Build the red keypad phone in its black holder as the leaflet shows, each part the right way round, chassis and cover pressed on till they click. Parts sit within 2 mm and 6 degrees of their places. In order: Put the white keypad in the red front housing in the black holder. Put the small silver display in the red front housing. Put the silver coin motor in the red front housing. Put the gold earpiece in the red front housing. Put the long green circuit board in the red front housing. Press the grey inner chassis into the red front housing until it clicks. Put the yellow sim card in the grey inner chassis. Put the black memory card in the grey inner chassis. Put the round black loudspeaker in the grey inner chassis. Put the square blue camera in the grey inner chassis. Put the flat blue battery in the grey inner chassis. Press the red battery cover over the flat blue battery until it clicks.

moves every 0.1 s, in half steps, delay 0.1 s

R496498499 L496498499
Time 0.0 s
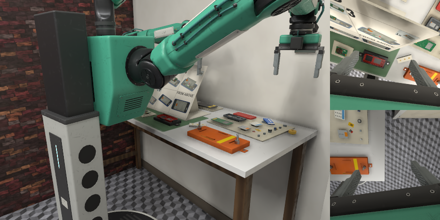C516 R609527447501600500576500434110e553473372 L531538552500600500576500435110e454495604

E508498
E527493
E557485
E590476
E620467
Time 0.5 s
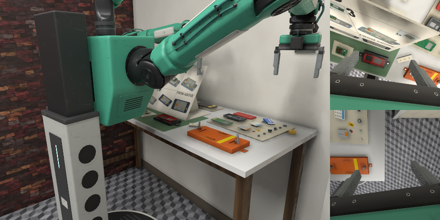C516 R609527447500600500576500434110e553473372 L531538552500600500576500435110e454495604

E643461
E658457
E663456
E658458
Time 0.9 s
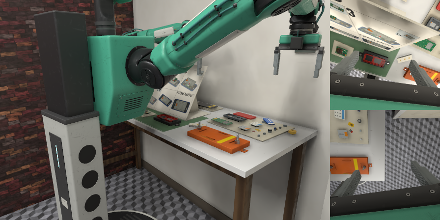C516 R609527447500600500576500434110e553473372 L531538552500600500576500435110e454495604

E643462
E620468
L498498500 E590476
E555485
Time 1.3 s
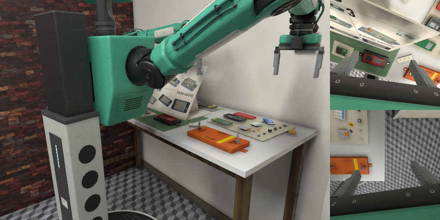C516 R609527447500600500576500434110e553473372 L531538552500600500576500435110e454495604

hold
hold
hold
hold
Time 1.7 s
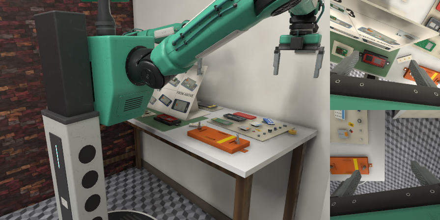C516 R609527447500600500576500434110e553473372 L531538552500600500576500435110e454495604

hold
hold
L480498499
L458500500
L429498503
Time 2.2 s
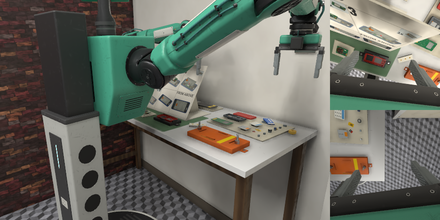C516 R609527447500600500576500434110e553473372 L529538552500600500576500435110e453495604

L409498504500498500500
L394498508500494500500
L389500513500488500500
L388500521500484500500
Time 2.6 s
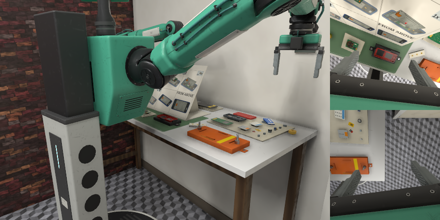C516 R609527447500600500576500434110e553473372 L507538553501600500579499438110e436496613

L388500525500482502500e399500533
L389498530500480502500e396500526
L389498532500478502500e390504522
L391498534500478500500e383510517
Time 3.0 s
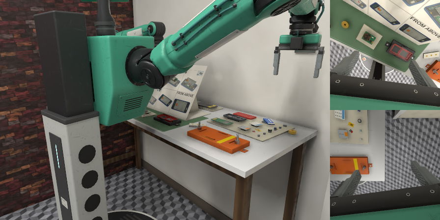C516 R609527447500600500576500434110e553473372 L488538558501600500585499448110e420496618

L390500538500480500500e376514510
L392500540500480502500e372518503
L393498542498480502500e368520492
R498498500 L395498545498478502500e361524484
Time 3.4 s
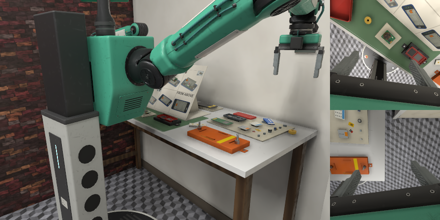C516 R609527447500600500576500434110e553473372 L463538567501600500593499463110e388500620

L395500547500478500500e356528473
L397500547500480500500e362532461
L397500547500480502500e365534452
L397500547500480502500e369536440
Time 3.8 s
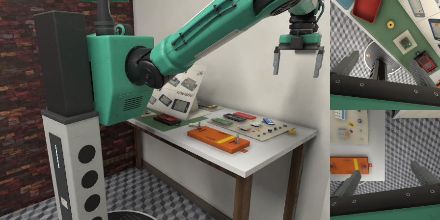C516 R609527447500600500576500434110e553473372 L442538577501600499597499477110e358506612

L397498547500480502500e376536431
L397498547500478500500
L397500549502478500500
L397500549502480502500
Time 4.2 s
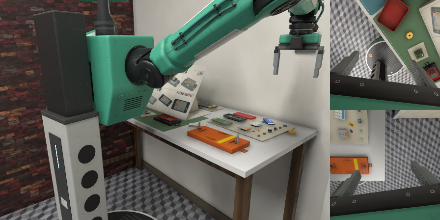C516 R609527447500600500576500434110e553473372 L421538587501600500600499492110e333514595

L399500547500480502500
L403500546500482500500e431532412
L405500544500484500500e446536420
L418498540e460524436
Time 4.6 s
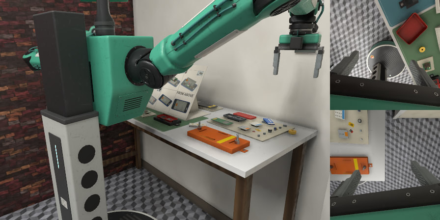C516 R609527447500600500576500434110e554473372 L403539595501600499600499503110e320519580

L431498533502494500500e465504441
L446500525502496502500e476490454
L461498517e480486465
L479498509
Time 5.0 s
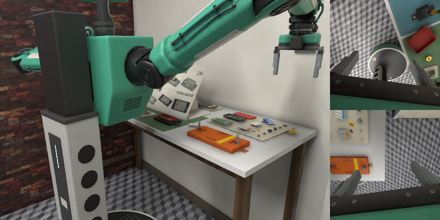C516 R609526447501600500576500434110e554473372 L390539602501600499600500508110e312521567

L492498503
hold
hold
hold
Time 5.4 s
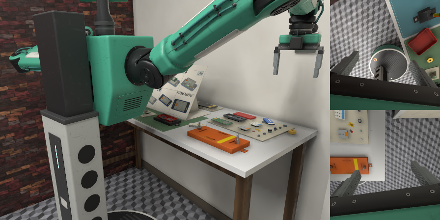C516 R609527447501600500576500434110e554473372 L388539603500600500600500508110e311520565

hold
hold
L498498498
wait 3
B496499504
B485494514
L497498495 B470488527
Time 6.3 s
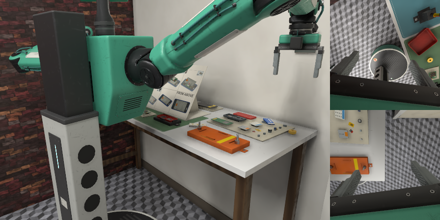C516 R609527447500600500576500435110e554473372 L387538602500600500600500508110e310520564

B458483538
B451481544
B452482543
B460485536
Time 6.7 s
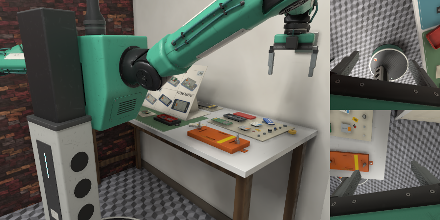C516 R604526448501600500582500442110e557473368 L369538580500600500598500518110e296520535

B474490524
hold
hold
hold
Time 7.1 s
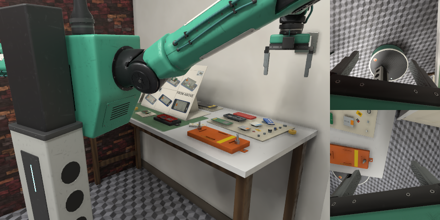C516 R601526447501600501586500449110e560473366 L357538562500600500597499525110e287520513

hold
hold
hold
hold
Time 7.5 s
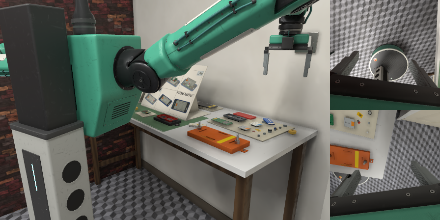C516 R602526449501600500586500449110e560473366 L357538564500600500597500525110e288520514

hold
hold
hold
hold
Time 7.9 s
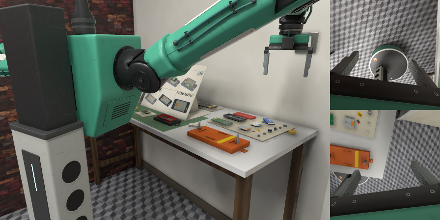C516 R602527449500600500586500449110e560473366 L357538564500600500597500525110e288520514

E491502
E471506
E441512
E409519
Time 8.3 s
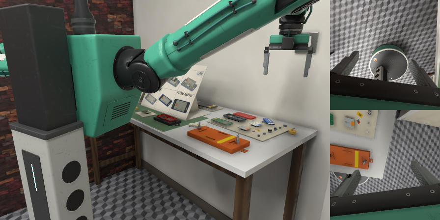C516 R602526449501600500586500449110e560473366 L357538564500600500597500525110e288520514

E379526
E356531
E341534
E335535
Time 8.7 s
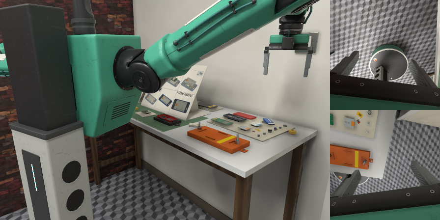C516 R602527449501600500586500449110e560473366 L357538564500600500597500525110e288520514

E339534
E352532
E373527
E401521
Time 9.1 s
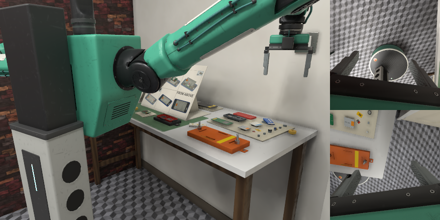C516 R602527449501600500586500449110e560473366 L357538564500600500597500525110e288520514

E435514
hold
hold
hold
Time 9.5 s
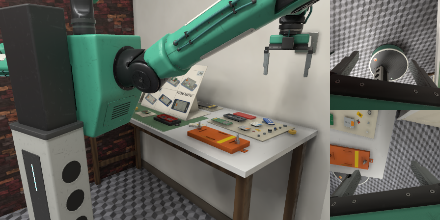C516 R602526449501600500586500449110e560473366 L357538564500600500597500525110e288520514

hold
hold
hold
R499498502500500500460
R501498520500500500460
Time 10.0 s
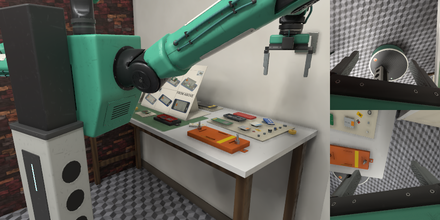C516 R602526449501600500586500449110e560473366 L357538564500600500597500525110e288520514

R503500544500502500460
R504500574500506500466e534484562
R506498596500512500500e534464586
R506496609500518500500e528452601
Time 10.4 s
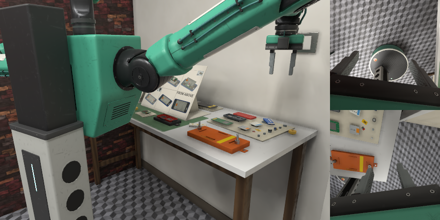C516 R603526463500600500584499445051e566469378 L357538564500600500597500525110e288520514

R505498611503524499500e521450608
R505504611503526499500e513452612
R506514607503526499500
R505536598502524501500
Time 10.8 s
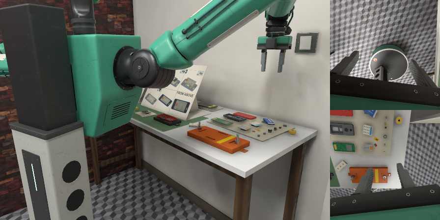C516 R604528487500600499573499432051e570459401 L357538564500600500597500525110e288520513

R505560588502524501500
R506582569503526499500
R503594553503526499500
R502604535503526499500e524532556
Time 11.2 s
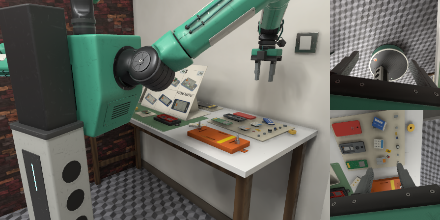C516 R605544502500600499560500420051e573461419 L357538564500600500597500525110e288520513

R502608524501524498500e529544543
R501612513501524498500
R502610507502522501500
R499600502502514501500
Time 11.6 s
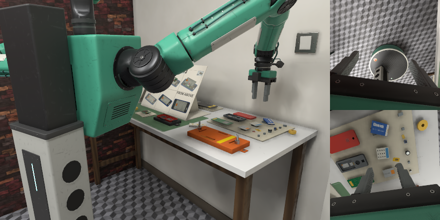C516 R605564507500600499547499412051e578467426 L357538564500600500597500525110e288520513

R501584498503508499500
R499560497
R499540497
R499518497
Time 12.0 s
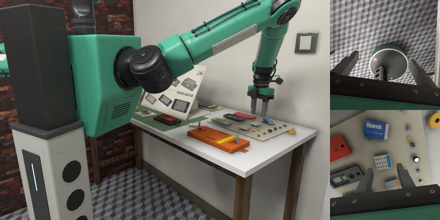C516 R605580507500600500542500409051e581474432 L357538564500600500597500525110e288520513

hold
hold
hold
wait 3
R499498497
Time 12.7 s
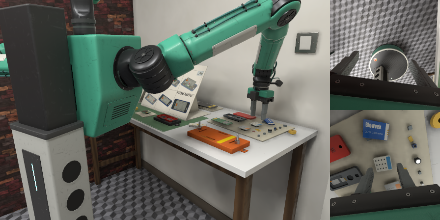C516 R605582507500600500542500409051e581475432 L357538564500600500597500525110e288520513

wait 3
R497510501
R497522503500498500500
R497532503
R497534503
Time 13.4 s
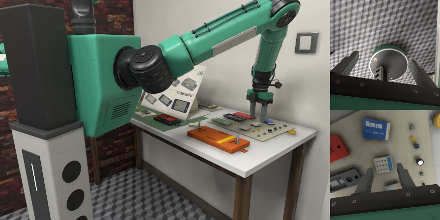C516 R605585507500600500543500410051e582476434 L357538564500600500597500525110e288520513

R497526501
R499516497
R499506497
R499502497
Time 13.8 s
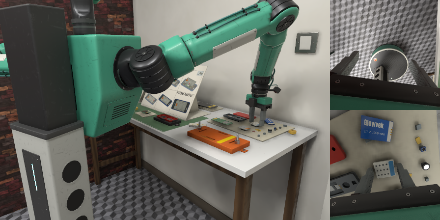C516 R604590508500600500543500410051e583479436 L357538564500600500597500525110e288520513

hold
R499498497500500500490
hold
hold
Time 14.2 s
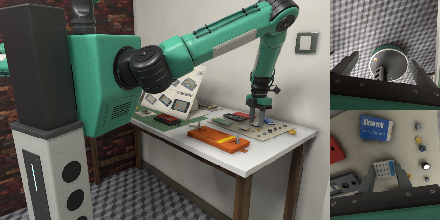C516 R604590508500600500543500410043e583479436 L357538564500600500597500525110e288520513

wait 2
R500492500
R500486500
R501474498e494486500
R499468497
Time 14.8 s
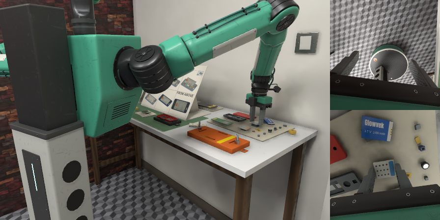C516 R604589508500600500543500410043e582479436 L357538564500600500597500525110e288520513

R498474499
hold
hold
R501500498
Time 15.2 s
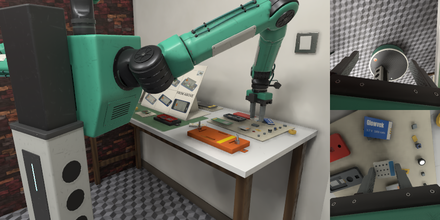C516 R604585508500600500543500410043e581476435 L357538564500600500597500525110e288520513

R499496497
R498478495
R492456488
R477440464500496500500
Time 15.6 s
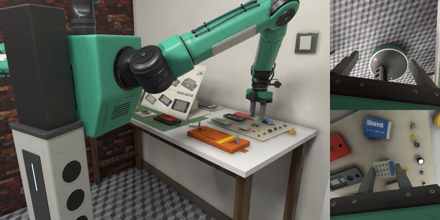C516 R604581507500600500543500410043e581474432 L357538564500600500597500525110e288520513

R461436438500492500500
R450448419500488500500
R444464410500486500500e481476403
R439476406499486502500e479484402
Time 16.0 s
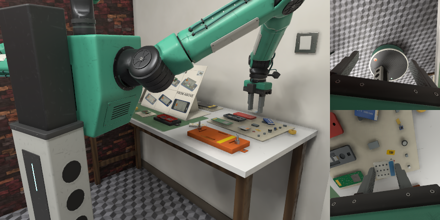C516 R595570492501600501550500413043e577468413 L357538564500600500597500525110e288520513

R438480404497486501500e476492399
R439484402497484501500e471498397
R440484404499484502500e465496401
R444486412499488502500
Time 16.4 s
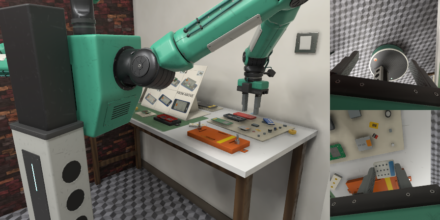C516 R584567475500600501557500418043e573467397 L357538564500600500597500525110e288520513

R450488423497490501500
R463492441
R475492458
R487496478
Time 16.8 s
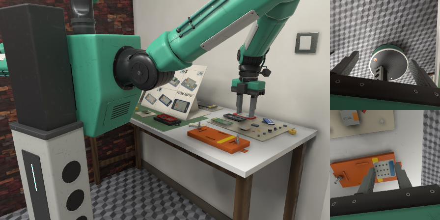C516 R575565460500600500562500421043e564464380 L357538564500600500597500525110e288520513

R495498490
hold
hold
hold
Re509530482
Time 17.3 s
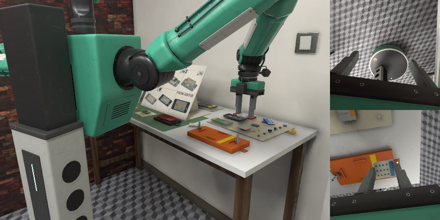C516 R574565459500600500562500421043e563463379 L357538564500600500597500525110e288520513

Re520562465
Re526580461
Re524578464
R500500500e524582471
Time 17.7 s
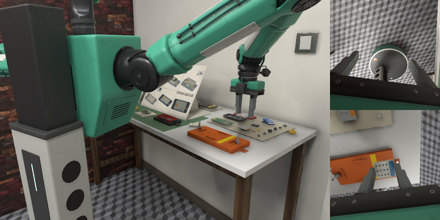C516 R574564459500600500562500421043e566474374 L357538564500600500597500525110e288520514

R499498502501498498500e520580476
Re518578481
Re515572484
Re512562490
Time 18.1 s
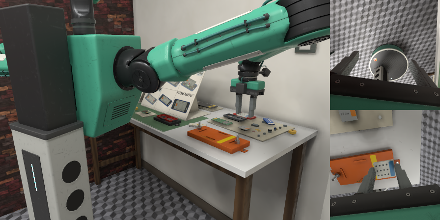C516 R574564459500600500562500422043e571493367 L357538564500600500597500525110e288520514

Re510554495
Re509548499
R498500499e508546501
Re506538500
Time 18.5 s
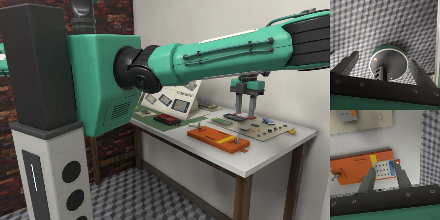C516 R574565459500600500562500422043e572501366 L357538564500600500597500525110e288520513

Re504530500
Re504528501
hold
Re505524504
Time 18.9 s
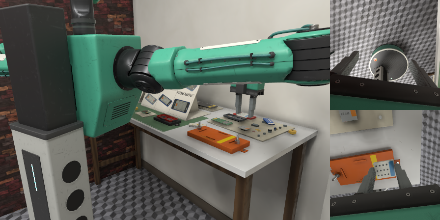C516 R574565459500600500562500422043e573508366 L357538564500600500597500525110e288520514

R498498499498500499500e507524505
R500496500e507528503
Re506524502
hold
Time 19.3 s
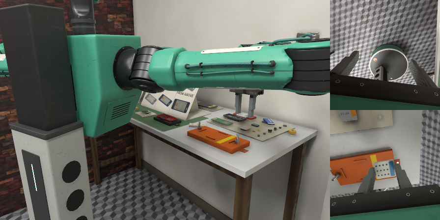C516 R574565459500600500562500422043e574512367 L357538564500600500597500525110e288520514

Re503514499
hold
hold
hold
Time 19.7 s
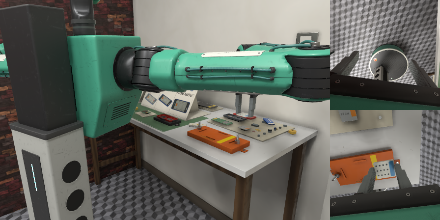C516 R574565459500600500562500422043e574515367 L357538564500600500597500525110e288521514

hold
hold
R489498517
R476498540
R461498569
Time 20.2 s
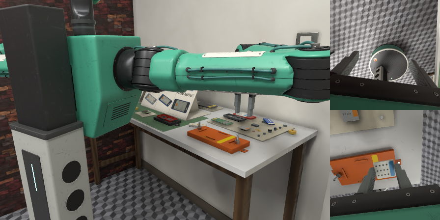C516 R573564461500600500562500421043e575515368 L357538564500600500597500525110e288521514

R450498586
R441500593
R437500594
R435498593
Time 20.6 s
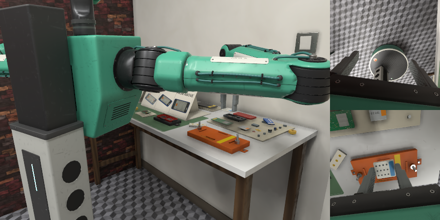C516 R563565479500600499562499421043e585522388 L357538564500600500597500525110e288521514

R433498592e526524634
R430498589e516520632
R427498586503498499500e505516633
R424500582e498516628
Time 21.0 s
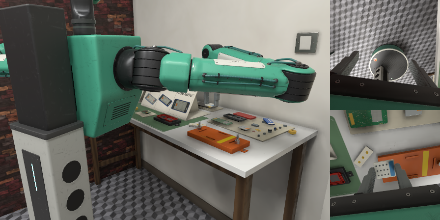C516 R549564498500600499562499422043e591528416 L357538564500600500597500525110e288521514

R420500581
R417498578
R414498574e479482618
R412500567e469476616
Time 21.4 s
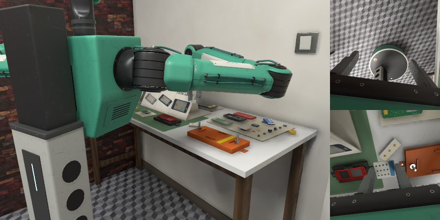C516 R529565517500600500562499422043e588529449 L357538564500600500597500525110e288521514

R409498564e461486614
R404502560
R406512556
R411530549
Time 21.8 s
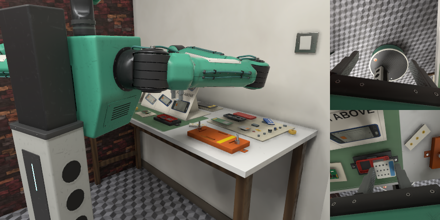C516 R512565529501600499562499422043e581528466 L357539564500600500597500525110e288521514

R422550543
R446566529
R471570515
R490560503
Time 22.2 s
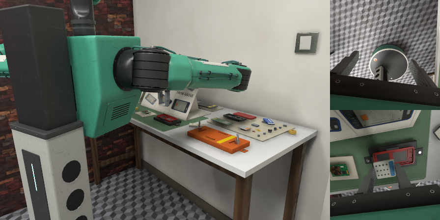C516 R498577538501600499562499422043e571533482 L357539564500600500597500525110e288521514

R499540497
R503520499
hold
hold
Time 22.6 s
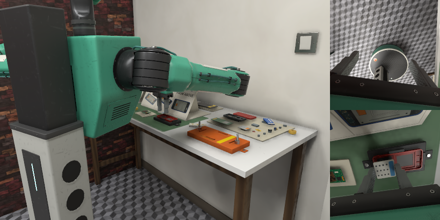C516 R498584538500600500562500422043e570539482 L357538564500600500597500525110e288521514

hold
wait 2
R501504496500502500500
R502510494
R502516494
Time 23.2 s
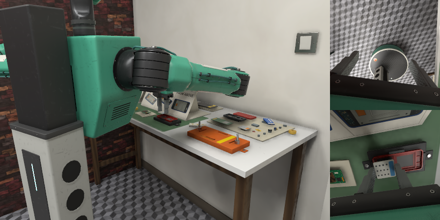C516 R498585538500600500562500421043e570539482 L357539564500600500597500525110e288521514

R501514496
R501512498
R501508498502500501500e501498498
hold
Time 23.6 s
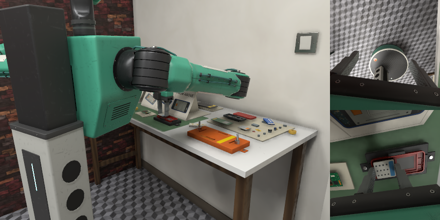C516 R498588538500600500562500421043e570541481 L357538564500600500597500525110e288521514

hold
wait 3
R499498497
R498500499
hold
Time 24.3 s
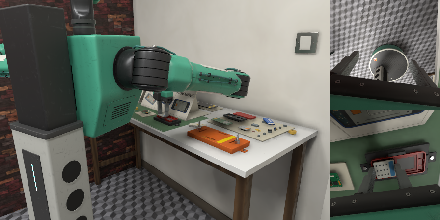C516 R498588538500600500562500421043e570540481 L357538564500600500597500525110e288521513

hold
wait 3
R501498496499502502500
R501496496
hold
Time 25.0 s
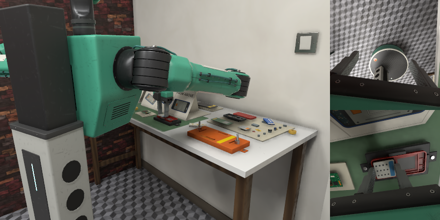C516 R498588538499600500561500421043e570540481 L357539564500600500597500525110e288521513

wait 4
R501500498
R501500498501498498500
hold
hold
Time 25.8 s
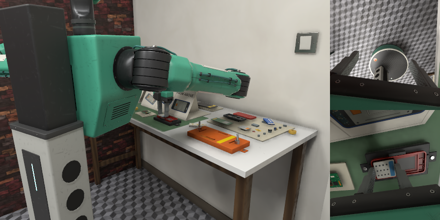C516 R498588538500600500562500421043e570540481 L357538564500600500597500525110e288521513

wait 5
R503500497
hold
hold
hold
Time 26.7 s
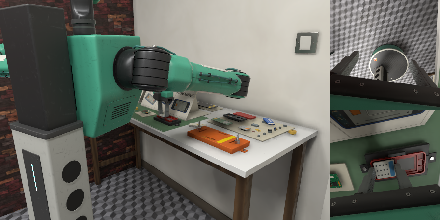C516 R498589538500600500562500421043e570540481 L357538564500600500597500525110e288521513

R499496497
hold
R499496497501502503500
hold
R501500496500500500500
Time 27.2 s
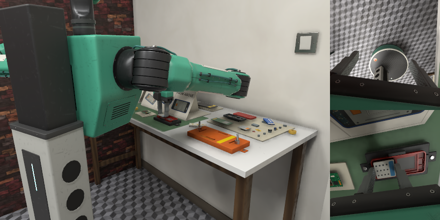C516 R498588538499600501561501421043e571540480 L357539564500600500597500525110e288521513

R501500498
hold
hold
hold
R501498496500500500505
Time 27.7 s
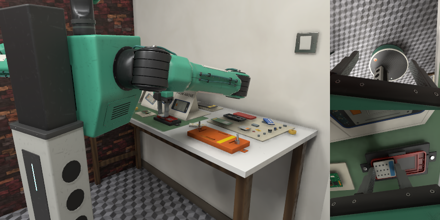C516 R498588538500600500561500421043e570540481 L357539564500600500597500525110e288521513

hold
hold
hold
hold
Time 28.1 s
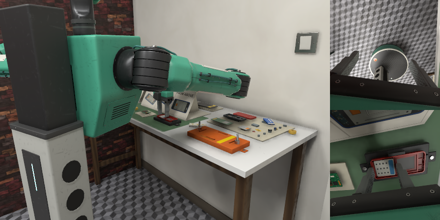C516 R498588538500600500561500421048e570540481 L357539564500600500597500525110e288521513

hold
R501496498
R501494498
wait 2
R501498498502500501460
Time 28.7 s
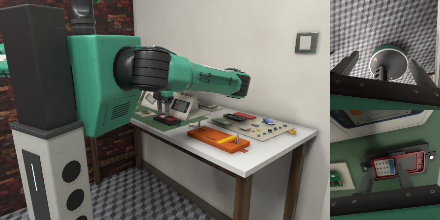C516 R498588538500600500561500421048e570540481 L357539564500600500597500525110e288521513

R501498498502500501460
R501498498500500500460
R501500498500500500476
hold
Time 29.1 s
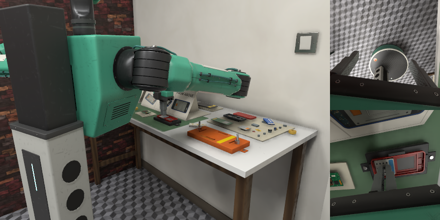C516 R498588538499600500561501421000e570540481 L357538564500600500597500525110e288521513

hold
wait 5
R501502498
R499506497
R499508497
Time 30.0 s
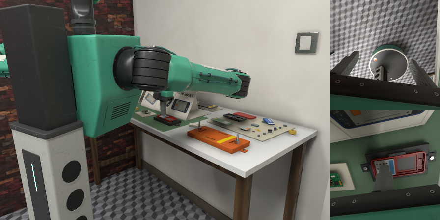C516 R498588538499600501561501421000e570540480 L357538564500600500597500525110e288521513

R501506498
hold
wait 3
R498500499
hold
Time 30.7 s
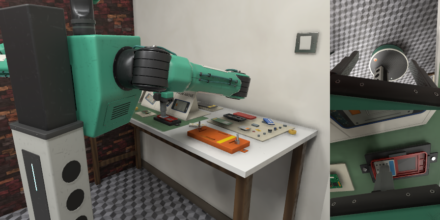C516 R498589538499600501561501421000e570541480 L357539564500600500597500525110e288521514

hold
R500500500
hold
R499498497
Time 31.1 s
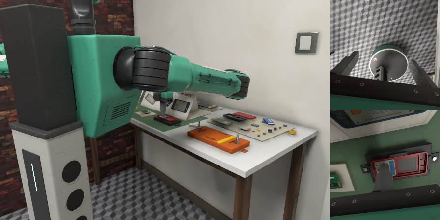C516 R498590538499600501561501421000e570541481 L357539564500600500597500525110e288521514

R499494497
R501490498
R501488498
R501490496
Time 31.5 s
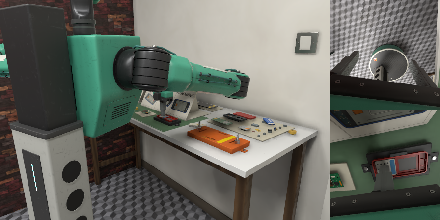C516 R498588538499600501561501421000e570541481 L357538564500600500597500525110e288521513

R502494494
R505496493500500500540
R504498495500500500540
R501498496500500500540
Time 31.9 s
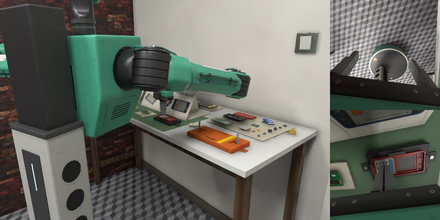C516 R498587538499600501561501421012e570540481 L357538564500600500597500525110e288521513

R501498498500500500528
hold
hold
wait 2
R501478498
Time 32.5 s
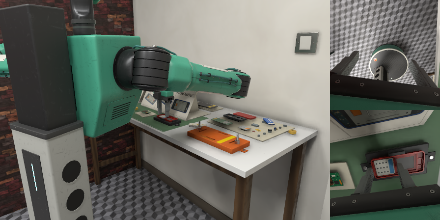C516 R498587538499600500561501421051e570540480 L357538564500600500597500525110e288521513

R501452496500498500500
R505422493500484500500
R511404487500470500503
R524404477500452500500
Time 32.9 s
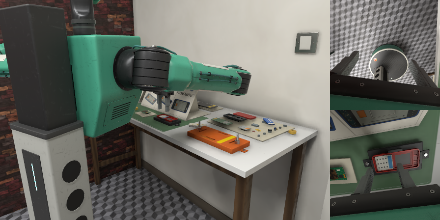C516 R499576537499600500567501426051e572533481 L357539564500600500597500525110e288521513

R536418467500438500500e532432467
R549440456500432500500e539430448
R554460448500432500500e539454438 Le499500502
R560478444498432499500
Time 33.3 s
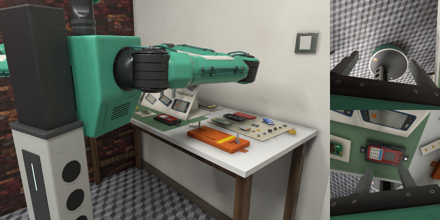C516 R505562532499600501590501456054e577523475 L357539564500600500597500525110e288521513

R562492444498432499500
R566496446500430500500
R566500444500430500500
R569498447500432500500
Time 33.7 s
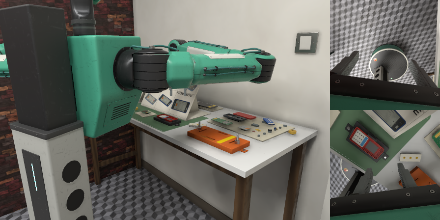C516 R518559521499600500600501504054e585521459 L357538564500600500597500525110e288521514

R570498452498432499500
R573500455498430499500
R573500459500430500500
R574500462500432500500e510494418
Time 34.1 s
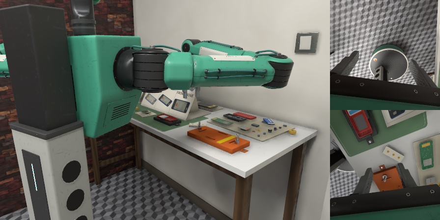C516 R532559511499600500586501551054e590523441 L357538564500600500597500525110e288521513

R578500463500432500500e506494421 Le501500503
R579498468501430498500
R580500470501430498500
R580498475500430500500
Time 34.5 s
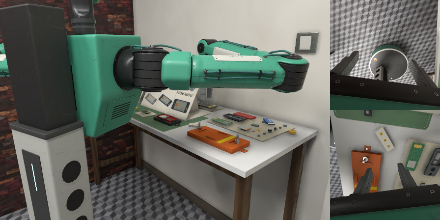C516 R548559503499600500552501586054e591522424 L357539564500600500597500525110e288521513

R581500477500432500500
R582500482500432500500
R581502484500430500500
R580510486500430500500
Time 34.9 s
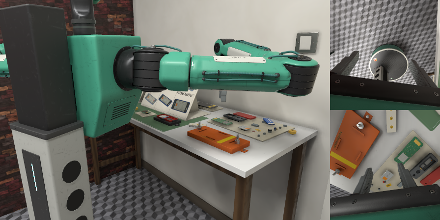C516 R565559499500600500504500600054e591523412 L357538564500600500597500525110e288521514

R578522487503432499500
R571546487503436499500
R562570489500444500500
R541582492500462500500
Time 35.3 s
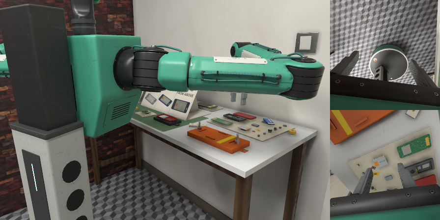C516 R583566496500600500453500588054e590525405 L357538564500600500597500525110e288521514

R519578494501480498500
R505560498501492498500
R499538497
R498518499
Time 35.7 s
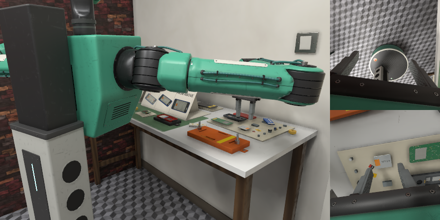C516 R587580496500600500441500581054e589527403 L357538564500600500597500525110e288521514

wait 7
R498498499
hold
hold
hold
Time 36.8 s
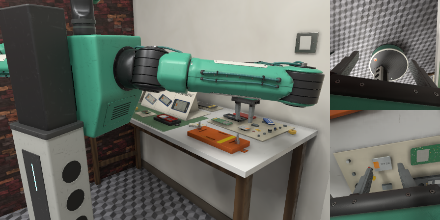C516 R587583496500600500441500581054e589528404 L357538564500600500597500525110e288521514

R502510494
R503522493502502501500
R505532491
R505532491503502499500
R502526494
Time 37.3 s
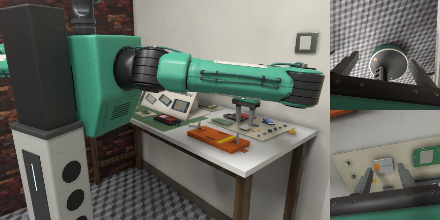C516 R588587495500600500442499581054e589529402 L357538564500600500597500525110e288521514

R499516497
hold
hold
R501498498500500500489
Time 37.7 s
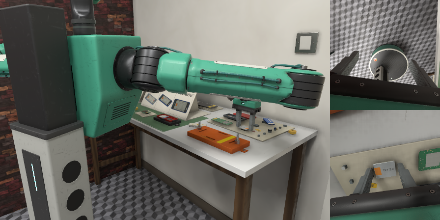C516 R588591494500600501442499582054e589529402 L357538564500600500597500525110e288521514

hold
hold
hold
hold
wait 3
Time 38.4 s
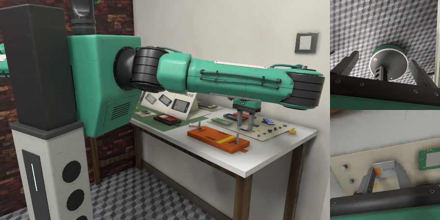C516 R588591494500600501442499582045e589529402 L357538564500600500597500525110e288521514

hold
R499492497
R499484497
R498474499
R498468499
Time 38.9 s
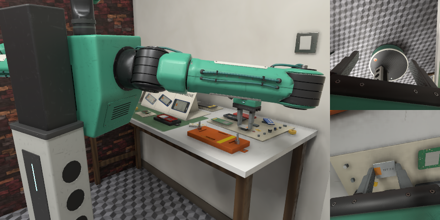C516 R588588494500600501442499582045e589529401 L357538564500600500597500525110e288521514

R500476500
R501490498
hold
hold
R489484502
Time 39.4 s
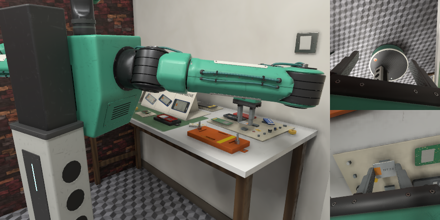C516 R588585494500600501442499582045e589528401 L357538564500600500597500525110e288521514

R473472509500504500500
R450470519500522500500
R432478528498544499500e508498540
R430486527498558499500e508502541
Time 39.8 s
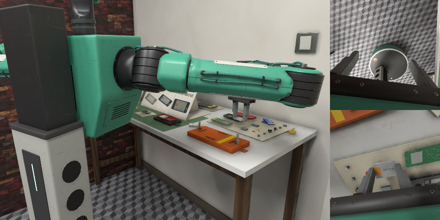C516 R581581497500600501451499587045e589528404 L357538564500600500597500525110e288521514

R438492523500566500500
R443496521500570500500
R445496520500572500500
R445498520500570500500
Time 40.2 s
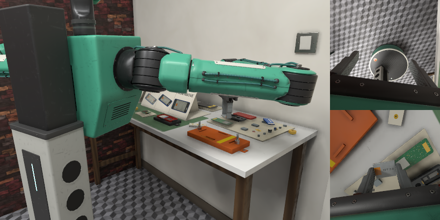C516 R568579503501600500497500600045e590529412 L357538564500600500597500525110e288521514

R445498522500570500500
R445498520500570500500
R445498520500572500500e501508543
R445498520500572500500e499506547
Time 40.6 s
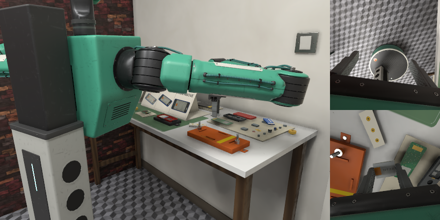C516 R557579507501600500546500589045e591532421 L357538564500600500597500525110e288521514

R447498522500570500500e498508551
R445500520500570500500
R445498520500570500500
R445498520502570501500
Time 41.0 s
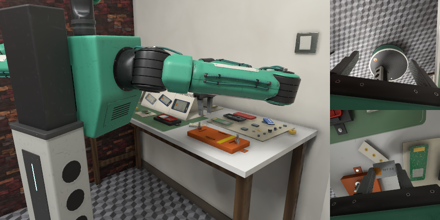C516 R545579512501600499583500555045e590534431 L357538564500600500597500525110e288521514

R445498520501570503500
R445500520499570502500
R445498520500570500500
R445498520500572500500
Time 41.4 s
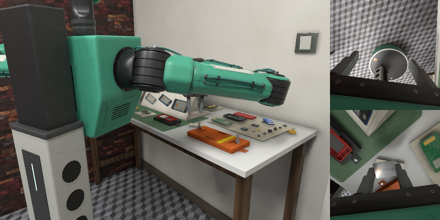C516 R534579517500600499600500508045e588537441 L357538564500600500597500525110e288521514

R447500521502572501500e485506552
R447502521502570501500e483510551
R445502520500570500500e479514556
R440504522500570500500
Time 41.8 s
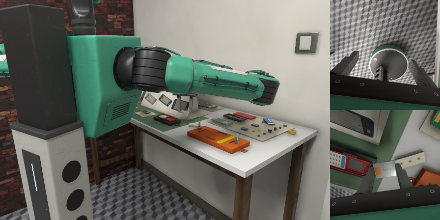C516 R523580521500600500591500458045e585539453 L357538564500600500597500525110e288521514

R437508525500568500500
R432518526502552501500
R436526523502532501500
R456530515502516501500
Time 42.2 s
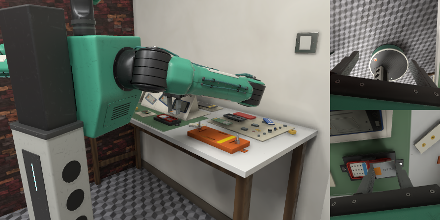C516 R509583527500600500566500425045e578544465 L357539564500600500597500525110e288521514

R481528506
R494518498
hold
R501498498
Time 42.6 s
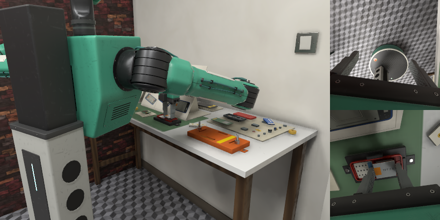C516 R505588529500600500562501422045e575548470 L357538564500600500597500525110e288521514

hold
hold
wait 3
R501504498
R501508496498500499500
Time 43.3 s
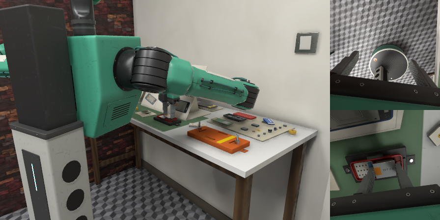C516 R505588529499600501562501422045e575548470 L357538564500600500597500525110e288521514

R501508496
R501504498
hold
hold
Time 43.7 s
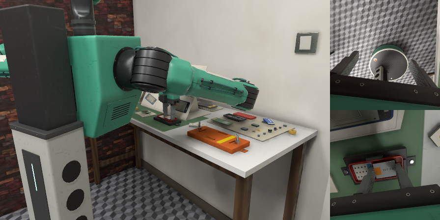C516 R505589529500600500562500422045e575549470 L357538564500600500597500525110e288521514

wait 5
R501500496
hold
hold
hold
hold
R501498498502502501500
hold
hold
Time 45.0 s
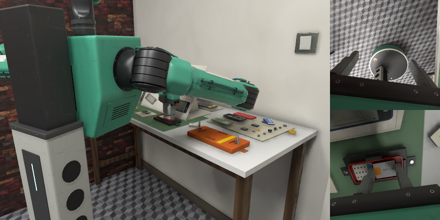C516 R505589529500600500562500421045e575549469 L357539564500600500597500525110e288521514

hold
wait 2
R501500496501500498505
hold
R501498498
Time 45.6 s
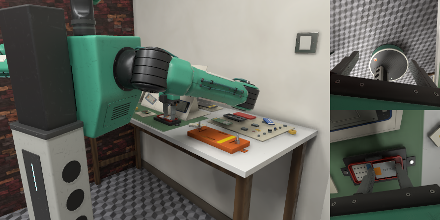C516 R505589528500600500562500421050e575549469 L357538564500600500597500525110e288521514

hold
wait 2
R501492498
R501488498
R499488497
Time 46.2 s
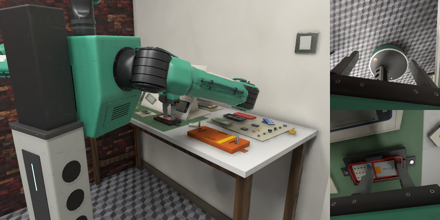C516 R505589529500600500562500421050e575549470 L357538564500600500597500525110e288521514

hold
hold
R501500496499500502460
R501500496500500500460
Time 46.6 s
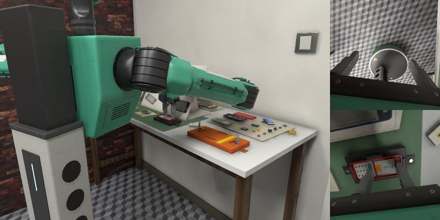C516 R505588528500600500562500421050e575548470 L357539564500600500597500525110e288521514

R501500498500500500460
R501498498
hold
hold
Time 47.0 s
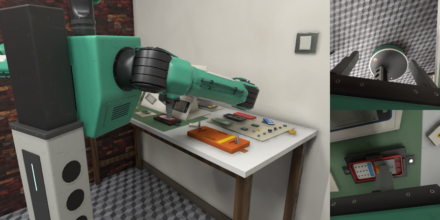C516 R505588528500600500562500421000e575548470 L357539564500600500597500525110e288521514

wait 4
R501500498
R501504498
R501506498
R501508498
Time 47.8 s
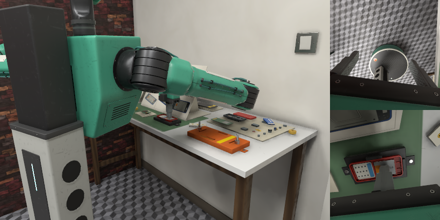C516 R505588528500600500562500421000e575549470 L357538564500600500597500525110e288521514

R501506498
hold
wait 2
R500502500
hold
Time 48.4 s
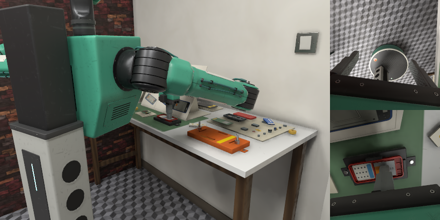C516 R505589529500600500562500421000e575549469 L357539564500600500597500525110e288521514

R497500501
R498498499
hold
R501498498
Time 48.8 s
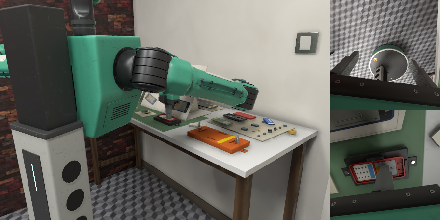C516 R505590529500600500562500421000e574549470 L357538564500600500597500525110e288521514

hold
R501494498
R501492498
R501490498
R501490498
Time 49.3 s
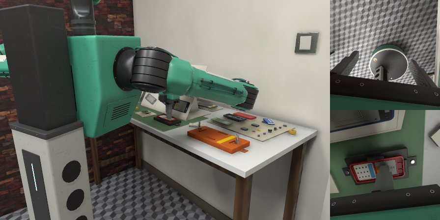C516 R505589529500600500562500421000e574549470 L357538564500600500597500525110e288521514

R502492494
R503494493500500500540
R502496494500500500540
R501498496502500501540
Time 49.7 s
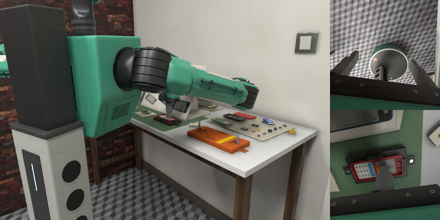C516 R505588529500600500562500421004e575549470 L357539564500600500597500525110e288521514

R499500497502500501528
hold
hold
hold
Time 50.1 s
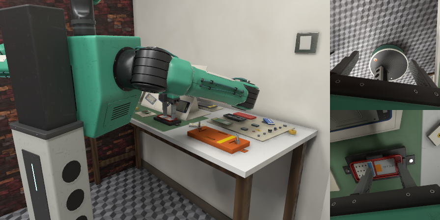C516 R505588529500600501562501421053e575549470 L357538564500600500597500525110e288521514

hold
R503476497e502480505
R508452495e511450506
R525430484e526428488
R548426469500500500463e533438463
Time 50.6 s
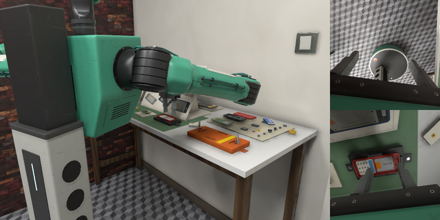C516 R506581528500600501562501421053e576544470 L357539564500600500597500525110e288521514

R573436455e541454432
R589458446
R597476443498502499500
R597488441
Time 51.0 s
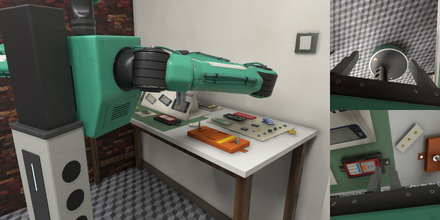C516 R524570517500600501561501421016e586533451 L357538564500600500597500525110e288521514

R598494439500502500500
R598498439500502500500
R601500438
R600500440498502499500
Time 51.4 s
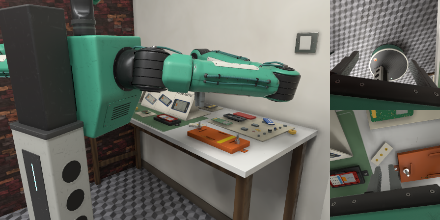C516 R542569507500600501561501420016e590531433 L357538564500600500597500525110e288521514

R598500439
R597498441500502500500
R600498440
R598500439501502498500
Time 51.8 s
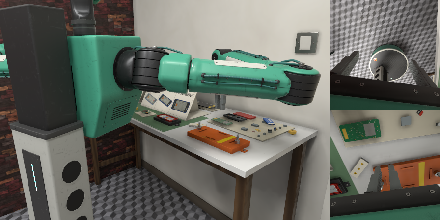C516 R563569495500600501560501420016e590528409 L357538564500600500597500525110e288521514

R598504439
R597508443498502499500
R597520443498502499500
R589532446
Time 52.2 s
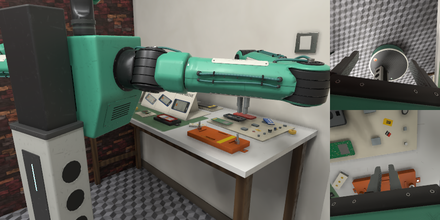C516 R583570482500600500559500419016e586524392 L357538564500600500597500525110e288521514

R568550455
R546558470
R521552484
R507538494
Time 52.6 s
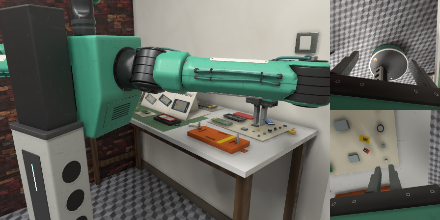C516 R597582474500600500558500419016e583523383 L357538564500600500597500525110e288521514

R498520499
hold
R498498499500502500500
hold
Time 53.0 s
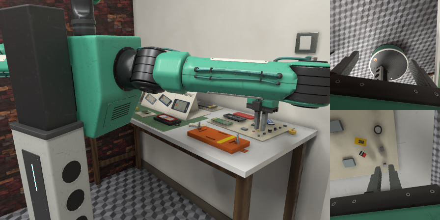C516 R597585474500600500558500419016e583523383 L357538564500600500597500525110e288521514

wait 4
R498498499
hold
hold
hold
R496512499
R497526497
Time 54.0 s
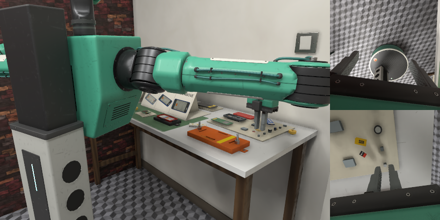C516 R597585474500600500558500418016e583523383 L357538564500600500597500525110e288521514

R497530497
R499522497503500499500
hold
R499502497
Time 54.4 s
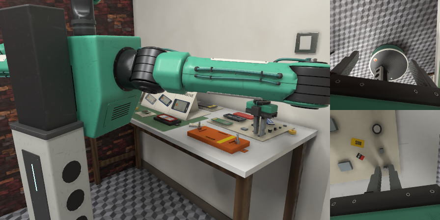C516 R596590474501600501558500418016e583524383 L357538564500600500597500525110e288521514

hold
R498498499500500500492
R498498499
hold
R498498499500500500497
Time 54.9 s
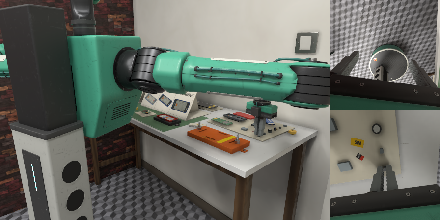C516 R596590474501600501558500418008e583524383 L357538564500600500597500525110e288521514

hold
R498498499
R498494499
R498488499
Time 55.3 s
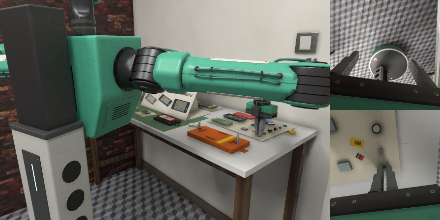C516 R596590474501600501558500418007e583524383 L357538564500600500597500525110e288521514

R498478499
R498466499
R499468497
R501478498
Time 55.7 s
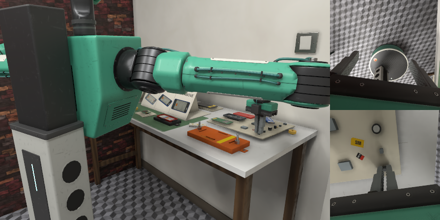C516 R596587474501600501558500418007e583523383 L357538564500600500597500525110e288521514

hold
hold
R499502497
hold
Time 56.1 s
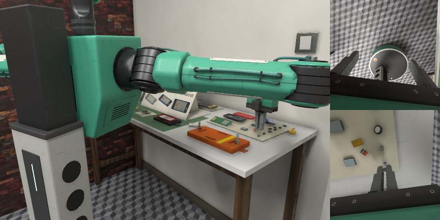C516 R596585474501600501558500418007e583523383 L357538564500600500597500525110e288521514

hold
hold
R490486505
R476474512
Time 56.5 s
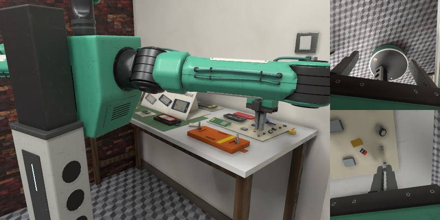C516 R596585474501600501558500418007e583523383 L357538564500600500597500525110e288521514

R450472526e510502523
R424480537e514504535
R408486546500498500500
R402492548
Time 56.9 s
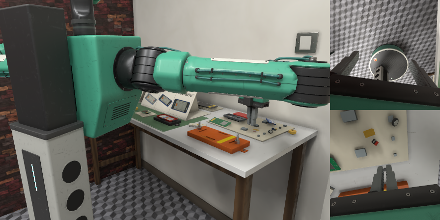C516 R587580479501600501558500418007e585523387 L357538564500600500597500525110e288521514

R402496548499498502500
R402498548
R402498548500498500500
R402498548e514522587
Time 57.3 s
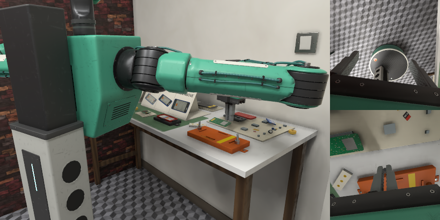C516 R564580491500600500559500419007e589529404 L357538564500600500597500525110e288521514

R402498548500498500500e511522596
R402498548501496503500e505522600
R402498548e498526606
R404496549e492522612
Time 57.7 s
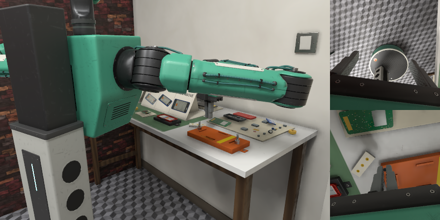C516 R546580500500600500560500420007e590533419 L357539564500600500597500525110e288521514

R402500548500498500500e486524617
R403502547e479520616
R403506547
R408510546502498501500
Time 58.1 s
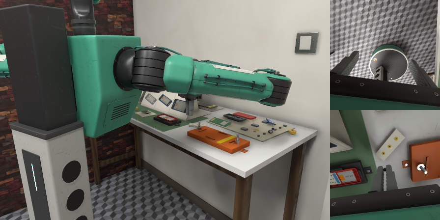C516 R524580512500600500561500421007e586538449 L357539564500600500597500525110e288521514

R419518540
R437524530
R461528517
R483528506
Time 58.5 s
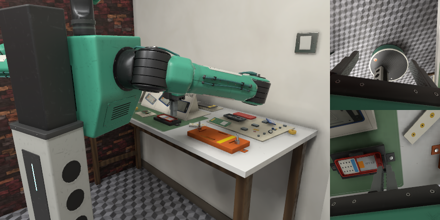C516 R509583519500600500562500421007e580542462 L357539564500600500597500525110e288521514

hold
R501504498
hold
hold
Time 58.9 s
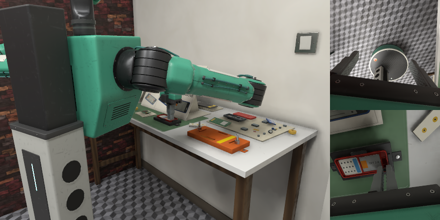C516 R507587521500600500562500421007e579545464 L357538564500600500597500525110e288521514

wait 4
R502500494
hold
R501498496
hold
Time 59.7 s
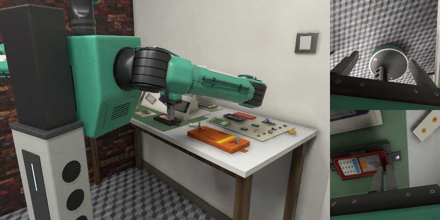C516 R507587520500600501562500421007e579545463 L357539564500600500597500525110e288521514

hold
R501502498
R501506498
R501506498
hold
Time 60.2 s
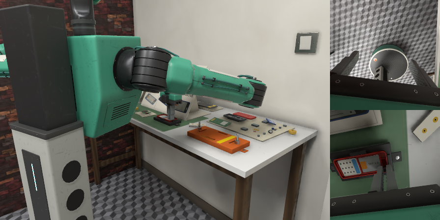C516 R507588520500600500562500421007e579545463 L357538564500600500597500525110e288521514

hold
R501498498
hold
hold
R501498498500500500506
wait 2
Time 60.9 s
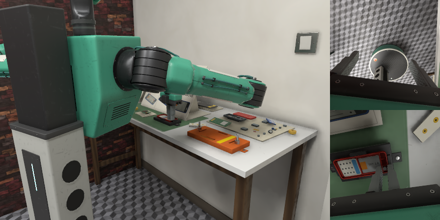C516 R507588521500600500562500421013e579545463 L357538564500600500597500525110e288521514

hold
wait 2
R508480497
R520464493
R553458486500498500500
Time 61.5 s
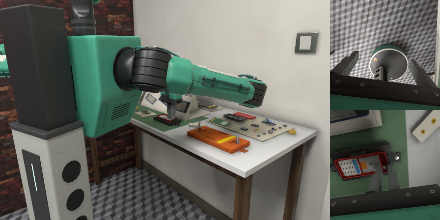C516 R508586520500600500562500421013e579545463 L357539564500600500597500525110e288521514

R585466479500498500503
R608476475499496502500e537466407
R613486472500496500500
R613492472500494500500
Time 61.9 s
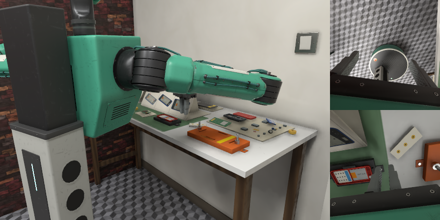C516 R526580516499600500564501423016e586539450 L357538564500600500597500525110e288521514

R613498472500494500500
R615500473500494500500
R615500473499494497500
R615498473499494497500
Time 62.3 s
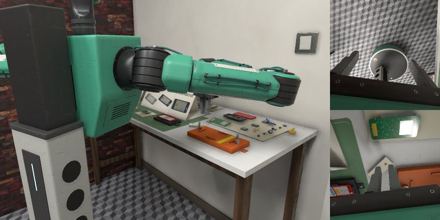C516 R550579511499600500567501426016e590535430 L357538564500600500597500525110e288521514

R613500472500494500500
R613500472500494500500
R615500473501494498500e499482452
R615498473501494498500e499482459
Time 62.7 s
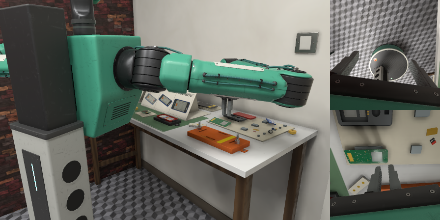C516 R576579505499600500571500429016e590531414 L357538564500600500597500525110e288521514

R613498472501494498500e498488467
R611500472501494498500e497492473
R612502474501494498500e498492482
R613504472500496500500
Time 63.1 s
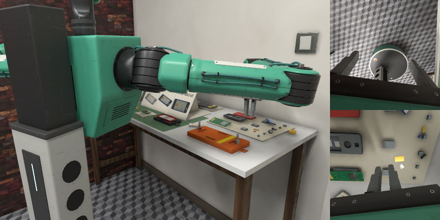C516 R597580500500600500573500432016e590529409 L357538564500600500597500525110e288521514

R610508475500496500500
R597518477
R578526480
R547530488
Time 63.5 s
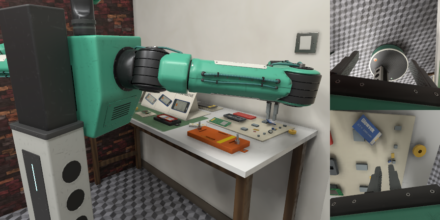C516 R619582495499600500575501434016e590529408 L357538564500600500597500525110e288521514

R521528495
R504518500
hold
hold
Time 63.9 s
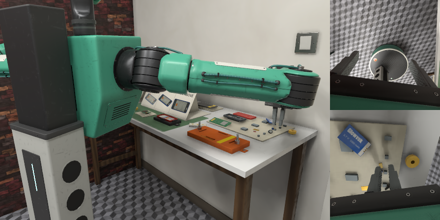C516 R624587494499600500575501434016e590530408 L357538564500600500597500525110e288521514

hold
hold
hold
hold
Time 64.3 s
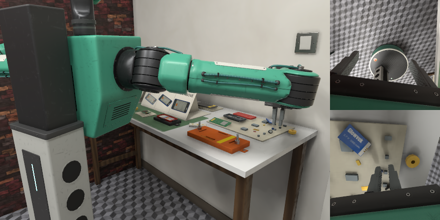C516 R624587494500600500575500434016e590530408 L357538564500600500597500525110e288521514

R498498499
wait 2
R490496509500496500500
R483496523500492500500
R476496536501488498500
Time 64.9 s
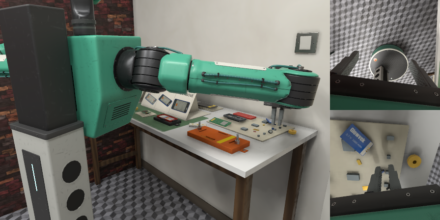C516 R623587496500600500576500435016e590530409 L357538564500600500597500525110e288521514

R473496543501486498500
R471496542500486500500
R472498539500488500500
R480500529500492500500
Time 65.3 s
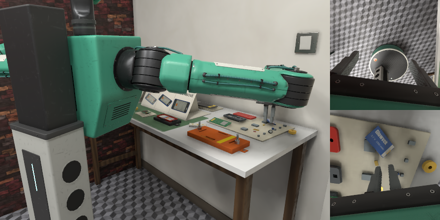C516 R617587505500600500582500443016e590532415 L357538564500600500597500525110e288521514

R487500518
R493498508500498500500
Re500496504
hold
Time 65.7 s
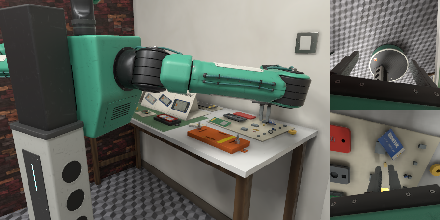C516 R615587508500600500584500445016e591533419 L357538564500600500597500525110e288521514

hold
hold
R503514499
R503526497502498501500
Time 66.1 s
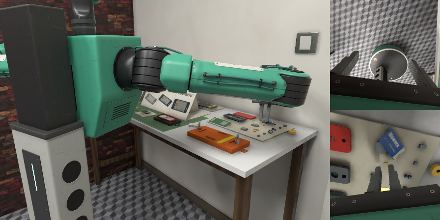C516 R615587508500600500584500445016e591532419 L357538564500600500597500525110e288521514

R501528496
R501518498
R498510499
hold
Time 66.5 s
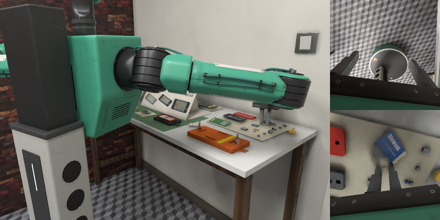C516 R615592508500600501584501446016e590534419 L357538564500600500597500525110e288521514

R499500497500500500492
hold
hold
hold
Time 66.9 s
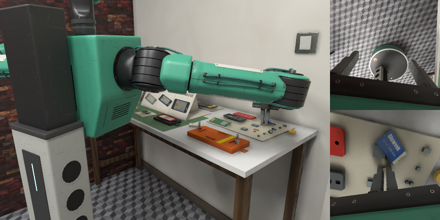C516 R615592508500600501584500446007e590534419 L357538564500600500597500525110e288521514

hold
R499494497
R499486497
R500474500
R500466500
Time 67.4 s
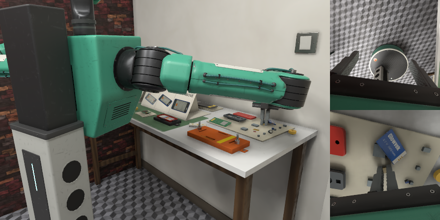C516 R615591508500600501584500446008e590534419 L357538564500600500597500525110e288521514

R498474499
hold
hold
R501500498
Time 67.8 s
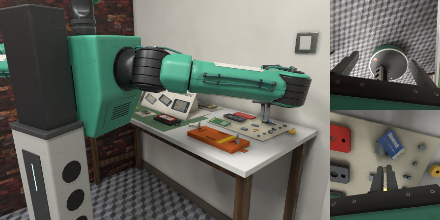C516 R615587508500600501584500446008e591532419 L357538564500600500597500525110e288521514

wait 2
R493480497
R482464495
R453460493501502498500
R421468487500504500500e500484477
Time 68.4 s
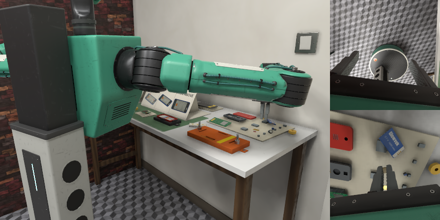C516 R613583508500600501584500446008e591531417 L357538564500600500597500525110e288521514

R401478484500508500500
R395486484500510500500
R392496487499510502500
R391498488499510502500
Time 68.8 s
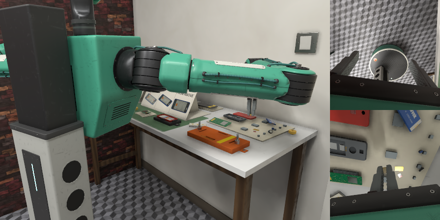C516 R593579505501600501581500441008e590529412 L357538564500600500597500525110e288521514

R390500492499512502500
R389500499499512502500
R389500505499512502500
R389500509499512502500e503508544
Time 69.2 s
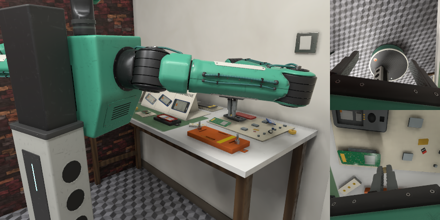C516 R573579504501600501576500435008e590531414 L357538564500600500597500525110e288521514

R392498513500512500500
R393498517500510500500
R393498523499510502500
R395500529499512502500
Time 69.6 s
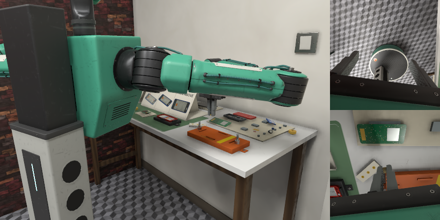C516 R551579507501600500571500429008e591533424 L357538564500600500597500525110e288521514

R397500534500512500500
R398500538502510501500e478518603
R400502539502508501500e474514603
R404508538502508501500e469516597
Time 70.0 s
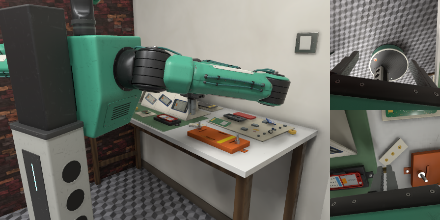C516 R529580514501600500565500424008e587537444 L357538564500600500597500525110e288521514

R419518533499506502500
R437528525
R463532514
R483528504502500501500
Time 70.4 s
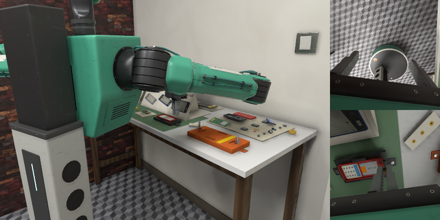C516 R511584522500600499562499421008e580543463 L357539564500600500597500525110e288521514

R496516499
hold
hold
hold
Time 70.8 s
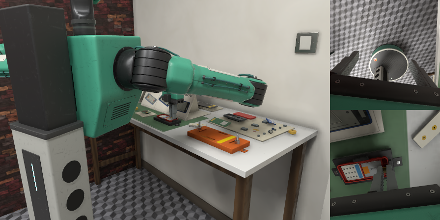C516 R510587523500600500561500421008e579544463 L357538564500600500597500525110e288521514

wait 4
R503498497
hold
hold
R501500496
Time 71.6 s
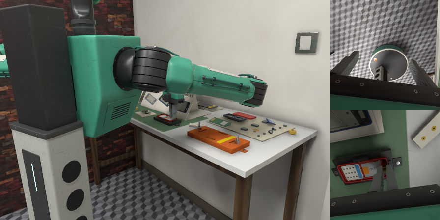C516 R510587523500600500562500421008e580544463 L357538564500600500597500525110e288521514

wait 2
R499502497
R499504497
hold
R501502498
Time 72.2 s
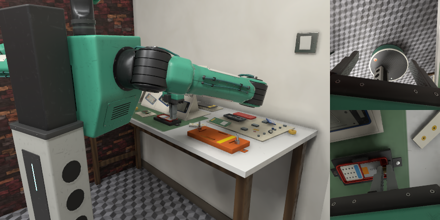C516 R510588522500600500562500421008e580544463 L357538564500600500597500525110e288521514

hold
hold
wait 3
R501498496500500500505
hold
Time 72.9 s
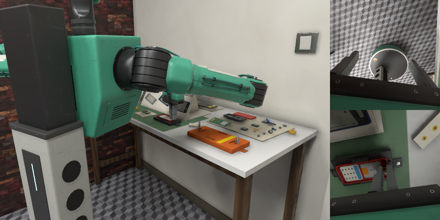C516 R510588523500600500562500421008e580545463 L357538564500600500597500525110e288521514

hold
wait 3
R499496497
R499494497
hold
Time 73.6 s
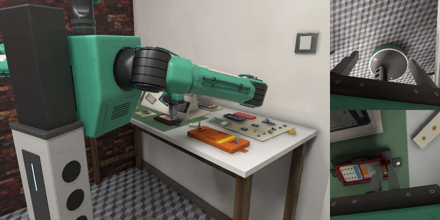C516 R510588522500600500561500421013e580544463 L357538564500600500597500525110e288521514

R501498498502500501488
R500498500
R497498503
R496498505
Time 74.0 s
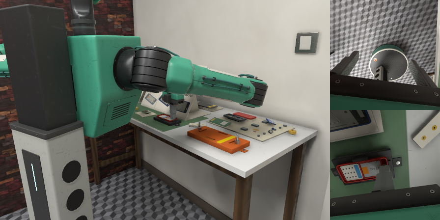C516 R510588522500600501561501421000e580544463 L357538564500600500597500525110e288521514

R496500505
R497502501
R501504498
R501506496
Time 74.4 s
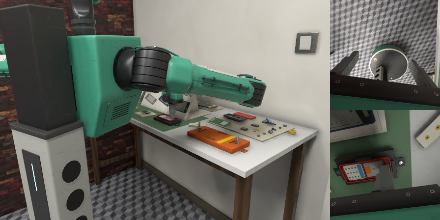C516 R509588524500600501562501421000e579545464 L357539564500600500597500525110e288521514

R501506498
R501504498
hold
hold
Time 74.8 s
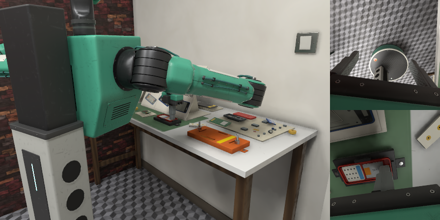C516 R509589524500600501561501421000e579545464 L357539564500600500597500525110e288521514

R503498499
hold
hold
R503500499
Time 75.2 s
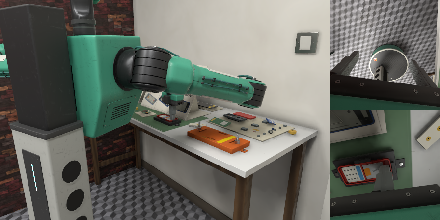C516 R509589524500600501562501421000e579545464 L357538564500600500597500525110e288521514

hold
hold
R501498498
R501494498
R501490498
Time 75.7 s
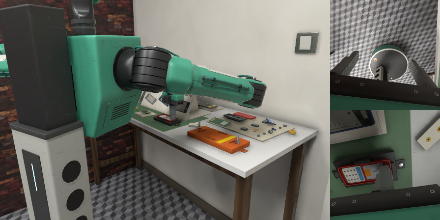C516 R510589524500600501561501421000e579545464 L357538564500600500597500525110e288521514

R499490497
R499492497
R501494492
R505496487500500500521
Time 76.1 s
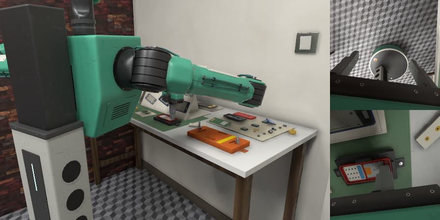C516 R509588524500600501561501421000e579545464 L357539564500600500597500525110e288521514

hold
hold
R499498497
hold
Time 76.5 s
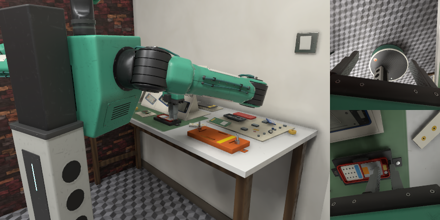C516 R510588523500600501561501421021e580544463 L357538564500600500597500525110e288521514

hold
hold
R504478495500498500500
R511460489500496500500
R528456476499482497500
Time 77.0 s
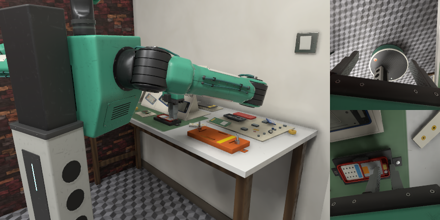C516 R510586522500600500562500421021e580544463 L357539564500600500597500525110e288521514

R544468463495464496540
R554480459494450493540
R559492458494444493537
R561498463495442492500
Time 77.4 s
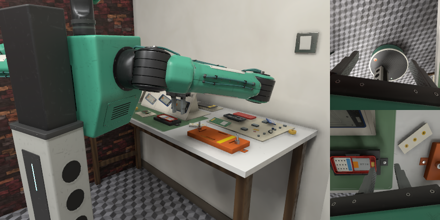C516 R519579515504600498581496441062e585537453 L357538564500600500597500525110e288521514

R561498468495442492500e521474446
R563498475497442490500
R565500480497440490500
R567500487499440491500
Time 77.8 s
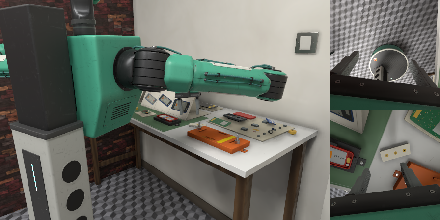C516 R531579510510600498596490474066e588534444 L357538564500600500597500525110e288521514

R568498496500440489500
R569498505502442490500
R567498510502442490500
R566500517504442491500
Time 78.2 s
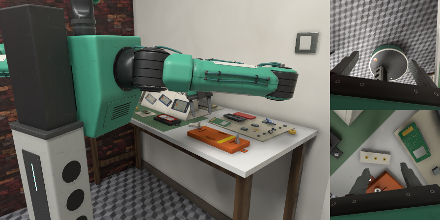C516 R544579509516599503597483517066e590531433 L357538564500600500597500525110e288521514

R564502522504444491500
R565512525503456493500
R560524523504472495500
R539530515503486499500
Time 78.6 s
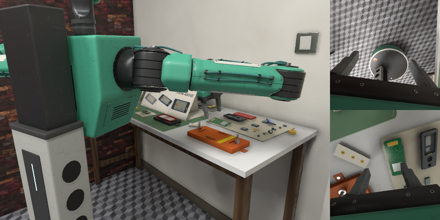C516 R560581515519597513582477553066e591530425 L357538564500600500597500525110e288521514

R518528505
R503516499
R499506497
R499500497
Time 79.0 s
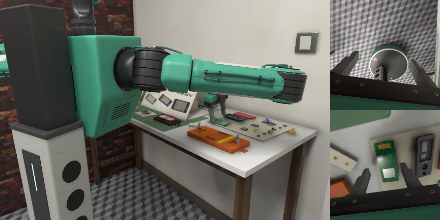C516 R564586516519597514579476556066e591531424 L357538564500600500597500525110e288521514

hold
hold
hold
R503512499e499500504
R506526500498500499500e500502506
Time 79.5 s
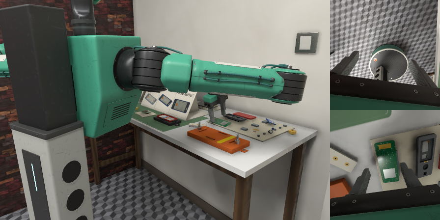C516 R564587516519597514580476556066e591531424 L357538564500600500597500525110e288521514

R506530502
R504522501
R502510501
R501502498
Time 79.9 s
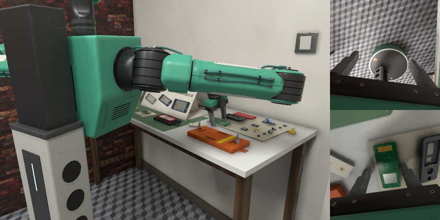C516 R565592517519597513579477556066e591532425 L357538564500600500597500525110e288521514

R501500498500502500477
hold
R501500498500500500500
hold
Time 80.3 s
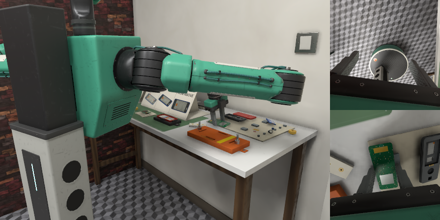C516 R565592517519597513580477555044e591533425 L357538564500600500597500525110e288521514

hold
R499492497
R499484497
R500474500
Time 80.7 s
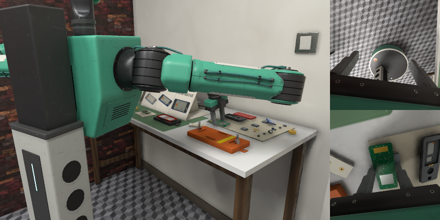C516 R565590516519597513580477556045e591532425 L357538564500600500597500525110e288521514

R500468500
R501476498
hold
hold
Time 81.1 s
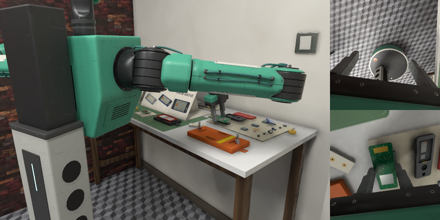C516 R565586517519597513580477556045e591531425 L357538564500600500597500525110e288521514

hold
R498480499
R496456499
R484432496499500502500
R467422492499500504500
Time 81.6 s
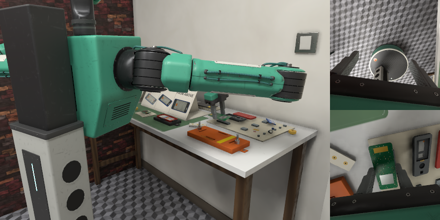C516 R564581517519597513580477556045e591529425 L357538564500600500597500525110e288521514

R438434487496498505500
R417460483495498507500e498484538
R401482486495498509500
R395494490495496509500
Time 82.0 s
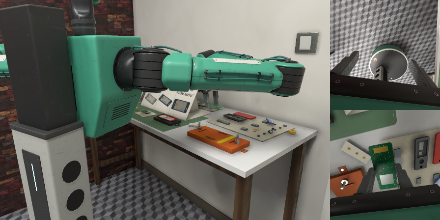C516 R553570515516598511580481557045e591526430 L357538564500600500597500525110e288521514

R391500499494496511500
R392500513494498511500
R398498527493498508500
R400498539493498508500e470504608
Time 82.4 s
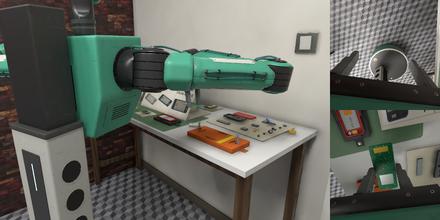C516 R531569515509599507580488559045e589527445 L357538564500600500597500525110e288521514

R405500552495498509500e461506607
R412506556496498509500e459508598
R427528551496498509500
R443548543495498507500
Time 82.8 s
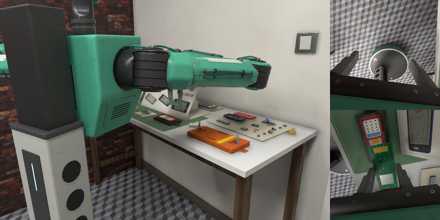C516 R511570525504600503579496561045e581528467 L357539564500600500597500525110e288521514

R464562527498498506500
R482564513
R495554502
R499536497
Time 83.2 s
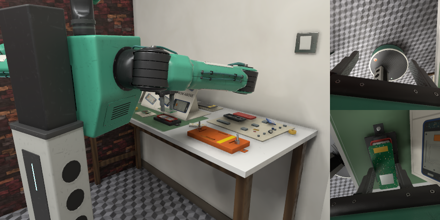C516 R503581532500600500579500562045e575535475 L357539564500600500597500525110e288521514

R501516498
hold
R501498498
hold
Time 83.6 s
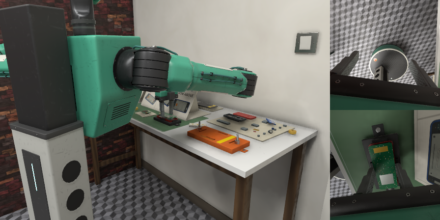C516 R502586532500600501579500562045e575538475 L357539564500600500597500525110e288521514

hold
R501504496
R503508497
R503508497
R501504496
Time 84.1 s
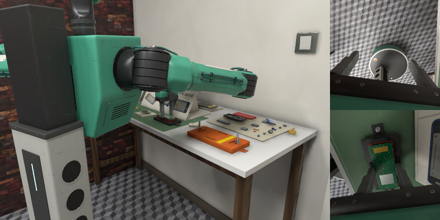C516 R503588532500600501579500562045e575539475 L357539564500600500597500525110e288521514

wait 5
R501500498
R500500500
hold
hold
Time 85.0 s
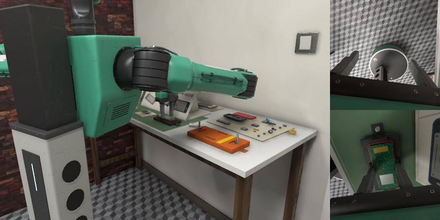C516 R503588532500600501579500562045e575539474 L357538564500600500597500525110e288521514

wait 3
R501500498500500500505
hold
hold
R501498496
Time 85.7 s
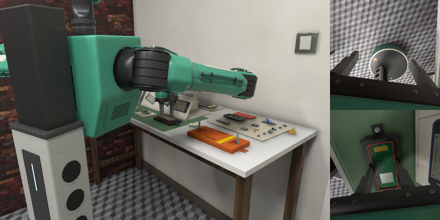C516 R503589532500600501579500562050e575539474 L357538564500600500597500525110e288521514

hold
hold
R501498498
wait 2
R502478494
R508460486
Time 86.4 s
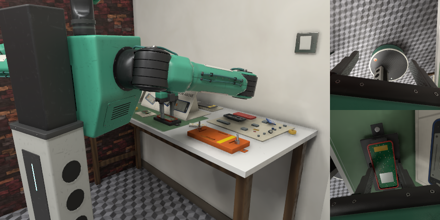C516 R503588532500600501579500562050e575539474 L357539564500600500597500525110e288521514

R521454461
R538460435500500500504
R554474416
R564488411498502499500e544484401
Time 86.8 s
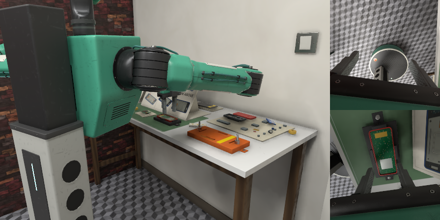C516 R507580525500600501579500562054e579535468 L357539564500600500597500525110e288521514

R577498422e542484390
R589498440500502500500e533484386
R601500466500504500500e526488392
R608500486e517486410
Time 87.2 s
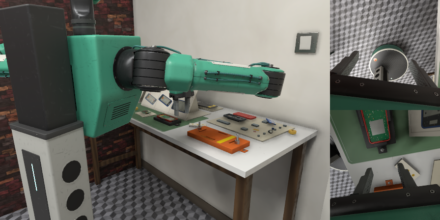C516 R522579510500600501579500561054e588532445 L357538564500600500597500525110e288521514

R610500508498502499500
R608500520498502499500
R606498532
R605498540501504498500
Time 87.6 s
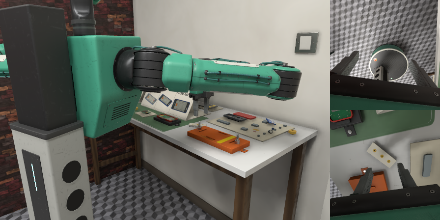C516 R545579510500600500581500559054e591530430 L357538564500600500597500525110e288521514

R601500545
R599500548
R598502552501502498500
R596504551e497494535
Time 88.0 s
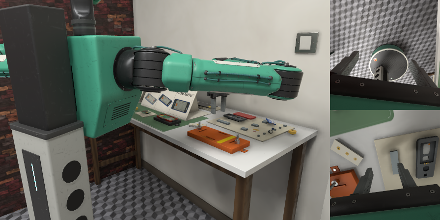C516 R566579519500600500582500558054e591529430 L357538564500600500597500525110e288521514

R584508545
R569510537
R545518523
R525520514
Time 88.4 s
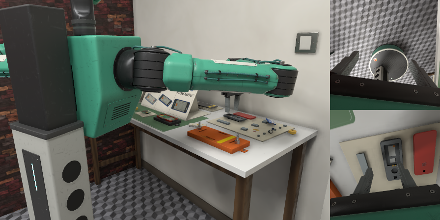C516 R584581529500600500582500557054e590529436 L357538564500600500597500525110e288521514

R509514504
R502504501
hold
hold
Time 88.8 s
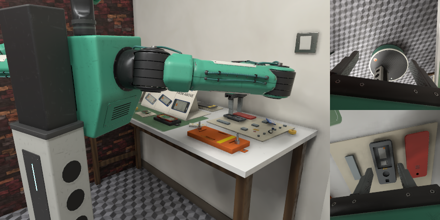C516 R587584531501600500582500557054e590530438 L357538564500600500597500525110e288521514

hold
hold
hold
R498498499
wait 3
R500512496502502501500
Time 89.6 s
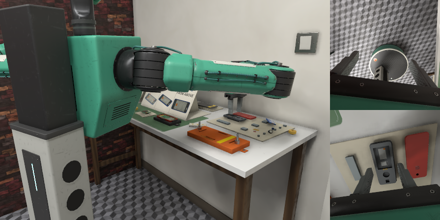C516 R587584531501600500582499557054e590530438 L357538564500600500597500525110e288521514

R500526494
R500528494
R500520496
R499510497
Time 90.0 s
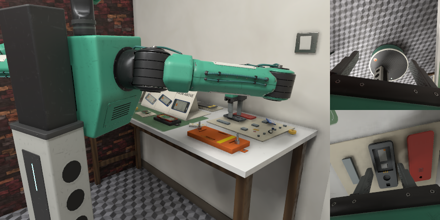C516 R587588530500600501583499556054e590532437 L357538564500600500597500525110e288521514

hold
hold
R501498498500500500486
hold
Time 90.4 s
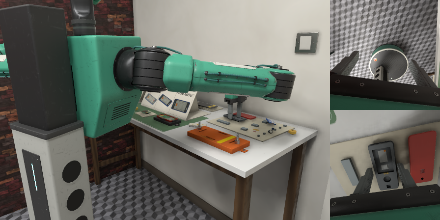C516 R587589530500600501583499556053e590533437 L357538564500600500597500525110e288521514

hold
hold
R499494497
R499488497
R501478498
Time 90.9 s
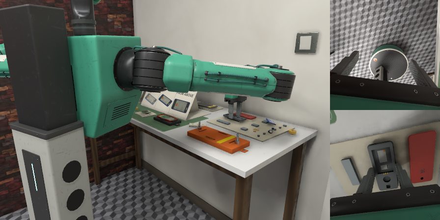C516 R587589530500600501583499556045e590533437 L357538564500600500597500525110e288521514

R501470498
R501472498
R499484497
hold
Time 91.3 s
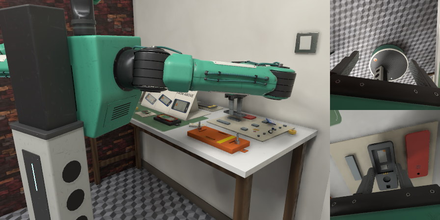C516 R587584530500600501583499556045e590531437 L357538564500600500597500525110e288521514

hold
hold
R500478500
R498454499
R491426495e503466503
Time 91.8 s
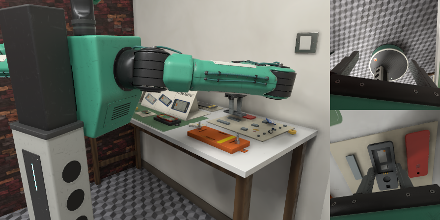C516 R587583530500600500583500556045e590530437 L357538564500600500597500525110e288521514

R482410487
R462408477
R441422465499498502500
R423450456
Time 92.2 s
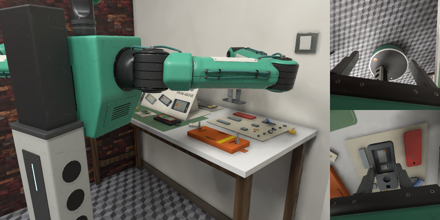C516 R583566528500600501583499556045e591524436 L357538564500600500597500525110e288521514

R412474450499498502500
R403490450
R399496457499498502500
R394500468499496502500e499494513
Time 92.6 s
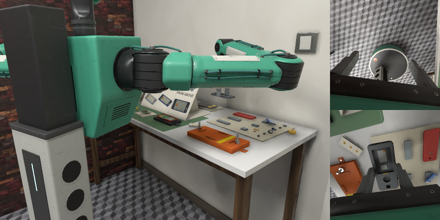C516 R566559519500600501582499557045e591522431 L357538564500600500597500525110e288521514

R392500480e497496531 Le500494500
R391500493e493498551
R389498505499498502500
R393502517
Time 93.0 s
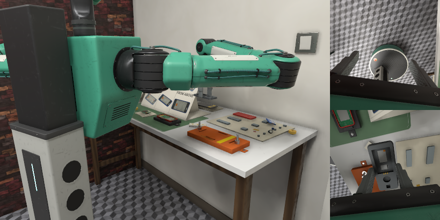C516 R544559515500600501581499559045e591521437 L357538564500600500597500525110e288520514

R396500531500498500500
R401500541500498500500
R403504547500496500500
R411520549
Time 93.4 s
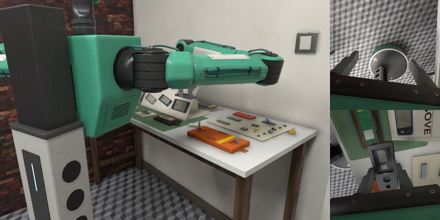C516 R522559521500600500580500560045e586522456 L357538564500600500597500525110e288520513

R420540547
R440566535501498503500e468532556
R459584523
R479588511
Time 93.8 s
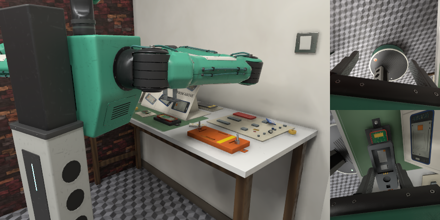C516 R505567531500600500579500561045e577526474 L357539564500600500597500525110e288520513

R490576503
R498556499
R501538498
R501518498
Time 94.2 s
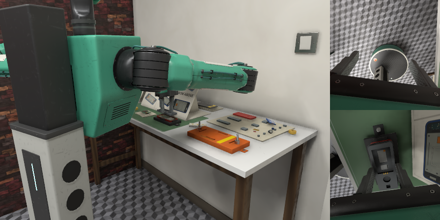C516 R502584532499600500579501562045e575535475 L357538564500600500597500525110e288520513

hold
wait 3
R501498496
hold
R502498494
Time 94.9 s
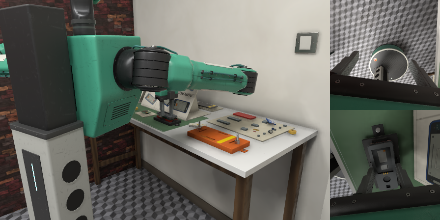C516 R502586532499600500579501562045e575536475 L357538564500600500597500525110e288520513

hold
hold
hold
R501504498
R501508498
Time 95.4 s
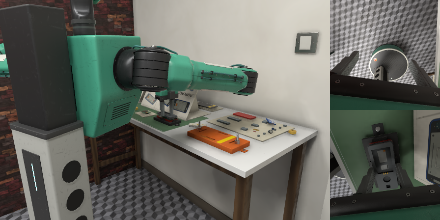C516 R503586532499600500579501562045e575536475 L357538564500600500597500525110e288520513

R501508498501498498500
R501504498
R501504498
R501504498
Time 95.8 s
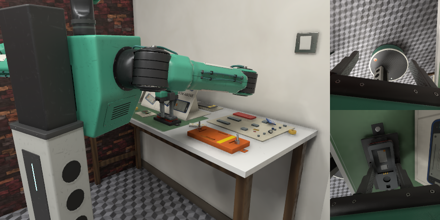C516 R503587532500600500578500562045e575536475 L357538564500600500597500525110e288520513

R501506498
R501508498
R501512498
R501516498
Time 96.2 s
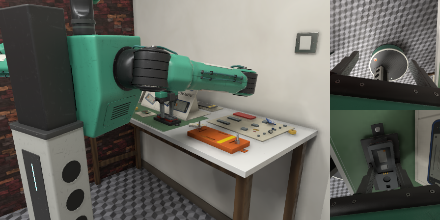C516 R503588532501600501578499562045e575537475 L357538564500600500597500525110e288520513

R501520498499500502500
R501522498
R501522498
R501520498
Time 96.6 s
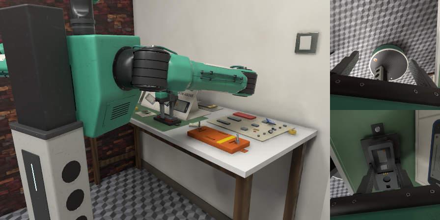C516 R503588532500600500578499562045e575537475 L357538564500600500597500525110e288520514

R501514498
R501506498
R501502498
R501496498
R501494498
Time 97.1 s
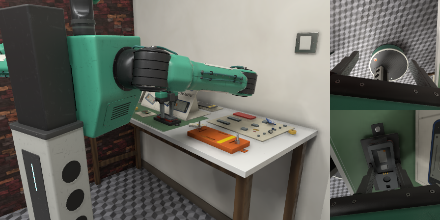C516 R503588532500600500578500562045e575537475 L357539564500600500597500525110e288521514

hold
hold
hold
hold
R501500498
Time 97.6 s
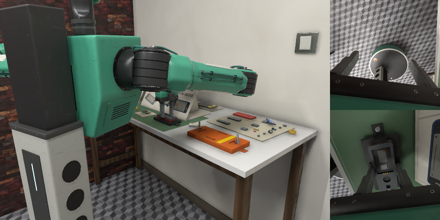C516 R503588532500600500578500562045e575537475 L357538564500600500597500525110e288521513

R501504498
hold
R501502498500500500510
R501500498500500500508
hold
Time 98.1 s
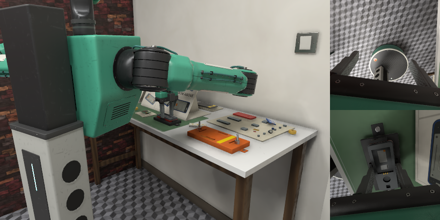C516 R503588532500600500578500562055e575537475 L357538564500600500597500525110e288520513

hold
hold
hold
R504478495
R509458486500502500500
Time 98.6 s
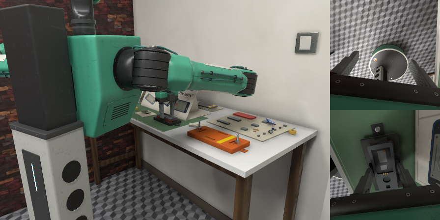C516 R503588532500600500578500562053e575537475 L357538564500600500597500525110e288520513

R529452464500508500500e526472465
R546462441500516500460e539474438
R560478431500528500460e545484416
R566490433500534500460e541490409
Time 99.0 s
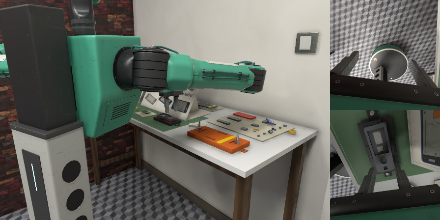C516 R509580524500600500583500556030e580532468 L357539564500600500597500525110e288521513

R570498439500538500500
R572500446500538500500
R575500454499538502500
R580500460499540502500
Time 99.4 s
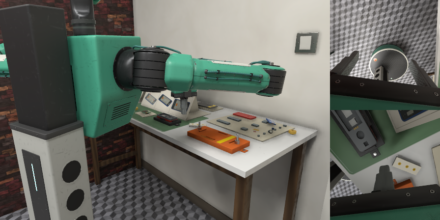C516 R524579512500600501595500531000e588531448 L357538564500600500597500525110e288521513

R583500463500540500500
R582500465500538500500
R583498467500538500500
R584498470498538499500
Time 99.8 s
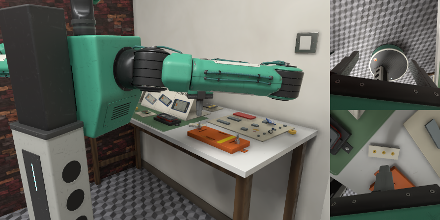C516 R543579504499600501600501500000e591529424 L357538564500600500597500525110e288521513

R586500471498540499500
R585500473501540498500e497484435
R586500475501538498500
R586498477501538498500
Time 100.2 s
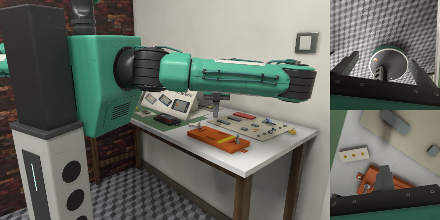C516 R561579499500600501596501472000e590526411 L357538564500600500597500525110e288520513

R585500479500538500500
R585498479500540500500
R587500480500540500500
R587502480501538498500
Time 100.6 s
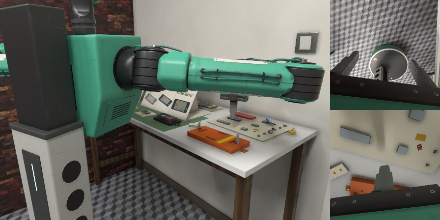C516 R577579495499600501586501449000e590525404 L357538564500600500597500525110e288520513

R592506477501536498500
R595510476500534500500
R590518477500524500500
R575524482
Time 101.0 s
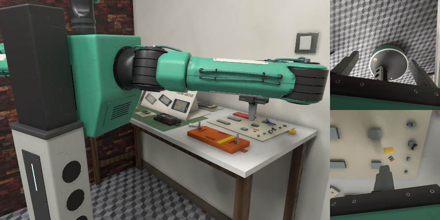C516 R596581491499600501571501429000e588525399 L357538564500600500597500525110e288520513

R547528488501504498500
R522528493
R506516496
R501506498
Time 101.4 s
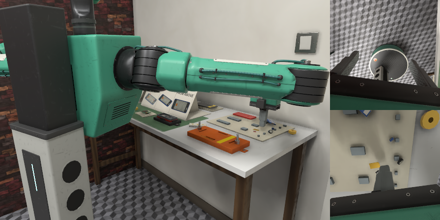C516 R605587489500600501568501427000e588526398 L357538564500600500597500525110e288520513

hold
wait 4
R497498501
hold
hold
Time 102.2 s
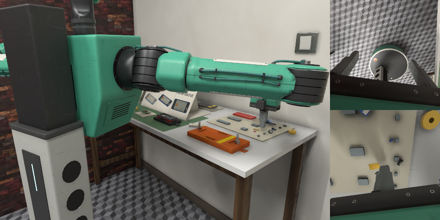C516 R605587489500600501568501427000e588526398 L357538564500600500597500525110e288520513

R498498499
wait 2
R501506498
R500512500498500499500
R500518500e502496505
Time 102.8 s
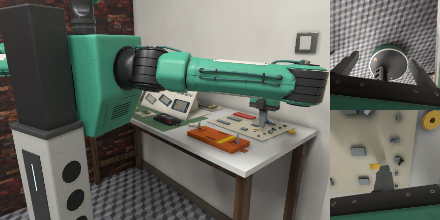C516 R605588489500600501568501427000e588526398 L357538564500600500597500525110e288520513

R498516499e501498503
R501512498e501500503
R499510497
R498506499
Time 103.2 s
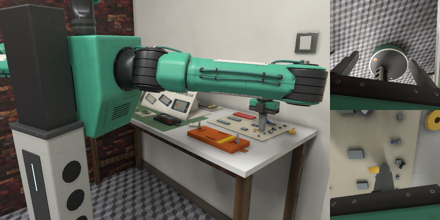C516 R605592489500600500568500427000e588526399 L357538564500600500597500525110e288521514

R498504499
hold
hold
hold
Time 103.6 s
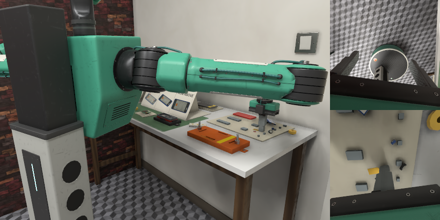C516 R605592489500600500568500427000e588526399 L357538564500600500597500525110e288521514

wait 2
R496500505500492500500
R492500510500486500500
R488500515500482500500
R486500514500480500500
R484500513500486500500
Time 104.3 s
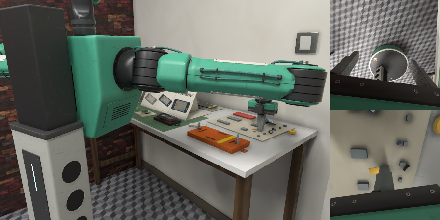C516 R604592491500600500574500433000e589527400 L357538564500600500597500525110e288521514

R482500513
R482500513
R485500511500498500500
R485500511500490500500
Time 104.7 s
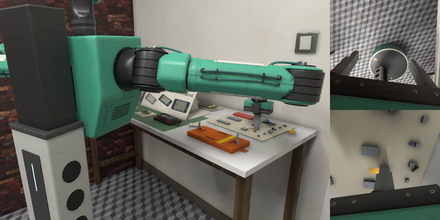C516 R601592494500600500578500437000e589527403 L357538564500600500597500525110e288521514

R486500514500480500500
R485500516500470500500
R485500516500464500500
R484500513500462500500
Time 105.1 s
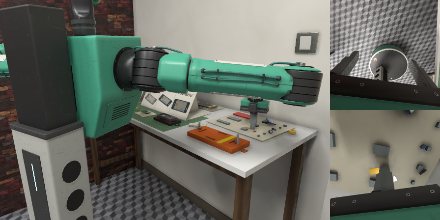C516 R598592497500600500586500448000e590528406 L357538564500600500597500525110e288521514

R482500513500462500500
R480500514500462500500
R480500514500462500500
R479500511500462500500
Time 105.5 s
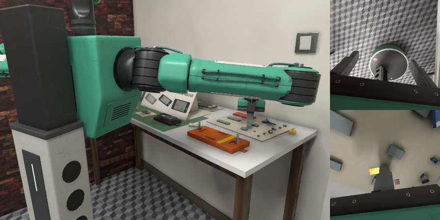C516 R595592500500600500596500473000e590529408 L357538564500600500597500525110e288521514

R480500507500462500500
R479500505500462500500
R479500505500462500500
R477500504500462500500e502494507
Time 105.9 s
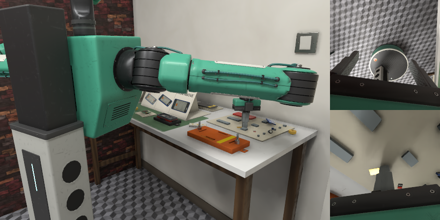C516 R590592502500600500600500501000e590530410 L357538564500600500597500525110e288521514

R478500502500460500500
R478500500500460500500
R478500500500462500500
R477500498500462500500
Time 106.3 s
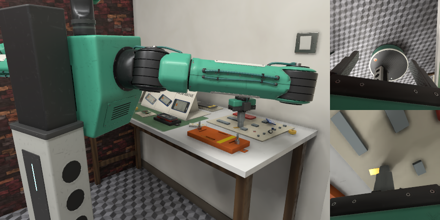C516 R586593503500600500596499529000e590529411 L357538564500600500597500525110e288521513

R478500496500464500500
R479500492500470500500
R482500491500476500500
R483500489500486500500
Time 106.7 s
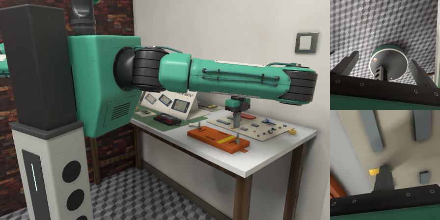C516 R581593503500600500585499552000e590529411 L357538564500600500597500525110e288521513

R486500491
R492500493
hold
hold
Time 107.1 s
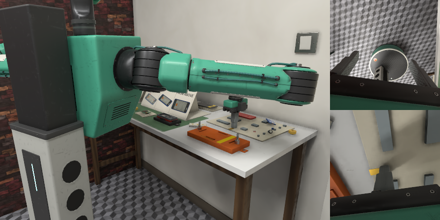C516 R578593501501600500582499557000e590529410 L357538564500600500597500525110e288521514

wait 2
R497500497
R495500496
R494500493
R496500494
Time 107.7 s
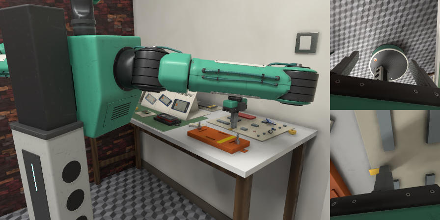C516 R578593501500600500582499557000e590529410 L357538564500600500597500525110e288521514

hold
hold
R500498500
R502496501
R502494501
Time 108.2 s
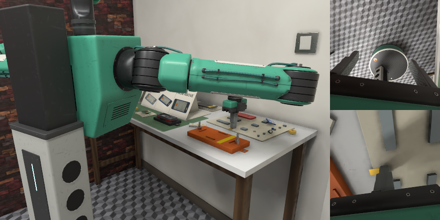C516 R578593501500600500582500557000e590529410 L357538564500600500597500525110e288521514

R502492501
R501492498
hold
R501498498
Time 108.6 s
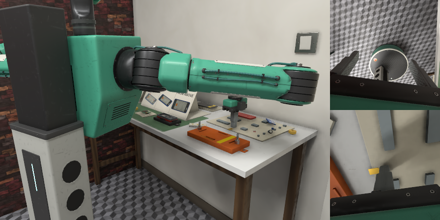C516 R578592501500600500582499557000e590529410 L357538564500600500597500525110e288521514

hold
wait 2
R499486497500498500500
R497472497498494499500
R498472495493484495500
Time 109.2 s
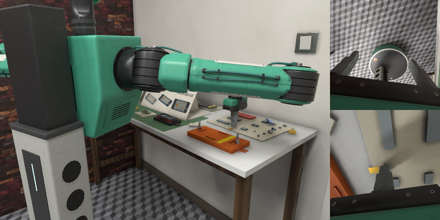C516 R578590501500600500582500558000e590529410 L357538564500600500597500525110e288521513

R497480492490472492521
R495488492487466489500
R495490492488466487500
R497494490488466487500
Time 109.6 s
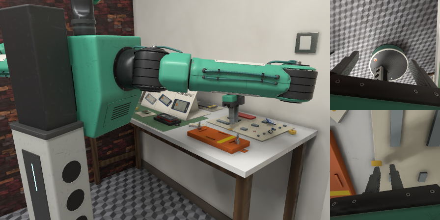C516 R577586500509599493566500575021e591528413 L357538564500600500597500525110e288521513

R497496490490466486500e502494511
R495496490490464486500e501492513
R497496492491464484500
R497498492493466485500
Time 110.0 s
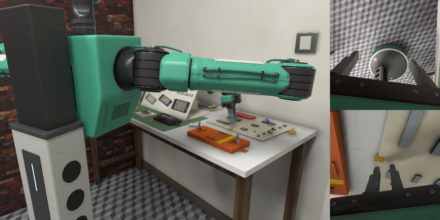C516 R577585498522597490545499589021e591526415 L357538564500600500597500525110e288520513

R497500492493466485500
R497500492493466485500
R496498494496466483500
R496498494498466482500
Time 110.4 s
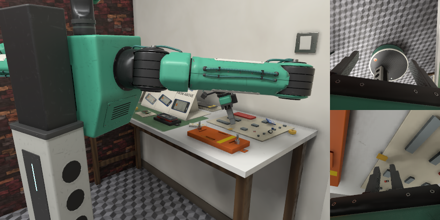C516 R576586497533594491525500597021e591526416 L357538564500600500597500525110e288520513

R496500494498464482500
R495500496498464482500
R495500496500466483500
R494500498502466484500
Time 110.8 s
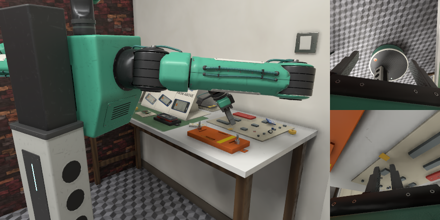C516 R575586496546589501499500600021e591527414 L357538564500600500597500525110e288520513

R496500499502466484500
R496502499503466482500
R494502498505466482500
R493500497506464483500
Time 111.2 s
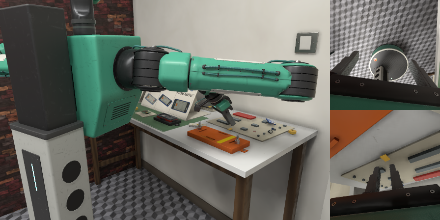C516 R574586496555582514475500597021e590527411 L357538564500600500597500525110e288520513

R493500497506464483500
R492502499508466484500
R492504499509468486500
R489504496508474490500
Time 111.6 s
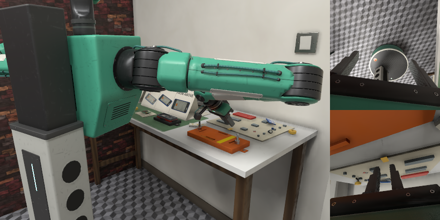C516 R573587496559573535449500586021e589527401 L357538564500600500597500525110e288520513

R486508492505482493500
R489504494
hold
hold
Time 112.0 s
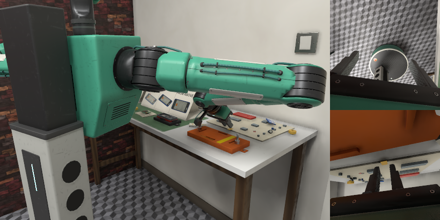C516 R571588496558571541443500582021e588527398 L357538564500600500597500525110e288520513

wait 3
R504510501
R509518504
R509520504
R507514503e501500509
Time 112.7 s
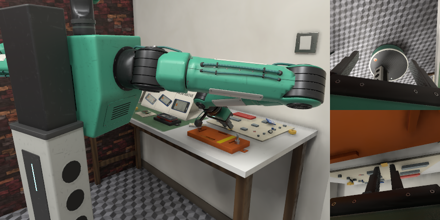C516 R572590496558571541443500582021e588528398 L357538564500600500597500525110e288520514

Re502496507
R502500501501500498500
hold
hold
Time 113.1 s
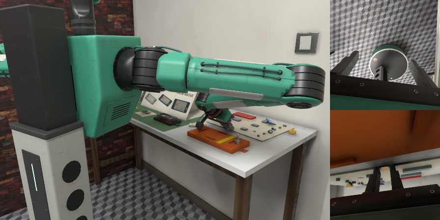C516 R573592497558570541443500582021e588528399 L357538564500600500597500525110e288521514

hold
hold
R499498497500500500492
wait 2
R501498498
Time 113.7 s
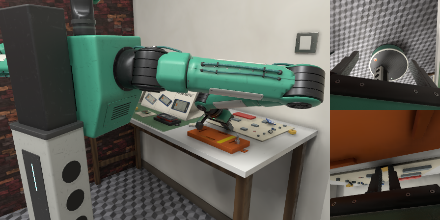C516 R573592497558570541443500582015e588528399 L357538564500600500597500525110e288521514

hold
R501492498
R501484498
R501472498
R498466499
R498474499
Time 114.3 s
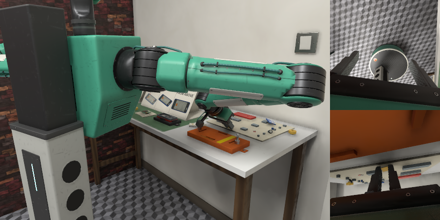C516 R573588497558570541443500582015e588526398 L357538564500600500597500525110e288521514

hold
hold
hold
hold
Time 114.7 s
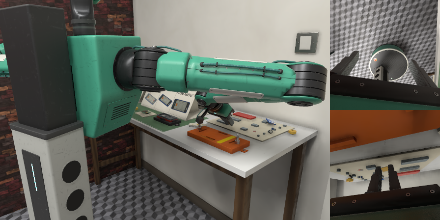C516 R573586497558570541443500582015e588526398 L357538564500600500597500525110e288521514

R501498498499504504500
R501496498495508509500
R504494500490514515500
R507494498488522521500
R509492499485528528500
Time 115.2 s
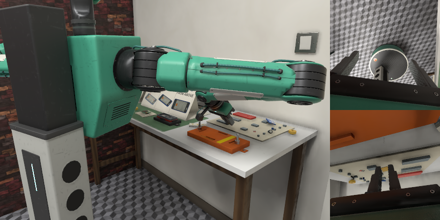C516 R573585497555577533449500586015e589525401 L357538564500600500597500525110e288521514

R510492497483532532500
R510490497485532535500
R510492497488534538500
R510492497490534539500
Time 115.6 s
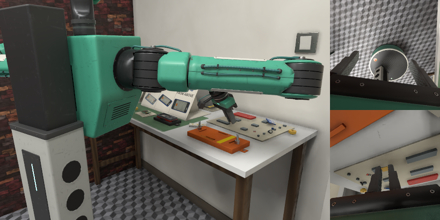C516 R576584497540591513470500595015e590523406 L357538564500600500597500525110e288521514

R511492498492534538500
R511492498494532538500
R511494498498532540500
R510496495500534539500
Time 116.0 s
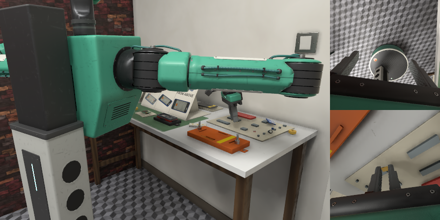C516 R578582497518598502491500600015e590523406 L357538564500600500597500525110e288521514

R510496495502534539500
R510496495505534538500e497494486
R512496496507534539500
R512498496509532538500
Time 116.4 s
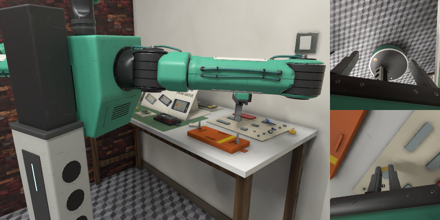C516 R580582496490600502515499599015e589523403 L357538564500600500597500525110e288521513

R510500495511532538500
R510500495514534537500
R510500495514534535500
R510500495517534534500
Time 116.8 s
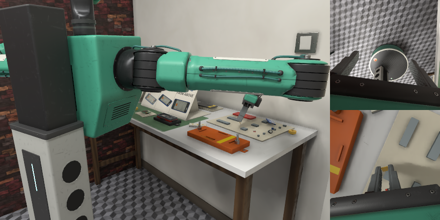C516 R582582496465593515538500592015e588523397 L357538564500600500597500525110e288521513

R510502497520532533500
R508504495524532533500
R508504495525534531500
R508502495525534529500
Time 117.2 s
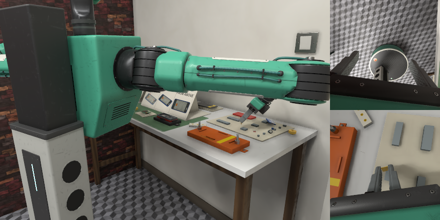C516 R585582495450579537559499581015e585523388 L357538564500600500597500525110e288521513

R508502497527532530500
R508504497527528525500
R506504496523526519500
R505500498517520513500
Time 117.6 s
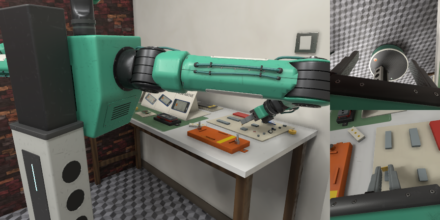C516 R586583495447559561576500565015e582522380 L357538564500600500597500525110e288520514

R503498497510512508500
hold
R499500497502502501500
hold
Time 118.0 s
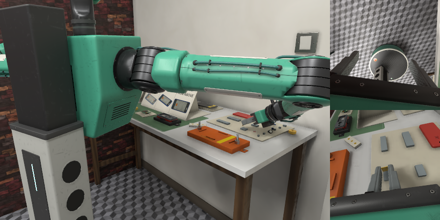C516 R588584494450550571582500557015e580521377 L357538564500600500597500525110e288520514

hold
hold
R497502501
R497506503
R499510502
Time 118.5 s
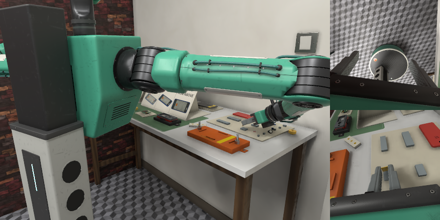C516 R587584494451550571582500557015e580521377 L357538564500600500597500525110e288520514

R500508500
R498504499
R498502499
hold
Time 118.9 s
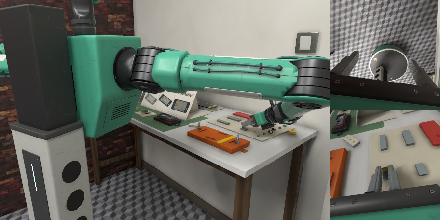C516 R587586495451550571582500557015e581522378 L357538564500600500597500525110e288520514

hold
hold
R498498499500500500507
hold
hold
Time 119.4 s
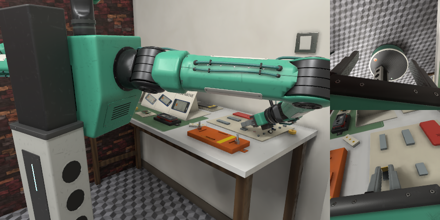C516 R587586495451550571582500557022e581522378 L357538564500600500597500525110e288520514

hold
hold
hold
hold
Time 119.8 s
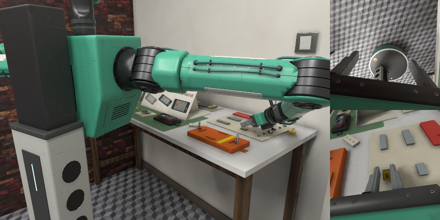C516 R587586495451550571582500557022e581522378 L357538564500600500597500525110e288520514

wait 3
R498496499493498495500
R498496499486498491500
R498494499479498483500
R499496497470496478478
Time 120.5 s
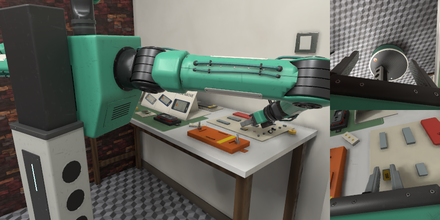C516 R587586495452556567582500558022e581522378 L357538564500600500597500525110e288520514

R499496497467496475500
R500496500467496475500
R501498498467496475500
R501498498465496474500
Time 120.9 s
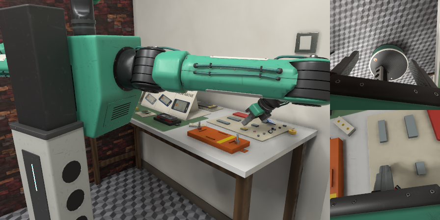C516 R587585495463578551580500560000e582522380 L357538564500600500597500525110e288520514

R499498497466496472500
R501498498468496473500
R501500498468498473500e518500543
R501502496468498473500
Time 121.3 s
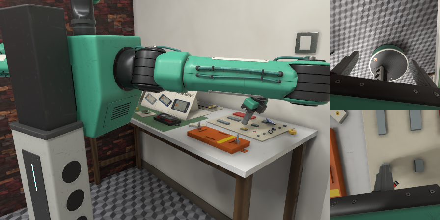C516 R587586495480594526578499562000e586523389 L357538564500600500597500525110e288520514

R501500498468496473500
R499502497469496475500
R499500497474498479500
R499500497482498485500
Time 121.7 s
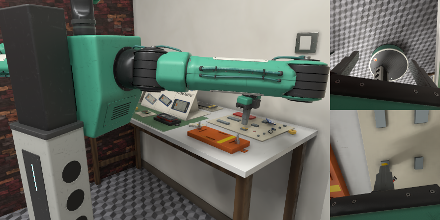C516 R588586495495600507577499564000e588523397 L357538564500600500597500525110e288520514

R499500497490498492500
hold
hold
hold
hold
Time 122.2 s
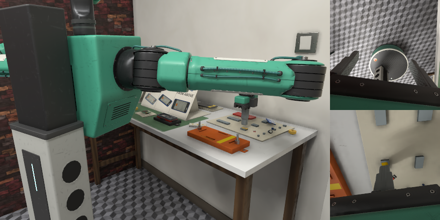C516 R588586494500600500576499564000e589524402 L357538564500600500597500525110e288520513

R500506500
R500514500
R501516498
R499514497
R499510497
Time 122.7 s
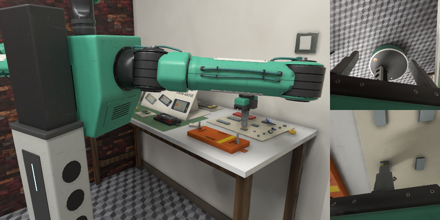C516 R588589495500600500576499564000e589525402 L357538564500600500597500525110e288520513

R498506499
hold
hold
R501500496500502500500
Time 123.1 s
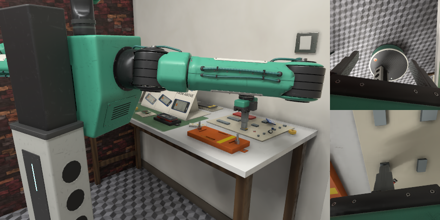C516 R588590495500600500576499564000e589525403 L357538564500600500597500525110e288520513

R502500494500506500500
R503500493500510500500
R503500493500510500500
R502500494500508500500
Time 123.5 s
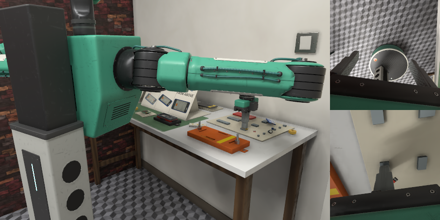C516 R588590494500600500579500561000e589525402 L357538564500600500597500525110e288520513

R501500496500508500500
R501500496
hold
R501496498
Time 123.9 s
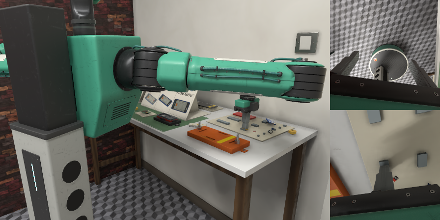C516 R588590493500600500582500557000e589525401 L357538564500600500597500525110e288520513

R501492498
R501488496
R503486493
R507488488
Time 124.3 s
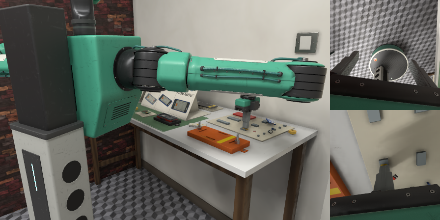C516 R589589493500600500582500557000e589525401 L357538564500600500597500525110e288520514

R511492483500500500521
R511496483
R507498488
R503498493
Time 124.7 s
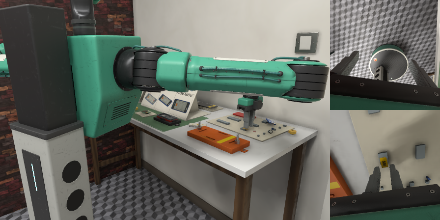C516 R591588490500600500582500557021e588524398 L357538564500600500597500525110e288520513

hold
hold
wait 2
R500506500503498499500
R501514498
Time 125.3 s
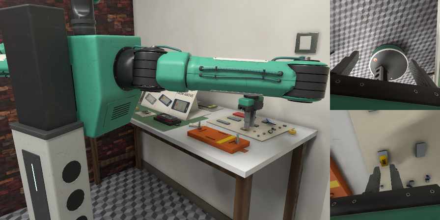C516 R591588490500600500582500557021e588524397 L357538564500600500597500525110e288520513

R499516497
R499512497
R498506499
R499504497
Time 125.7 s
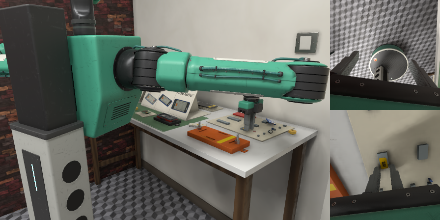C516 R591591490501600501581499558021e588524397 L357538564500600500597500525110e288520513

hold
hold
R500498500
R500498500500500500492
hold
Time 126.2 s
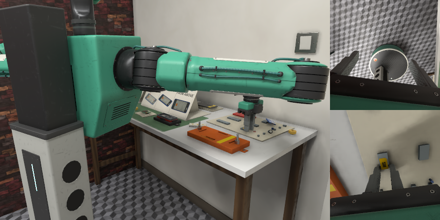C516 R591591489501600501581499558021e588525397 L357538564500600500597500525110e288520513

hold
hold
R499496497
R499492497
R499484497
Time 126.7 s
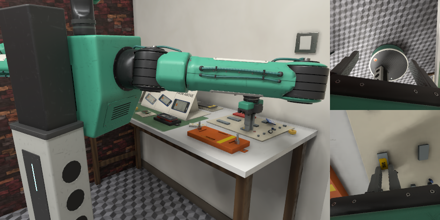C516 R591591489500600501581499558015e588525397 L357538564500600500597500525110e288520513

R500474500
R500468500
R499478497
R499490497
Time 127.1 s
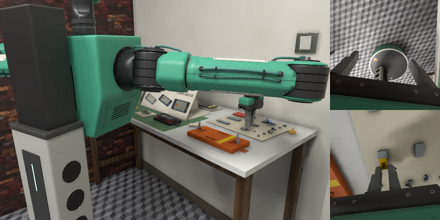C516 R591586490500600501581499558015e588524397 L357538564500600500597500525110e288520513

hold
hold
R489484502
R474470505e503486508
R444466513e504490517
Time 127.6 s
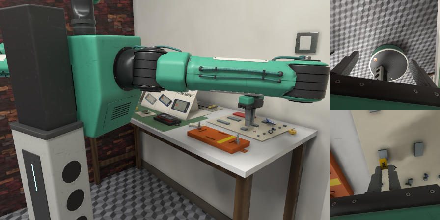C516 R590585490500600501581499558015e588523397 L357538564500600500597500525110e288520513

R415474521e508496531
R396484527
R391490529500498500500
R389496528
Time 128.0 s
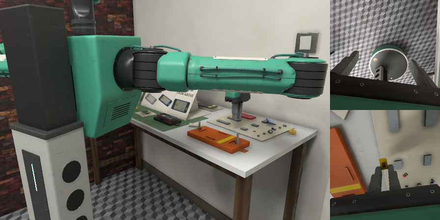C516 R575580494501600501581499558015e589522402 L357538564500600500597500525110e288521514

R391498529499498502500
R392498530499498502500
R392498532e504506591
R393498534500498500500e501502599
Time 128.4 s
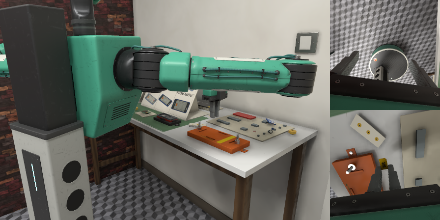C516 R552579500501600501581499559015e591524416 L357538564500600500597500525110e288521514

R393498539
R396500542499498502500
R397500546499496502500
R402498550
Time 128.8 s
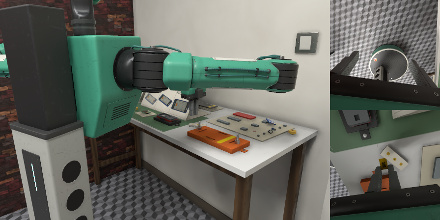C516 R528579510500600500580500560015e589526445 L357538564500600500597500525110e288521514

R405498558
R414500570e455502618
R424502576
R441508572502498501500
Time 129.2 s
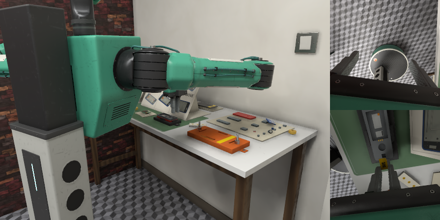C516 R510579521500600500579500561015e582527464 L357538564500600500597500525110e288521514

R455518562
R475526538
R490528515
R499518502
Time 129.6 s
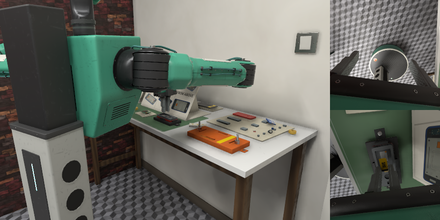C516 R500583534500600500579500562015e574530479 L357539564500600500597500525110e288521514

R501506496500500500500
hold
R501498498
hold
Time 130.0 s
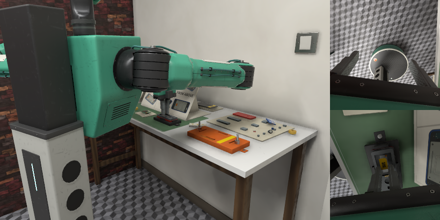C516 R500585535500600500579500562015e573531479 L357538564500600500597500525110e288521513

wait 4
R501498496
R504498495
hold
hold
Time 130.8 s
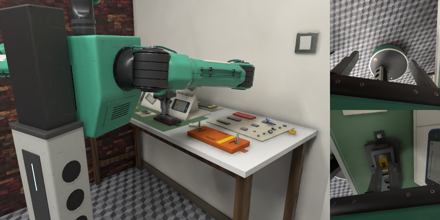C516 R501585535500600500579500562015e574531479 L357539564500600500597500525110e288521513

hold
R498502499
R498506499
R499506497
R501504498
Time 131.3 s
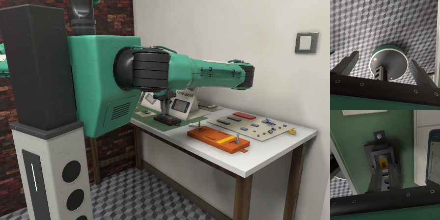C516 R500586535500600500579500562015e573532479 L357539564500600500597500525110e288521513

hold
hold
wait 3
R499498497502500501505
hold
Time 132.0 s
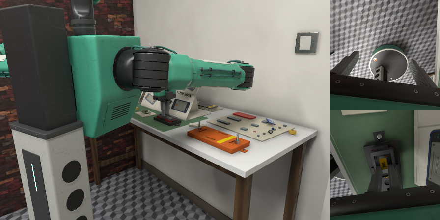C516 R500587535500600500579500562015e573532479 L357538564500600500597500525110e288521513

hold
hold
hold
hold
R507482492
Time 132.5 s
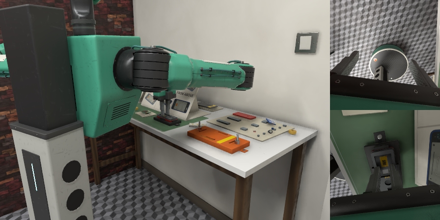C516 R500587535500600500579500562020e574532479 L357538564500600500597500525110e288521513

R516466485
R540462468500496500500
R562470449498492499480
R580482436500486500500e551484406
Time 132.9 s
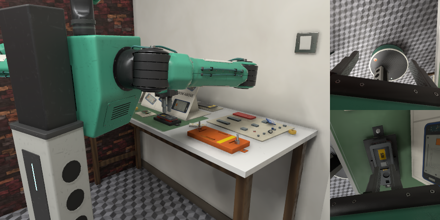C516 R506581531500600500577500563020e579528470 L357539564500600500597500525110e288521513

R586490432500482500500e548484396
R588496433500480500500e541488392
R589498435498480499500e536492388
R592500439498478499500e527492388
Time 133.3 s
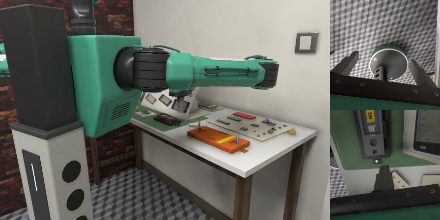C516 R521579519500600501570499571000e586526453 L357538564500600500597500525110e288521513

R595500442500478500500e519492387
R597500447500478500500e514490390
R598498452500478500500
R599498459500478500500
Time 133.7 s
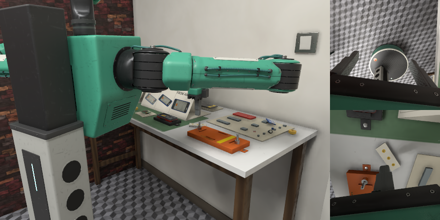C516 R540579507500600501558500581000e591524430 L357538564500600500597500525110e288521514

R602498462500480500500
R605500467498480499500
R605500471499478497500
R605500478501478498500e493488457
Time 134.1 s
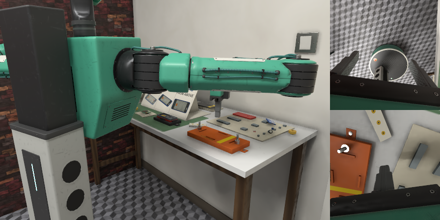C516 R562579499499600500545500589000e591523412 L357538564500600500597500525110e288521514

R606500480500478500500
R607502483500482500500
R602510485501484498500
R588520488501490498500
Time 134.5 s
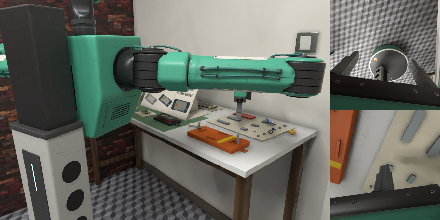C516 R584580495499600500531500595000e590522403 L357538564500600500597500525110e288521513

R567528491
R539530493
R517528496
R503516499
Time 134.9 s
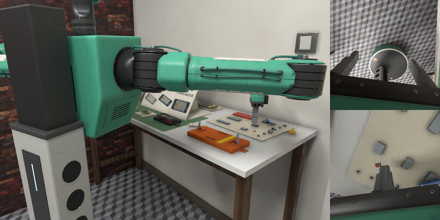C516 R599586493500600500527500596000e589524402 L357538564500600500597500525110e288521514

hold
R498498499
hold
hold
hold
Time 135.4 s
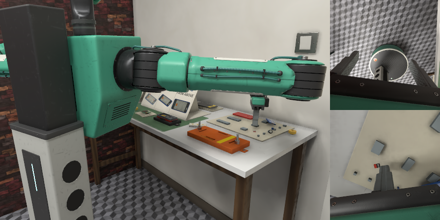C516 R599587493500600500527500596000e589524402 L357538564500600500597500525110e288521514

hold
hold
R498498499
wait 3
R498506499500498500500
R497514501
R498520499
R500518500
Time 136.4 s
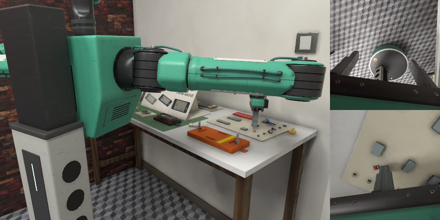C516 R599590494500600500526500597000e589524403 L357538564500600500597500525110e288521514

R501514498
R499510497
R499506497
R498504499
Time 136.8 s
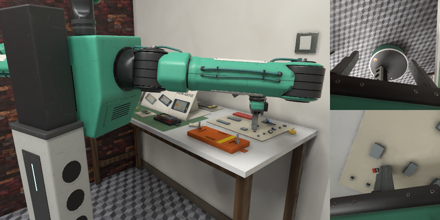C516 R599592494500600500526500597000e589525403 L357538564500600500597500525110e288521514

hold
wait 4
R500500496502506501500
R499500491502514501500
R501500485500528500500
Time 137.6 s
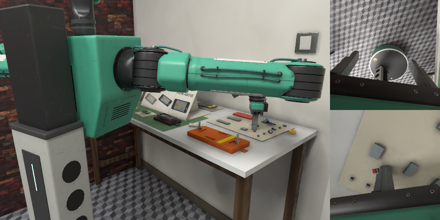C516 R599593494500600500527500596000e589525402 L357538564500600500597500525110e288521514

R501500485500538500500
R501500485500542500500
R499500485500544500500
R499500485500544500500e498494493
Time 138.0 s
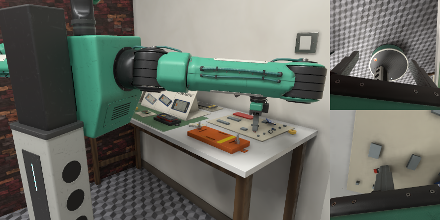C516 R599593491500600501549499587000e589525400 L357538564500600500597500525110e288521514

R499500487500544500500e498494493
R496500488500542500500e498496493
R494500487500540500500
R490500488500526500500
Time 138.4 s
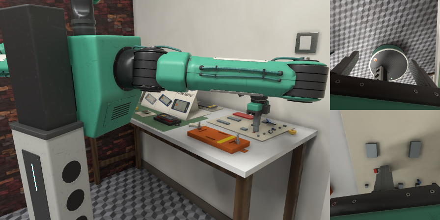C516 R599593489500600501574499567000e588524398 L357538564500600500597500525110e288521514

R486500486500512500500
R483500487
R483500487
R483500487
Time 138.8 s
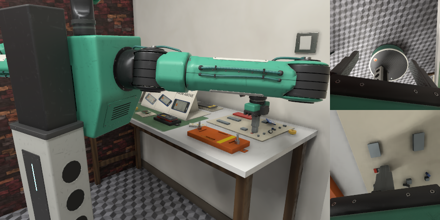C516 R596593486500600501582499557000e588524395 L357538564500600500597500525110e288521514

R482500487
R482500487
R482500487
R485500488
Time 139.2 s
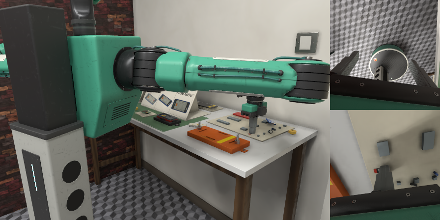C516 R592593484500600501582499557000e587523392 L357538564500600500597500525110e288521514

R487500489
hold
hold
hold
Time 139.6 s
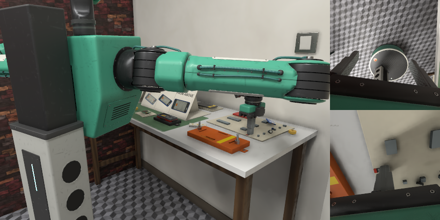C516 R590593482500600501582499557000e586523391 L357538564500600500597500525110e288521514

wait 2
R495500496
R493500495
R493500495
R495500496
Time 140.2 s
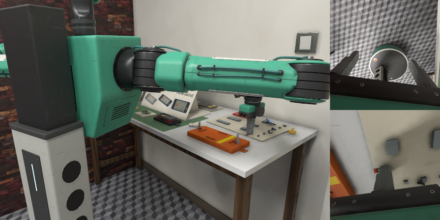C516 R590593482500600501582499557000e586523390 L357538564500600500597500525110e288521514

hold
R499500497
hold
R503498499
R502494501
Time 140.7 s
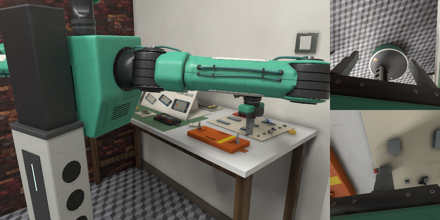C516 R589593481500600501582500558000e586523390 L357538564500600500597500525110e288521514

R502492501
hold
hold
hold
R499486497
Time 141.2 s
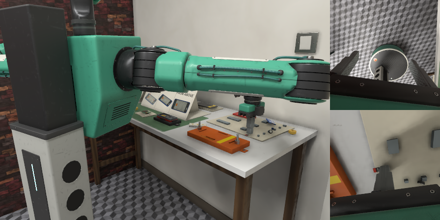C516 R590592482500600501582499558000e586523390 L357538564500600500597500525110e288521514

R497474497500494500500
R493476495500474500500
R493486495500454500517
R495494496500440500500
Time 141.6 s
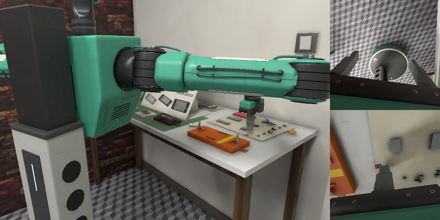C516 R589588481500600501571499571001e586522389 L357538564500600500597500525110e288521514

R495496496500436500500
R495496496500436500500
R495496496500436500500
R496496494500436500500
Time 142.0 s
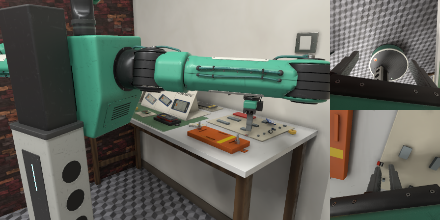C516 R588587481500600501537499593017e586522389 L357538564500600500597500525110e288521514

R496498494500436500500
R493498495500436500500
R493498495500436500500
R495498496500436500500e503492499
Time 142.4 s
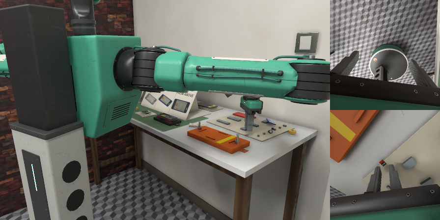C516 R587587480500600500492500600017e585522388 L357538564500600500597500525110e288521514

R495498496500436500500
R491496495500442500500
R486500491500448500500
R483502487502468501500
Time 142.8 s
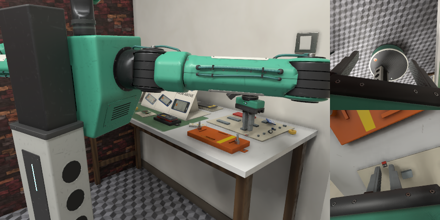C516 R585587479500600500446500584017e585521387 L357538564500600500597500525110e288521514

R482502485
R487500489
R493500495
hold
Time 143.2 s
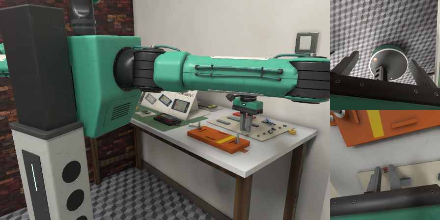C516 R583587477500600501442499581017e584521385 L357538564500600500597500525110e288521514

hold
hold
R501512498
R501526498498500499500
R501528498
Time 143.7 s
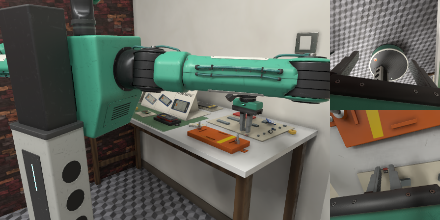C516 R583589477500600501442499582017e584521385 L357538564500600500597500525110e288521514

R501522498
hold
R499502497
hold
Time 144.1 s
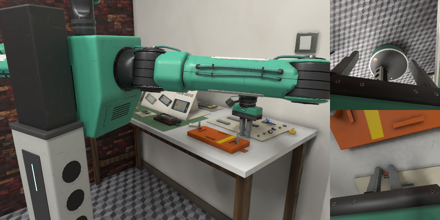C516 R583593477500600500442500582017e585522386 L357538564500600500597500525110e288521514

hold
hold
R498498499501500498493
hold
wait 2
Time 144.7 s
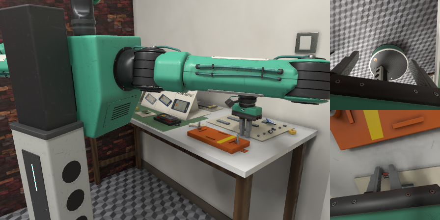C516 R583593477501600500442500582017e585522386 L357538564500600500597500525110e288521514

R501500498
hold
R499496497500500500497
R499488497
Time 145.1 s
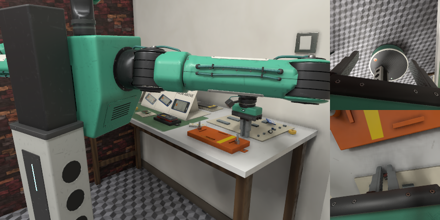C516 R583593477501600500442500582011e585522386 L357538564500600500597500525110e288521514

R498478499
R500470500
R500472500
hold
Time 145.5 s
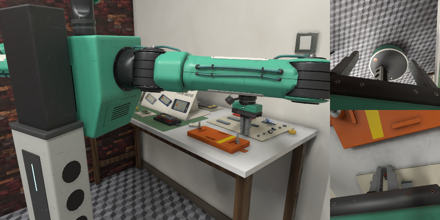C516 R583589477501600500442500582010e584522386 L357538564500600500597500525110e288521514

R499494497
hold
hold
R508498495502504505500
R516498491505510510500
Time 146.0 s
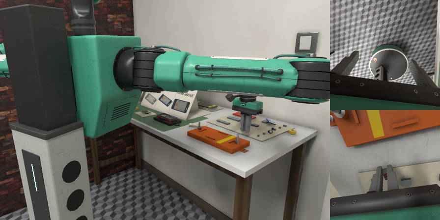C516 R583588477501600500442500582010e584521385 L357538564500600500597500525110e288521514

R525500486505514515500
R525500484506516517500
R527502485506516517500
R527502487507514515500
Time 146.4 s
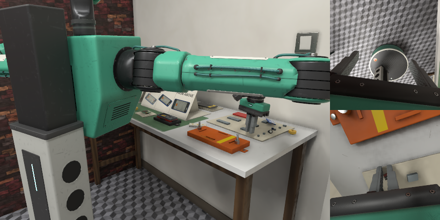C516 R587588475491600504450492586010e583521382 L357538564500600500597500525110e288521514

R521502489505510510500
R514502490502506505500
R507502494
hold
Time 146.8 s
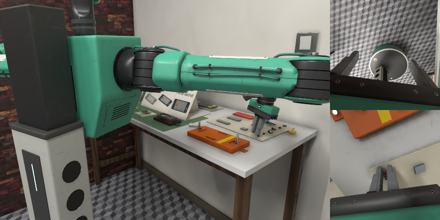C516 R592589473484598508458485589010e581520379 L357538564500600500597500525110e288521514

hold
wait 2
R500502500
R500506500
R499510497
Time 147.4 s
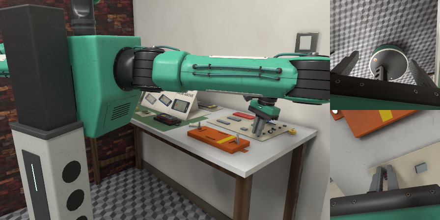C516 R592590473484598508458486589010e582520379 L357538564500600500597500525110e288521514

R499508497
hold
R500500500
hold
R498500499502500501508
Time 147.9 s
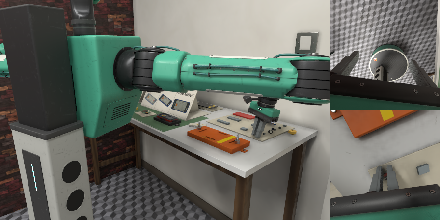C516 R592591472484598508458485589010e582521379 L357538564500600500597500525110e288521514

hold
R499498497
hold
hold
hold
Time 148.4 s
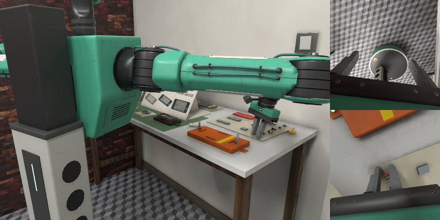C516 R592591472483598509458485589018e581521379 L357538564500600500597500525110e288521514

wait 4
R502498501497494490500
R504500501492486482500
R507498503491480477500
R509498504491482477500
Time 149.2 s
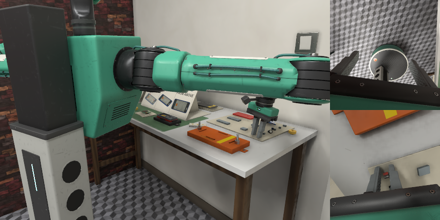C516 R593591473493600504449493586018e582521381 L357538564500600500597500525110e288521514

R511498504495488485500
R509500505497492492500
R507500503
R506498502
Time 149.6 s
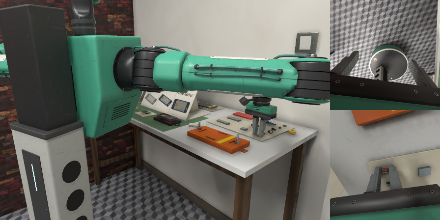C516 R595591474500600500443500582018e583522383 L357538564500600500597500525110e288521514

hold
hold
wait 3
R499498497500500500492
hold
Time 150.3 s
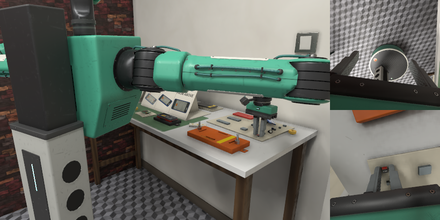C516 R596591474500600500443500582018e584522384 L357538564500600500597500525110e288521514

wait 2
R498496499
R498490499
R500480500
R501470498
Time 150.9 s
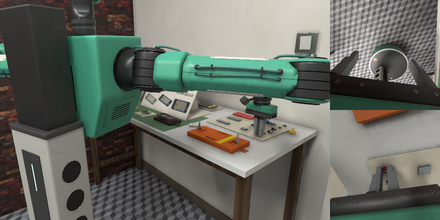C516 R596590474500600500443500582011e584522384 L357538564500600500597500525110e288521514

R499472497
R498484499
R498494499
hold
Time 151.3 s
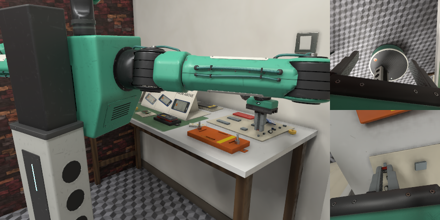C516 R596586474500600501443500582011e583521383 L357538564500600500597500525110e288521514

hold
R490484505
R476470512501504498500
R448466529501520498500
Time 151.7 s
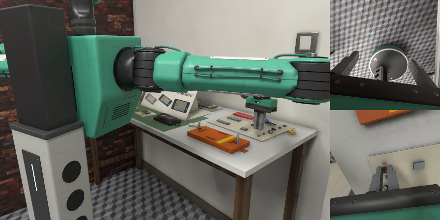C516 R594583476500600501444500583011e584521384 L357538564500600500597500525110e288521514

R425474544500538500500
R422486547500556500500e520500548
R431492542500566500500
R435494537500570500500
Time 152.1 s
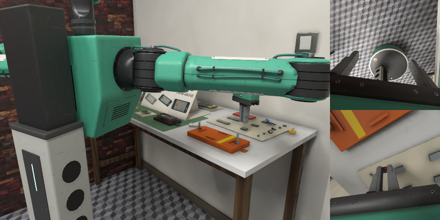C516 R581580484501600500471500596011e586521390 L357538564500600500597500525110e288521514

R435498535500572500500
R436498538500572500500
R436498538502572501500
R436498538502572501500e511502562
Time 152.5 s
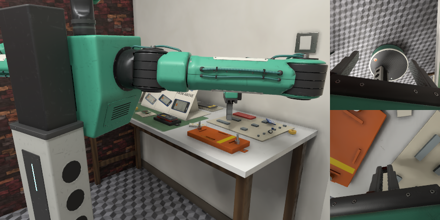C516 R566579493501600500528499596011e590523404 L357538564500600500597500525110e288520514

R437500536500574500500
R436498538500574500500
R436500538500572500500
R436498538502572501500
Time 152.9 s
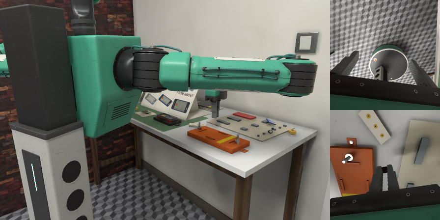C516 R554579500501600500568499573011e591524414 L357538564500600500597500525110e288521514

R437500536502572501500
R437498536502572501500e499502570
R437498536502572501500
R439498537502572501500
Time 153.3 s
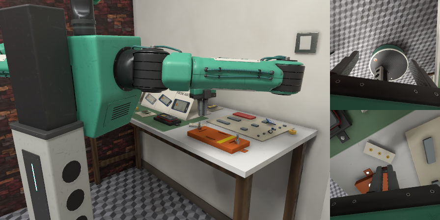C516 R541579508501600500595499530011e591526429 L357538564500600500597500525110e288521514

R437500536499572502500
R437500536499572502500
R436498538502572501500
R438500539502572501500
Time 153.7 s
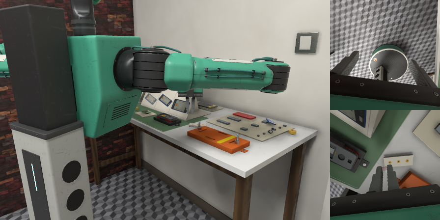C516 R528579516500600500598500479011e589527445 L357538564500600500597500525110e288521514

R436500538502572501500e475504576
R431502540502572501500
R426504542502568501500
R423512544500550500500
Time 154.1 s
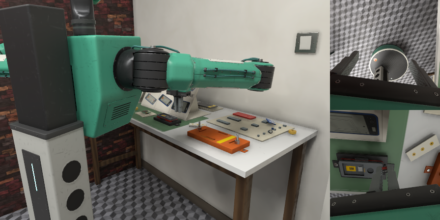C516 R514580525500600501575500434011e584529461 L357538564500600500597500525110e288521513

R431518540500528500500
R453524527
R476524512
R493514502502500501500
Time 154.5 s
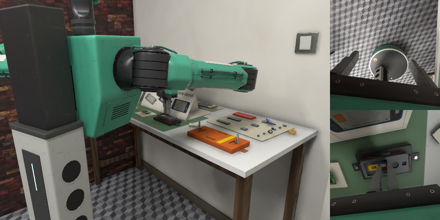C516 R502584533500600500562500421011e575533476 L357539564500600500597500525110e288521513

R498504499
hold
hold
hold
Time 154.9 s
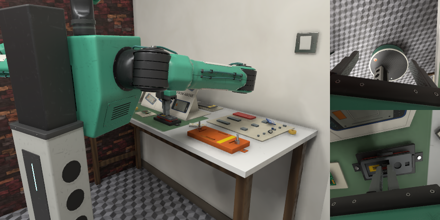C516 R502585533500600500561500421011e575534477 L357538564500600500597500525110e288521513

hold
hold
hold
R503500497
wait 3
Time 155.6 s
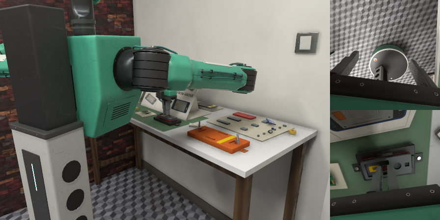C516 R502586533500600500562500421011e575534476 L357538564500600500597500525110e288521513

R499500497
R499504497
hold
hold
hold
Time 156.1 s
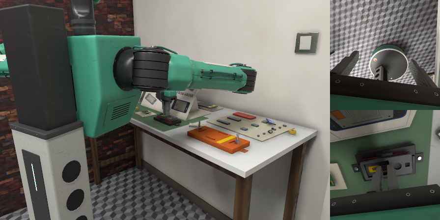C516 R502586533500600500562500421011e575535476 L357539564500600500597500525110e288521513

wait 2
R501500496499500502505
hold
R501498498
hold
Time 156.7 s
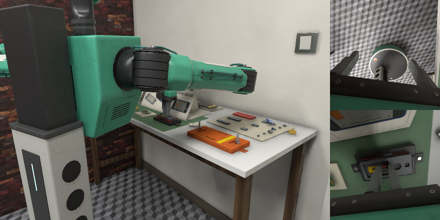C516 R502586533499600500562500421016e575535476 L357538564500600500597500525110e288521513

hold
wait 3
R501496498
R501496498501500498484
R499498497
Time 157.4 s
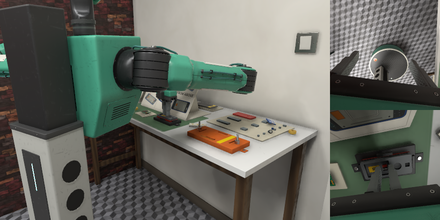C516 R502586533500600500562500421016e575535476 L357538564500600500597500525110e288521513

hold
R497498497
R497500497
R497504497
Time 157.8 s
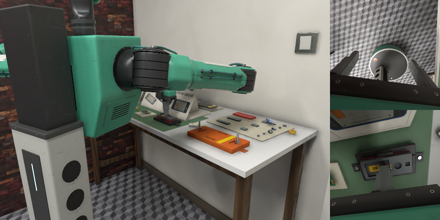C516 R501586533500600500562500421000e574535477 L357538564500600500597500525110e288521513

R499510497
R501510498
R501506498
R501502498
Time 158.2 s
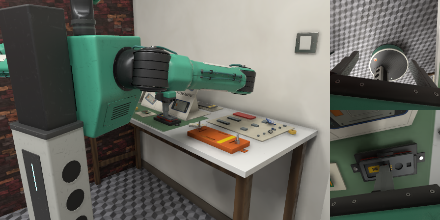C516 R501588533500600500562500421000e574536477 L357538564500600500597500525110e288521513

hold
hold
R503500499
hold
R504500500
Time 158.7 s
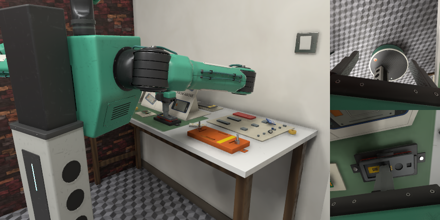C516 R501588533500600500562500421000e574536477 L357539564500600500597500525110e288521513

hold
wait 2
R501498498
R501494498
R501490498
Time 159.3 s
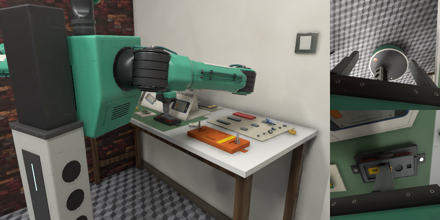C516 R502588533500600500562500421000e574536476 L357538564500600500597500525110e288521513

R501488498
R501488498
R501492496
R502494494499500502523
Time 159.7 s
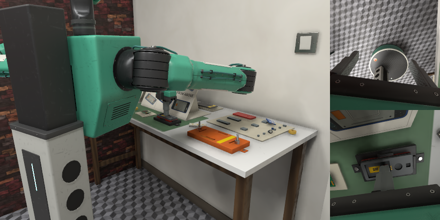C516 R502586533500600500562500421000e574535477 L357538564500600500597500525110e288521513

hold
hold
hold
hold
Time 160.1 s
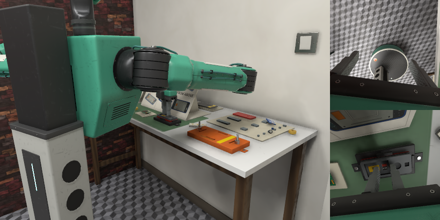C516 R502586533499600500562500421023e575535476 L357538564500600500597500525110e288521513

hold
R503478497e501480503
R508456495503500499500
R527436485503498497500
R549432472504494495500
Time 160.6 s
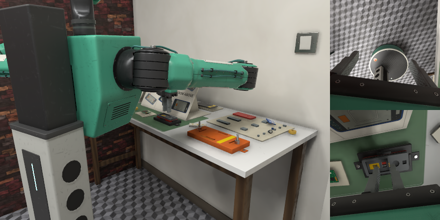C516 R504578532501600501562500422023e577530475 L357539564500600500597500525110e288521513

R572444463508488490500
R585462457511484487500
R587480456512484485500
R585488457512482485500
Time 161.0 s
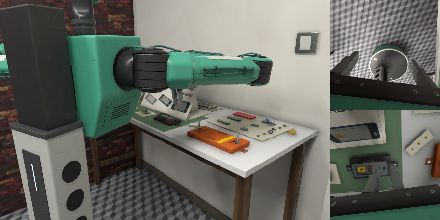C516 R518570525507599507568501427023e583525463 L357538564500600500597500525110e288521513

R584494459514482486500
R584496459516482487500
R585496457515482489500e521494382
R582496458515482489500e512490383
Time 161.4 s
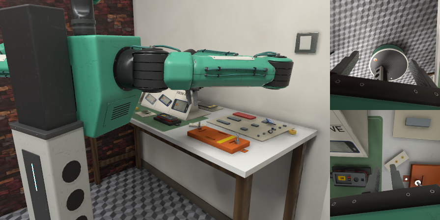C516 R535569517515597519577501437023e590523442 L357539564500600500597500525110e288521513

R582498458515484489500 Le502500505
R582500458515484489500
R582498458515482489500
R581496460517482489500
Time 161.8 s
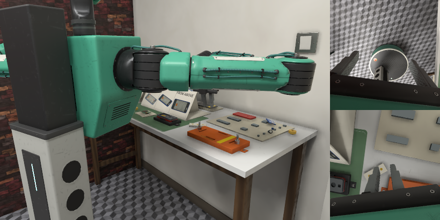C516 R552569509519593531585500447023e591523416 L357538564500600500597500525110e288521513

R581496460519482490500
R581496460519482490500
R580496460518484492500
R580498460518484492500
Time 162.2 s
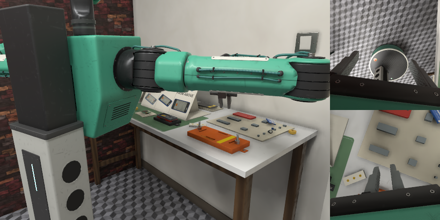C516 R570568501521586546591500459023e586521390 L357538564500600500597500525110e288521514

R580496460518482492500
R580496460518482492500
R577498461519482494500
R578502459519482494500e459490439
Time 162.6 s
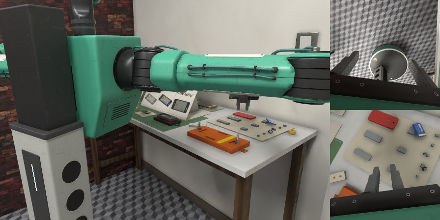C516 R586568492519579559596500470023e576518370 L357538564500600500597500525110e288521514

R577506461519482494500e463496450
R577514461519482496500
R575534460518484498500
R570552462514488497500
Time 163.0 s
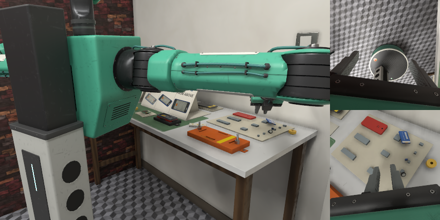C516 R604571484511568572599501484023e568516359 L357538564500600500597500525110e288521514

R549564472510492497500
R526566482
R509554493
R501538496
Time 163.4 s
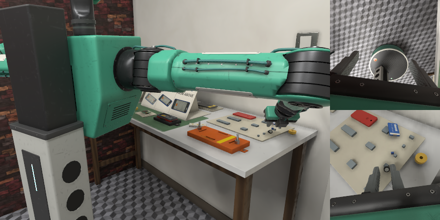C516 R612585480509565575599500488023e569517360 L357538564500600500597500525110e288521514

R498518499
hold
hold
hold
hold
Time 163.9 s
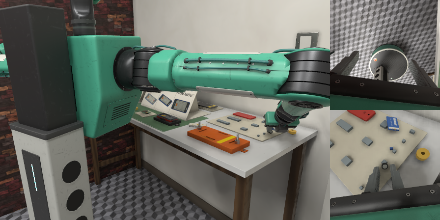C516 R612587480509565575599500488023e570517361 L357538564500600500597500525110e288521514

hold
hold
R496498499
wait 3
R500502504503490499500
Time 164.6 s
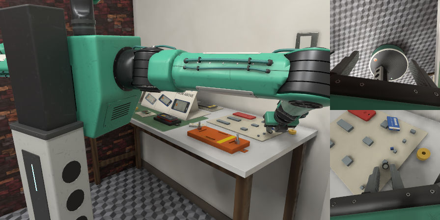C516 R611587480509565575599500488023e570517361 L357538564500600500597500525110e288521514

R501506509503480499500
R502508511503476499500
R502508511502478501500
R500506511
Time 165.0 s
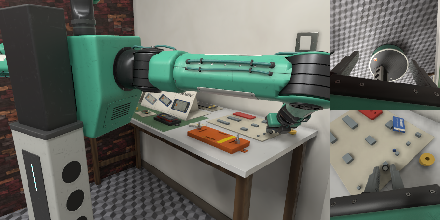C516 R612589482498564577600500503023e573519364 L357538564500600500597500525110e288521514

R499506508
R498504506
hold
hold
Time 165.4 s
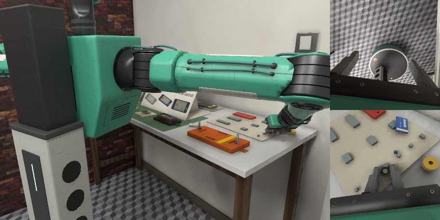C516 R612590483497564577600500504023e574519366 L357538564500600500597500525110e288521514

hold
hold
R498498499501500498491
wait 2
R499498497
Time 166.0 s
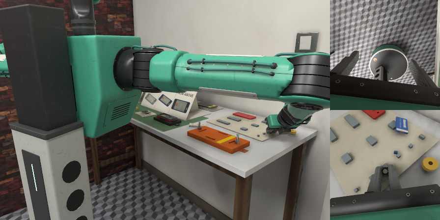C516 R612590484497564577600499504015e574519366 L357538564500600500597500525110e288521514

R499494497
R499488497
R498478499
R498470499
R498472499
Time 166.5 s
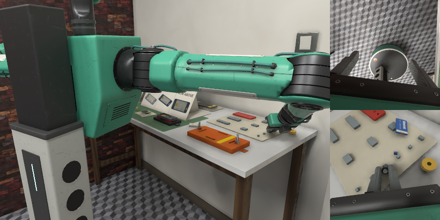C516 R612588483497564577600499504015e573519365 L357538564500600500597500525110e288521514

R498482499
hold
hold
hold
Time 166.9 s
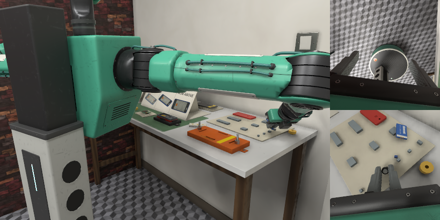C516 R612584483497564577600499504015e573519364 L357538564500600500597500525110e288521514

R498476499
R493450502500498500500
R472428506496496500500
R447422516489492500500e495500492
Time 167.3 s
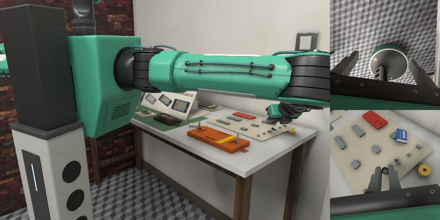C516 R611578484497564577600499505015e572518363 L357538564500600500597500525110e288521514

R422438524484488498500e504502501
R408462529480486497500e511502515
R402486531477484498500
R402496531477484498500
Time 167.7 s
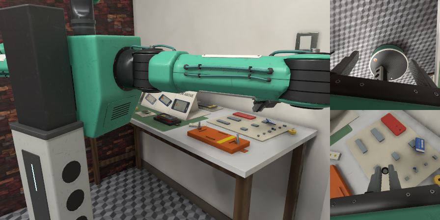C516 R595567489492573568599499513015e572518363 L357538564500600500597500525110e288520514

R403502530478482496500
R403500530478482496500
R402500531478484496500
R404502534479484494500
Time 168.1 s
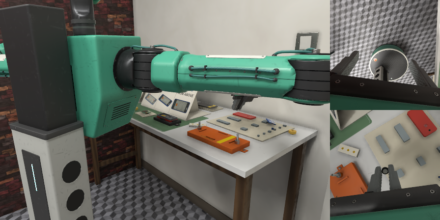C516 R575568496486583553597500525015e578518372 L357538564500600500597500525110e288520514

R406502535477482493500
R407502535478482491500
R407500535479482492500e538496613
R407500535479484492500e532490624
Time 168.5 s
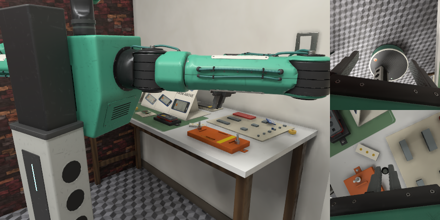C516 R555569503486592538593499537015e586520391 L357538564500600500597500525110e288520514

R409498538478484490500
R410500539478482490500
R412500541480482490500
R412500541480484490500e495486648
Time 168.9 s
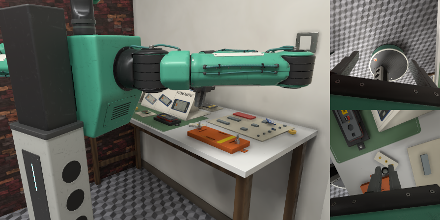C516 R536569512489597521588500548015e591518418 L357538564500600500597500525110e288520513

R413500542481484488500e482480654 Le499502504
R413504542482484487500e471482649
R413518544483484487500e456492648
R415532545486486491500
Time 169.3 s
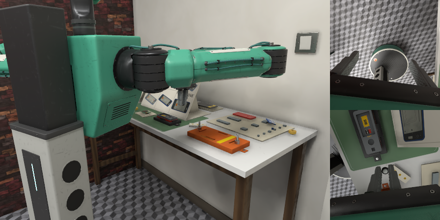C516 R516571522497600505581500559015e585515457 L357538564500600500597500525110e288521514

R435550535491492495500
R458562520495496496500
R480556507
R494542500
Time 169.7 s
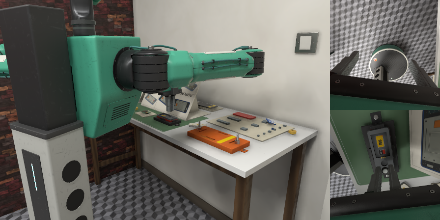C516 R506582528500600500578500562015e579520472 L357538564500600500597500525110e288521514

R501520498
R501506496
hold
hold
hold
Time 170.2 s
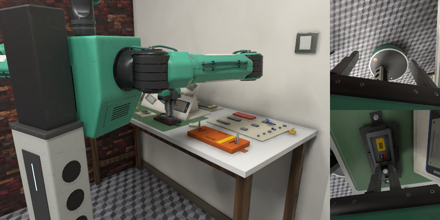C516 R506585528500600500578500562015e579522472 L357538564500600500597500525110e288521514

hold
hold
hold
R503500497
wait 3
R499500497
R498504499
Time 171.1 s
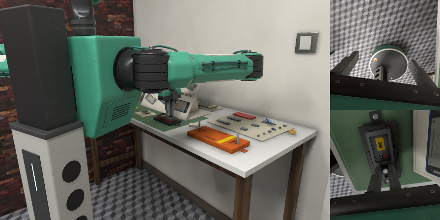C516 R506585528500600500578500562015e579522472 L357538564500600500597500525110e288521514

R498504499
R501504498
R501502498
R501504498
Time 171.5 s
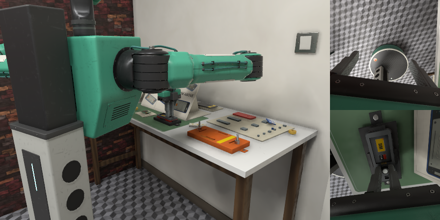C516 R506586528500600500578500562015e579522472 L357539564500600500597500525110e288521514

hold
hold
hold
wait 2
R500498496499500502506
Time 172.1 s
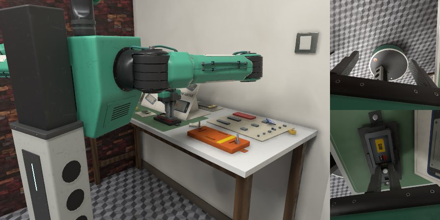C516 R506587528500600500578500562015e579523472 L357538564500600500597500525110e288521514

hold
R501498498
hold
hold
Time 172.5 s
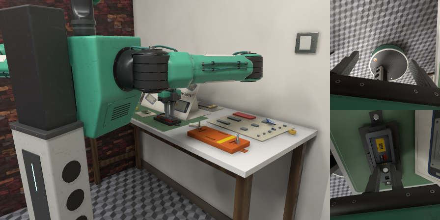C516 R506587528499600500578501562021e579523472 L357538564500600500597500525110e288521514

hold
R505480493
R511464487
R534460468503504499500e525472456
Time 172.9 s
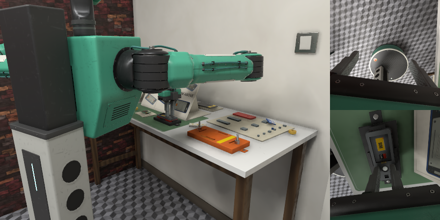C516 R506584528499600500578501562021e579522472 L357539564500600500597500525110e288521514

R557468447500510500495
R576480435500516500500
R587494435500522500500
R595500442500526500500
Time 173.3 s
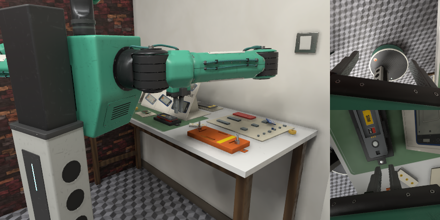C516 R518579517500600500583500556016e585518458 L357538564500600500597500525110e288521514

R598500452500528500500
R601498459500528500500e515496394
R603498464500528500500e508492405
R606498470498528499500
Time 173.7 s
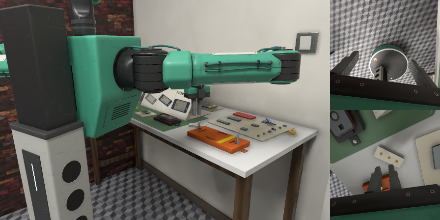C516 R542579507499600501593501536016e591518429 L357538564500600500597500525110e288521514

R607500472498528499500
R607500477501528498500
R608500479501528498500
R607498483501528498500
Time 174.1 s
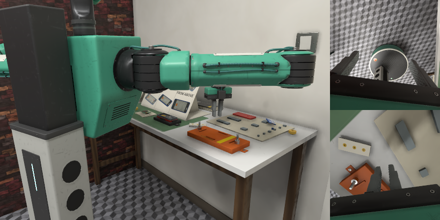C516 R561579503499600501598500518016e591518417 L357538564500600500597500525110e288521514

R606498485500528500500
R608500486501530498500e497496473
R608500486501528498500e497496480
R609500488501528498500e498498489
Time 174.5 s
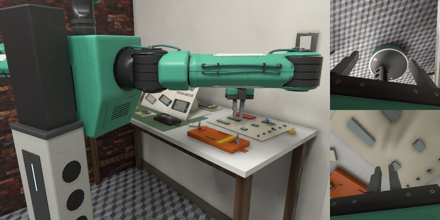C516 R587579499500600501600500495016e590518407 L357538564500600500597500525110e288520513

R608502487501528498500e500502496
R608506487501524498500e501502503
R603510488501520498500e502502507
R590518489500512500500e504502512
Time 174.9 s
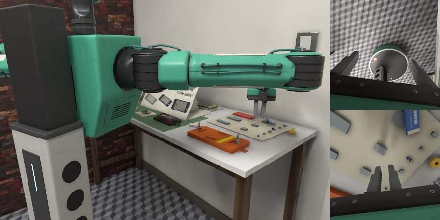C516 R607580497500600501598500479016e590519406 L357538564500600500597500525110e288521513

R572524491
R543528495
R518526498
R503516499
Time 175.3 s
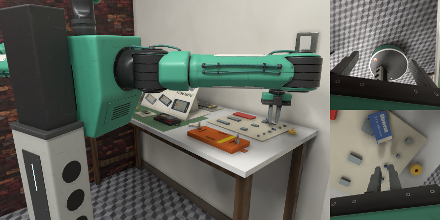C516 R620586496499600501597501476016e590520408 L357538564500600500597500525110e288521514

R498504499501500498500
hold
hold
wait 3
R498498499
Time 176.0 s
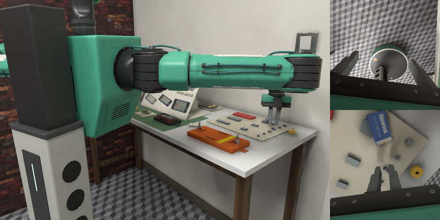C516 R620587496500600501597500476016e590520408 L357538564500600500597500525110e288521514

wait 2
R496506500
R496512500
R496516499
R498516499
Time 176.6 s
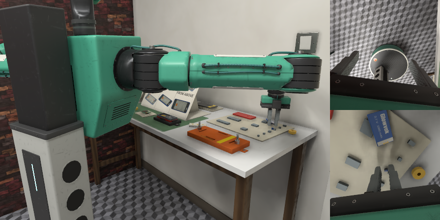C516 R619589496500600501597500476016e591521409 L357538564500600500597500525110e288521514

R498514499500498500500
R501508498
R501504498
R499502497
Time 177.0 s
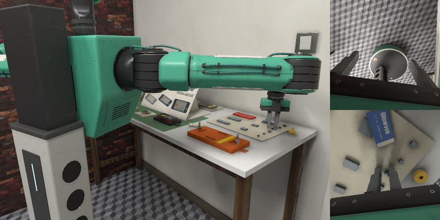C516 R619592496500600501597500477016e591521409 L357538564500600500597500525110e288521514

R496500499
R494498500
R491498501
R487498501
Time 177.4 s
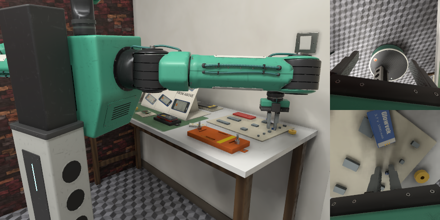C516 R618592496500600501597500477016e591522409 L357538564500600500597500525110e288521514

R484498503
R484498503
R484498503
R484498503
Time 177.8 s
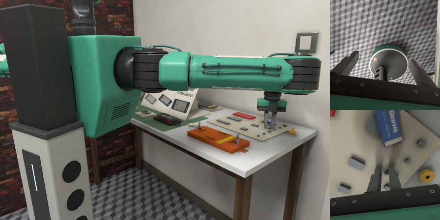C516 R615592497500600501597500477016e591522409 L357538564500600500597500525110e288521514

R487498501
R491498501
hold
hold
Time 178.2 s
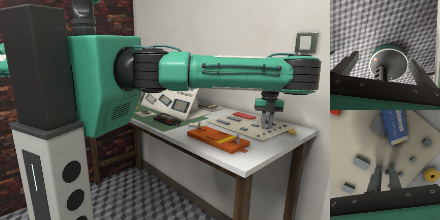C516 R613592498500600501597500476016e591522409 L357538564500600500597500525110e288521514

R503498497
R506498496
hold
hold
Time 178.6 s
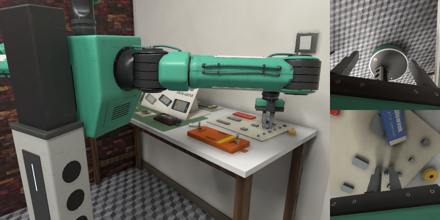C516 R614592497500600501597500477016e591522409 L357538564500600500597500525110e288521514

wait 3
R499494497
R499488497
R499484497
R499486497498500499500
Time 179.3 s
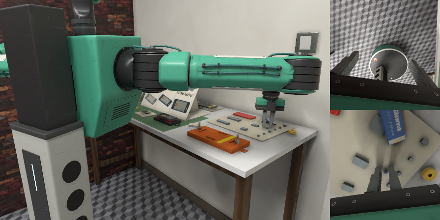C516 R614591497500600501597500477016e590521409 L357538564500600500597500525110e288521514

R498490495
R498494493500500500484
R497498490
R497500490
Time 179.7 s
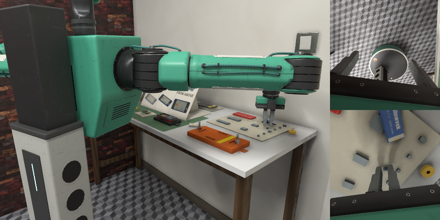C516 R614589496500600500597500476000e590521408 L357538564500600500597500525110e288521514

hold
R500502496
R499504497
R499504497
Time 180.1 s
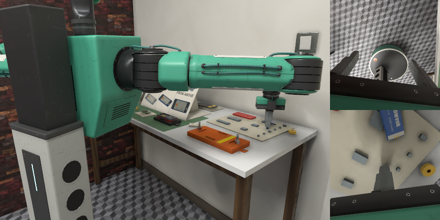C516 R614590495500600500597500477000e590521407 L357538564500600500597500525110e288521514

R498504499
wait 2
R499500497
hold
R498500493
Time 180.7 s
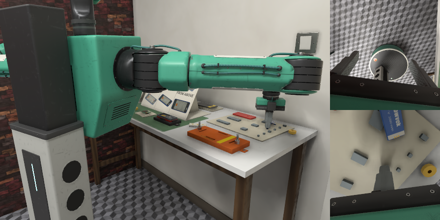C516 R614590495500600500597500476000e590521407 L357538564500600500597500525110e288521514

R497500490
R496502488
R496502488
R497504490
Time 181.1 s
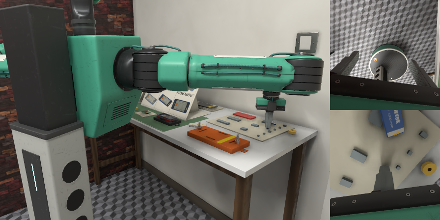C516 R613590494500600501597500476000e590521406 L357538564500600500597500525110e288521514

R498502495
hold
R499498497
R499494497
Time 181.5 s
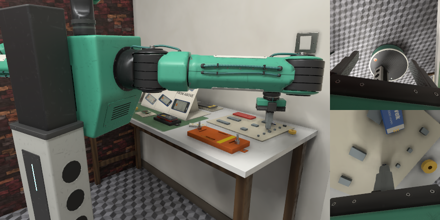C516 R613590493500600500597500476000e590521404 L357538564500600500597500525110e288521514

R500488500
R499484504500500500516
R500486504
R501490503
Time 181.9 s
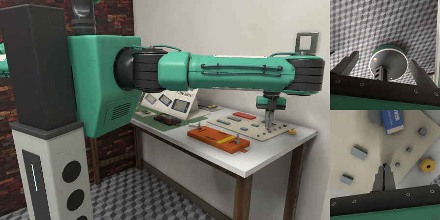C516 R613588493500600500597500477012e590521405 L357538564500600500597500525110e288521514

hold
R498498499
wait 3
R500508500
R498518499
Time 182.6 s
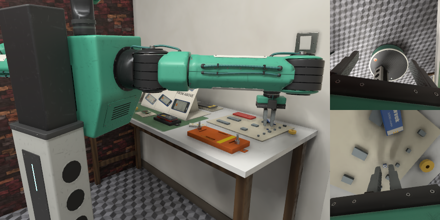C516 R613588494500600500597500476016e590521405 L357538564500600500597500525110e288521514

R499522497500498500500
R499516497e501496503
hold
R500500500
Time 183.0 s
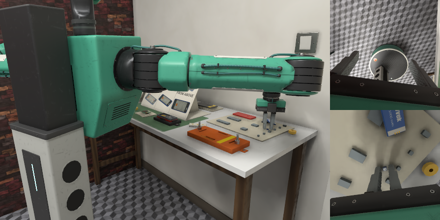C516 R613592494500600500597500477016e590521406 L357538564500600500597500525110e288521514

hold
R498498499500500500492
R499498497
hold
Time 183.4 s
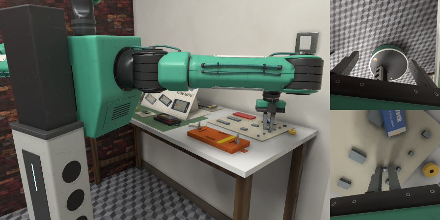C516 R613592494500600500597500477007e590521406 L357538564500600500597500525110e288521514

hold
R500494500
R500488500
R498478499
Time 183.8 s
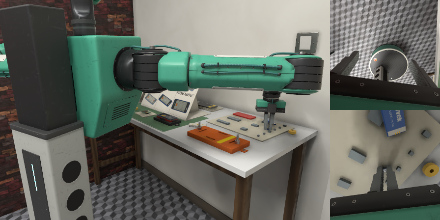C516 R613592494500600500597500477008e590521406 L357538564500600500597500525110e288521514

R499470497
R499472497
hold
R498494499
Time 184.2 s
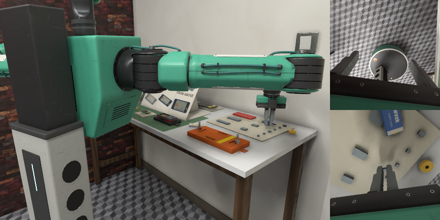C516 R613587494500600500597500477008e590520405 L357538564500600500597500525110e288521514

hold
hold
R492482499
R481466499
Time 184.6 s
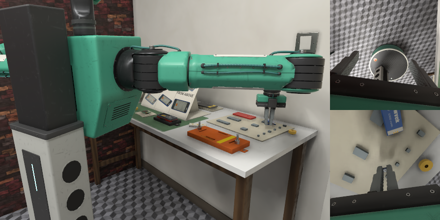C516 R613587494500600500597500477008e590520405 L357538564500600500597500525110e288521514

R451462499501504498500
R422470498500508500500
R400480498500514500500
R393488500500520500500
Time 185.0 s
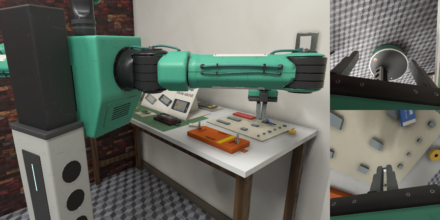C516 R602580494500600500596500474008e589519403 L357538564500600500597500525110e288521514

R390496501500522500500
R389498505499522502500e504496512
R389500509501522503500e507496526
R390500514501524503500e507498537
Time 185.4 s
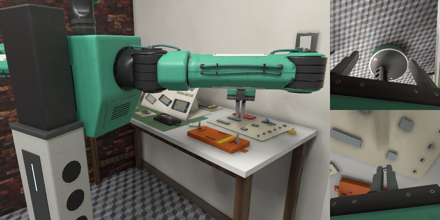C516 R576579495501600500590500457008e590518404 L357538564500600500597500525110e288520513

R392500519499524502500e506500547
R395498524499522502500e508500563
R395500529500522500500e508500574
R395500533502522501500e505500583
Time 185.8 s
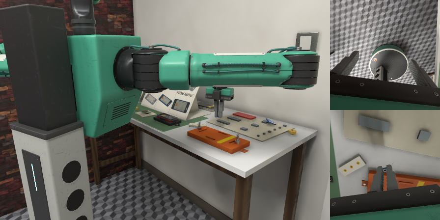C516 R554579500501600500582500443008e591518416 L357538564500600500597500525110e288521514

R398498538501522503500e500500594
R401498541499522502500e497500604
R403498547500524500500e490500612
R404500551502524501500e483500613
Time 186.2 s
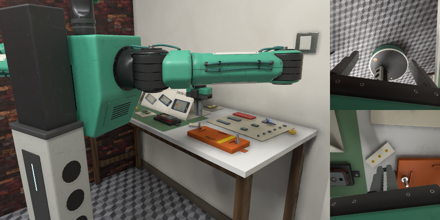C516 R536579508500600500573500432008e591518431 L357538564500600500597500525110e288520514

R407502552502520501500
R410504551502516501500
R421510545501510503500
R436518538
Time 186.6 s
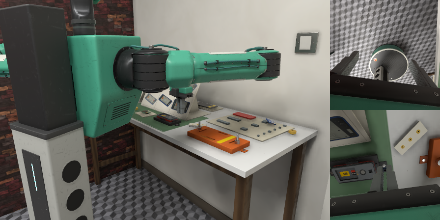C516 R517580519500600500563500422008e586519455 L357538564500600500597500525110e288521514

R462524522
R482524508500500500500
R496516499
Re499498502
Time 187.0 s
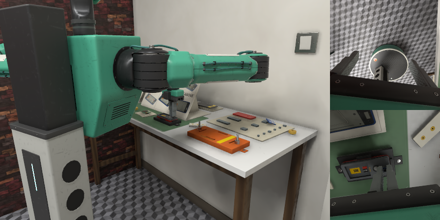C516 R509585524500600500562500422008e582522466 L357538564500600500597500525110e288521514

R501500498502500501500
hold
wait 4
R503498497
hold
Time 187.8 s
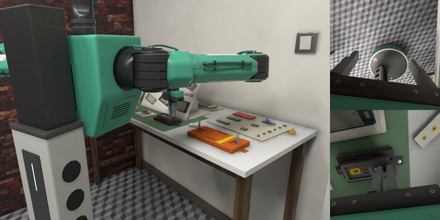C516 R509585524499600501562501422008e582522466 L357538564500600500597500525110e288521513

hold
hold
R500502496
R498506495
hold
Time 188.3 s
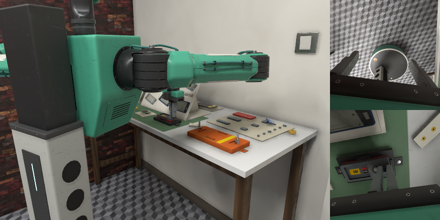C516 R510585524499600501562501422008e582522466 L357539564500600500597500525110e288521513

R501504498
R501502498
R501504498
hold
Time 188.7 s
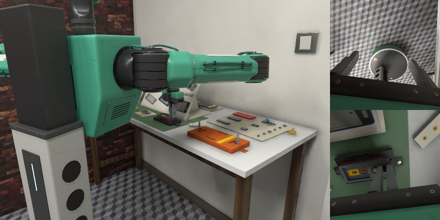C516 R509587523499600500562501422008e582523466 L357539564500600500597500525110e288521513

hold
hold
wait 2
R501498498500500500506
hold
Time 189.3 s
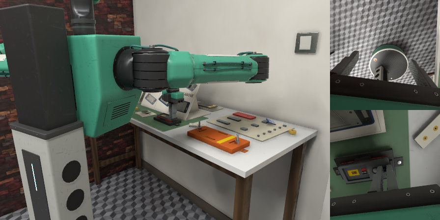C516 R509587523499600500562501422008e582523466 L357538564500600500597500525110e288521513

hold
hold
hold
hold
R505480493
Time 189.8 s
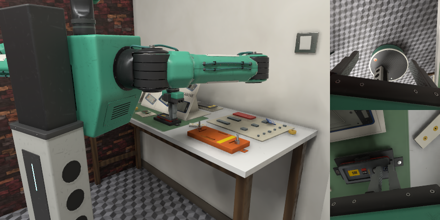C516 R509587523499600500562501422014e582523466 L357538564500600500597500525110e288521513

R516462487
R543458471500504500500
R570468456500510500540
R594482450500518500540e535488396
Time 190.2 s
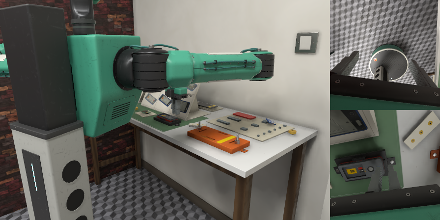C516 R515580520500600500561501420014e584520461 L357539564500600500597500525110e288520513

R606494452500522500540e527490390
R610500463500524500523e521496395
R613498472500526500500e515502405
R615498484501528498500e507500419
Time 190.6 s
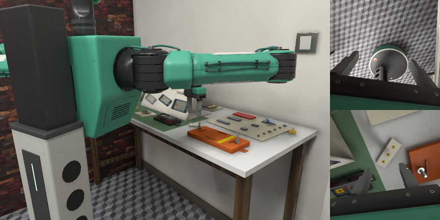C516 R537579511499600501547501412060e590518438 L357538564500600500597500525110e288521514

R616500488501528498500e504498433
R615500495500526500500
R617498497500526500500
R615498501499526497500
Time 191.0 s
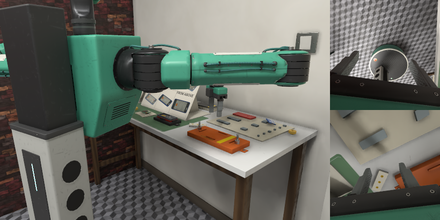C516 R564579510499600501527501404060e592518421 L357538564500600500597500525110e288521513

R616498504499528497500
R616498505501528498500
R615500507501526498500e501496498
R614498509501526498500e502496511
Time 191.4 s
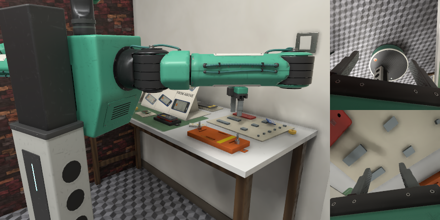C516 R585579511500600501510501400060e591519418 L357538564500600500597500525110e288521513

R615498512501526498500e501498520
R613502511501524498500e501504526
R611504512501520498500e501502532
R601510511501514498500e500504539
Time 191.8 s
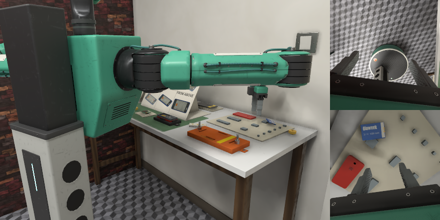C516 R612579513500600501490501400060e592519423 L357538564500600500597500525110e288521514

R584514509e499504536
R555520506501502498500
R529520502
R510514502
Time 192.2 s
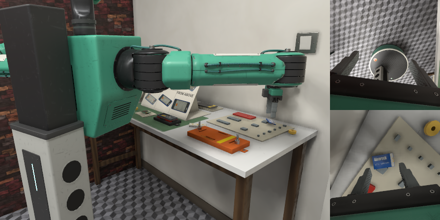C516 R625583514500600501487501401060e591520428 L357538564500600500597500525110e288521513

hold
hold
hold
hold
hold
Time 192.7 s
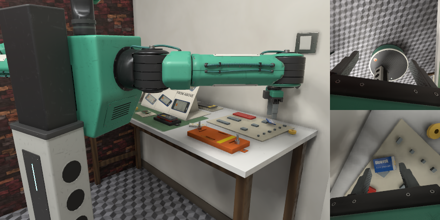C516 R626584515500600501487501401060e591520428 L357538564500600500597500525110e288521513

hold
R496498499
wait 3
R500512500
R499524502500502500500
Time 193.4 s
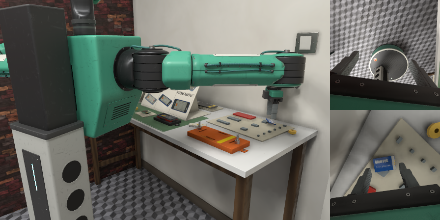C516 R625584515500600501487501401060e591520428 L357538564500600500597500525110e288521513

R500528500
R500520500
R499510497
hold
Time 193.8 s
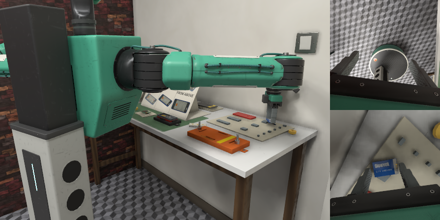C516 R625590515500600501487501401060e591522429 L357538564500600500597500525110e288521513

hold
R501498498500500500490
hold
R498498499
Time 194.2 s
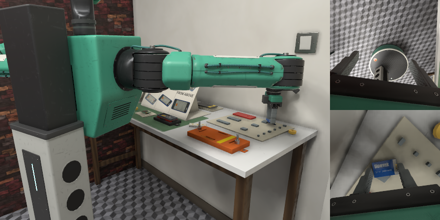C516 R626590515500600501486501401053e591523429 L357538564500600500597500525110e288521513

hold
hold
R501492498
R501484498
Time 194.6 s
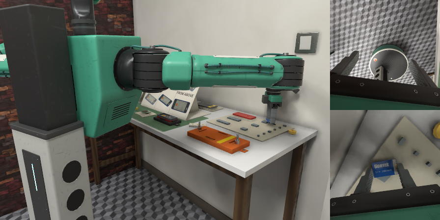C516 R625590515500600501486501401052e591523429 L357538564500600500597500525110e288521513

R499472497
R498468499
R498476499
hold
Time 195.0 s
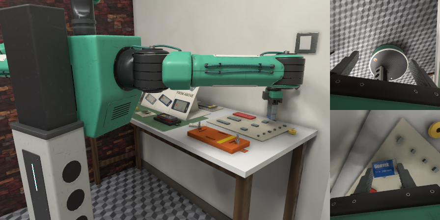C516 R625585515500600501486501401052e591521429 L357538564500600500597500525110e288521513

hold
R501498498
R499496497
R487484495
R469474492
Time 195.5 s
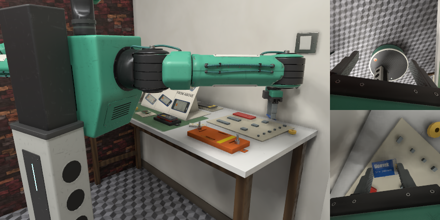C516 R625584515500600501486501401052e591521429 L357538564500600500597500525110e288521513

R437472485501496498500
R408478478501492498500e502488456
R392486474500486496500e500490455
R388492474500480494500e496492464
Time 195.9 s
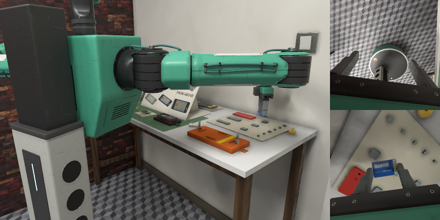C516 R611579512502600501490501400052e592519422 L357538564500600500597500525110e288521513

R385498476498476493500
R384498479498476493500
R384498484500476494500
R384500490500474494500
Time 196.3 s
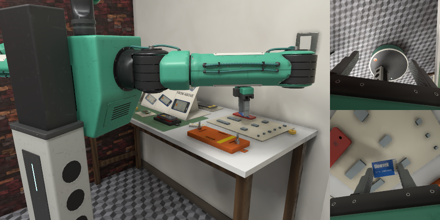C516 R584579507509600502509501400052e591518415 L357538564500600500597500525110e288521514

R385498499500474494500
R385498505501476492500e501494541
R384498512503476493500e502494556
R384498518503476493500e501498571
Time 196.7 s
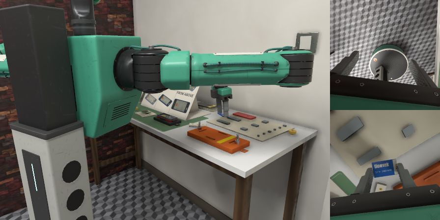C516 R561579508514599505527501404052e592518422 L357538564500600500597500525110e288521514

R386500525502476494500e498500585
R390500531503474493500e489498601
R391498538503474493500e483496611
R394496543505476493500e475498617
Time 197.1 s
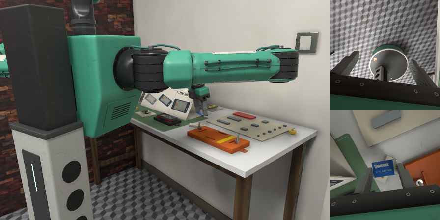C516 R538579515519598509544500410052e590517442 L357539564500600500597500525110e288522514

R394496549505476493500e466498624
R397500553504476495500e458500621
R398502555504478495500e450504620
R404504555504482495500e445504610
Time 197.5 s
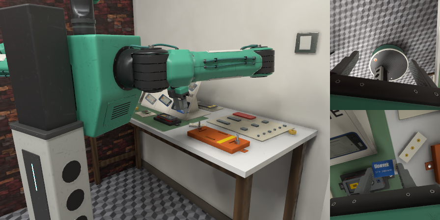C516 R518579525521597514556500417052e584517462 L357539564500600500597500525110e288520513

R412508552503488497500e440506601
R427514541e449512579
R450518526502498501500e464514549
R474524512
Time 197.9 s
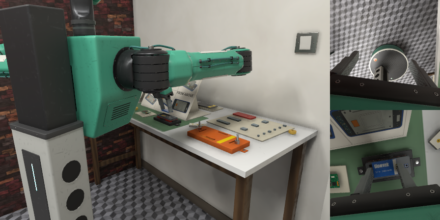C516 R501581535522596517562500422052e572518482 L357539564500600500597500525110e288521514

R493516502
R499506497
hold
hold
hold
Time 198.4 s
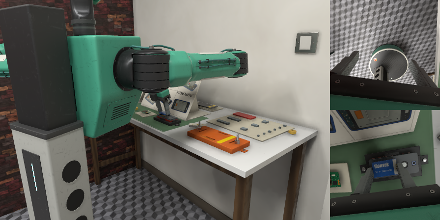C516 R499584536521596518562500422052e569520486 L357539564500600500597500525110e288521514

hold
hold
R503498497
hold
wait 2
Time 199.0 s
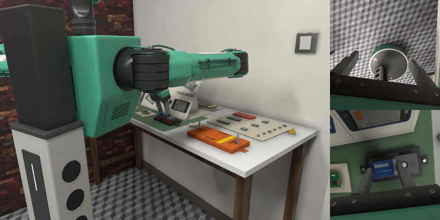C516 R499584536521596518562500422052e570520485 L357538564500600500597500525110e288521514

R499502497
R499504497499500502500
R499504497
R501502498
R500502496
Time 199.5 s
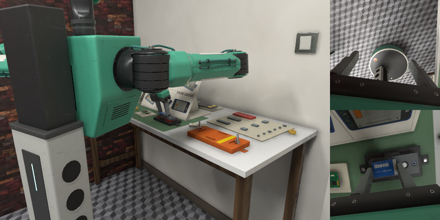C516 R499585536521596517562501422052e570521485 L357538564500600500597500525110e288521514

R500502496
R501502498
R501502498
hold
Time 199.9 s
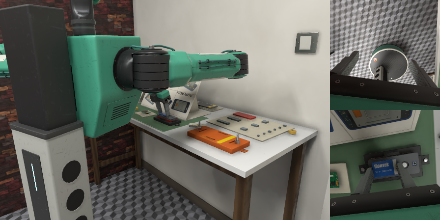C516 R499586536521596517562501422052e570522485 L357538564500600500597500525110e288521514

hold
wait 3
R501500498500500500506
hold
hold
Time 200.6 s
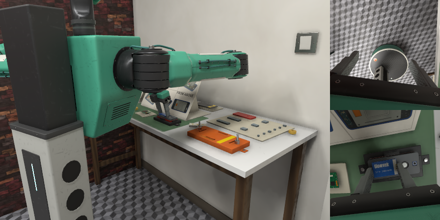C516 R499586536521596517562501422054e570522485 L357538564500600500597500525110e288521514

hold
hold
hold
R505480491
R513464483
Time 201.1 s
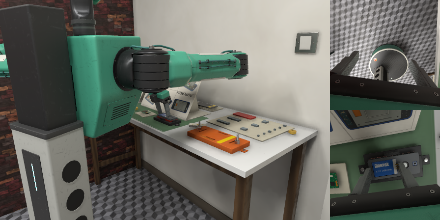C516 R499586536521596517562500422058e570522485 L357538564500600500597500525110e288521514

R535460460499492502500
R554470437499484504500
R564484428497476503500e562484399
R564494432497468503500e556488393
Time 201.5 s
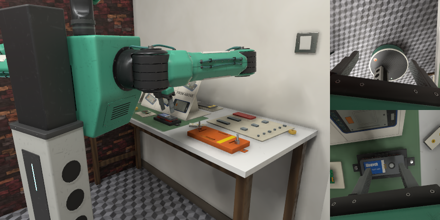C516 R505579528518597518567501426058e577518475 L357539564500600500597500525110e288521514

R564498443494464504500 Le499502502
R569500453494464504500
R572500468495464502500
R579498479495464502500
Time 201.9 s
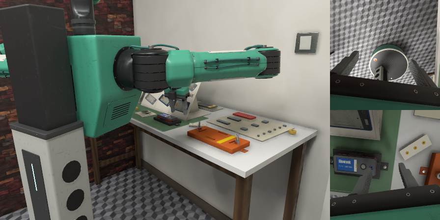C516 R519579517511598518583501444058e587517453 L357539564500600500597500525110e288521513

R582500488493464502500e515494416
R583500495493464502500e511492427
R580500505493462502500
R579500511493462502500
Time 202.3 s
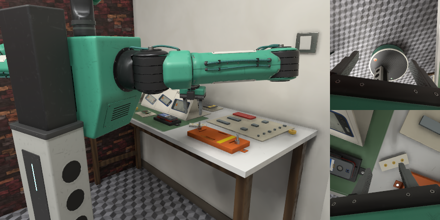C516 R538579514504599516596501470058e591516431 L357538564500600500597500525110e288520513

R579502517494464500500
R579498522494464500500
R578498525494462500500
R577498527494462500500
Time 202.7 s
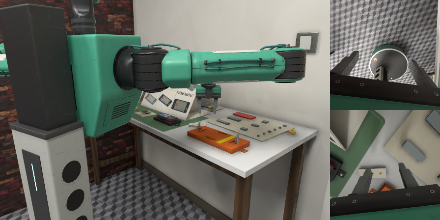C516 R552579518500599513600500493058e591516428 L357538564500600500597500525110e288520513

R576500531494464498500
R575500533494464498500e498494527 Le500500504
R573498534494464498500
R572498536495464496500
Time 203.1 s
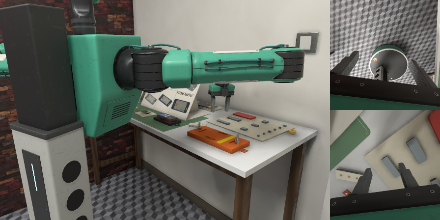C516 R568579524498600508598501520058e591516431 L357538564500600500597500525110e288520513

R574498537495462496500
R576502537495462496500
R581504539495466496500
R586508543497470497500e489502556
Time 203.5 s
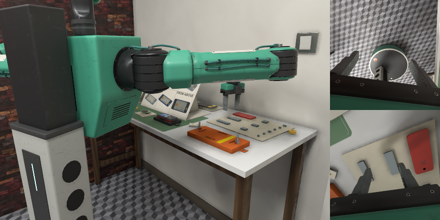C516 R586580533498600502588500548058e590517441 L357538564500600500597500525110e288521513

R581512541499480497500e488502553
R568518534500490496500
R543524521
R522524510
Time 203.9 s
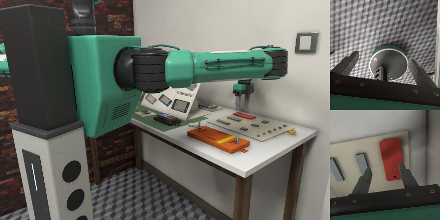C516 R600582541499600501581500558058e588517449 L357538564500600500597500525110e288521513

R506516502
hold
hold
R501498498500500500500
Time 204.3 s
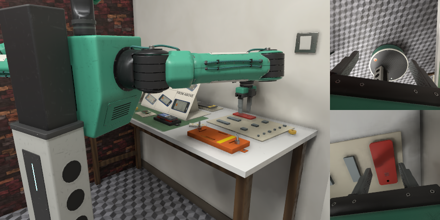C516 R603586542500600501581499559058e588519451 L357538564500600500597500525110e287521513

hold
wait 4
R499498497
hold
R499498497
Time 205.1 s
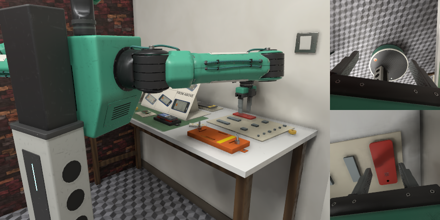C516 R603586542500600501581500559058e587519451 L357538564500600500597500525110e288521513

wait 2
R501512498
R501524496
R500526496
R499518497
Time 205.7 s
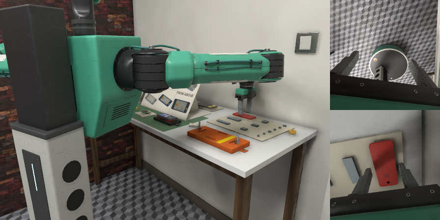C516 R603589542500600500581500559058e587521451 L357538564500600500597500525110e288521513

hold
hold
hold
R501498498500500500481
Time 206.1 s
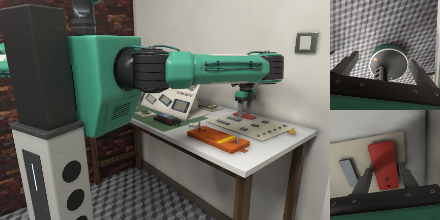C516 R603591542500600501581500559058e587522451 L357538564500600500597500525110e288521513

hold
hold
hold
R498496499
R499490497
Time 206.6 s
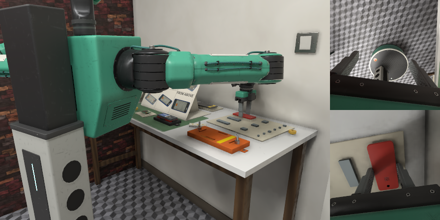C516 R603591542500600501581500559049e587521451 L357538564500600500597500525110e288521513

R499480497
R501468498
R501470498
hold
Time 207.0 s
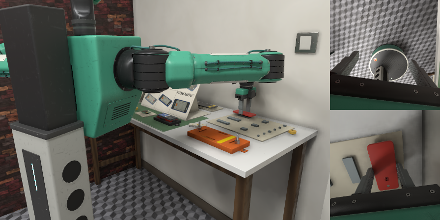C516 R603586542500600501581499559049e588520451 L357538564500600500597500525110e288521513

R499496497
hold
hold
R501476498e499488502
R499450497e501474498 Le502502507
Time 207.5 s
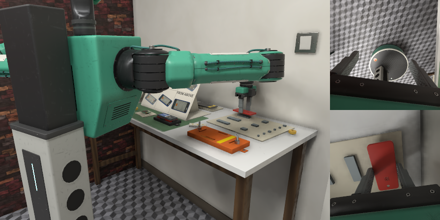C516 R603585542500600500581500559049e588520451 L357538564500600500597500525110e288521513

R493420491e502466490
R482404480e503462480
R462402466e506460462
R442420450e508470450
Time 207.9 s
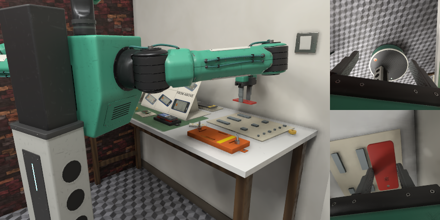C516 R600569540500600501581499559049e588513448 L357538564500600500597500525110e288521513

R428448436e509482442
R420472429499498502500e509490437
R412490428
R406494432
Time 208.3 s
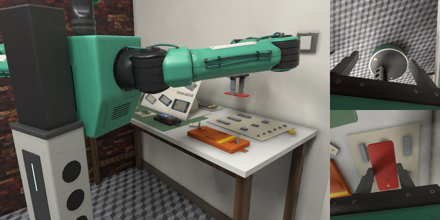C516 R583559525501600501581499559049e591508432 L357538564500600500597500525110e288521514

R399500438
R396500448499498502500
R391500461e499492497
R385500476
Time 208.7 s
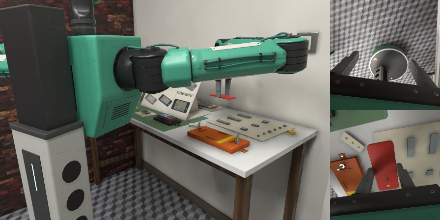C516 R564559515500600501580499560049e591509427 L357538564500600500597500525110e288521514

R384500490497498501500
R383500503
R386500519499498502500
R388500530e481482595
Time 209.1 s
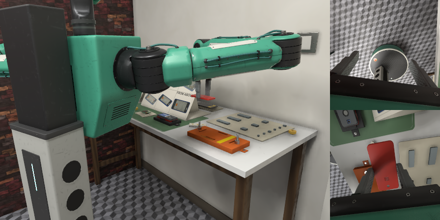C516 R538559515500600500580500561049e590506439 L357538564500600500597500525110e288521514

R393500540e473480605
R397502546e468486608
R400514550502498501500e460500611
R407530548e459508602
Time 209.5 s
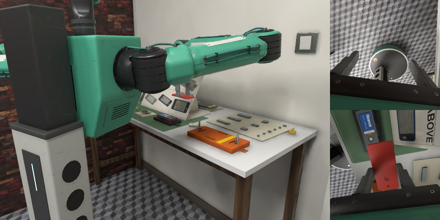C516 R516560525500600500579500561049e583503461 L357538564500600500597500525110e288521514

R422558541e460522589
R441578531e467538571
R463586518501498503500e478544545
R485580507
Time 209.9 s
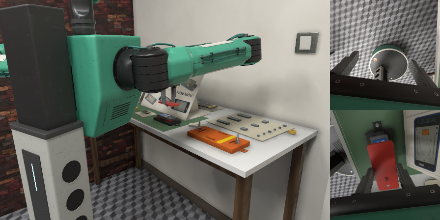C516 R503573532500600500579500562049e577507474 L357538564500600500597500525110e288521514

R498562499
R501542498
R501520498
hold
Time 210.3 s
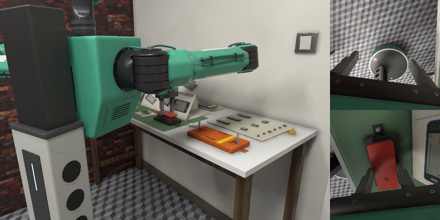C516 R502585532499600500578500562049e575514477 L357538564500600500597500525110e288521514

hold
hold
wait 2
R500504496
R500510494
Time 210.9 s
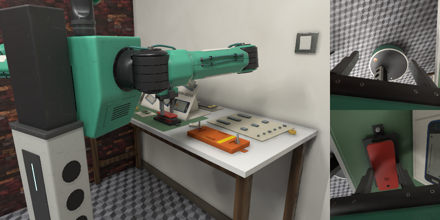C516 R502585532499600500578500562049e575515477 L357538564500600500597500525110e288521514

R502510494
R501506496
R501504498
R501504498
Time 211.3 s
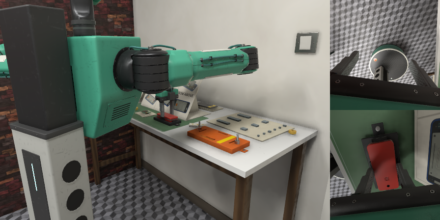C516 R503587532499600500578500562049e576516477 L357538564500600500597500525110e288521514

R501506498
R501508498
R501510498498500499500
R501514498
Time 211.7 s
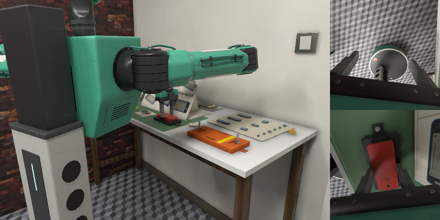C516 R503587532500600501578500562049e575516477 L357538564500600500597500525110e288521514

R501516496
R500516496
R501516496
hold
R501510496
R501506496
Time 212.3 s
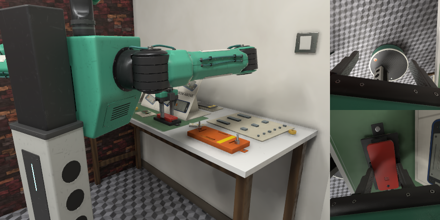C516 R503587532500600500578500562049e575517478 L357539564500600500597500525110e288521514

R501500496
R501496496
hold
R499496497
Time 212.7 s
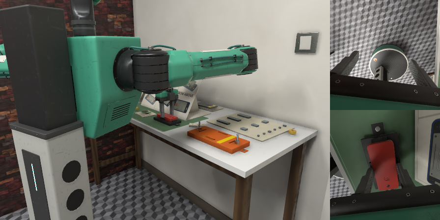C516 R503587532500600500578500562049e575517478 L357539564500600500597500525110e288522514

R499496497
hold
hold
R501500498
R501502498
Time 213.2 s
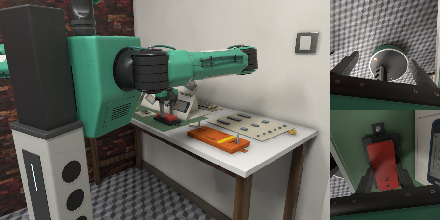C516 R502587532500600500578500562049e575516478 L357538564500600500597500525110e288521514

hold
R501500498502500501510
R501500498500500500509
R501500496500500500500
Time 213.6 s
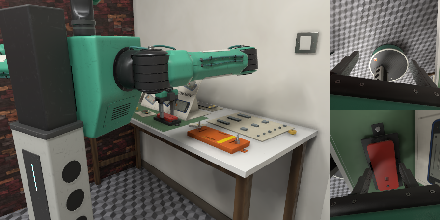C516 R503587532500600500578500562058e575517478 L357538564500600500597500525110e288521514

hold
hold
hold
R501480498
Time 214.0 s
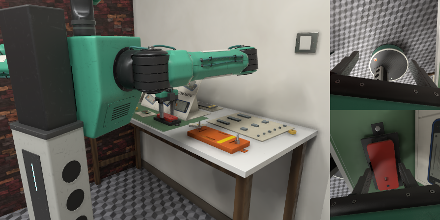C516 R503587532500600500578500562058e575517477 L357538564500600500597500525110e288521514

R501456498
R503426497e503458493
R510406491500500500522e506448483
R525398480e515446465
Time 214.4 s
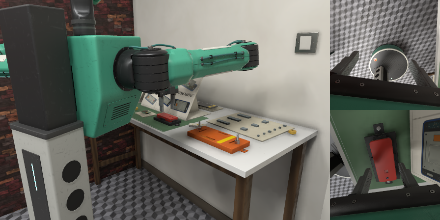C516 R503574532500600500578500562067e576509475 L357538564500600500597500525110e288521514

R540402468e522452448
R557414457e529458430
R567432448
R567450448
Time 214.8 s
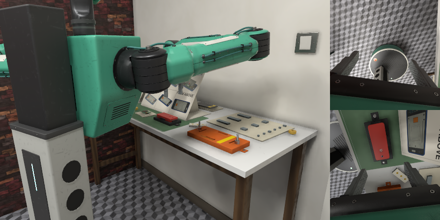C516 R512558525500600500578500562080e580502466 L357539564500600500597500525110e288521514

R560462454
R548472465
R533480474
R518490486
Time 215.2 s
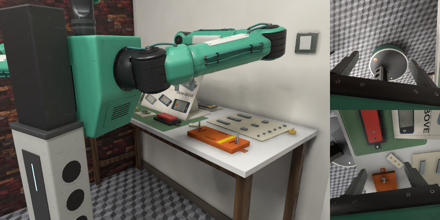C516 R524550516500600500578500562080e586500448 L357538564500600500597500525110e288521514

hold
hold
hold
hold
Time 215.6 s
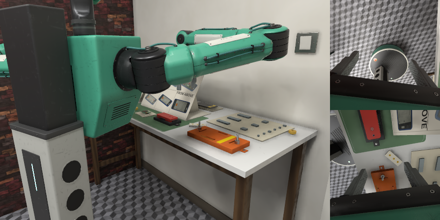C516 R525550516500600500578500562080e587500447 L357538564500600500597500525110e288521514

hold
hold
hold
hold
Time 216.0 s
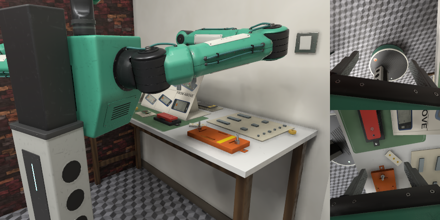C516 R525550516500600500578500562080e587500448 L357538564500600500597500525110e288521514

hold
hold
hold
hold
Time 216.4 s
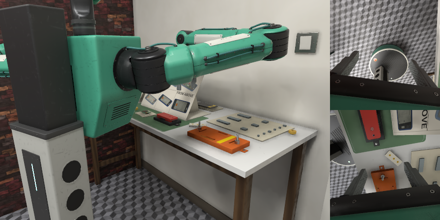C516 R525550516500600500578500562080e587500448 L357538564500600500597500525110e288521514

done
